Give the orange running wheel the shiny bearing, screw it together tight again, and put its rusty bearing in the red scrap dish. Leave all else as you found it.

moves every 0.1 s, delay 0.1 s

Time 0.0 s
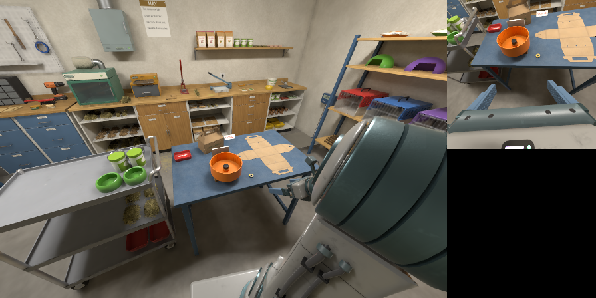C536 R558620353460567562588510546110e533525269

hold
B505500500
B518500501
B535500503
B547500504
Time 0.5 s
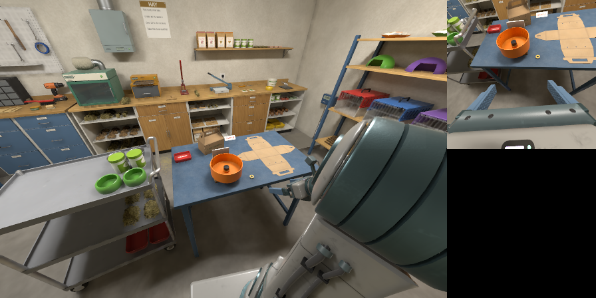C536 R558620353460567562588510546110e533525269

B551500505
B547500504
B536500503
B519500502
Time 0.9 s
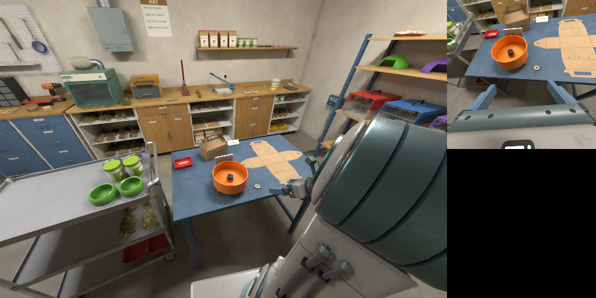C536 R559620352460567562588510546110e533525267

hold
hold
hold
hold
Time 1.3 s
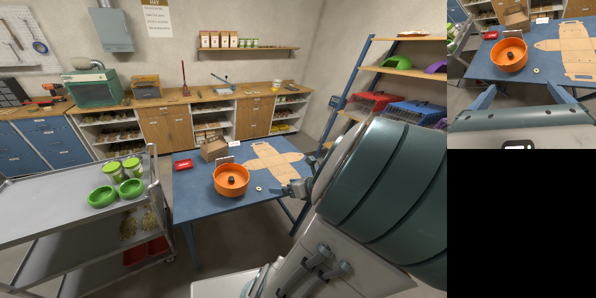C536 R558620353460567562588510546110e533525270

hold
hold
hold
R490503510498499497460
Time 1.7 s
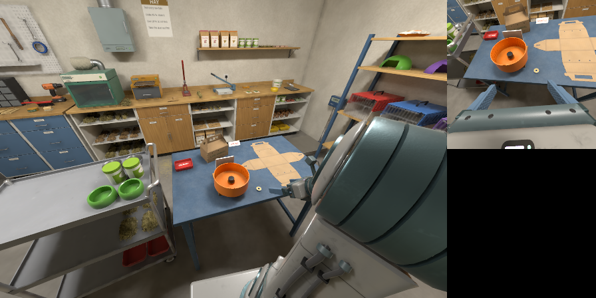C536 R558620353460567562588510546110e533525269

R479506521495498494460
R470510529493497492460
R467513532492496491500
R466516533492495490500
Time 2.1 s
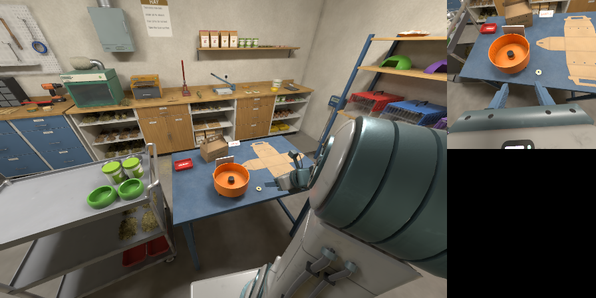C536 R548624364465577554587506549053e533525273

R466517533492495490500
R467518533491495490500
R467519532491495490500
R467521532491495490500
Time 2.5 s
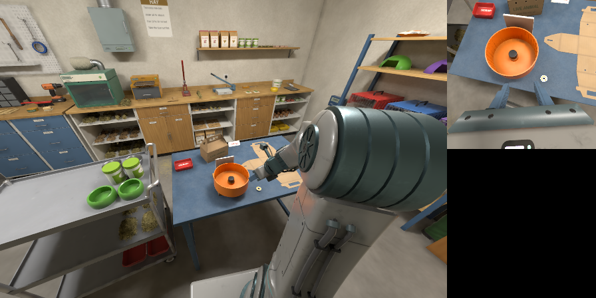C536 R533632378473588540583500555053e535527286

R467522531490495490500
R469523530489494490500
R471525529489494489500
R473526527489494489500
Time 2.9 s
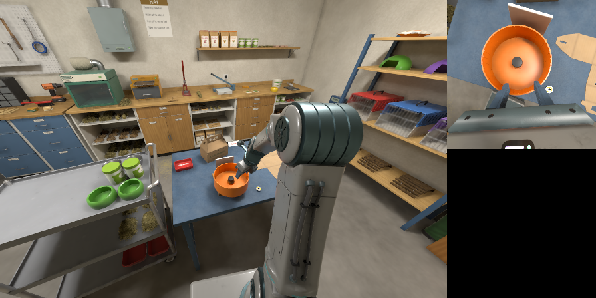C536 R521640389482595526579498562053e534531301

R474526524488494490500
R480525520489494492500
R485523516490494493500
R490519510492495494500
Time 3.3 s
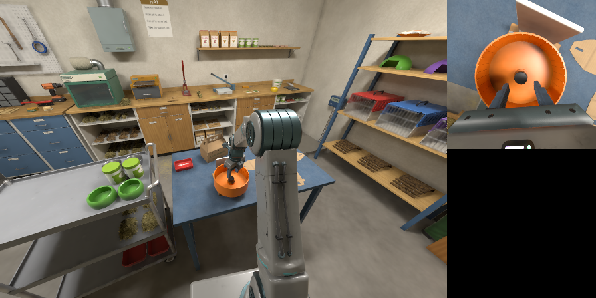C536 R512651399494599509572498569053e525541321

R493516506493496495500
R497509502496498497500
hold
hold
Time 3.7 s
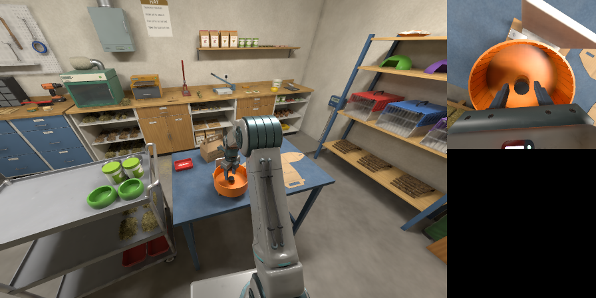C536 R509657401500600500569500572053e520548330

hold
hold
R503500497
R506501494
R505505495
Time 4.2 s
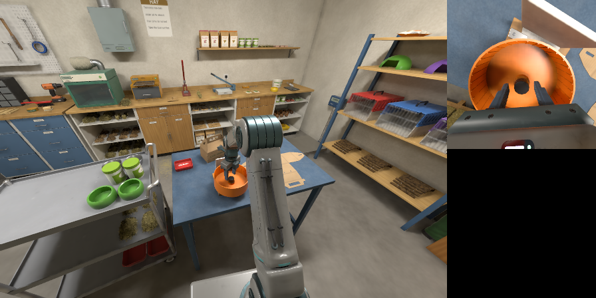C536 R509657401500600500569500572053e521548329

R502510498
R500514500
R500514500
R500508500
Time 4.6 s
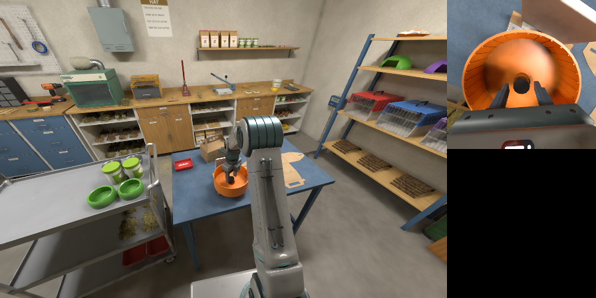C536 R511660399500600500569500572053e521548330

R500502500
hold
R501500500500500500471
hold
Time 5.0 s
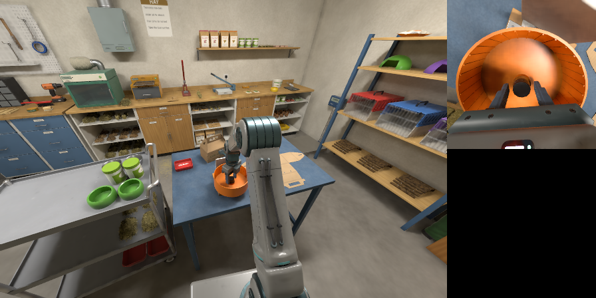C536 R511663399500600500569500572053e521549331

R500500500
hold
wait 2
R500500500500475500500
R500500500500450500500e519501503
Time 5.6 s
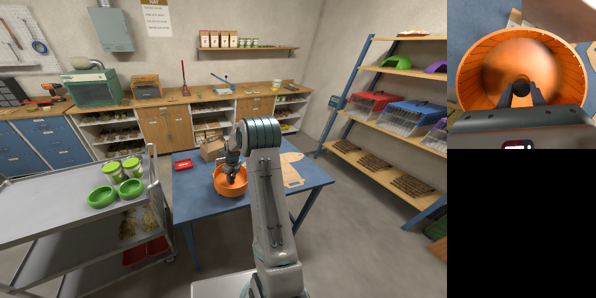C536 R511663399500600500567500574034e522549331

R500500500500439500500
R499500500500438501500
R499500500500438501500
R499500499500438501500
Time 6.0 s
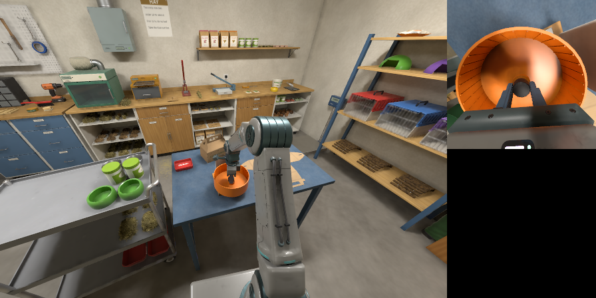C536 R511663399500600500497500600034e528550332

R499500499500438501500e522505504
R499500499499438501500
R499500499499439501500
R499500499500439501500e522507505
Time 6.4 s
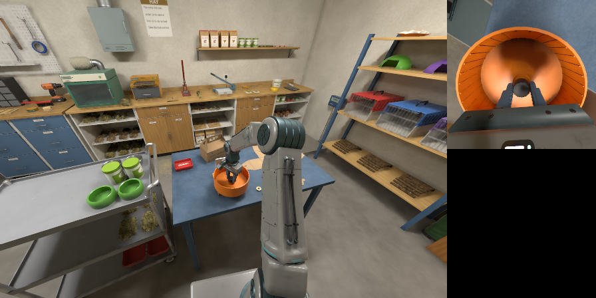C536 R511662400500600500420500559034e536551334

R499500499500438500500
R499500499499438501500
R500500499499439501500
R500500499500439501500e523511505
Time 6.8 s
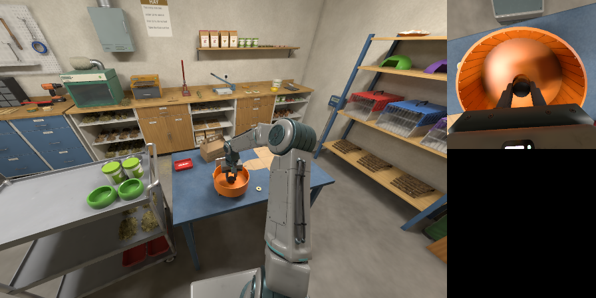C536 R511663400500600500403500474034e545554335

R500500499500438501500
R500500499499438501500
R500500499499439500500e522515505
R500500499499439500500
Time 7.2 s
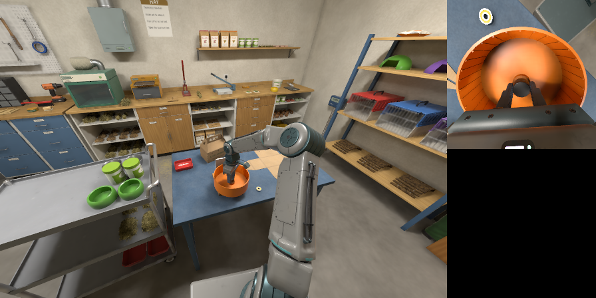C536 R511663399500600500470501405034e556561338

R500500500499439501500
R500500500499438501500
R500499500499438500500e519518505
R500499500500441500500
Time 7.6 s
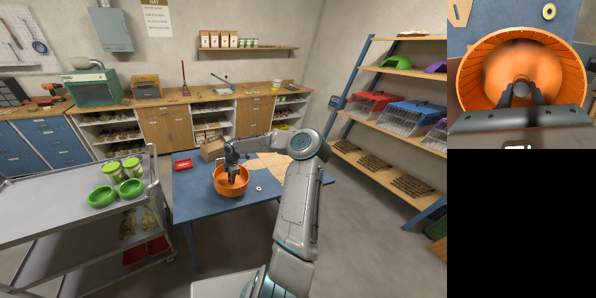C536 R511662399500600500546500411034e562565339

R500499500500454500500
R500499501500468500515
R500499501500483500500
hold
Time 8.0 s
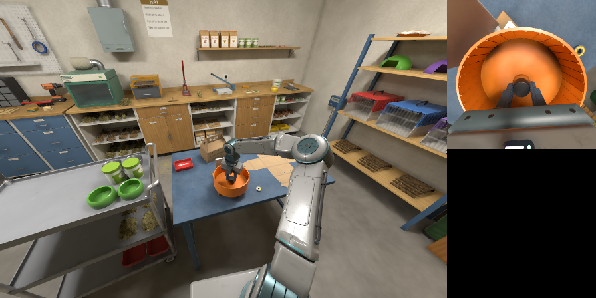C536 R511662399500600500592500460034e567571341

hold
hold
hold
R499501499500525500500e496496499
R500501499500550500500
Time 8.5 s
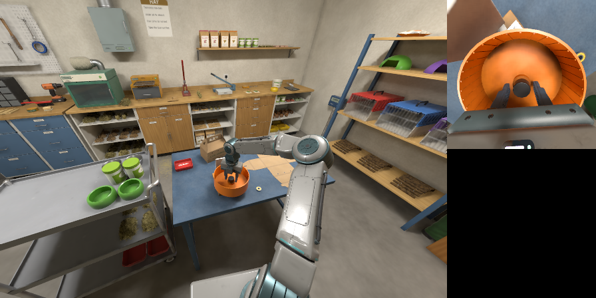C536 R511662399500600500593500462049e567570340

R500500500500561500500
R500499500500561500500
R500499500500562500500e483485496
R500500500500562500500
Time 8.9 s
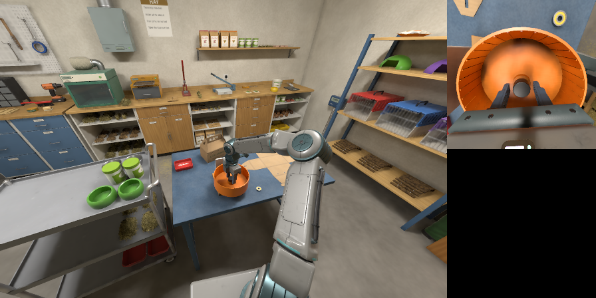C536 R511662399500600500541500409049e561565339

R500500500500561500500
R500500500499561500500
R500500500499562500500e481488496
R501500500500562500500
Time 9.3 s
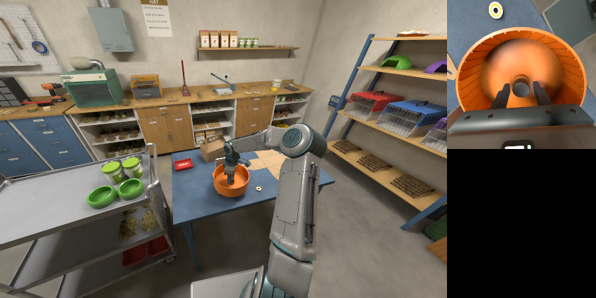C536 R511662399500600500445500417049e551558337

R501499499500561499500
R500499499500561499500e480491496
R499500500500562500500
R500500500500562500500
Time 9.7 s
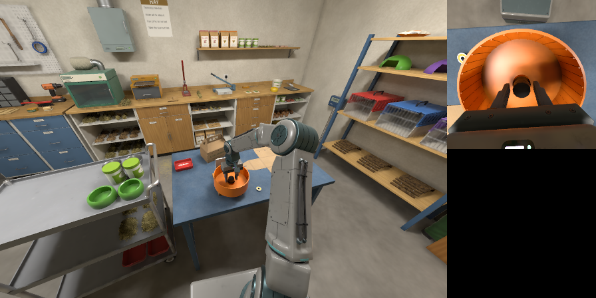C536 R511662399500600500402500480049e545554335

R500500500500561500500
R500500500500561499500e481495497
R501500500500561499500
R500500500500561500500
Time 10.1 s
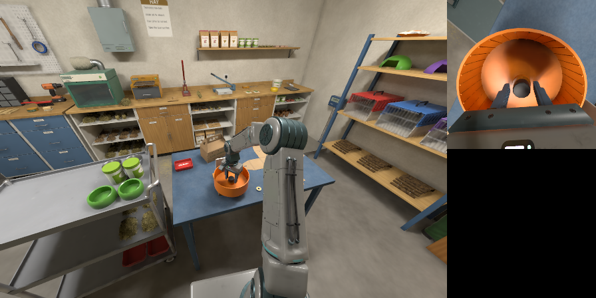C536 R511662399500600500431500573049e534551333

R500500500500562500500
R500500500500562500500
R500500500500561499500e482498497
R500500500500559499500
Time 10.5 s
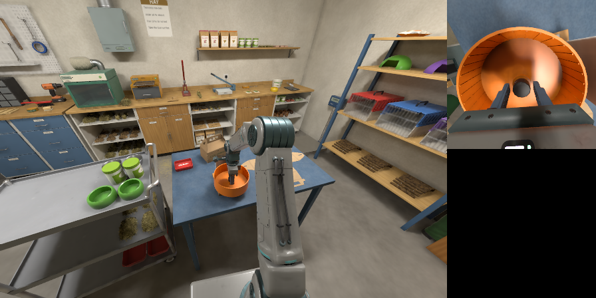C536 R511662399500600500503500600049e528550332

R500500500500547499500
R500499500500531500475
R500499500500516500500
R501500500
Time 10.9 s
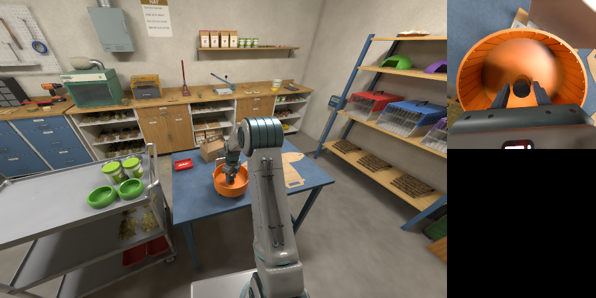C536 R511662399500600500565500576049e522549331

hold
hold
hold
R500500500500475500500
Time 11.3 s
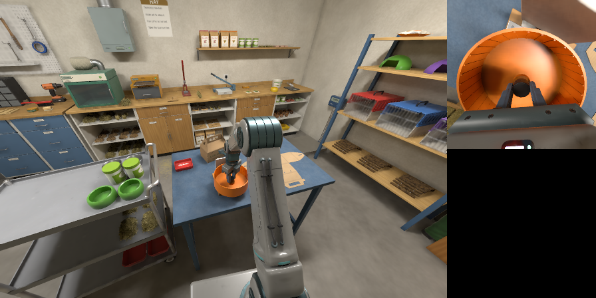C536 R511662399500600500569500572034e521549331

R500500500500450500500
R500500500500439500500e521501503
R500500500500439501500
R500500499500438501500
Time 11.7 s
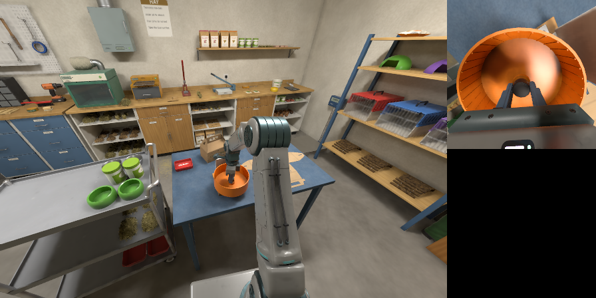C536 R511662399500600500497500600034e529550332

R500500499500438501500
R500500499500439501500
R499500499500439501500e522505504
R499500499500438501500
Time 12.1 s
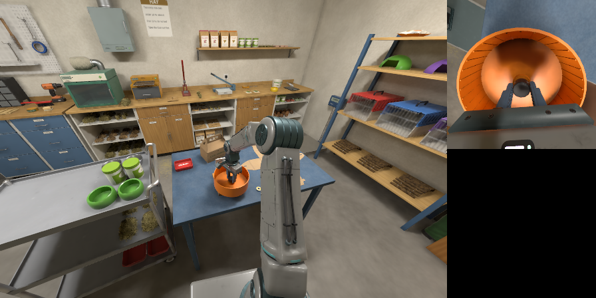C536 R511662399500600500427500569034e534551333

R499500499500438501500
R499500499500438501500e523508504
R499500499499439501500
R499500499499439501500
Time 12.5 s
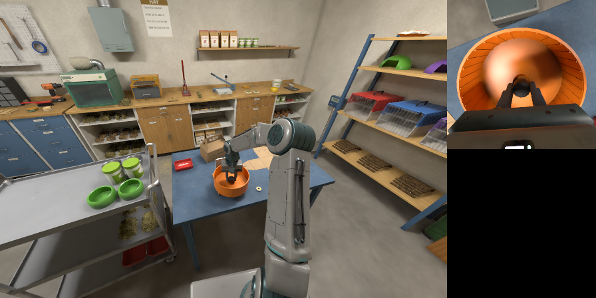C536 R511662399500600500401500485034e543553335

R500500499499438501500
R500500499499438501500e523513505
R499500499499439501500
R499500499499439501500
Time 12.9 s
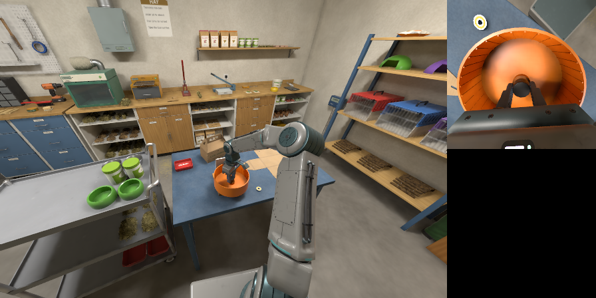C536 R511662399501600500450501414034e552557337

R499500499499438501500e522516505
R500500499499438501500
R500500499499439501500
R499500499499439500500e519518506
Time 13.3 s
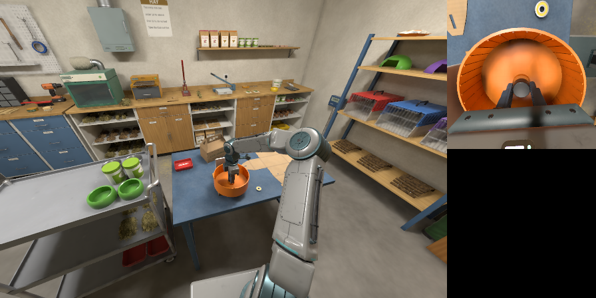C536 R511662399500600501546501411034e562565339

R500500499499441500500
R500500499499453500500
R500500499499468500515
R500500499499484500500
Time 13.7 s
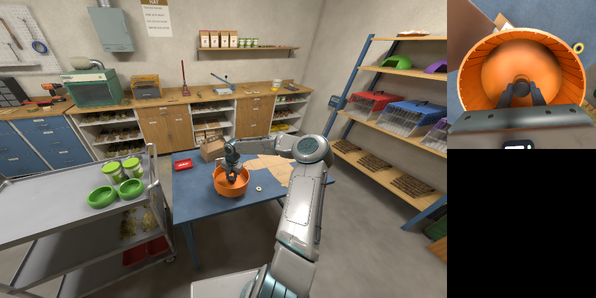C536 R511662399500600501590500457034e567570340

hold
R500500500500499500500
hold
hold
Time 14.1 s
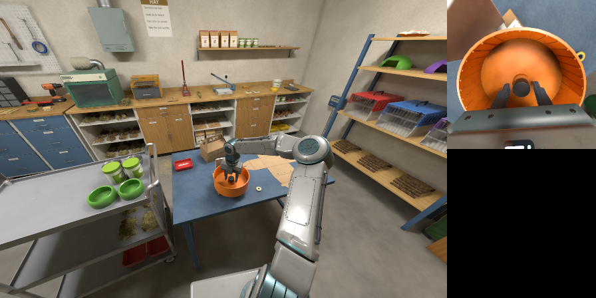C536 R511662399500600500594500465049e568571341

R500500500500525500500e495495499
R500500500500550500500
R500499500500561500500
R500499500500562499500e483484496
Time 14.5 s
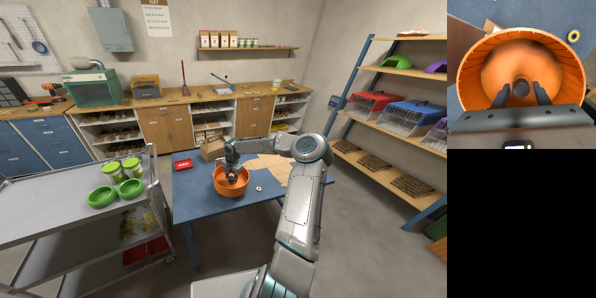C536 R511662399500600500560501420049e564566339

R500500500499562500500
R500500500500561500500
R500500500500561500500
R499500500500562500500
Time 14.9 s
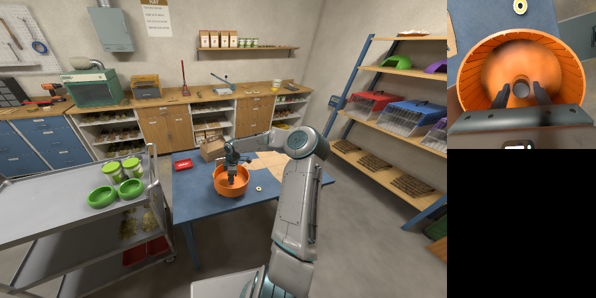C536 R511662399500600500486500401049e558562338

R500500500500562500500e481489496
R501499500500561499500
R500500500500561500500
R500500500500562500500
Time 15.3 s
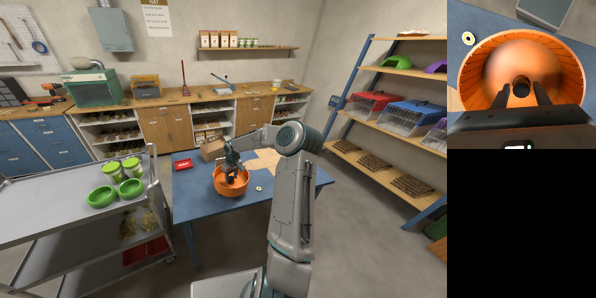C536 R511662399500600500414500449049e549556336

R500500500499562500500e481492497
R500499500500561500500
R500500500500561499500
R500500500500561499500e481495496
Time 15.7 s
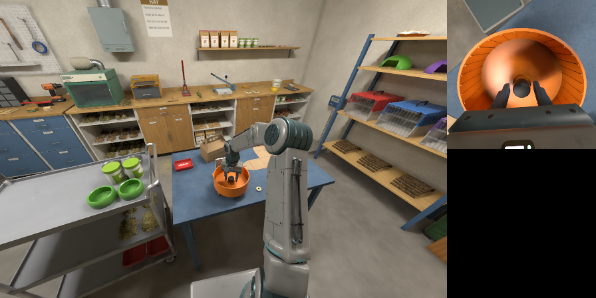C536 R511662399500600500411500546049e538552334

R500500500500561500500
R501500500500562500500
R500500500500562500500
R500500500500561499500
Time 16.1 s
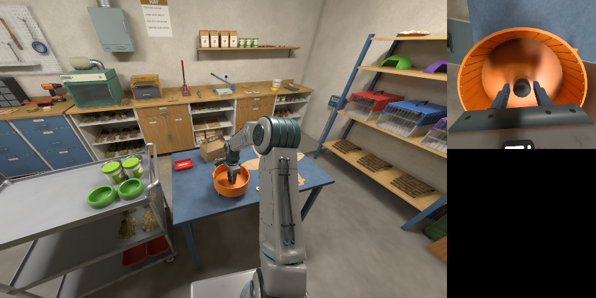C536 R511662399500600500470500595049e532550333

R501500500500561499500e483498497
R500500500500559500500
R500500500500547500500
R500500500500532500475
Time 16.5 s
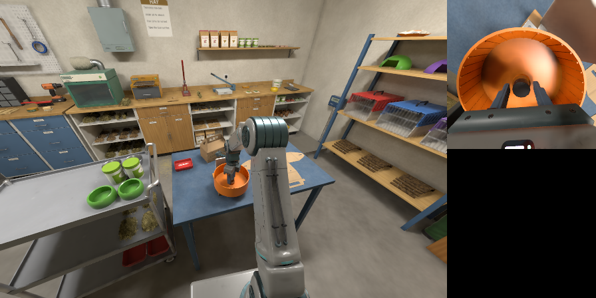C536 R511662399499600500553501585049e525549332

R500499500500516499500
hold
hold
hold
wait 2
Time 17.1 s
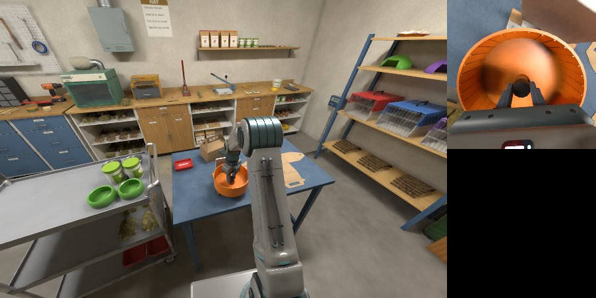C536 R511662399500600500569500572034e522549331

R500499500501500500500
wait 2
R500499499500475500500
R500499499500450500500
R500499499500439500500e521500503
R500499499500439501500
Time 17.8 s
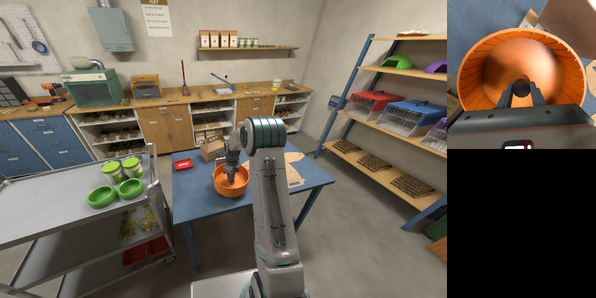C536 R511662399500600500530500595034e527549332

R500499499500439501500
R500499499500438501500
R500499499500438501500
R500499499500438501500e522505503
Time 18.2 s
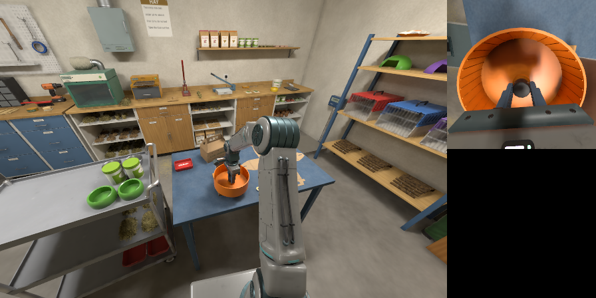C536 R511662399500600500444500583034e535551333

R500499499500439501500
R500499499500439501500
R500499499500439501500e523508504
R500499499500438501500
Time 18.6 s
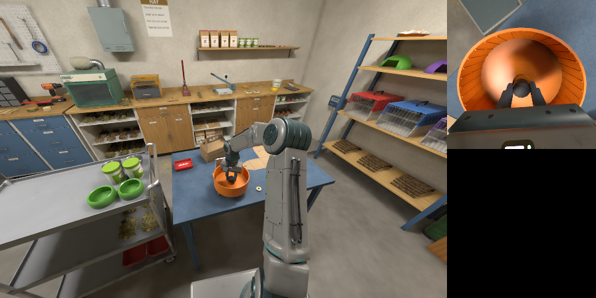C536 R511662399500600500402500519034e541552334

R500499499499438501500
R500498499499438501500
R500498499499439501500e523512505
R500498499499439501500
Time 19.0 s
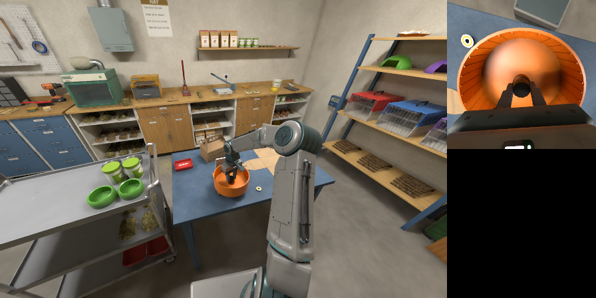C536 R511662399500600500424501435034e550556336

R500498499499439501500
R500498499499438501500e522516505
R500498499499438501500
R500498499499439501500
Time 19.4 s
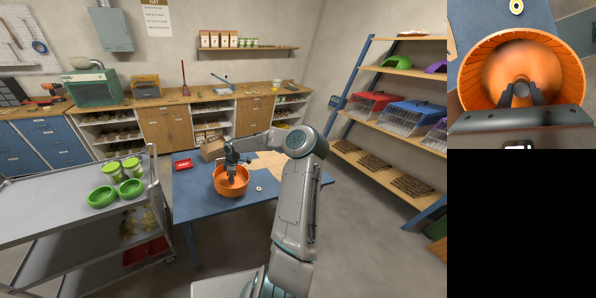C536 R511662399500600500514500401034e561564338

R500498500500439500500e518518505
R500498500500441500500
R500498500500453500500
R500498500500468500515
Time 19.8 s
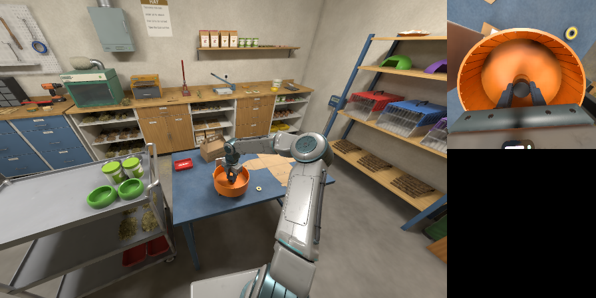C536 R511662399500600500579500439034e566569340

R500498500500483500500
hold
R499501499
hold
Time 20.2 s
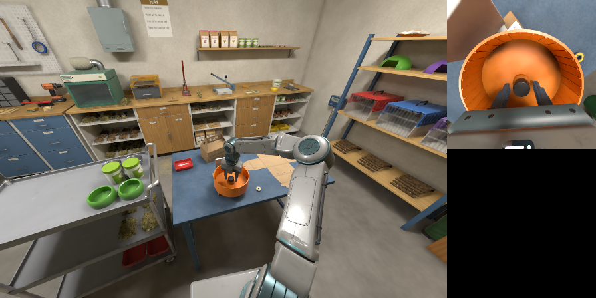C536 R511661399500600500594500465049e568571340

hold
R500500500
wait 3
R500500500500525500500e496495499
R500500500500550500500
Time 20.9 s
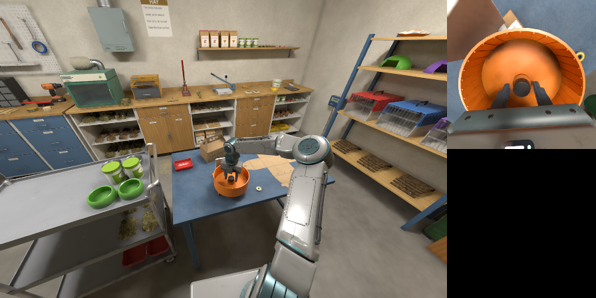C536 R511662399500600500593500462049e567570340

R500500500500561500500
R500500500500561500500
R500499500500561500500e484485496
R501499500500562500500
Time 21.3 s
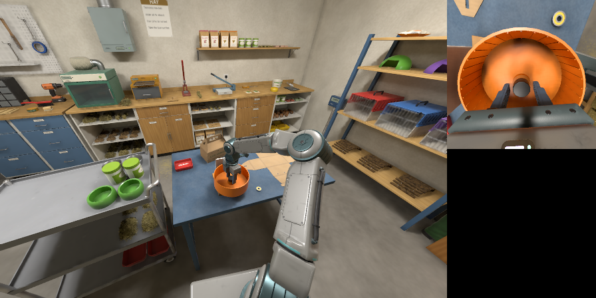C536 R511662399500600500541500409049e562565339

R501500500500562500500
R500500500500562500500
R500500500500561500500e481489496
R500500500500561500500
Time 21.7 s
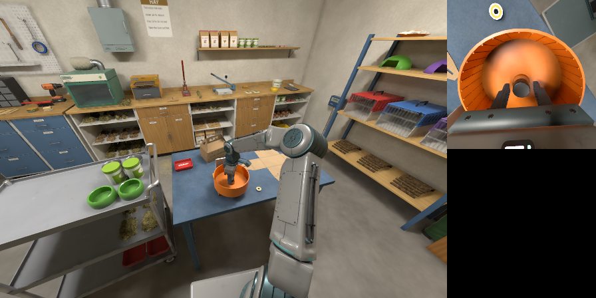C536 R511662399500600501444500417049e552557336

R500500500499561500500
R500499500500562500500
R500499500500562499500e481492496
R500500499500561500500
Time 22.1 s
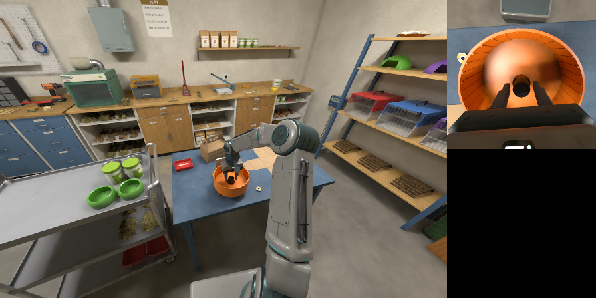C536 R511662399500600500400500492049e543553334

R500500500500561500500
R500500500500561500500
R500500500500562500500
R501500500500562499500e482496497
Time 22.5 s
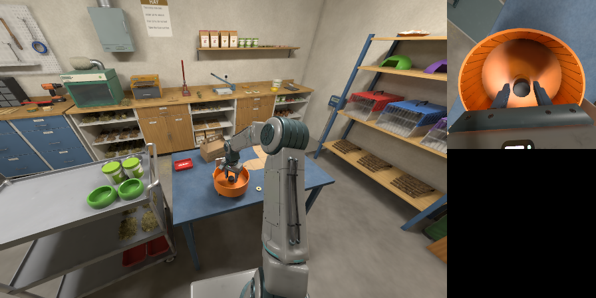C536 R511662399500600500431500573049e535550333

R500499500500561499500
R500500500500561500500
R500500500500561500500
R500500500500559500500
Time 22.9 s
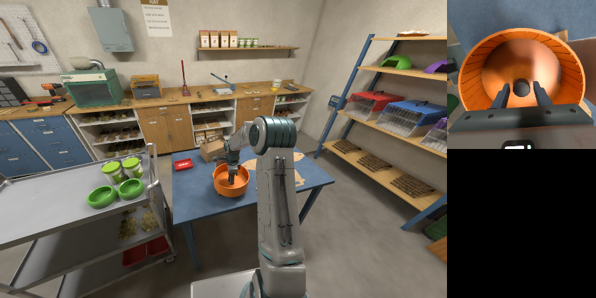C536 R511662399500600500514500599049e527549332

R500500500500547499500
R500500500500532499475
R501500500500516500500
hold
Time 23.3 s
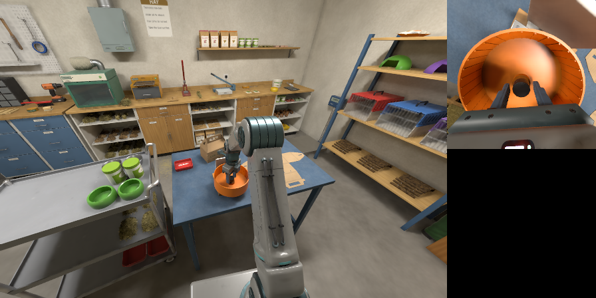C536 R511662399500600500566500575048e522549331

hold
hold
hold
R501500500500475500500e511500502
R500500500500450500500
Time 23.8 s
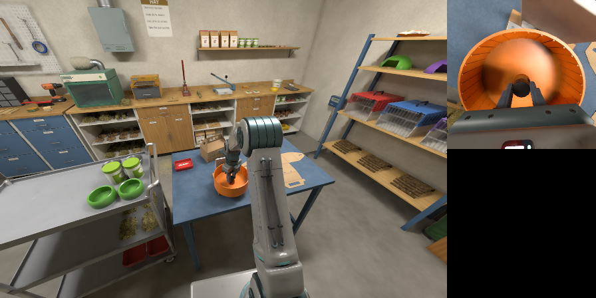C536 R511662399500600500567500574034e523549331

R500500500500439501500
R500500500500438500500
R500500500500438500500e522503503
R500500499500438501500
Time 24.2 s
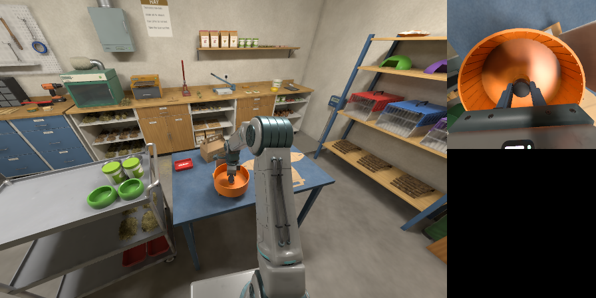C536 R511662399500600500486500599034e531550332

R500500499499439501500
R500499499499439500500
R500499499500438500500
R500499499500438501500e523507505
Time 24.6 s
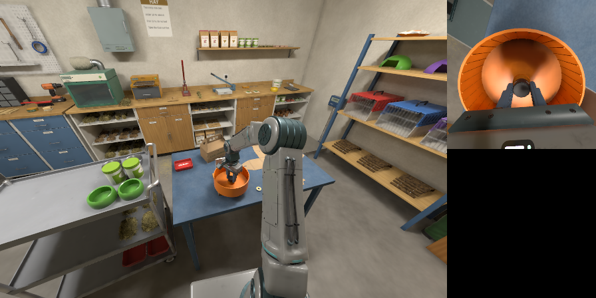C536 R511662399500600500420500560034e537551333

R500499499499438500500
R500499499499439500500
R500499499499439501500e522511504
R500499499500438500500
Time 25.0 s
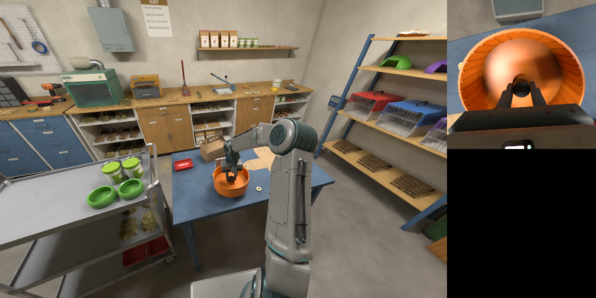C536 R511662399500600500407500464034e548555335

R499499499500438500500
R499499499499439501500e522514506
R499499499499439501500
R499499499500438501500
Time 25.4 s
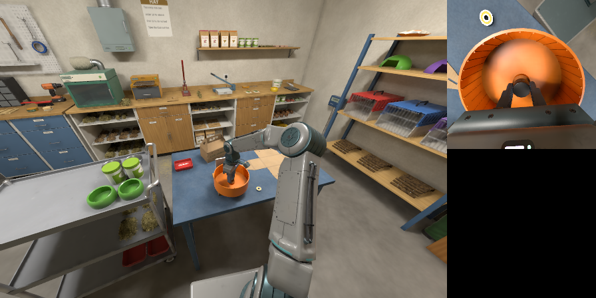C536 R511662399500600500459500409034e554559337

R499499499499438500500e521517505
R499499499499438500500
R499499499499439501500
R499499499499441501500
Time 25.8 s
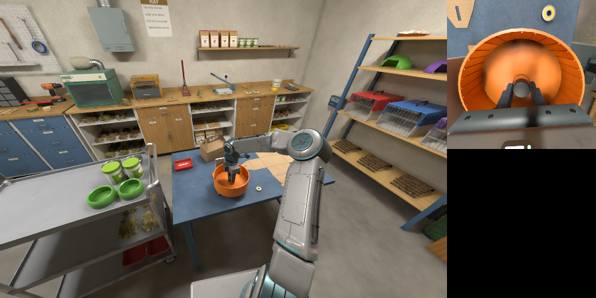C536 R511661399500600501546500411034e563565339

R499499499499453500500e513515504
R499499499500468500515
R499499499500484500500
hold
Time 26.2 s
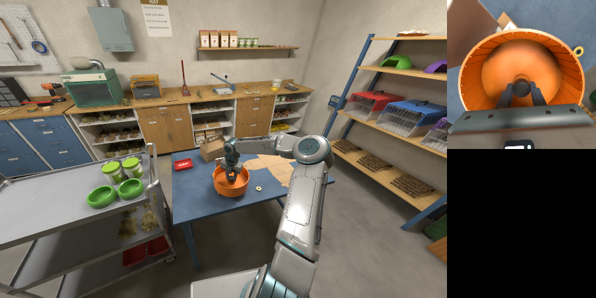C536 R510661399500600501592500461048e568571340

R500501500499499500500
R501501500
hold
R501500500500501500500
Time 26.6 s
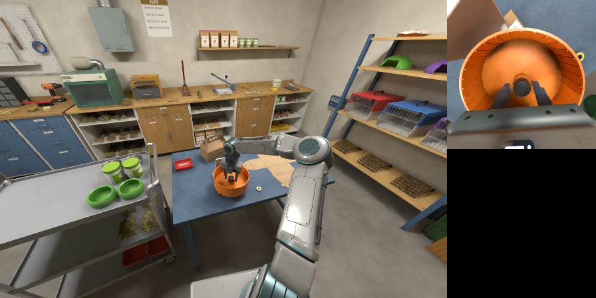C536 R511661399500600500594500466049e568571340

hold
hold
R500500500500525500500
R500500500500550500500
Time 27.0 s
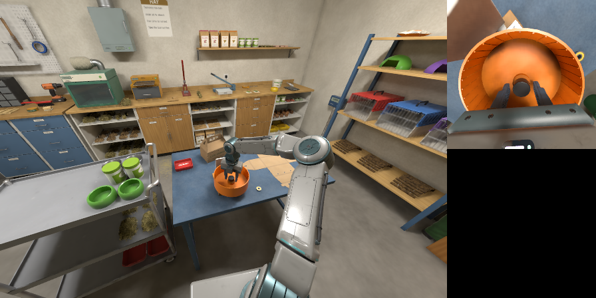C536 R511661399500600500594500465049e568571340

R499499500500561500500e485483496
R500499500500561500500
R501500500500561500500
R500500500500562499500e482485495
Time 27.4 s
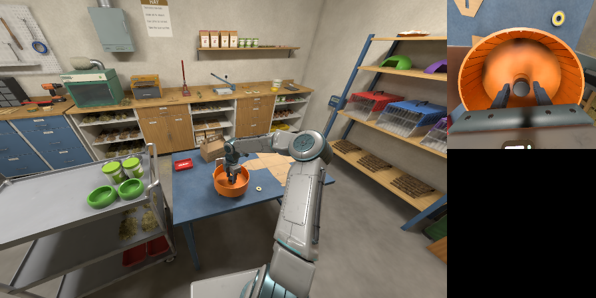C536 R511662399500600500541500409049e562565339

R500500500500562499500
R500500500500561500500
R500499500500561500500
R500499500500562500500
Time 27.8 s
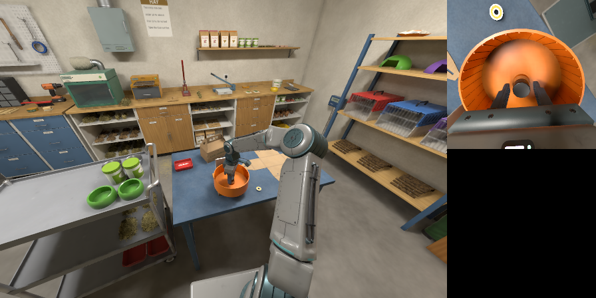C536 R511662399500600500454500411049e554559337

R500500500500562500500e482490496
R499500500500561500500
R501500500500561500500
R500500500500561499500
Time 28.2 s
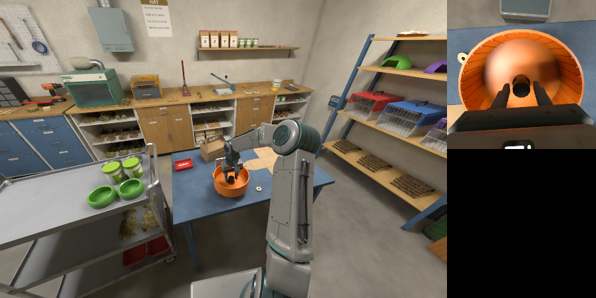C536 R510662399500600500400500492049e543553334

R500500499500562500500e481494496
R499500500500561500500
R501500500500561500500
R500499500500561499500
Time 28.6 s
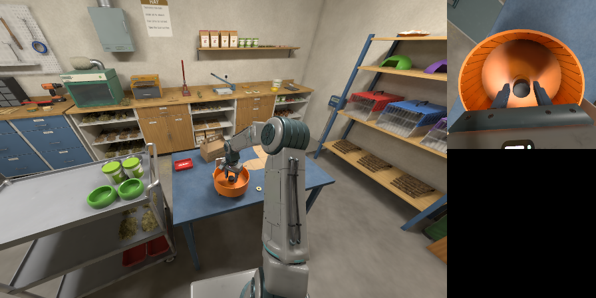C536 R510661399500600500431500572049e535550333

R500499500500562500500e482496497
R500500500500562500500
R501501500500561500500
R500500500500559499500
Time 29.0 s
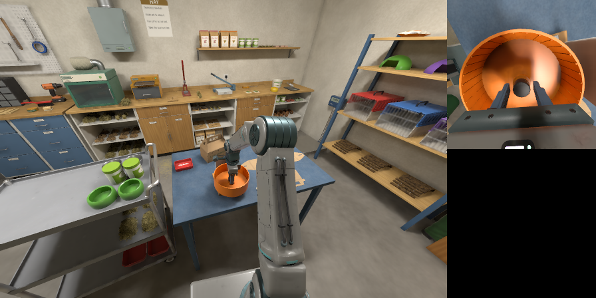C536 R511661399500600500503500600049e529549332

R500499500500547499500
R500499500500531500475e493500499
R501500500500516500500
hold
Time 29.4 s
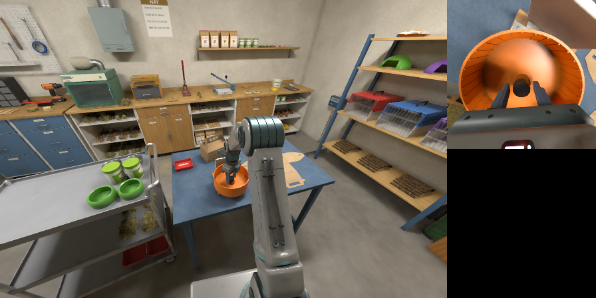C536 R511661399500600500565500576041e522549331

hold
hold
hold
R500500500500475500500
R500500500500450500500
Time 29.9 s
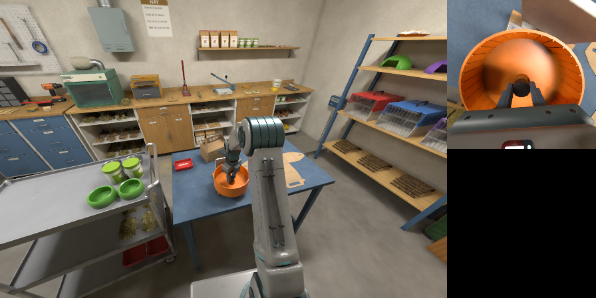C536 R511661399500600500567500574034e523549331

R500500500500439500500
R501500500500439500500e522502503
R501500500500438501500
R501500500500438501500
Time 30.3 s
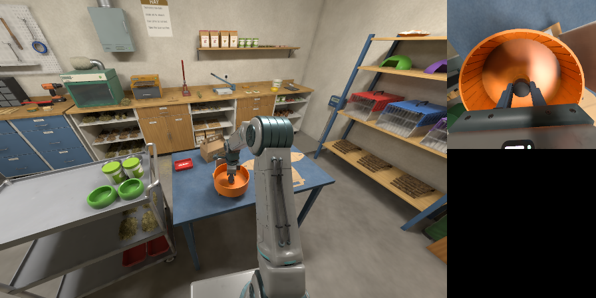C536 R511661399500600500497500600034e529549332

R501500500500439500500
R501500500500439500500
R500500500500438501500e523506504
R500500499500438501500
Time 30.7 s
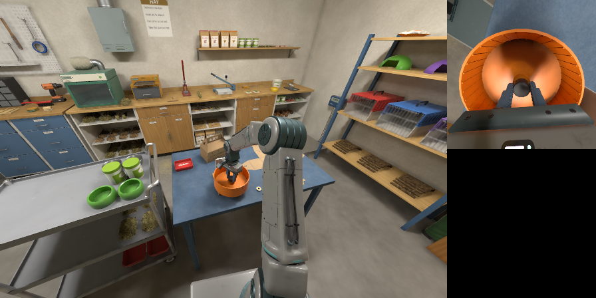C536 R511661399500600500414500551034e540552334

R500500499500439501500
R500500499500439501500e522509505
R501500499500438501500
R501500499499438501500
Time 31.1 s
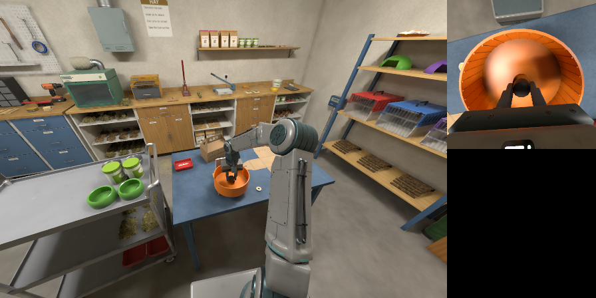C536 R511661399500600500403500475034e546554335

R500500499499439500500e522514505
R500500499499439500500
R500500499499438501500
R500500499499438501500
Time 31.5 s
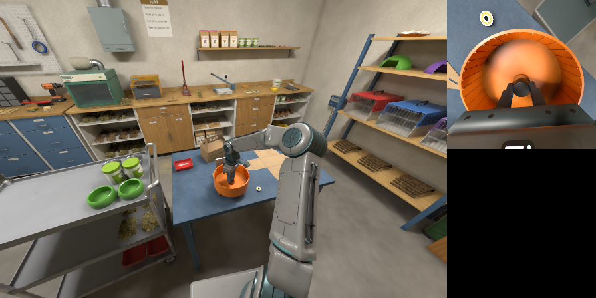C536 R511661399500600500459501409034e555559337

R501500499499439500500e521517506
R500500499499439500500
R500500499499438500500
R501499499499438500500
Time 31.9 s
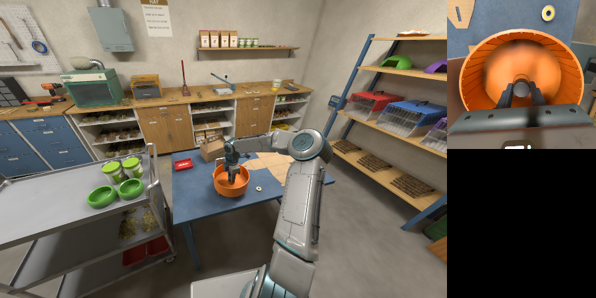C536 R511661399500600501546501411034e563565339

R501499499499438500500e517519505
R500498499499440500500
R501497499499446500500
R500497500500456500500e510513502
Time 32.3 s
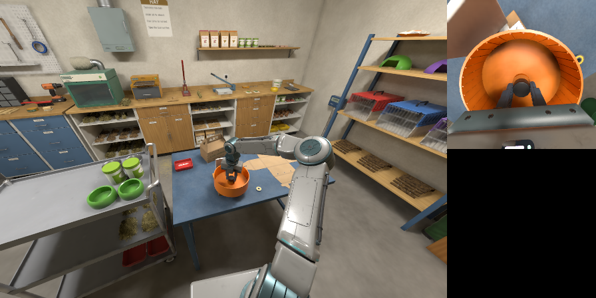C536 R511661399500600500598500480034e570573341

R500498500500474500500
R500499500500490500500
hold
R499500499
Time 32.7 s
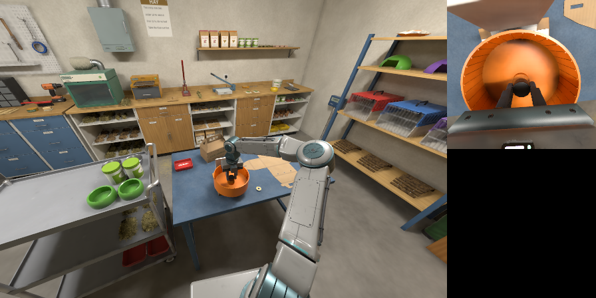C536 R511660399500600500597500522034e572576341

R499498499
R499489500
R500479501502501500500
R502472503509505502500
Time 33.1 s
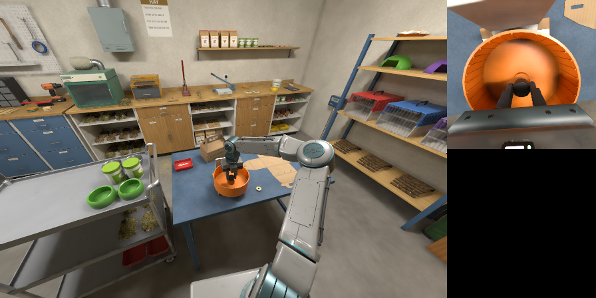C536 R511657399500600500598500522034e572574340

R505470507517510503500
R510471510520512505500
R513474513521513505500e512474469
R520479517521514505500
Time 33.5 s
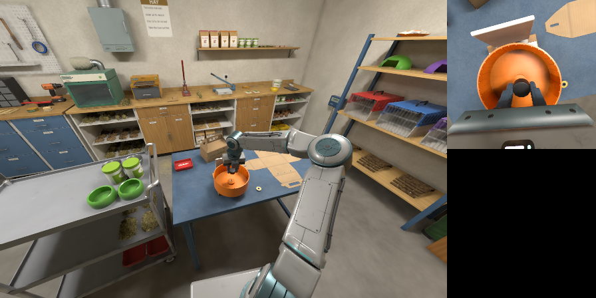C536 R513646402497598520599501510034e575564331

R526484520520514506500
R533491523519515506500
R538499525516516506500
R541511524505517505500e508507500
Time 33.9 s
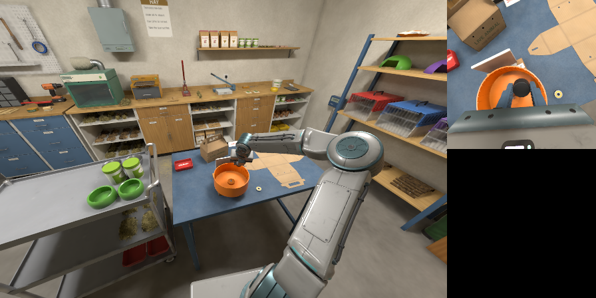C536 R523640410497588548599508490034e578556320

R543522523493518505500e513524515
R538531519485517505500e512534525
R531536514481515505500e508537529
R523541508479514505500e503539532
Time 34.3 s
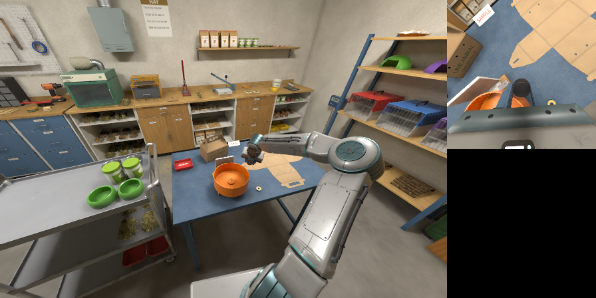C536 R542649420503591541592514462034e583568327

R518544505479513504500e499541532
R512543502481512504500
R507539500484510503500
R504532499487508502500
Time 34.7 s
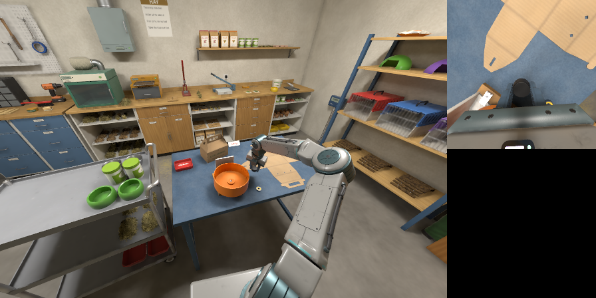C536 R549667422501599512582506443034e582584339

R502525498490506501500
R501516499494503500500
R501510500498501500500
R500504500
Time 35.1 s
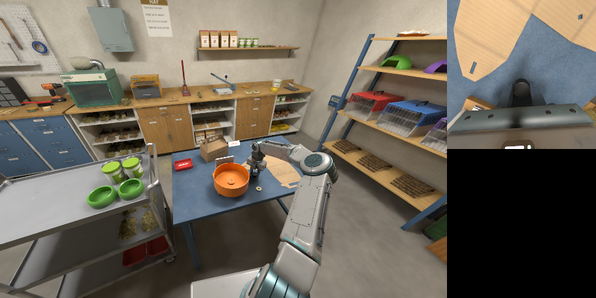C536 R550676421500600500578500437034e580590343

hold
hold
R500500500
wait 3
R500500500500500500518
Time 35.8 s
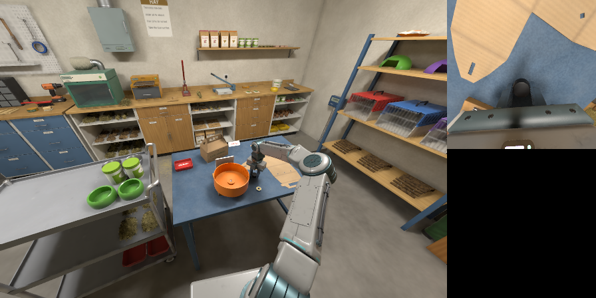C536 R550677421500600500578500437034e580590344

hold
hold
hold
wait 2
R500488500
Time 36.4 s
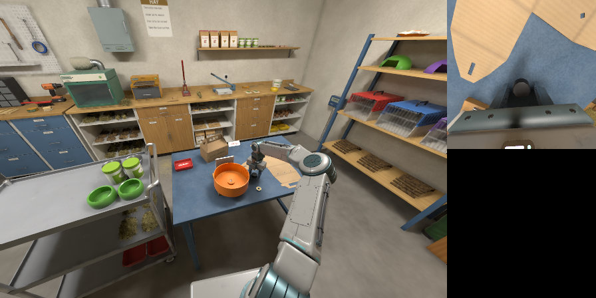C536 R550677421500600500578500437052e580590344

R500475500502500500500
R498462501510498499500
R495456501518497498500
R489452499523496497500e507453466
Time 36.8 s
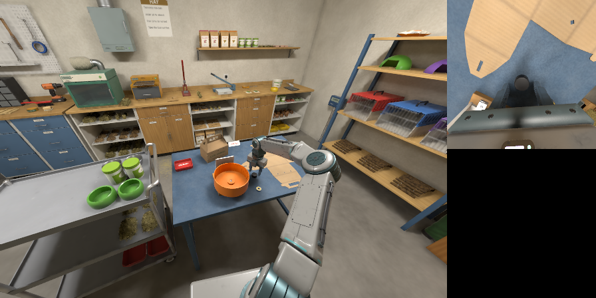C536 R549666422501600509579505439052e581579337

R481453495525495497506e502452463
R472456490525495498500e494451463
R464461485523494499500e485453465
R455472478515493501500e481463474
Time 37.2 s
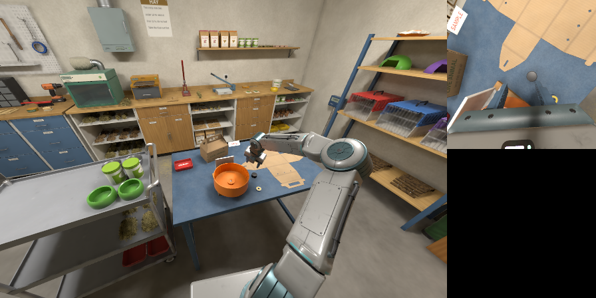C536 R540646419503590544583522449058e579558322

R450485472504492502500e482477487
R453500471491493501500e489496505
R459513473481494500500e494514522
R468524477475494499500e495526534
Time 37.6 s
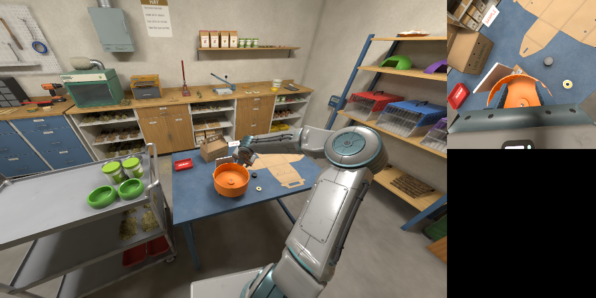C536 R521642408497590544588523458058e573555322

R476530480474494497500e492531538
R485536484474495496500e490536540
R491538488477496497500
R496533494485498498500
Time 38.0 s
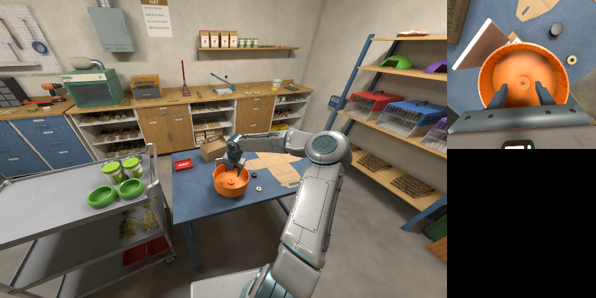C536 R512653401498599513591507459058e571565334

R499525497
R500516499
R501510500
R500505501
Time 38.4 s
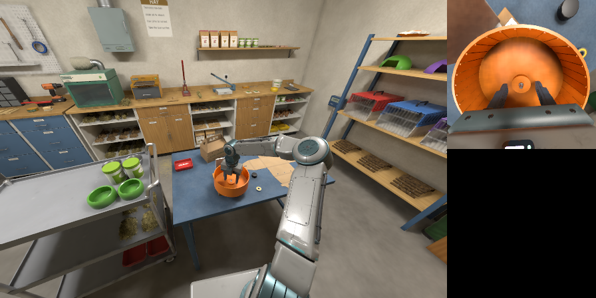C536 R511665399500600500592500460058e568573342

R500502500500500500472
R500500500
hold
hold
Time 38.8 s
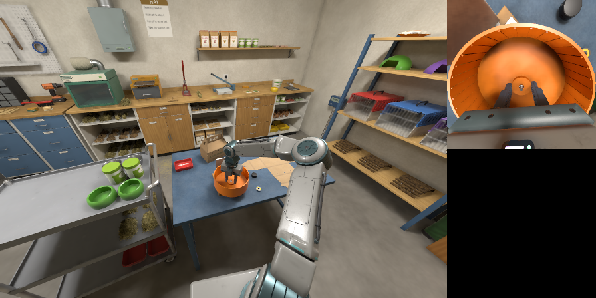C536 R511666399500600500592500460041e568574342

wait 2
R500482500
R498466499500498500500e501486490
R486463496501489500500e497488494
R472473491500480500500
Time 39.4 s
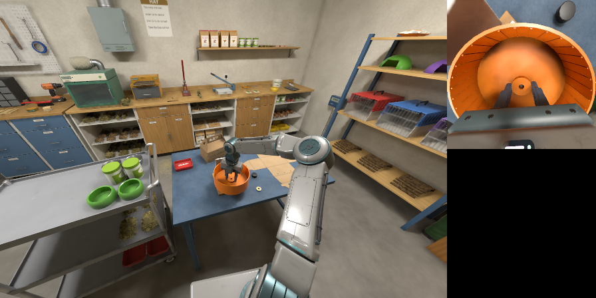C536 R510657399500600500593500463041e568570340

R455486487500476500500
R444496483500477500500
R440507481500479500500
R441515481500480500500e466514520
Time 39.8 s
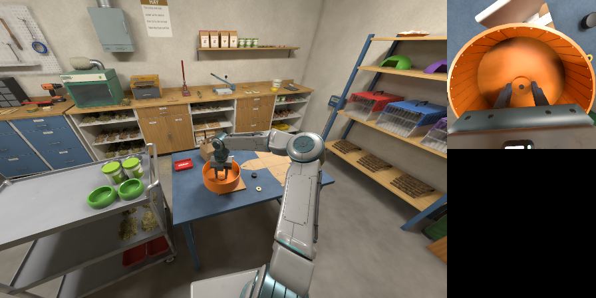C536 R490653393500600500600500496041e557570345

R445523482500481501500e467520521
R452528485500482501500e468522519
R464531489500484500500e473521516
R475532492500486500500e480522514
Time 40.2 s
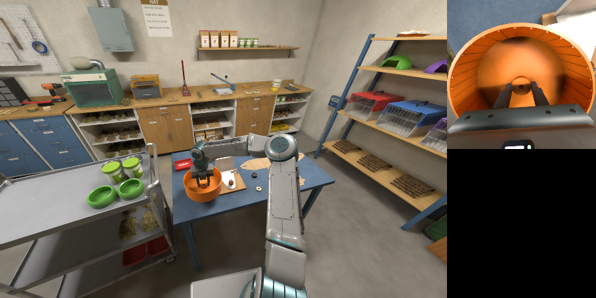C536 R470661387500600500598500520041e546576351

R486528495500488501500
R494524497500491501500
R498516499
R499510499500499500500
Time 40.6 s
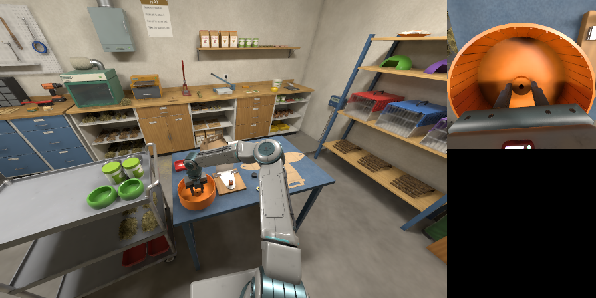C536 R463674384500600500593500537041e541584356

hold
R501500500
hold
hold
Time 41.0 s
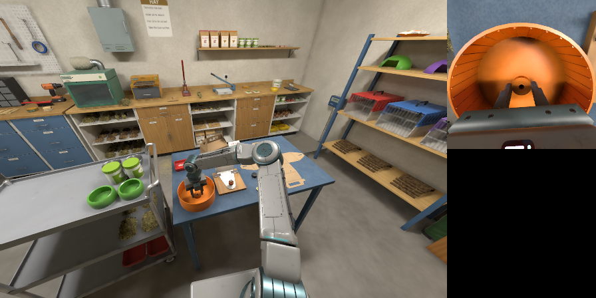C536 R463677384500600500592500538041e540586356

hold
hold
R500500500
R500501500
R500503500
R500499500
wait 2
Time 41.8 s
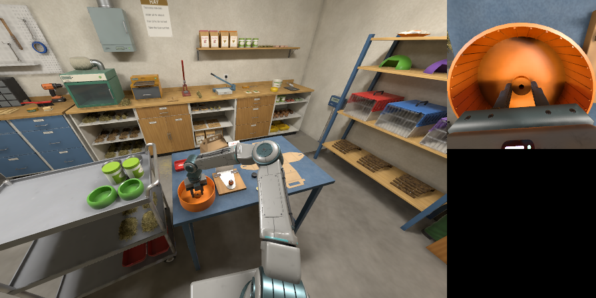C536 R463677384500600500593500538041e540586356

hold
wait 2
R500500500500500500517
hold
hold
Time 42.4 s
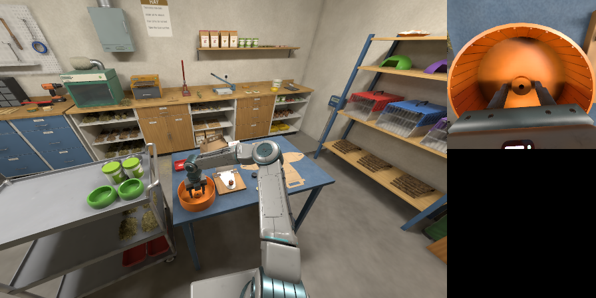C536 R463677384500600500593500538058e540586356

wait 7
R500488500
R500475501502500501500
R502469504509501505500
R506470507517502510500
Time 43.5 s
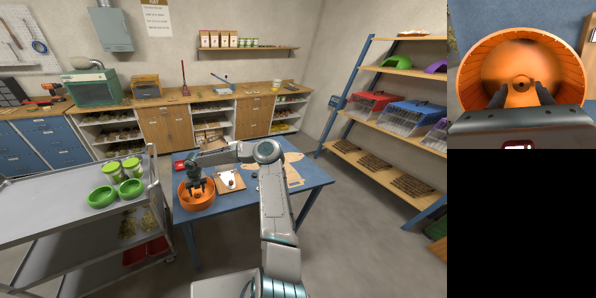C536 R463670385499600503593500538058e542580353

R514471511522503512500e533465474
R522472513523503512490e535465470
R532475517524503510500e535466466
R542477519522504508500e533469464
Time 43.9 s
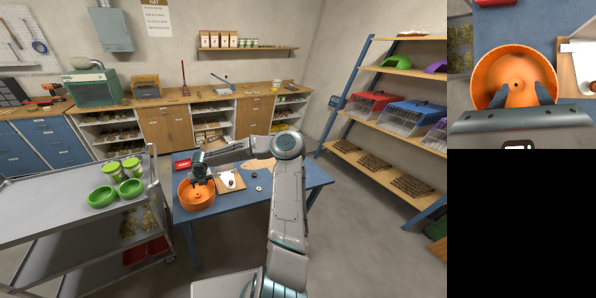C536 R470658390484593534594504535048e556564341

R552484519515504503500e532478468
R559492519505505497500e528487475
R558501517492505493500e523500487
R552508513482505491500e519512500
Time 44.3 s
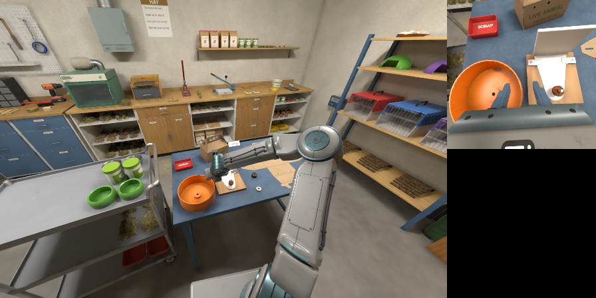C536 R489653397484585551595501530048e566558331

R541514508476504492500e514523513
R531518503475503493500e507529520
R520521499474503495500e499532525
R512523497476503496500e494532526
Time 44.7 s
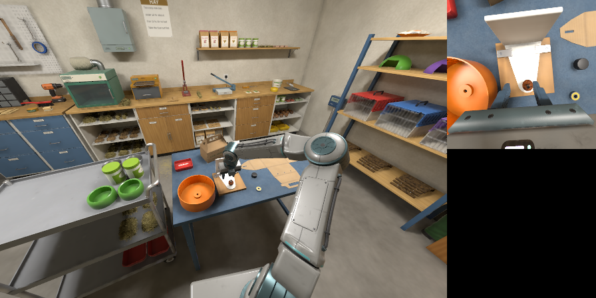C536 R508658400496597523597498524048e572567335

R505523498485501497500e493524520
R501522499e496516512
R500516499499500499500
R500510499
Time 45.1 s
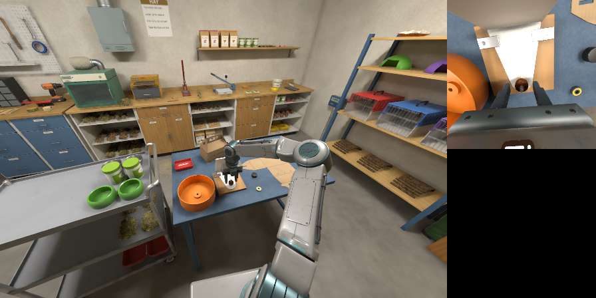C536 R511667399500600500597500522048e570577343

R500504500
R500502500501500500470
hold
hold
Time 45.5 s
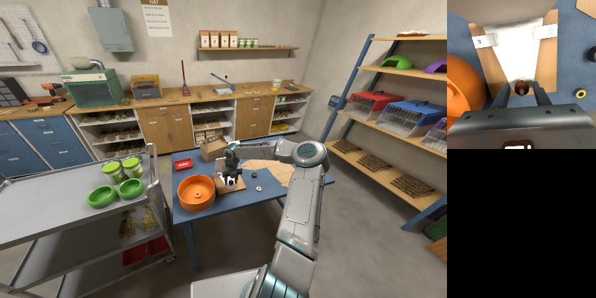C536 R511670399500600500597500522031e570578344

hold
hold
hold
R500498500500511500500
R500495500500529500500
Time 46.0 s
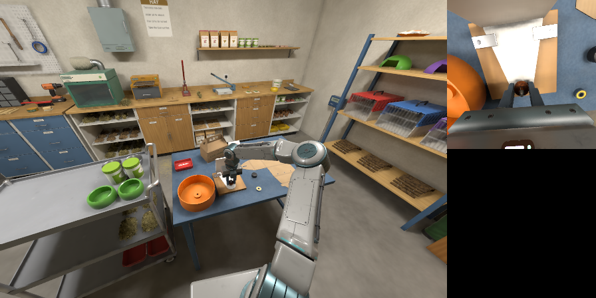C536 R511670399500600500599500517029e570578344

R500492500500543500500
R500492501500547500500
R500493501500548500500
R500495501501548500500
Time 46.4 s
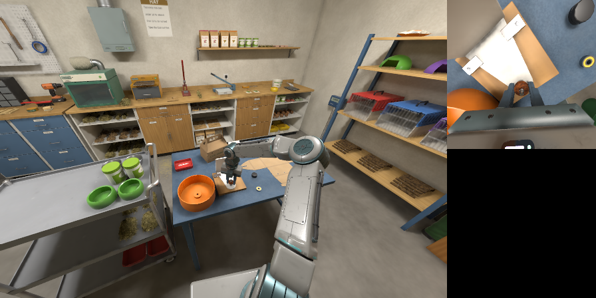C536 R511669399500600499589500454029e565571342

R500496500501548500500
R500496500500548500500
R500495500500548500500
R500495501500548499500
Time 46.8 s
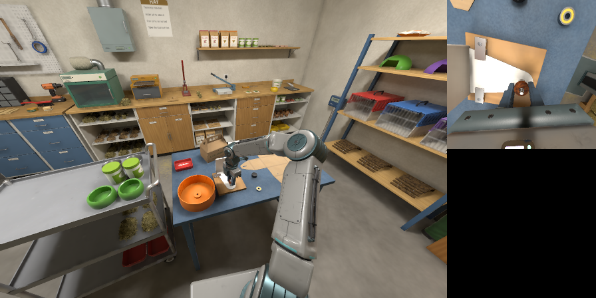C536 R511668399500600500546500411029e560566341

R500495501500547499500
R500495501500547500500
R501495501501548500500
R501495501501548500500
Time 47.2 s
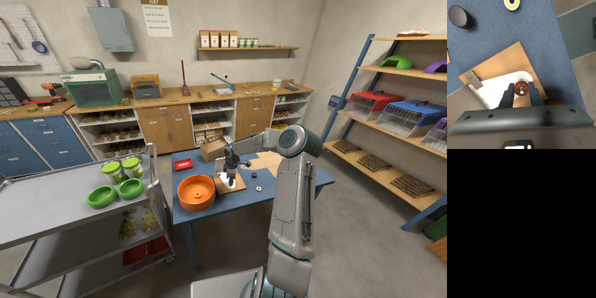C536 R511667399500600500478499402029e553561339

R501495501500539500500
R501495501500506500500
R500495501500472500500
R500495501501455500500
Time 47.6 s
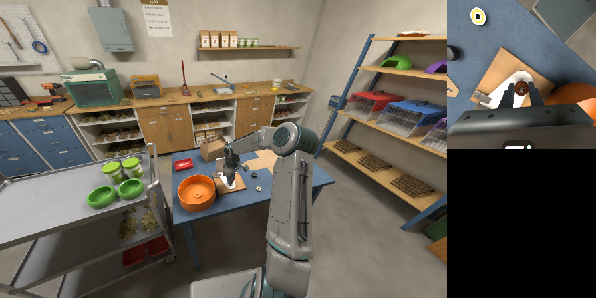C536 R511667399500600500450499413029e548558338

R500496501501451500500
R500496501500450500500
R500496501500450500500
R500497500500451500500
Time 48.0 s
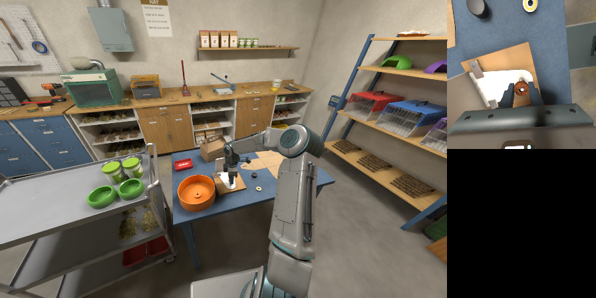C536 R511665400500600500526500404029e555561339

R500497500500452500500
R500496500500453500500
R500494499500453501500
R500493499500452501500
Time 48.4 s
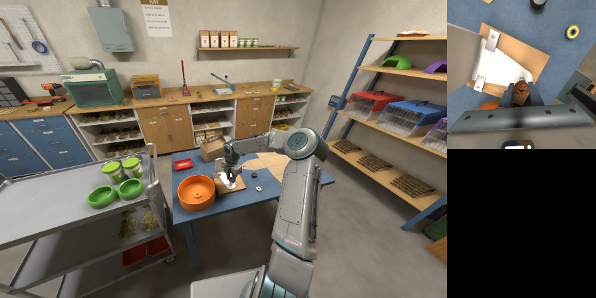C536 R511663400500600500582500443029e561565339

R500495499500452500500
R500497500500452500500
R500496500500453500500
R501497500500466500500
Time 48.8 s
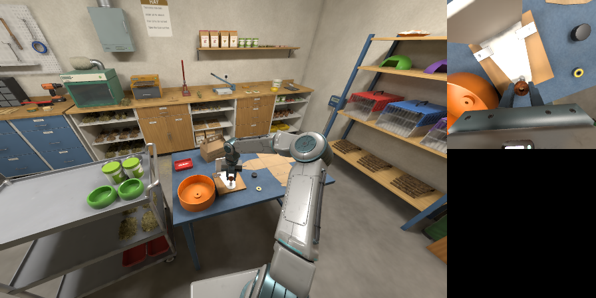C536 R511661400500600500600500500029e565568340

R500498500500485500500
hold
hold
R500496500
R500491500501500500500
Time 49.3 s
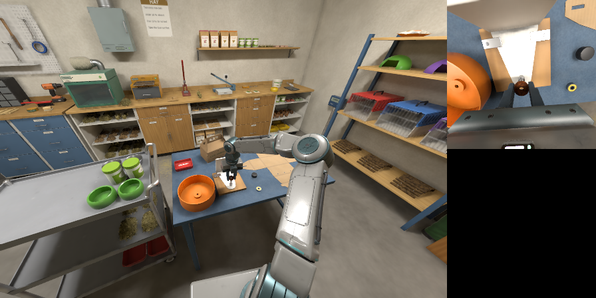C536 R511661400500600500598500522029e567570340

R497483504509498501500
R492477508518496503500e505477479
R485474512523496504500e502474478
R479476516524496505500e495476481
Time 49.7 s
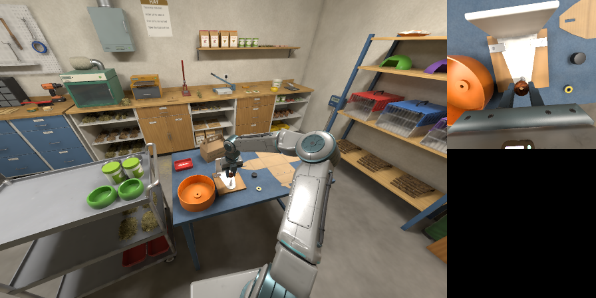C536 R509654401498599513597498525029e568564335

R470478521524495505500e486480488
R462480524523495506500
R454483528522495507500
R448487531520494507500e471499512
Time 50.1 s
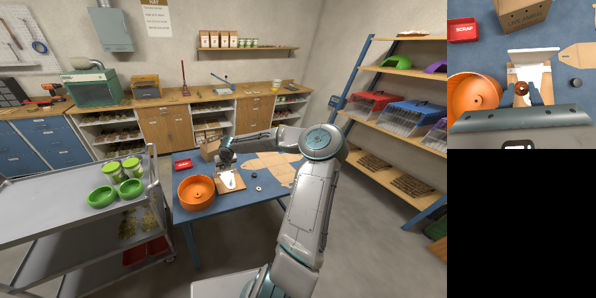C536 R498645410490589545595496530029e563555330

R444492531516494507500e472510521
R444497531512494506500e473519527
R445501530507495504500e472525530
R446505529503495503500
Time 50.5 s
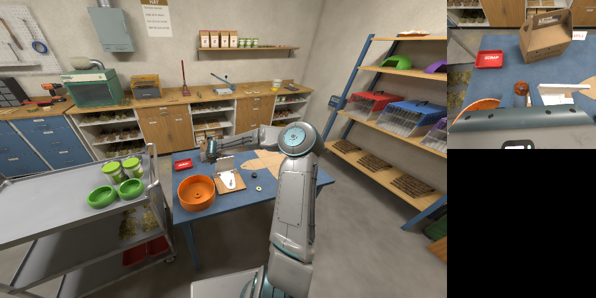C536 R472641424476573564592497538029e548561341

R447510529501495502500
R447515528500495502500
R448519527500495501500e463541526
R452524526500495500500e462544523
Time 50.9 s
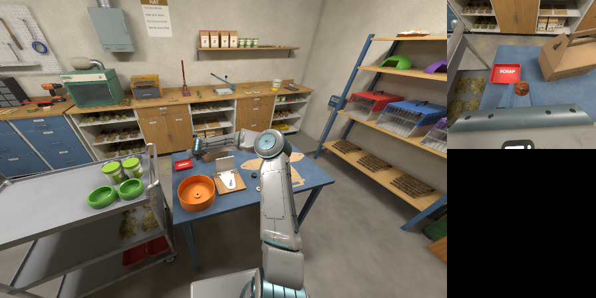C536 R450646436469572562589499545029e533576352

R458528523501495499500e463542518
R466530518502496499500e466538514
R476531513502497498500
R485530509502497498500
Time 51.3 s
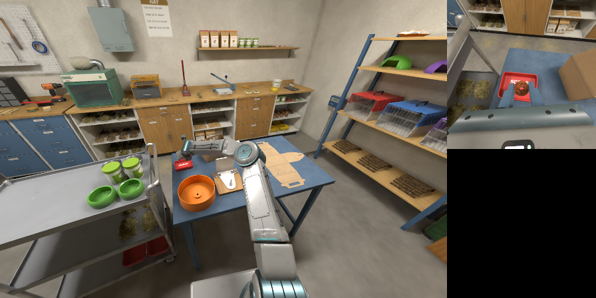C536 R433657445466571561586498551029e520591358

R492525505
R496518502501498499500
R499510501
R500504500
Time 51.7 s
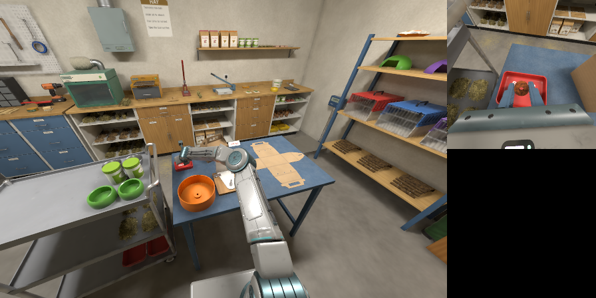C536 R430666447465571562584495554029e516597359

hold
hold
hold
R499503506
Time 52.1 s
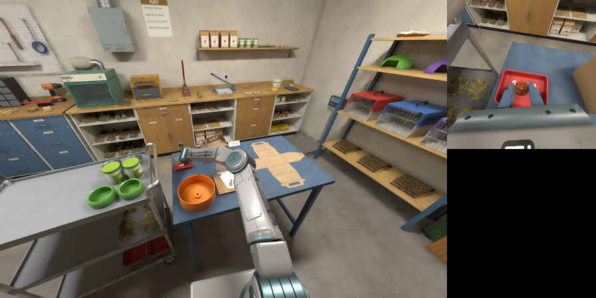C536 R430667447465571561584495554029e516597359

R498508511
R497513508
R499514503
R500514500
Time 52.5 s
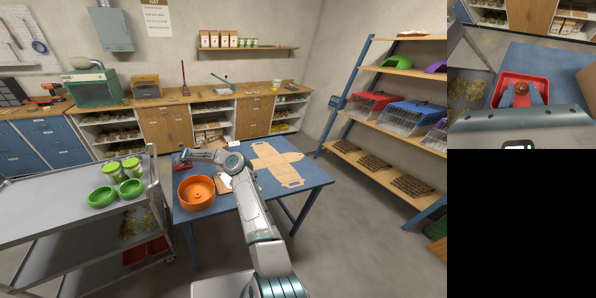C536 R429670450465571561584495554029e514601360

R500513500
R500508500
hold
hold
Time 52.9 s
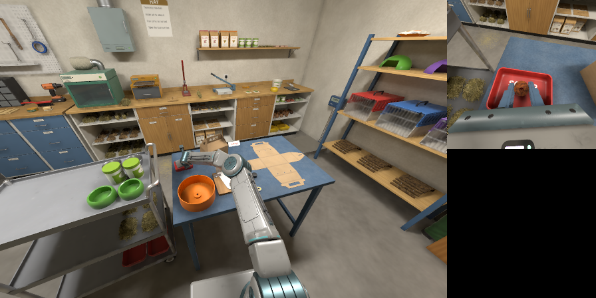C536 R429675450465571562584495554029e513604360

R500500500500500500512
hold
hold
hold
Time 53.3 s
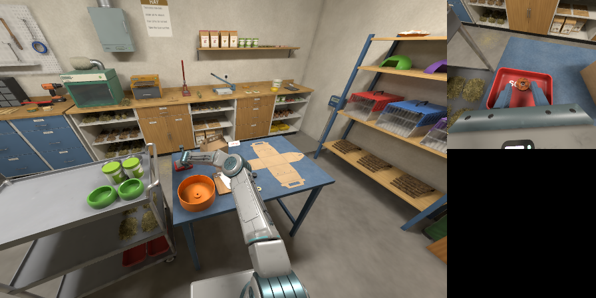C536 R429675450465571562584495554041e513604360

hold
hold
R501489500e504496500
R501477499500501500500e506490499
R505463498498503502500
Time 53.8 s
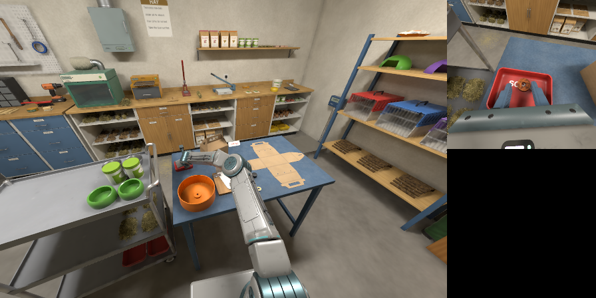C536 R429674450465571561584495554041e513603360

R510455495496506504500
R523451492496508505500
R534453487496509504507e534459490
R545460484497509503500e540458487
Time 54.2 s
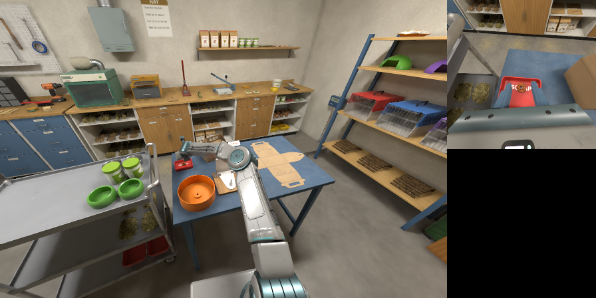C536 R436653447467572562589502546041e524587357

R550468481497509502500e542458482
R554476479498509502500e541460479
R557481478498509501500e540463475
R559486478499509501500e538466473
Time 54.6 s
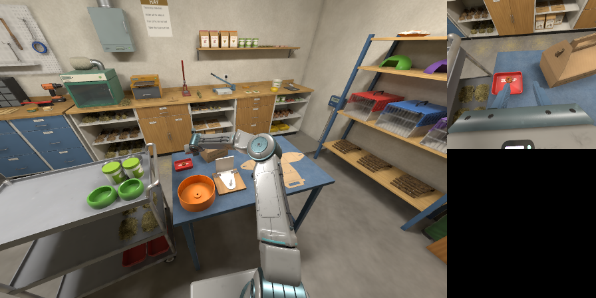C536 R454642440472572563593506535048e536574351

R559489478499509500500e535468471
R560494477499509500500e532470469
R560497477500508500500e529473468
R560500477500508499500e527476467
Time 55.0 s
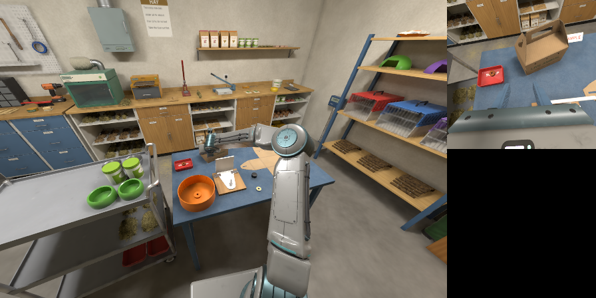C536 R478637430480573565597507523048e551560339

R560503477500509499500e523479468
R560506478500509499500e521482469
R559508478499509499500e520485471
R559512477499509498500e519489474
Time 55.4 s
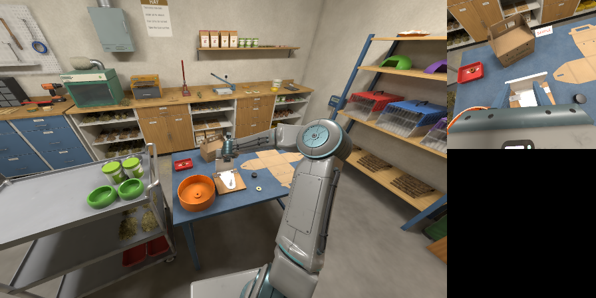C536 R504637421489572568599506510048e562550325

R558515477498509498500e517492477
R557520477492510498500e512493481
R555524477486510499500e509496487
R550529477481510500500e514505495
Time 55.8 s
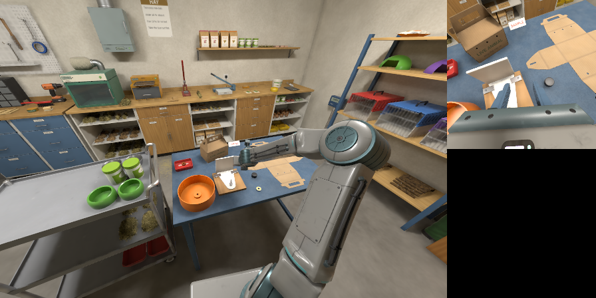C536 R528644411499576565600504497048e568547315

R543531479478509501500e524516503
R534532481476508502500e529527511
R526532484476508503500
R518531486476507504500
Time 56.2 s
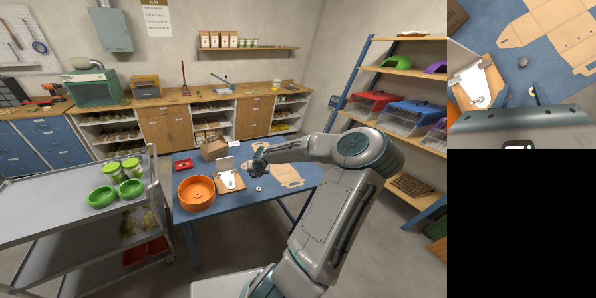C536 R548658401505593535598502481048e580555317

R512530488477507504500
R506526491480506504500
R502520494485504503500
R500511497492502501500
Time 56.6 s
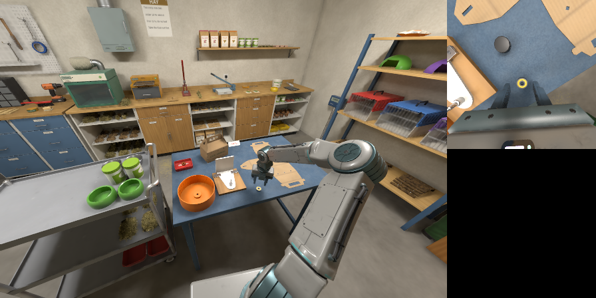C536 R552669397501600507596501472048e585566324

R500504499497501500500
hold
hold
hold
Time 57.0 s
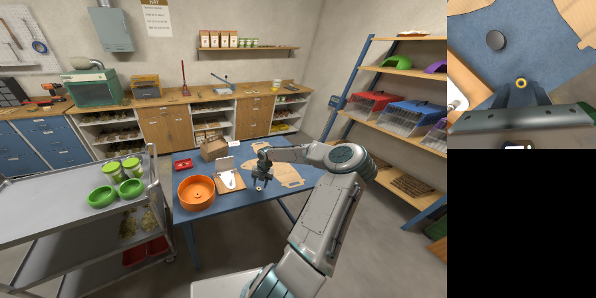C536 R553672396500600500595500470048e585570327

hold
R499507499
R499515498
R499518499
R499514499
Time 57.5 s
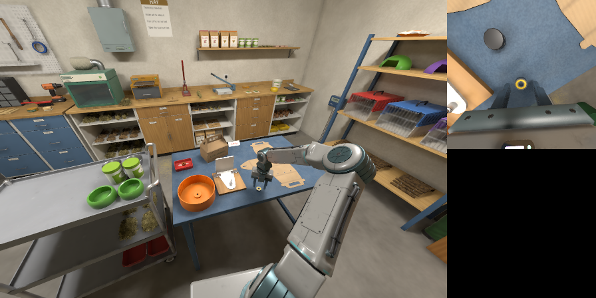C536 R552676395500600500595500470048e585572329

R500508500
hold
R500500500
R500500499500500500470
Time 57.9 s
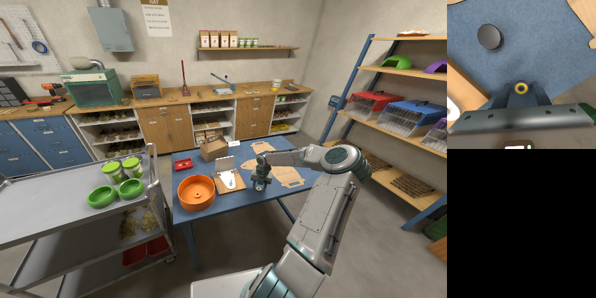C536 R552679395500600500595500470048e585573329

hold
R500500500
hold
hold
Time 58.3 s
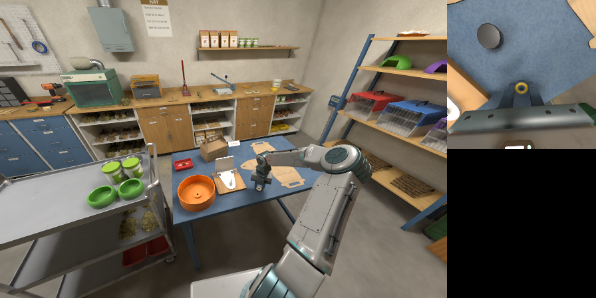C536 R552679395500600500595500470029e585573329

hold
R500494500
R499487501502500500500
R498479503510498498500e499480485
R495475506519496496500
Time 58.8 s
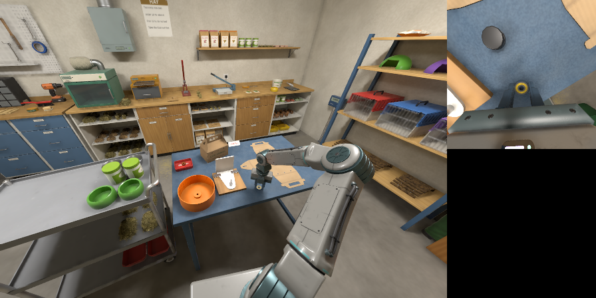C536 R552675396500600503596500470029e585571328

R487473507524495496500
R479474508524494497500
R471475509524494498500e467464485
R464477509522493499500e465470490
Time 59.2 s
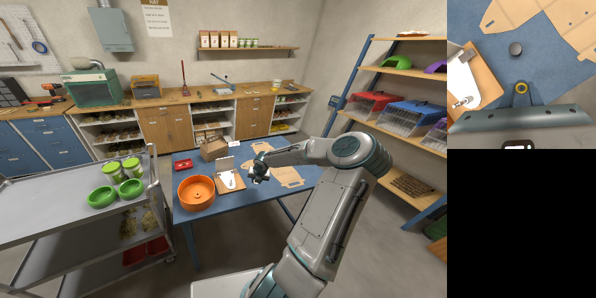C536 R546665399505593536598503478029e579556320

R453480506514492501500
R448485505504492502500
R452491505493493501500e494509516
R458496502483494500500e504522525
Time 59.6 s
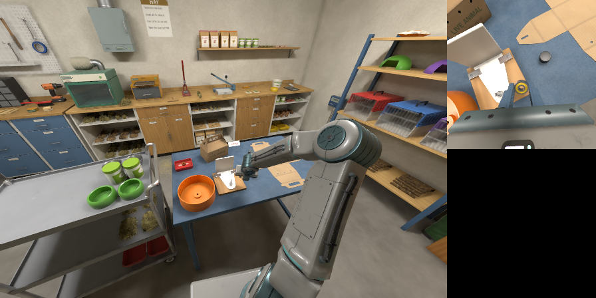C536 R526657402499587550599507490029e566548318

R467500498478494499500e506529531
R473503496476493498500
R482504495475494497500
R489505495476495496500
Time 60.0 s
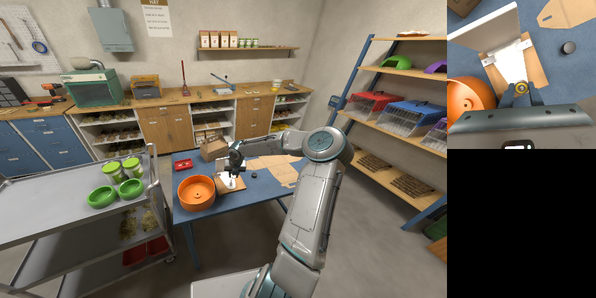C536 R513657401498598520600503498029e568558330

R495503496484497497500
R498502498493498499500
R501500499
hold
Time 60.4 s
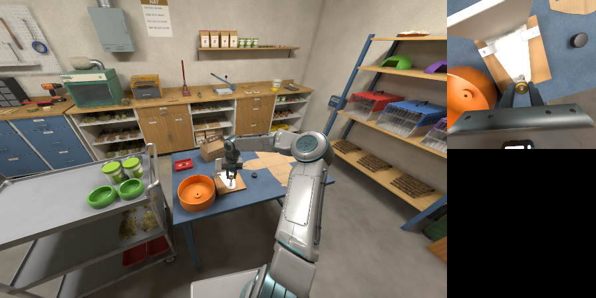C536 R511658400500600500600500502029e565567339

hold
hold
R500502500
R500505500
R500508500
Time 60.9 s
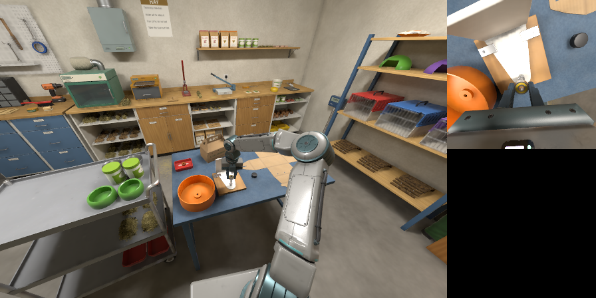C536 R511659400500600500600500502029e565567339

R500510500500502500500
R500510500500516500500
R500509500500534500500
R500507500500545500500
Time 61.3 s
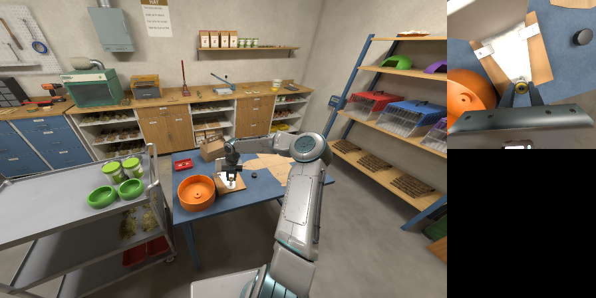C536 R511663400500600500600500493029e564568340

R500506500500548500500
R501506500500548499500
R500507501500548499500
R500507501500548500500
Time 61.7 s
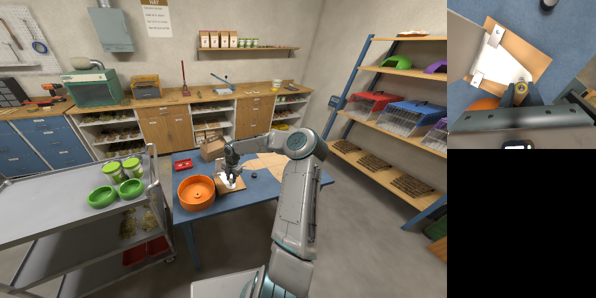C536 R511665400500600500573500432029e558563340

R501506501501548500500
R501506501500548499500
R501506500500548499500
R501506501500548500500
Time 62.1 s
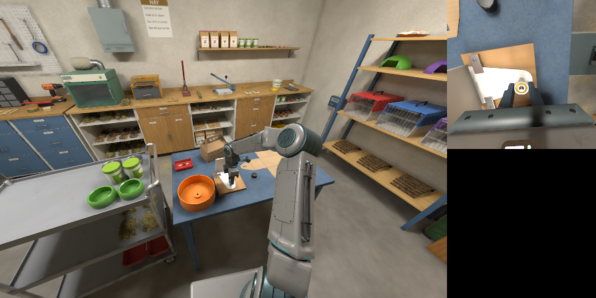C536 R511666400500600500504500400029e549558338

R501506500500548500500
R501506500500548500500
R501506501500548499500
R501506500500548499500
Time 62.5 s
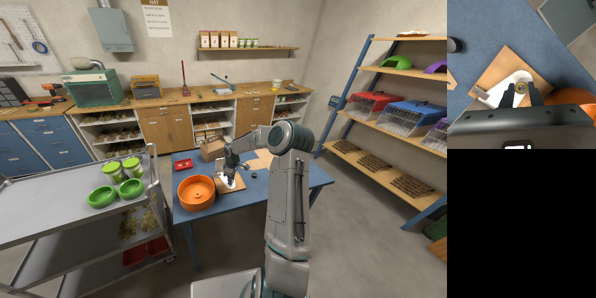C536 R511666400500600500446500416029e544556337

R501506500500548500500
R501506500500542500500
R501507500500510500500
R501507500500474500500
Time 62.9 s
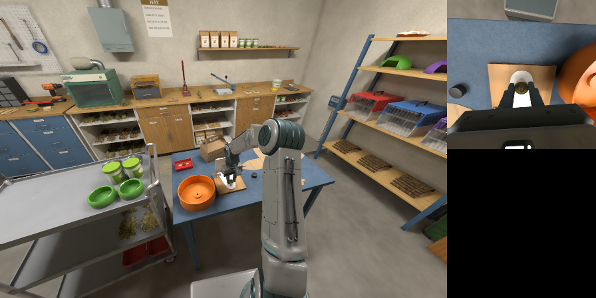C536 R511667400500600501406500467029e536553336

R501507500499455500500
R501507500499451500500
R501507501500451500500
R501506500500450500500
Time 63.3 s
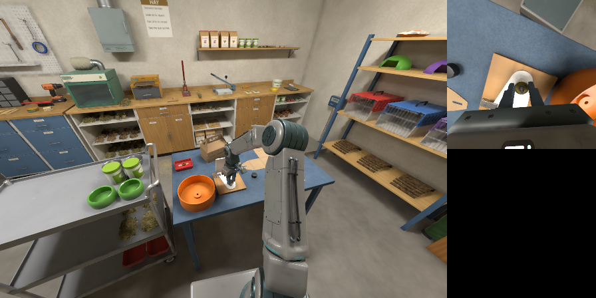C536 R511667400500600500439500421029e543556338

R501506501500450500500
R501506501500450500500
R501507501500451500500
R501507501500451500500
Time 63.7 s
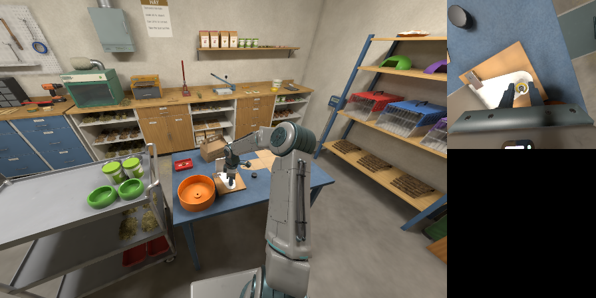C536 R511668400500600500504500400029e549559339

R501506501500450500500
R501506501500450500500
R501506501500450500500
R501506501500450500500
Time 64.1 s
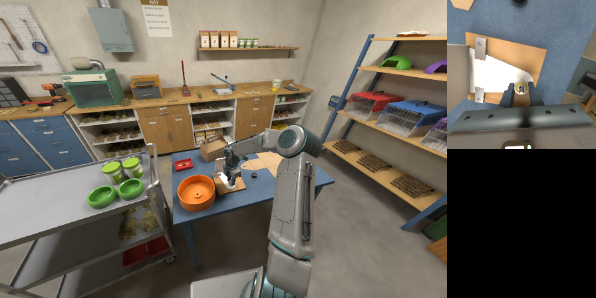C536 R511668400500600500561500420029e554562340

R500506501500451500500
R500506501500451500500
R500506501500456500500
R501505501500473500500
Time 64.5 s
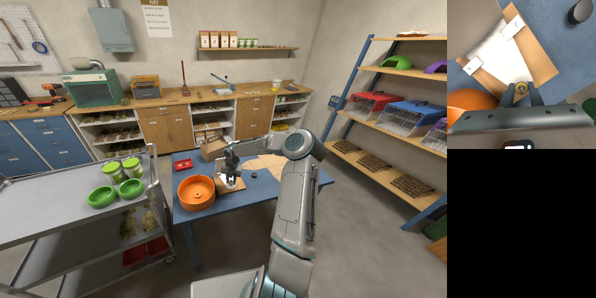C536 R511669400500600500599500485029e560567342

R501505501
R501505501500497500500
hold
R500500501500500500500
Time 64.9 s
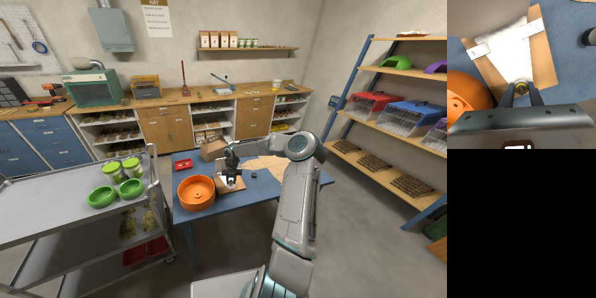C536 R511669400500600500600500500029e561568342

R500500501500499500500
R500499501
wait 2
R500499501500499500519
hold
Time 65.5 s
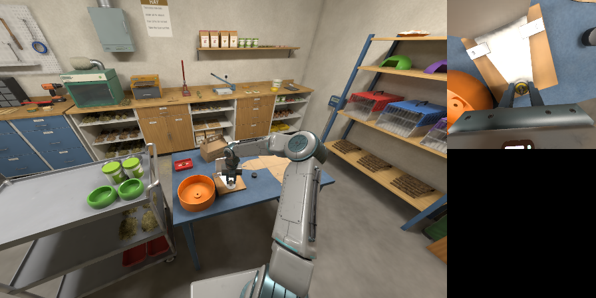C536 R511669400500600500600500500029e561568341

hold
hold
hold
hold
R501486499
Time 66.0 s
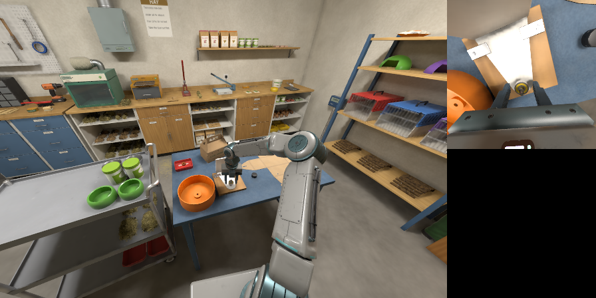C536 R511669400500600500600500501048e561568341

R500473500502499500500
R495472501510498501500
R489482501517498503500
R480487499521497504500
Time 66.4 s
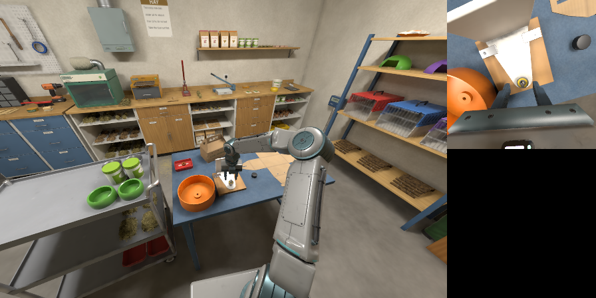C536 R509659400498599513600501503048e561559334

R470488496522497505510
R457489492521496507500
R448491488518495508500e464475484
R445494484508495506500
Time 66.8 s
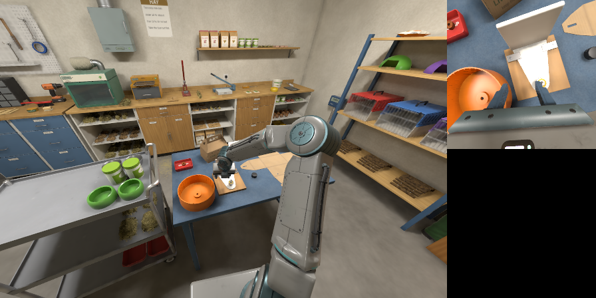C536 R492655397488590541599508510058e549547326

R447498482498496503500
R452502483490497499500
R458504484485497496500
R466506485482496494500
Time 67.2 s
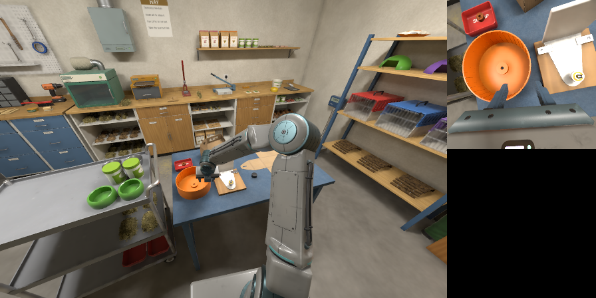C536 R472655390486594531599509514058e542551333

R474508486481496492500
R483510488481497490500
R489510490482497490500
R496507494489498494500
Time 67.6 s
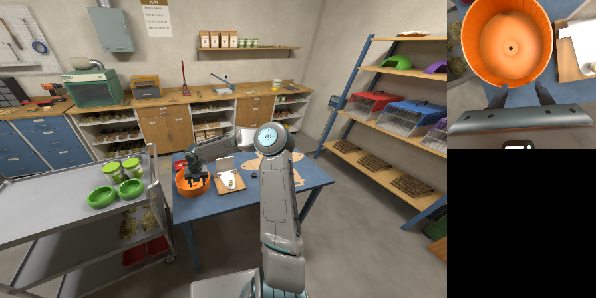C536 R463659385498600504598501518058e534563344

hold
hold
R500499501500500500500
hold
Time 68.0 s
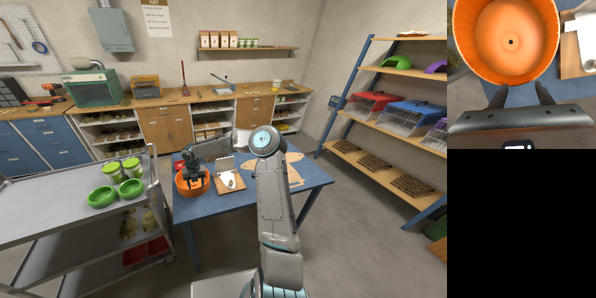C536 R463659384500600500598500518058e533565346

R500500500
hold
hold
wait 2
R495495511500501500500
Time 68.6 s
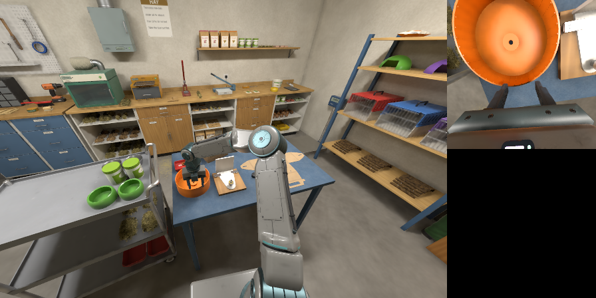C536 R463659385500600500598500518058e533565346

R490491523
R487493533e486519513
R485497537500501500500e482524515
R486501535e480524513
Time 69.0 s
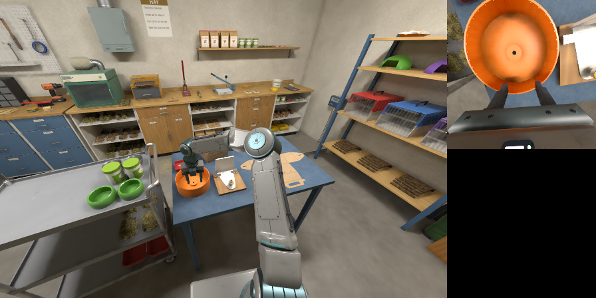C536 R460657393500600500598500518058e530569349

R488504528
R492506520
R495507514501501500500
R497505507
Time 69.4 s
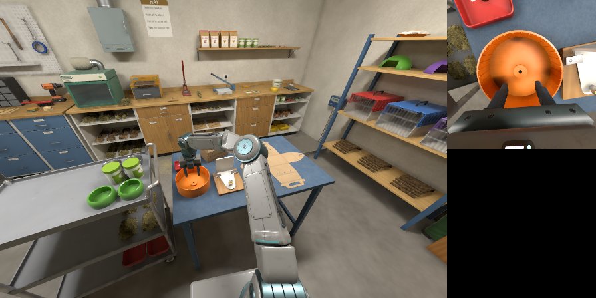C536 R455658405500600500599500517058e522578353

hold
R500499500
hold
hold
hold
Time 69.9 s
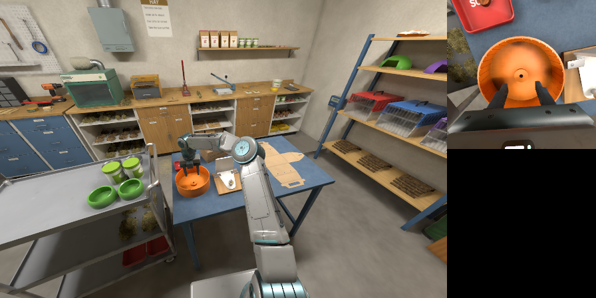C536 R454659407500600500599500516058e521579354

R500513500
R500527499
R500536499
R501535500
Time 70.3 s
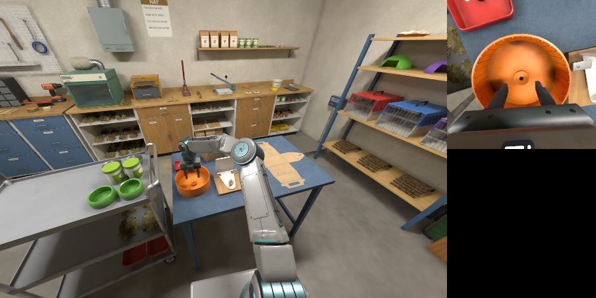C536 R454666407500600500599500516058e521582355

R500527500
R500518500
R500508499
hold
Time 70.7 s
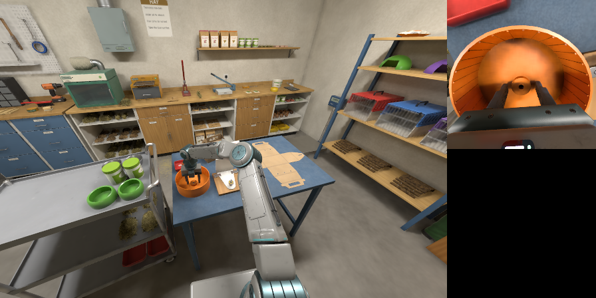C536 R454677407500600500599500516058e520587357

hold
R500500501500500500472
hold
R500500500
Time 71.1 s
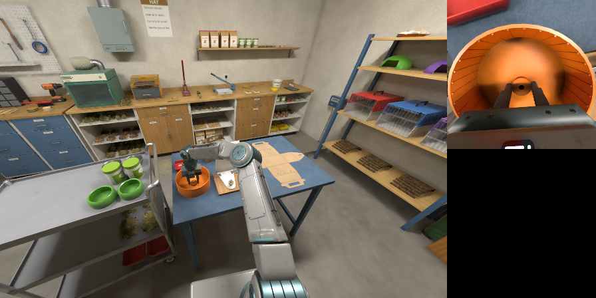C536 R454677407500600500599500516041e520587357

hold
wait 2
R500490500
R500479500
R502463500500501500500e506484494
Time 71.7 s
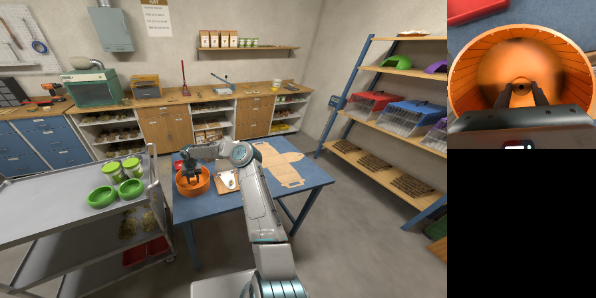C536 R454674407500600500599500516041e520587356

R505452499500503500500e508479492
R513444499500505500500
R520442498500505500500
R529445496500506500500
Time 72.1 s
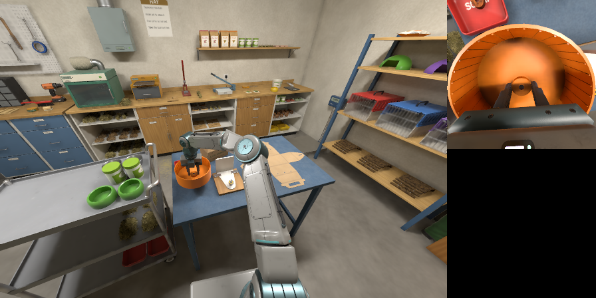C536 R458654406500600500599500511041e523577353

R536451495499506500500
R545459495499506500500
R552468494500507500500
R557479493500507500500e540478478
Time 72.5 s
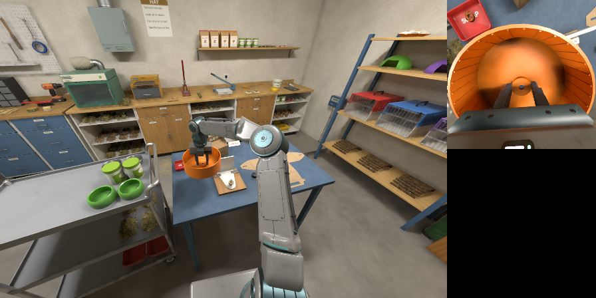C536 R474635404500600500600500502041e534564345

R559490493500507499500e540483479
R558507494499508499500
R554520494499508500500
R543532494500507500500
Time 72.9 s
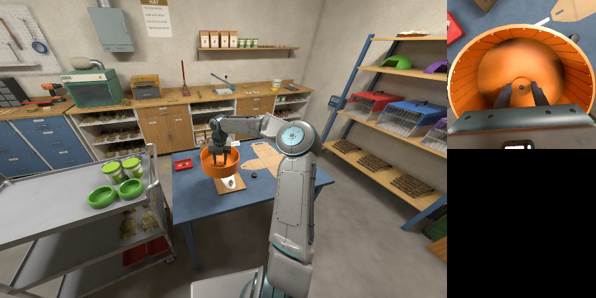C536 R498634401500600500600500491041e551556336

R531537496500506500500
R518537497500505500500
R511533499500504500500
R505526499
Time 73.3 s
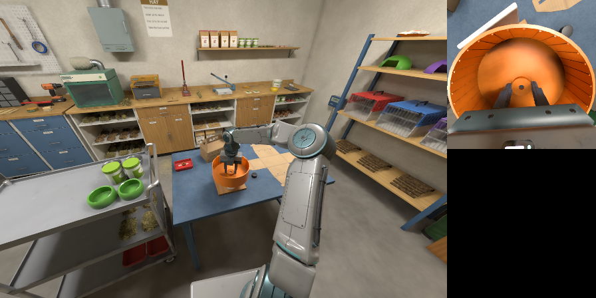C536 R510651400500600500598500482041e559559335

R501519500500501500500
R500510500500501500500
hold
hold
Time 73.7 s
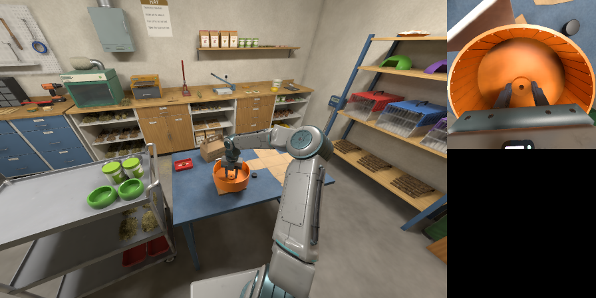C536 R511657400500600500598500481041e560561336

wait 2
R500505500
R500510500
R500514500
R499514500
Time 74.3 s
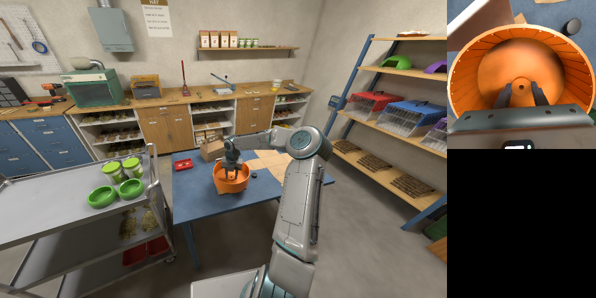C536 R511659400500600500598500481041e560562337

R500513499
R500511499
R500509500
R500507500
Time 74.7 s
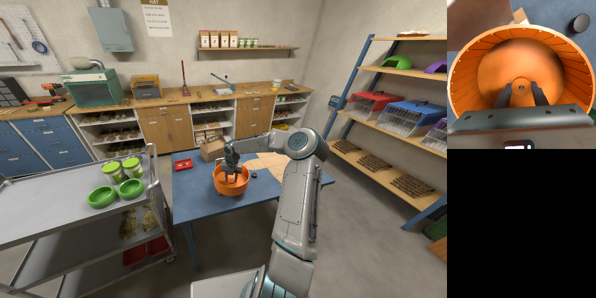C536 R511664400500600500598500481041e559564339

hold
hold
R500501500500500500517
hold
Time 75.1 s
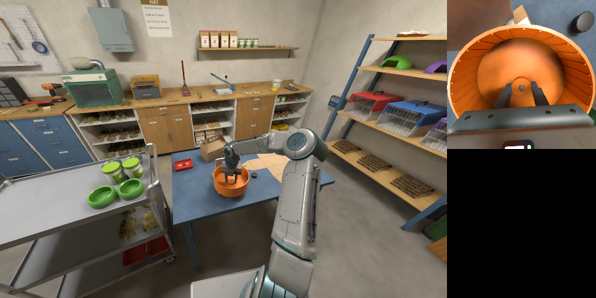C536 R511666400500600500598500481043e559565340

R500501500
hold
hold
hold
R500485500
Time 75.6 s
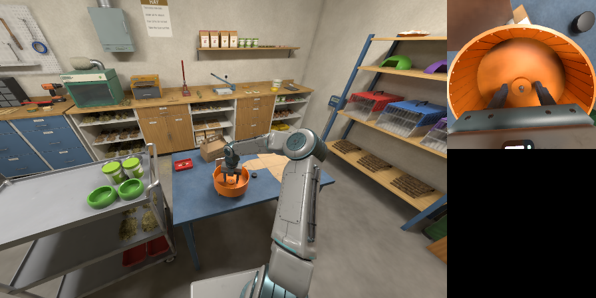C536 R511667400500600500598500481058e559565340

R501471501502501500500e503487488
R503464504510503501500
R505465508519506503500
R511467512523507504500
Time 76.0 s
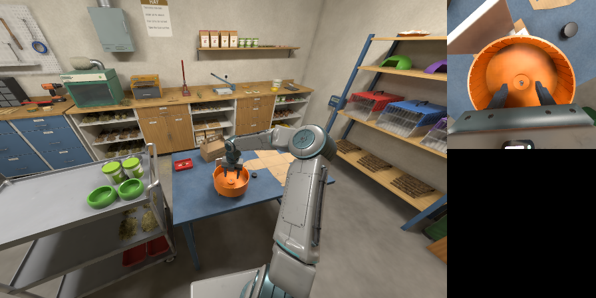C536 R512653401499599514597505477058e560555331

R517471516524508504494
R526478521524509504500
R533484524522509503500
R543493527515510502500
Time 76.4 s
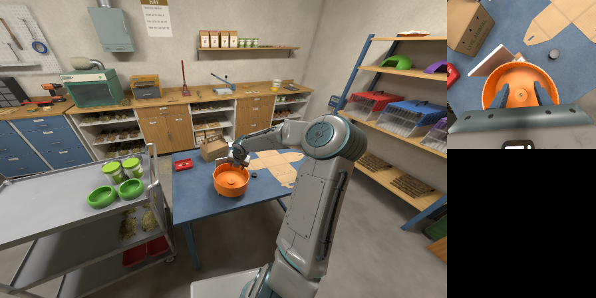C536 R522643410498588547593519469052e558543317

R549504529507512501500
R549517526494512501500
R541527520483510502500e535540532
R533534513477509503500e532548537
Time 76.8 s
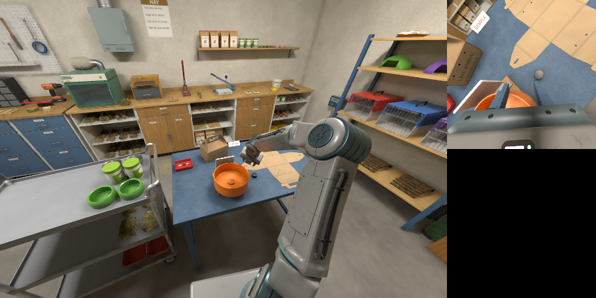C536 R542649420503591542586518453052e567552324

R525537508476508503500e520549537
R514537503478507503500e509545534
R509535500481506503500e502541530
R505528498485505502500e498532523
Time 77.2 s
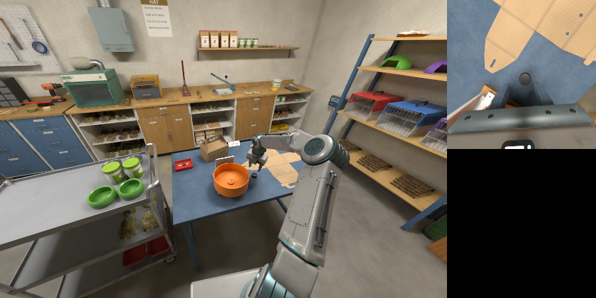C536 R549665422501599510580505440052e572572338

R502520498489504501500e497524516
R500510499
hold
R500499500500500500500
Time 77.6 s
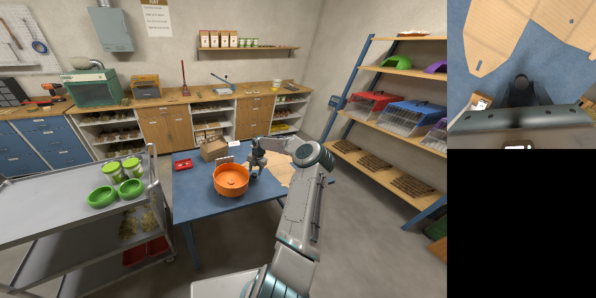C536 R550670421500600500578500437052e571578343

hold
hold
hold
R500508500
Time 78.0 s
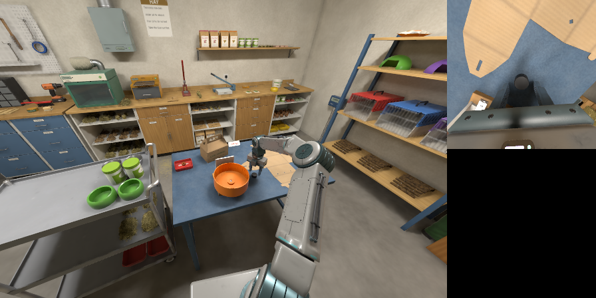C536 R550670421500600500578500437052e571578343

R501517501
R500520501
R500515500
R500508499
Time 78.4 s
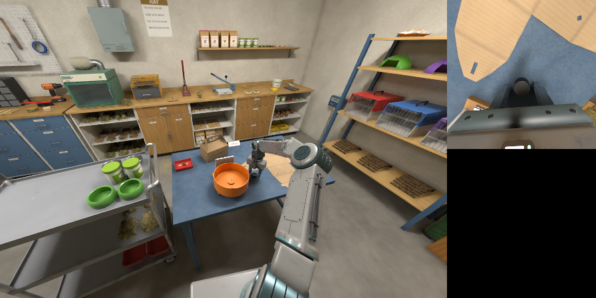C536 R550676422500600500578500437052e571581344

hold
R500500500
R500500500500500500472
hold
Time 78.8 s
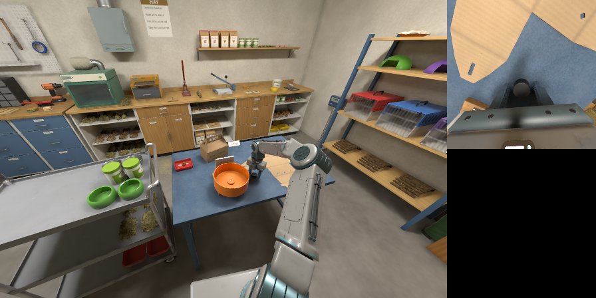C536 R550677422500600500578500437052e571582345

R500500500
hold
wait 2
R500494500
R500485500502499500500
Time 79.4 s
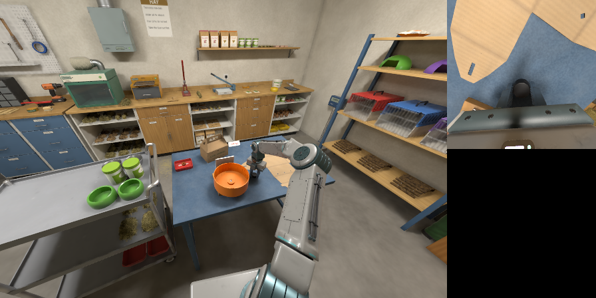C536 R550677422500600500578500437034e571582345

R498470501509497498500
R496456501517495497500
R490448499521493497500
R484448497523492497500e494449461
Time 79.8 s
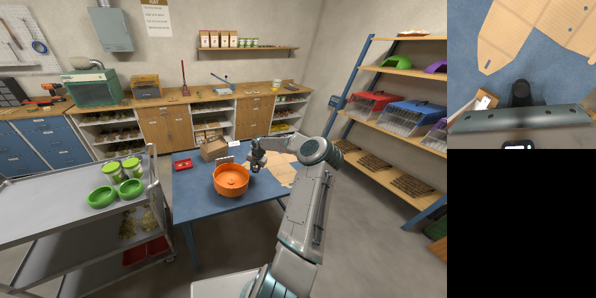C536 R549663422503599517581508442034e571571338

R476452493524492497500
R468457488523491497500
R458465480517489498500
R451475476510488499500
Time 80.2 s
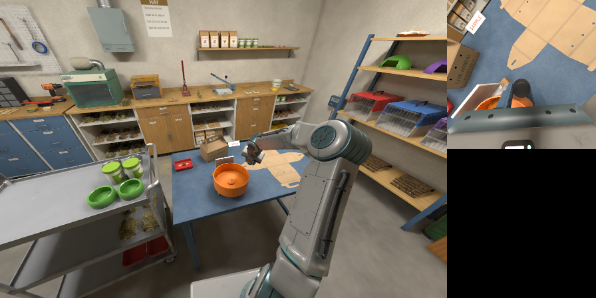C536 R535642417502586550589521460034e561545318

R452490473496489499500
R457505473484490498500
R466518476477490498500
R473525479475491498500
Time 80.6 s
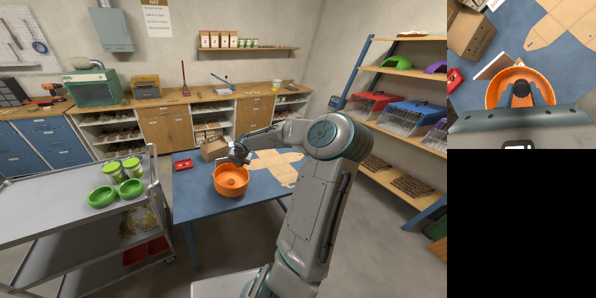C536 R518641407498591540594515471034e558543316

R481529483476492497500
R488531487478493496500
R494527492483495497500e501530530
R498520495488497498500
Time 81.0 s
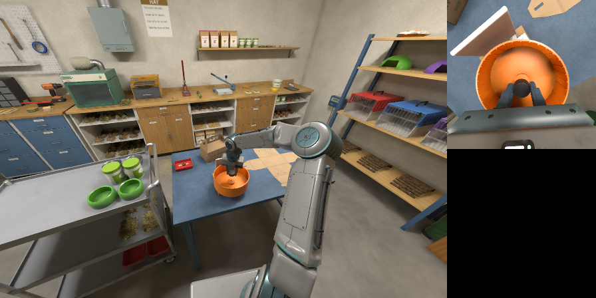C536 R511653400499600508598503479034e560555331

R500510497494498499500
R500504499
R500500500
hold
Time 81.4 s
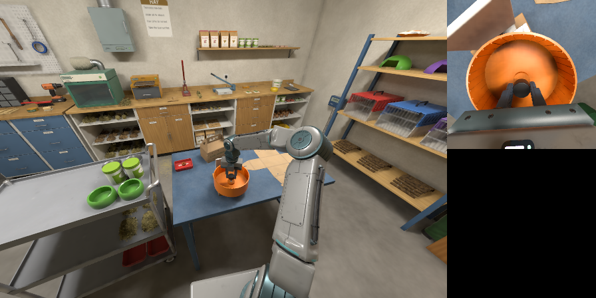C536 R511658400500600500598500481034e560561337

hold
R500502500
R500506500
R500508500
R500508500
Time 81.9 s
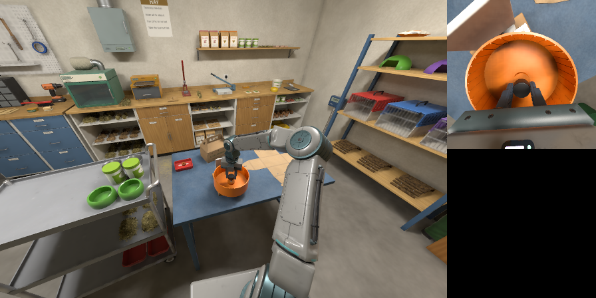C536 R511659400500600500598500481034e560562338

R500507500
R500506500
hold
hold
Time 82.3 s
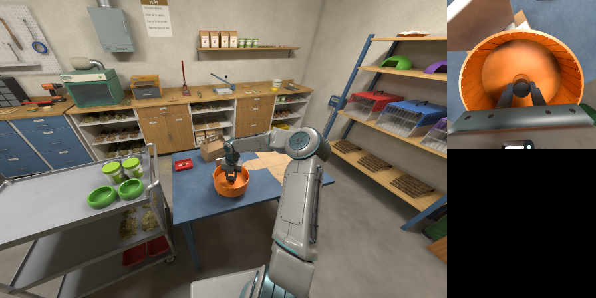C536 R511662400500600500598500481034e560563339

R500502501500525500500
R500502501500550500500
R500502501500561500500
R500502501500562500500
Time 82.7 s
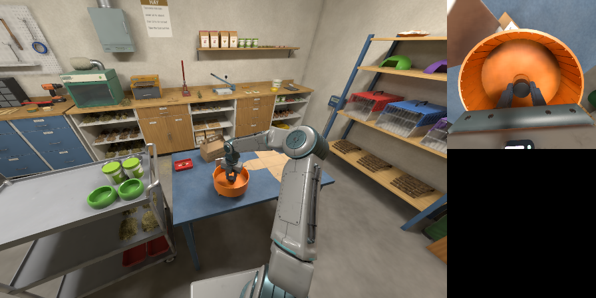C536 R511662400500600500580500440034e554559338

R500502501500562500500e481489496
R500502500500563499500
R500502500500563499500
R500502501500562499500
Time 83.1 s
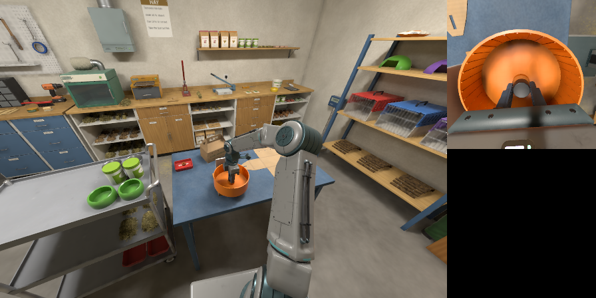C536 R511662400500600500503500400034e546554335

R500502501500562500500e481493497
R500502501501563499500
R500502501500563499500
R500502501500562499500
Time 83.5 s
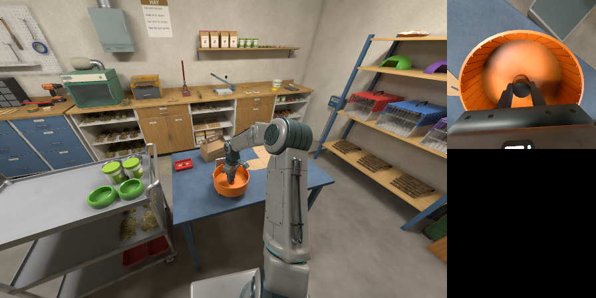C536 R511662400500600500424500436034e537551334

R500502501501562499500
R501502501501562499500e482497497
R501502500500563499500
R501502500500563499500
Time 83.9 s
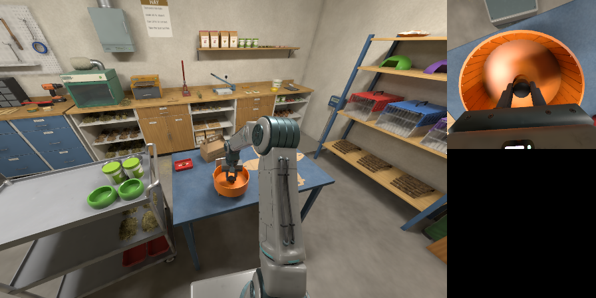C536 R511662400500600500402500519034e530550332

R501502500500563499500
R501502500500562499500
R501502500500562499500
R501502500500562499500
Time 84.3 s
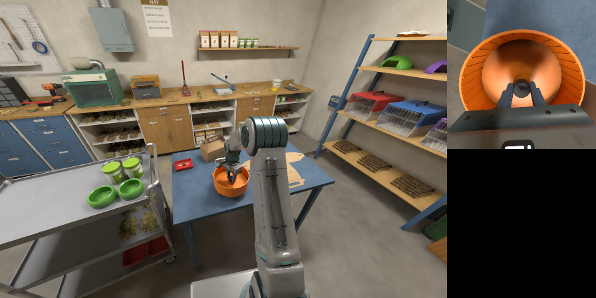C536 R511662400499600500444499583034e523549331

R501502500499563499500
R501502500499560499500
R501502500499548499500e486503500
R501502500499533499515
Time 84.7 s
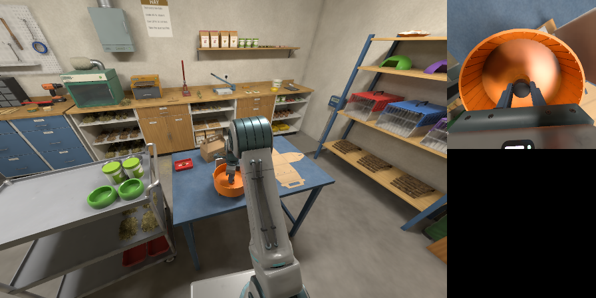C536 R511662400500600501529499596034e514549330

R501502500499517500500
hold
R500500500500501500500
hold
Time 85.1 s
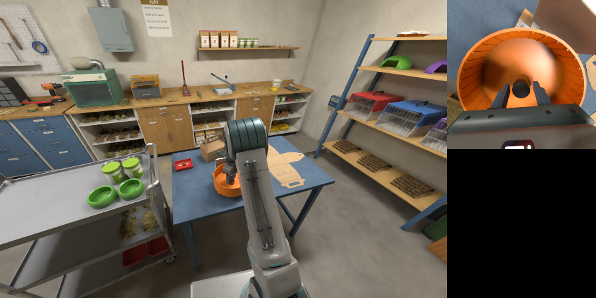C536 R511662400500600500556500583049e512550330

hold
hold
R500500500500475500500
R500500500500451500500
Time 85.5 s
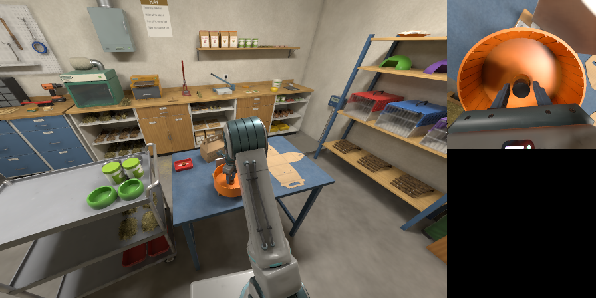C536 R511662400500600500553500584049e513550330

R501500500500440500500
R501499500500439500500
R500499500500438500500
R500499500499438500500
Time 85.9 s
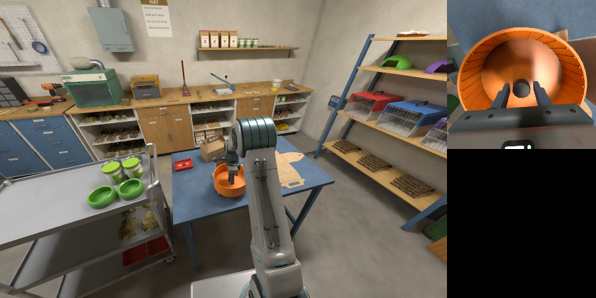C536 R511662399500600500481500598049e519549331

R500500500499438500500e523502504
R500500500499439501500
R501500500500439501500
R500500500500439501500
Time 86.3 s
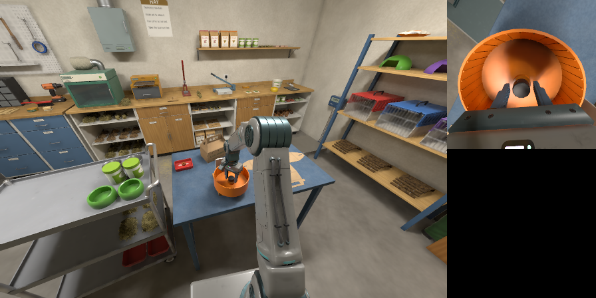C536 R511662399500600500411500546049e528550332

R500500500500438500500
R500500500500438500500
R500500500500439500500
R500500500499439500500
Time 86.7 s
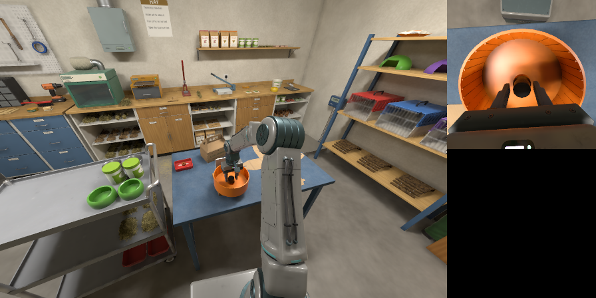C536 R511662400500600500414500449049e538551334

R500500500499439500500
R500499500500438500500e523508504
R500499499500438500500
R500500500500439501500
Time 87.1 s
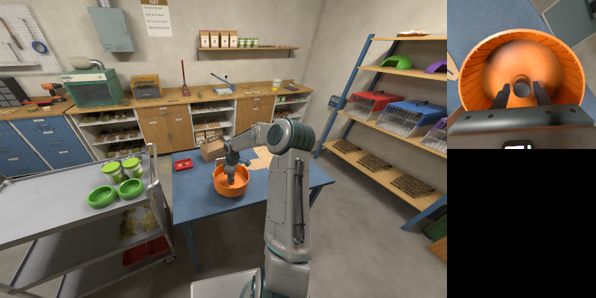C536 R511662400500600500475500403049e544554335

R500500500500439501500
R500500500500439500500
R500500500500439500500
R500500500500441500500
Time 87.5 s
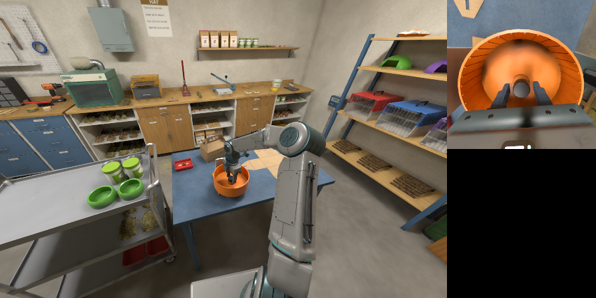C536 R511662399500600500568500427049e555559337

R501500500500453500500e517512504
R500500500500468500475
R500500500500484500500
hold
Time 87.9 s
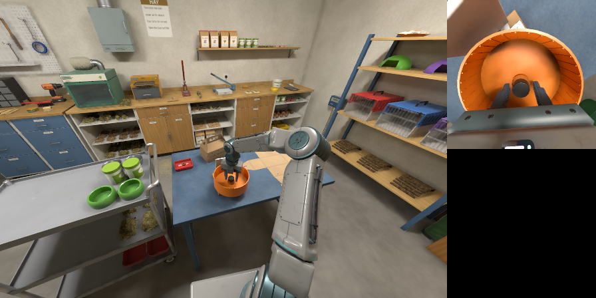C536 R511662399500600500597500476049e559563338

hold
hold
R500500499500500500500
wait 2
R500500499500525500500
R500500499500550500500
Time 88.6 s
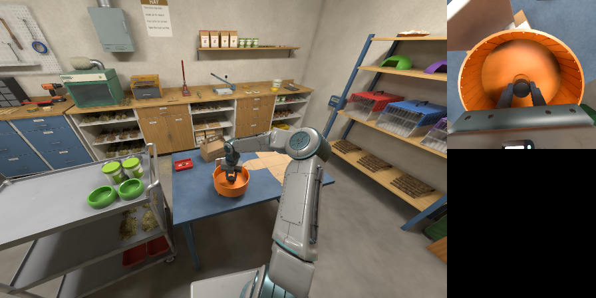C536 R511662399500600501598500481034e560563338

R500500499500561500500
R500500500500562500500
R500500500500563500500e481489496
R500500500500562500500
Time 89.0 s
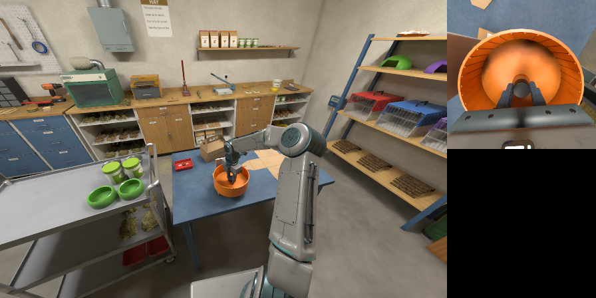C536 R511662400500600500556500417034e552558337

R500500500500562500500
R500500500500562499500
R500500500500562499500
R500500501500561500500
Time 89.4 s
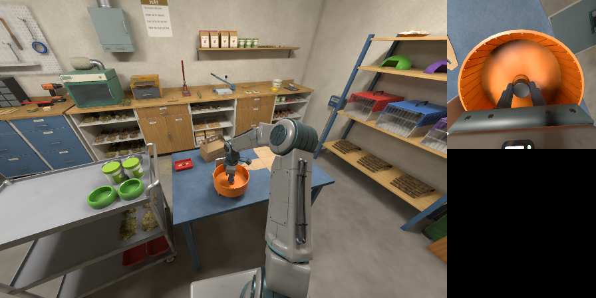C536 R511662399500600500458500409034e541553334

R500500501500561500500
R500500501500561499500e482496497
R500500501500562499500
R500500501500562499500
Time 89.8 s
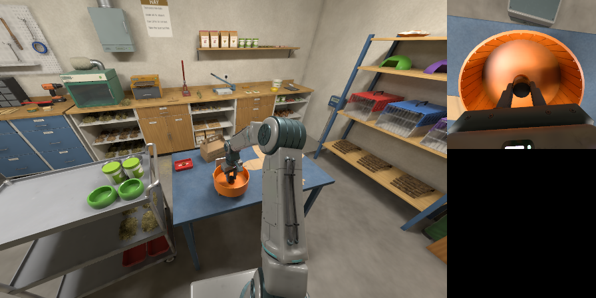C536 R511662399500600500403500475034e534550333

R500500501501561499500
R500500501501561499500
R500500501500562499500
R500500501500562499500
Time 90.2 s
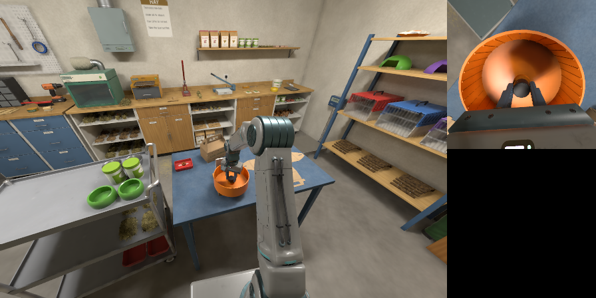C536 R511662399499600500414499551034e527549332

R500500501500561499500
R500500501500561499500e482501499
R500500501499562499500
R500500501499559499500
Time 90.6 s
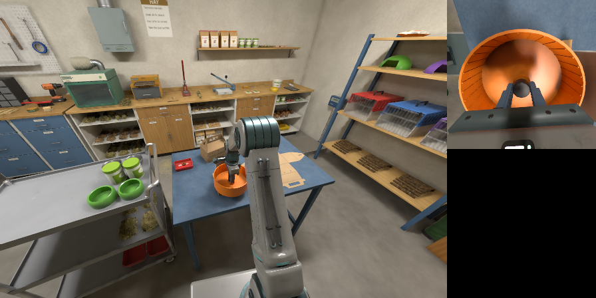C536 R510662400499600501486499599034e519549331

R500500501499547499500
R500500501500532500515
R500500501500516500500
hold
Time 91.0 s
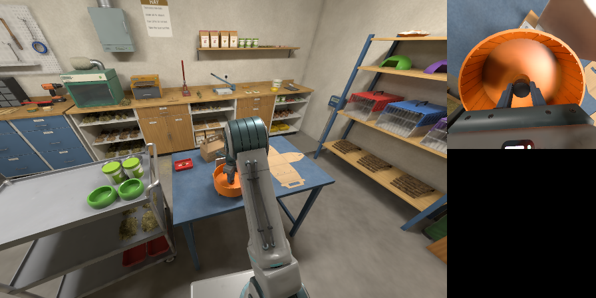C536 R510662400500600501553499585039e512550330

hold
hold
hold
R500501499500475500500
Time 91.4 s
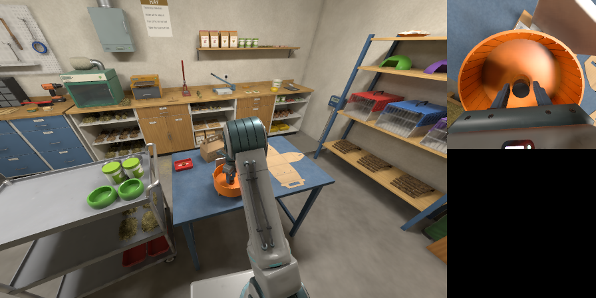C536 R510662400500600500556500583049e512550330

R500500499499450500500
R501500500499439500500
R501500501500439500500
R500500500500439501500
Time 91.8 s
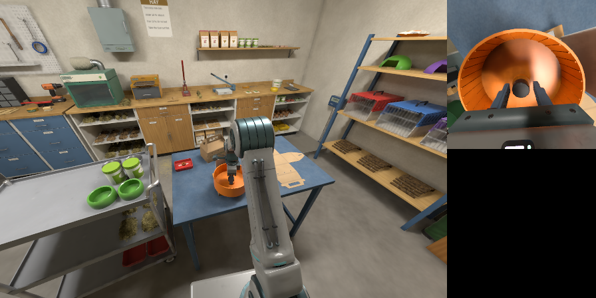C536 R510662400501600500492500600049e517549331

R500499499500439501500e523500503
R500499500500438500500
R500500500500438500500
R500500500499439500500
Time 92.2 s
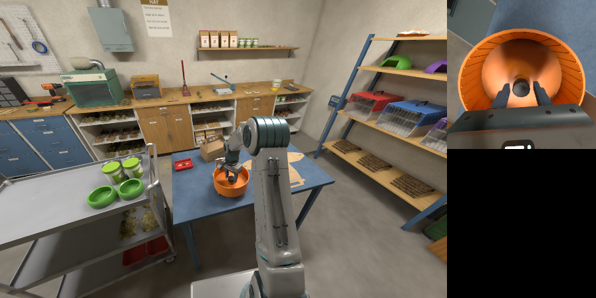C536 R510662400500600501417500555049e525549332

R500500500499439500500
R500500500499439501500
R500500500500438501500
R501500500500438500500e523506504
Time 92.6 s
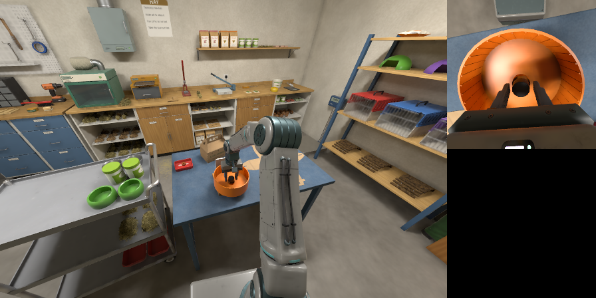C536 R511662400500600500409500459049e535551333

R500500500500439500500
R500500500500439500500
R500500500500439500500
R500500499499439500500
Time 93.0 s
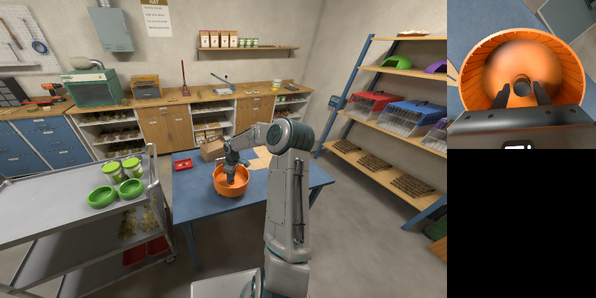C536 R511662400500600501464501407049e542553335

R500500500499438500500
R500500500500438501500
R500500500500439501500e523513505
R500500500500439500500
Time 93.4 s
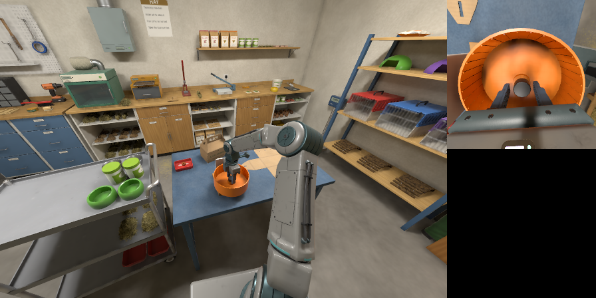C536 R511662400500600500560500420049e553558337

R500500501500441500500
R500500500500453500500
R500500500500468500475
R500500500500484500500
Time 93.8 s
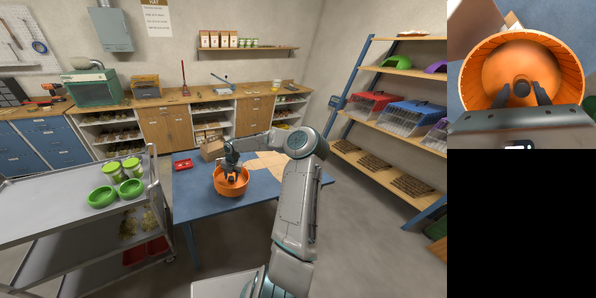C536 R511662400501600500596500472049e558562338

hold
hold
hold
hold
R500501499500525500500
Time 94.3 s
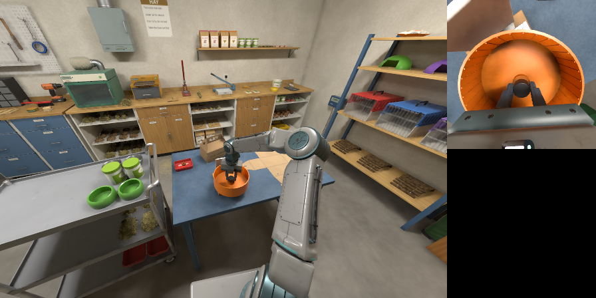C536 R511662400501600500598499480034e559563338

R500501499500550500500e487490497
R499501499500561500500
R499501500500561500500
R499501500500561500500
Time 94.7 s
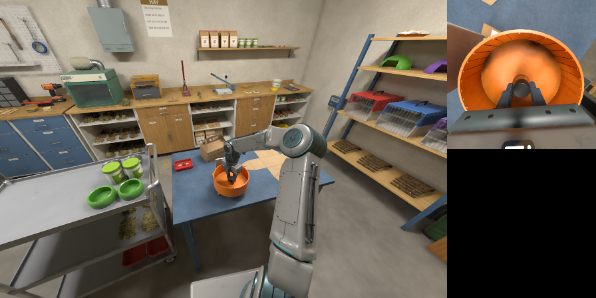C536 R511662400500600500564500423034e554560337

R499501500501562500500
R499501500500562500500
R499501501500562500500
R499501501501562500500e481493497
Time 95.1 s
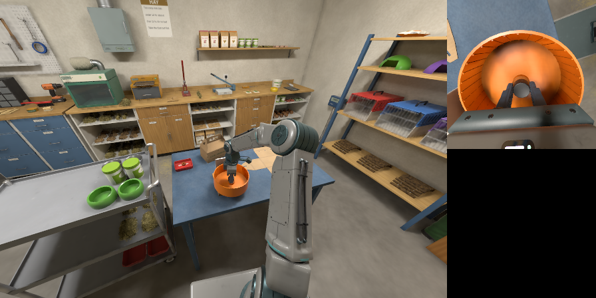C536 R511662400500600500480500402034e546555336

R499501501501562499500
R499501502500561499500
R499501502501561499500
R499501502501562499500
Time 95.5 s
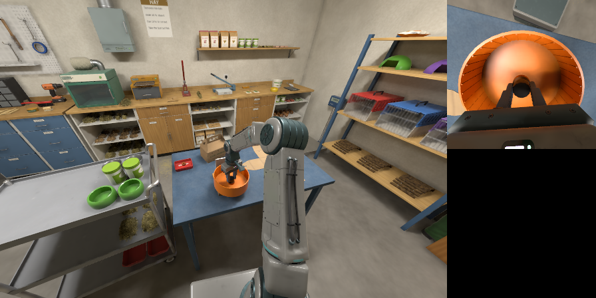C536 R511662399500600499407500465034e535551334

R499501502501562499500
R500501502501562499500
R500501502501562499500
R500501502501562498500e481499498
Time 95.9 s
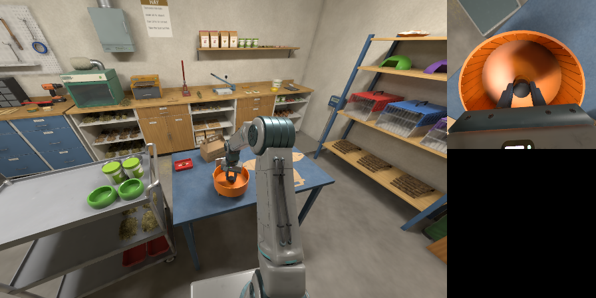C536 R510662399499600500414499551034e527549332

R500501502500561498500
R501501502500561499500
R501501502500562499500
R501501502500562499500
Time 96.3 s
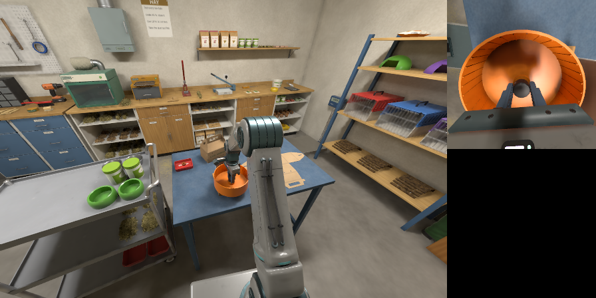C536 R510662400500600500475500597034e522549331

R501501501500559499500
R501501501500547499500
R501501501500532499515
R501501501500516500500
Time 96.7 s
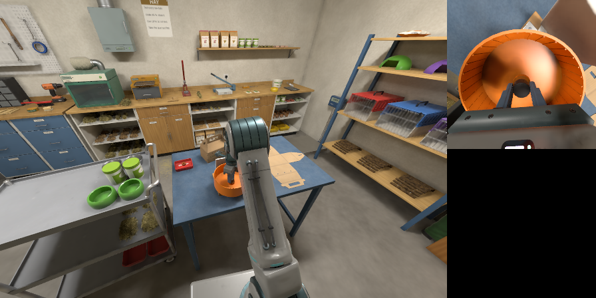C536 R510662400500600500549500587035e513550330

R501501500500506500500
hold
hold
hold
R500500500499474500500
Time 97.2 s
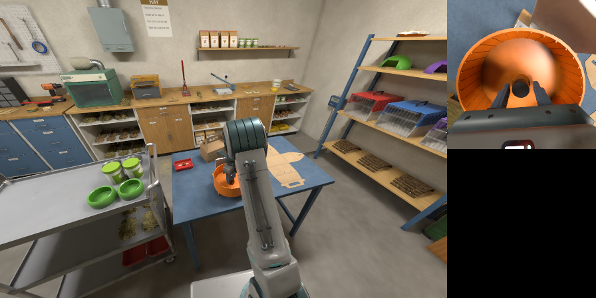C536 R511662400500600501557500582049e512550330

R500500500499449500500
R501500500500439500500
R500500500500439501500e523498503
R499499500500439501500
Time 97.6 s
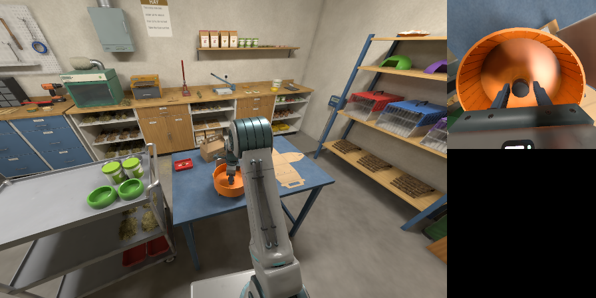C536 R511662400500600500492500600049e519549331

R500499500500439500500
R500500499500438500500
R500500500499438500500
R501500500499439500500
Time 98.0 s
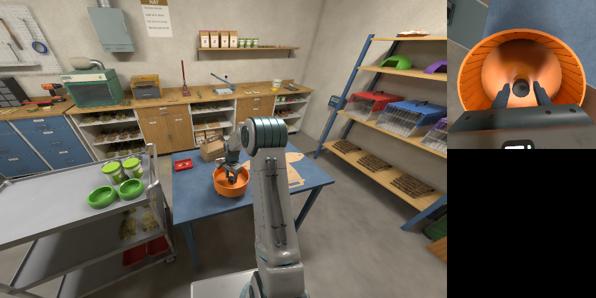C536 R511662400500600500417500555049e527550332

R500500500500439501500
R500500499500439501500e523505504
R501500500500439500500
R500500500500438500500
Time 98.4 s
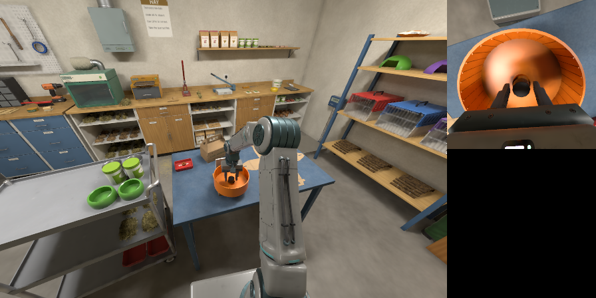C536 R511662400500600500402500481049e534551333

R499500500500438500500
R500500500499439500500
R501500500500439500500
R500500500500439500500e523510505
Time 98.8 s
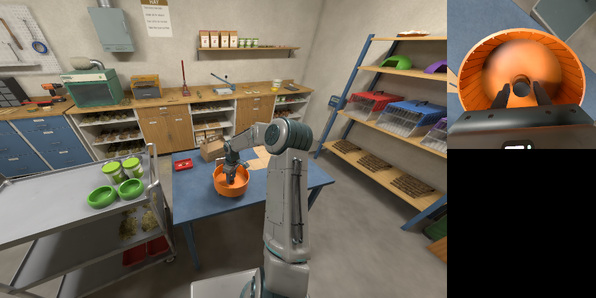C536 R511662400500600500454500411049e542553335

R500500500500438500500
R500500500499438501500
R500500500499439501500
R500500500500439500500
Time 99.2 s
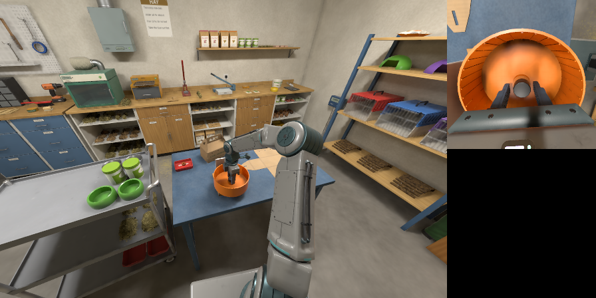C536 R511662400500600500541500409049e551558337

R500500500500441500500
R500500499500453500500
R500500500500468500475
R500500500500484500500
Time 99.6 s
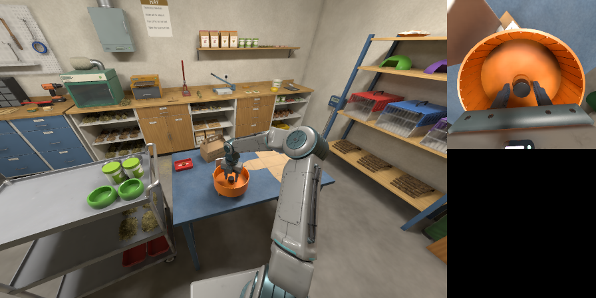C536 R511662400501600500594499467049e558562338

hold
hold
hold
hold
R500501500500525500500
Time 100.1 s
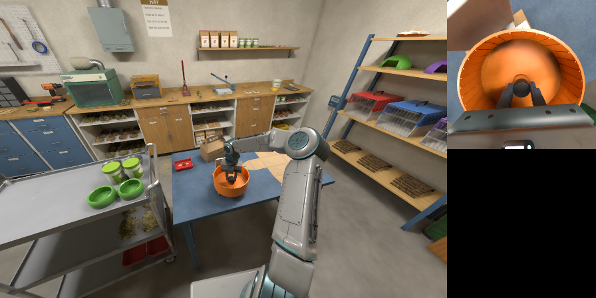C536 R511662400501600500598499481034e559563339

R500501500500550500500e488490497
R500501500500561500500
R500501500501561500500
R500501500501561500500
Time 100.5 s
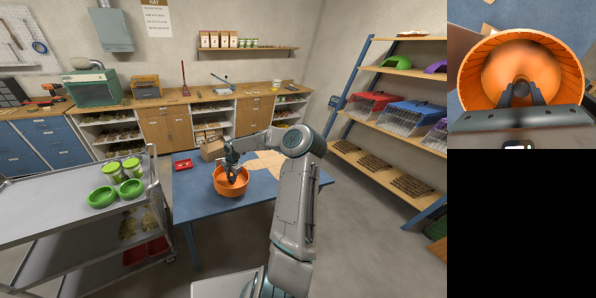C536 R511662400500600500555500417034e553558337

R500501500500562500500
R500501500500562500500
R500501500501562499500e481492496
R500501501500561499500
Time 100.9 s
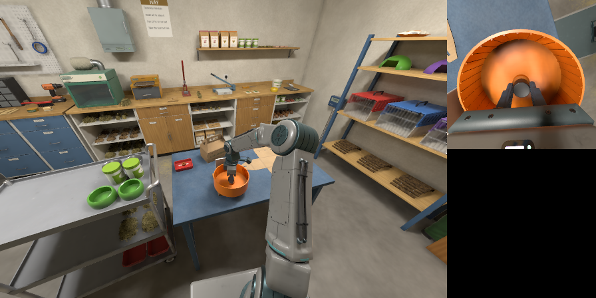C536 R511662400500600500469500405034e544554335

R500501501501561499500
R500501501501562499500
R500501501501562499500
R501501501501561499500
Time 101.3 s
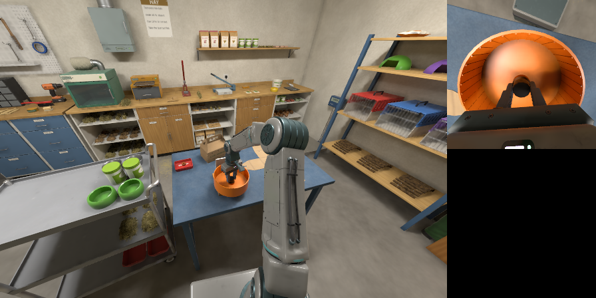C536 R511662400500600500406500465034e536551334

R501501501500561499500
R501501501500562499500
R501501501500562499500
R501501501500562499500
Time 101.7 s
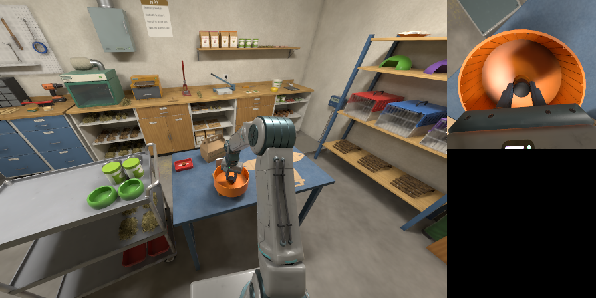C536 R511662400499600500414499551034e527550332

R501501501500561498500e481500498
R502501501500561498500
R502501501500562499500
R502501501499562499500
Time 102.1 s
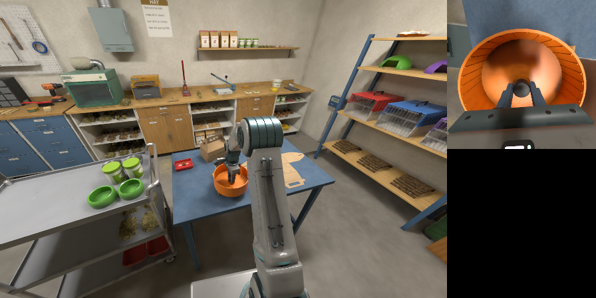C536 R511662400499600501487499599034e520549331

R502501501499559499500
R502501500499547499500
R502501500499532499515
R502501500499516499500
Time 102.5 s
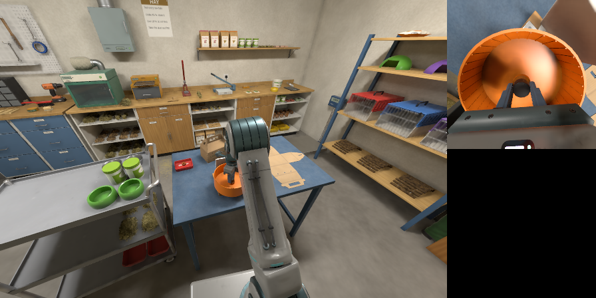C536 R511662400500600501553500585036e513550330

hold
R500501500500500500500
hold
hold
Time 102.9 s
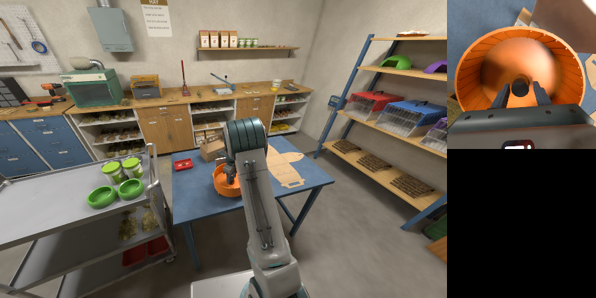C536 R511662400500600500556500583049e512550330

hold
R499500500500475500500
R500500499499450500500
R501499500499439500500
R500499500500439501500e523499503
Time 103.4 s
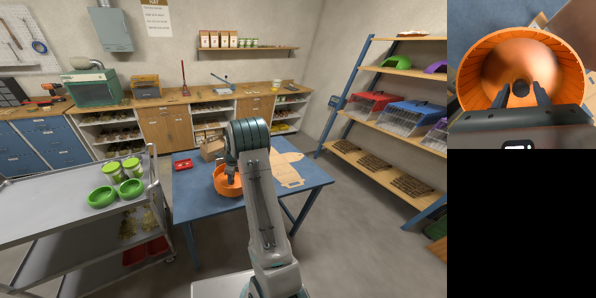C536 R511663400500600500525500597049e515550330

R500500500500439501500
R501500500500439500500
R500500500500438500500
R499500500499438500500
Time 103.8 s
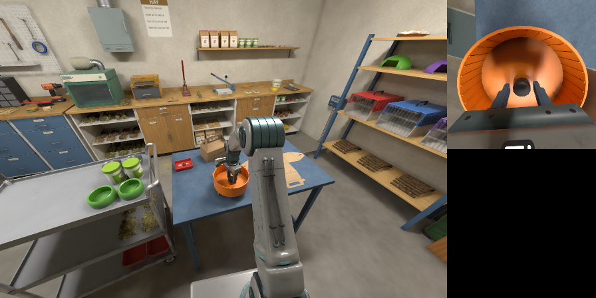C536 R511662400500600500431500573049e525549332

R500500500499439500500
R500500500500439501500e523503504
R500500499500439501500
R500500500500439500500
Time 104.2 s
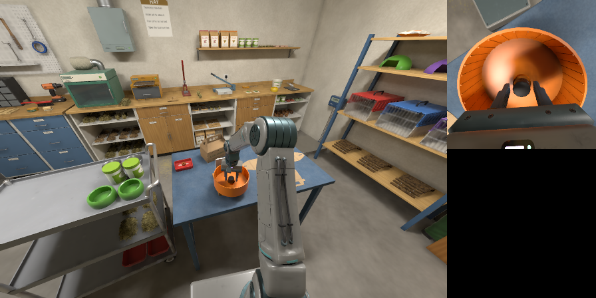C536 R511662400500600500400500492049e534551333

R499500500500438500500
R500500500499438500500
R501500500499439500500
R500500500500439500500e523509505
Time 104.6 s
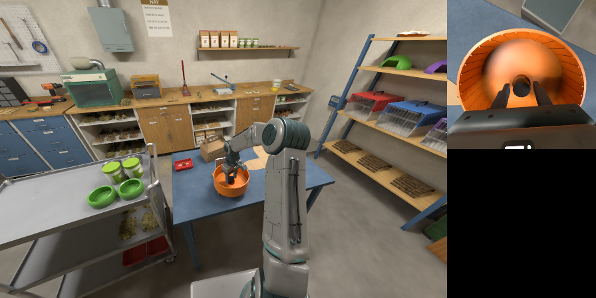C536 R511662400500600500436500424049e540552334

R499500500500439501500
R500500500500438501500
R500500500500438500500
R500500500500439500500
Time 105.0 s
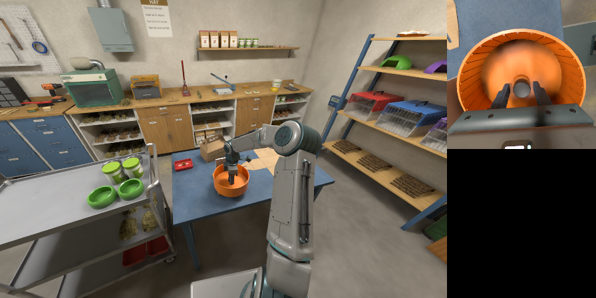C536 R511662400500600500519500402049e549557336

R500500500500439500500
R500500500500441500500
R500500500500453500500
R500500500500468500475
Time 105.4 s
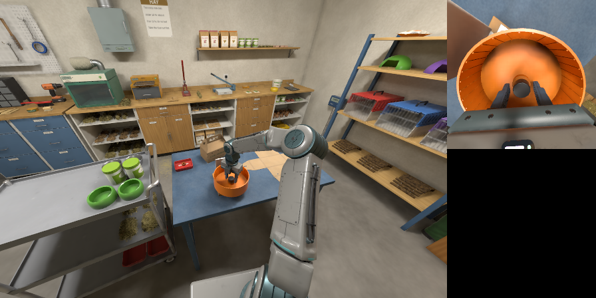C536 R511662400500600500588500453049e557561338

R500500500500484500500e508507502
hold
hold
hold
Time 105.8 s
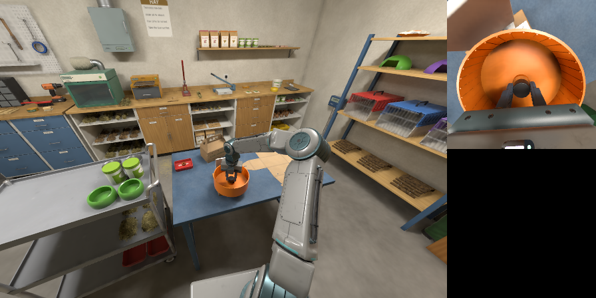C536 R511662400501600500598500481034e560564339

hold
R500500499500525500500
R500500499500550500500
R500501499500561500500
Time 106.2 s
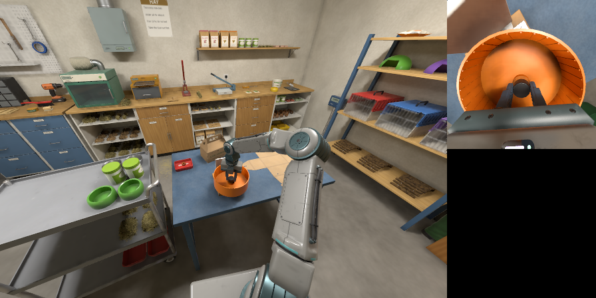C536 R511662400500600500595500468034e559563338

R500501500500562500500
R499501500500562500500
R499501500500561500500
R499501500500561500500
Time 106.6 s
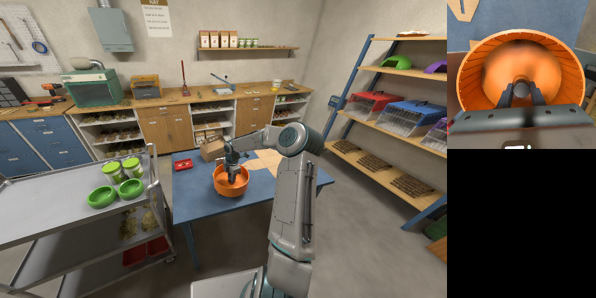C536 R511662400500600500535500406034e550557337

R499501500501562500500e481492496
R499501501501562499500
R499501501500561499500
R499501501501561499500
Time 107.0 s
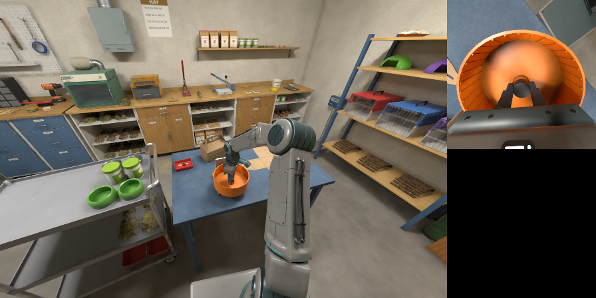C536 R511662399500600500439500420034e540553335

R499501502501562499500
R500501502501562499500
R500501502501562499500
R500501502501561499500
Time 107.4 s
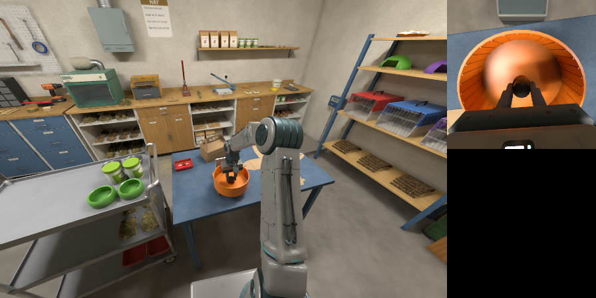C536 R511662399500600499401500487034e533551334

R500501502501561499500e482498498
R500501502500562498500
R501501502500562498500
R501501502500561498500
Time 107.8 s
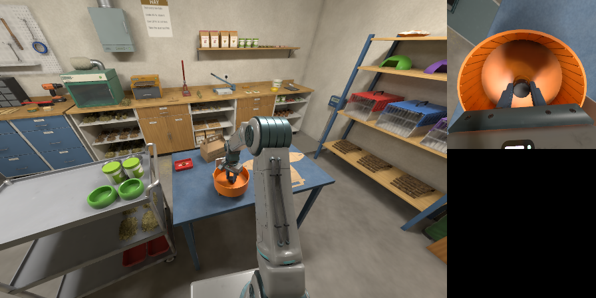C536 R510662400499600500428499569034e526550332

R501501502500561499500
R501501501500560499500
R501501501500558499500
R501501501500551499500
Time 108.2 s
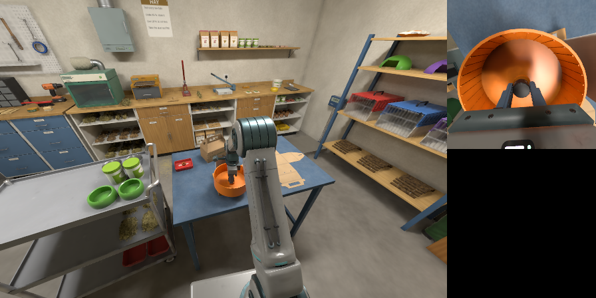C536 R510662400500600500508500600034e517549331

R501501501500544499500
R501501501500535499500e491502500
R501501501500528500500
R501501500500517500500
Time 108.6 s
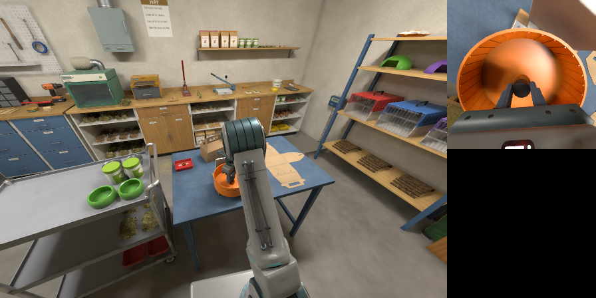C536 R510662400500600500565500576035e511550330

hold
hold
R500500501500501500517
hold
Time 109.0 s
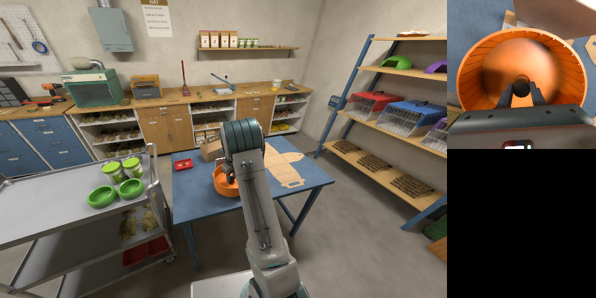C536 R511663400500600500575500566035e510550330

hold
hold
hold
hold
R500487500
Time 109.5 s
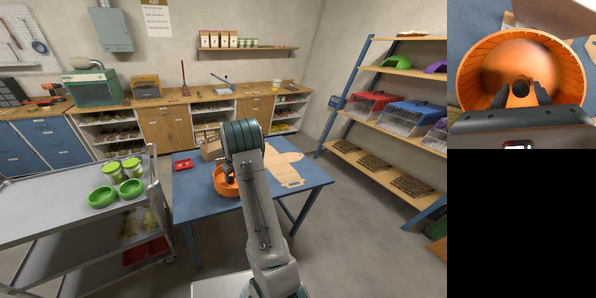C536 R511663400500600500576500565052e510550330

R500473500502500500518
R500463500511500502500
R501461498520500503500
R502460494525500504500
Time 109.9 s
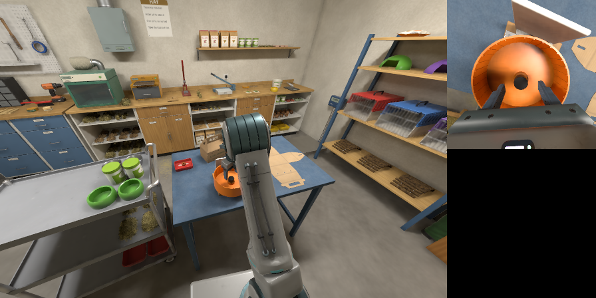C536 R511651400498599510576494565070e512545323

R501463489525500504500
R503468482525500504500
R504473477525500504500
R503480476521500503500
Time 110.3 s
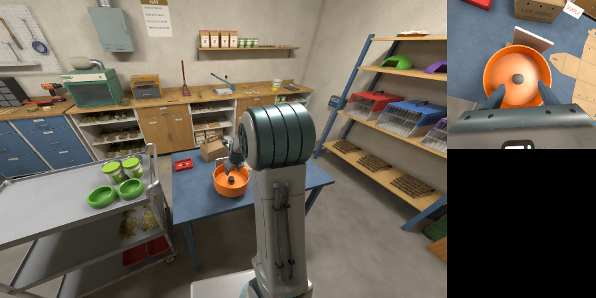C536 R512636394493589546577475559070e519531301

R503488479516500502500
R502495488509500501500
R502498496
hold
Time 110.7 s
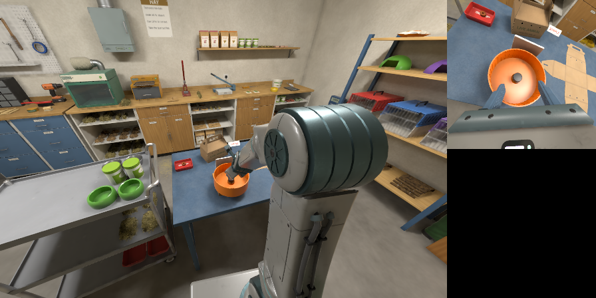C536 R512632387491577563577466553070e525527286

hold
hold
hold
hold
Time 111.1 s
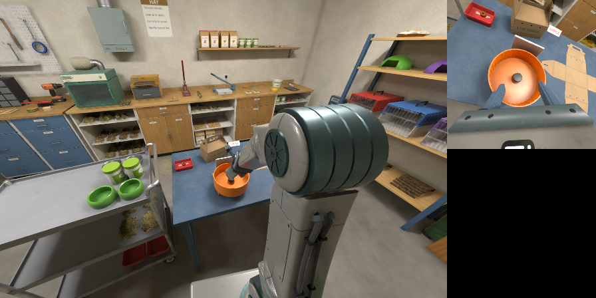C536 R512632387491578562577466553070e526527286

hold
hold
hold
hold
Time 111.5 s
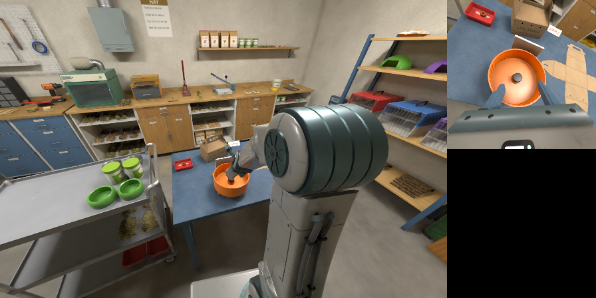C536 R513632387491578562577466553070e526527286

done
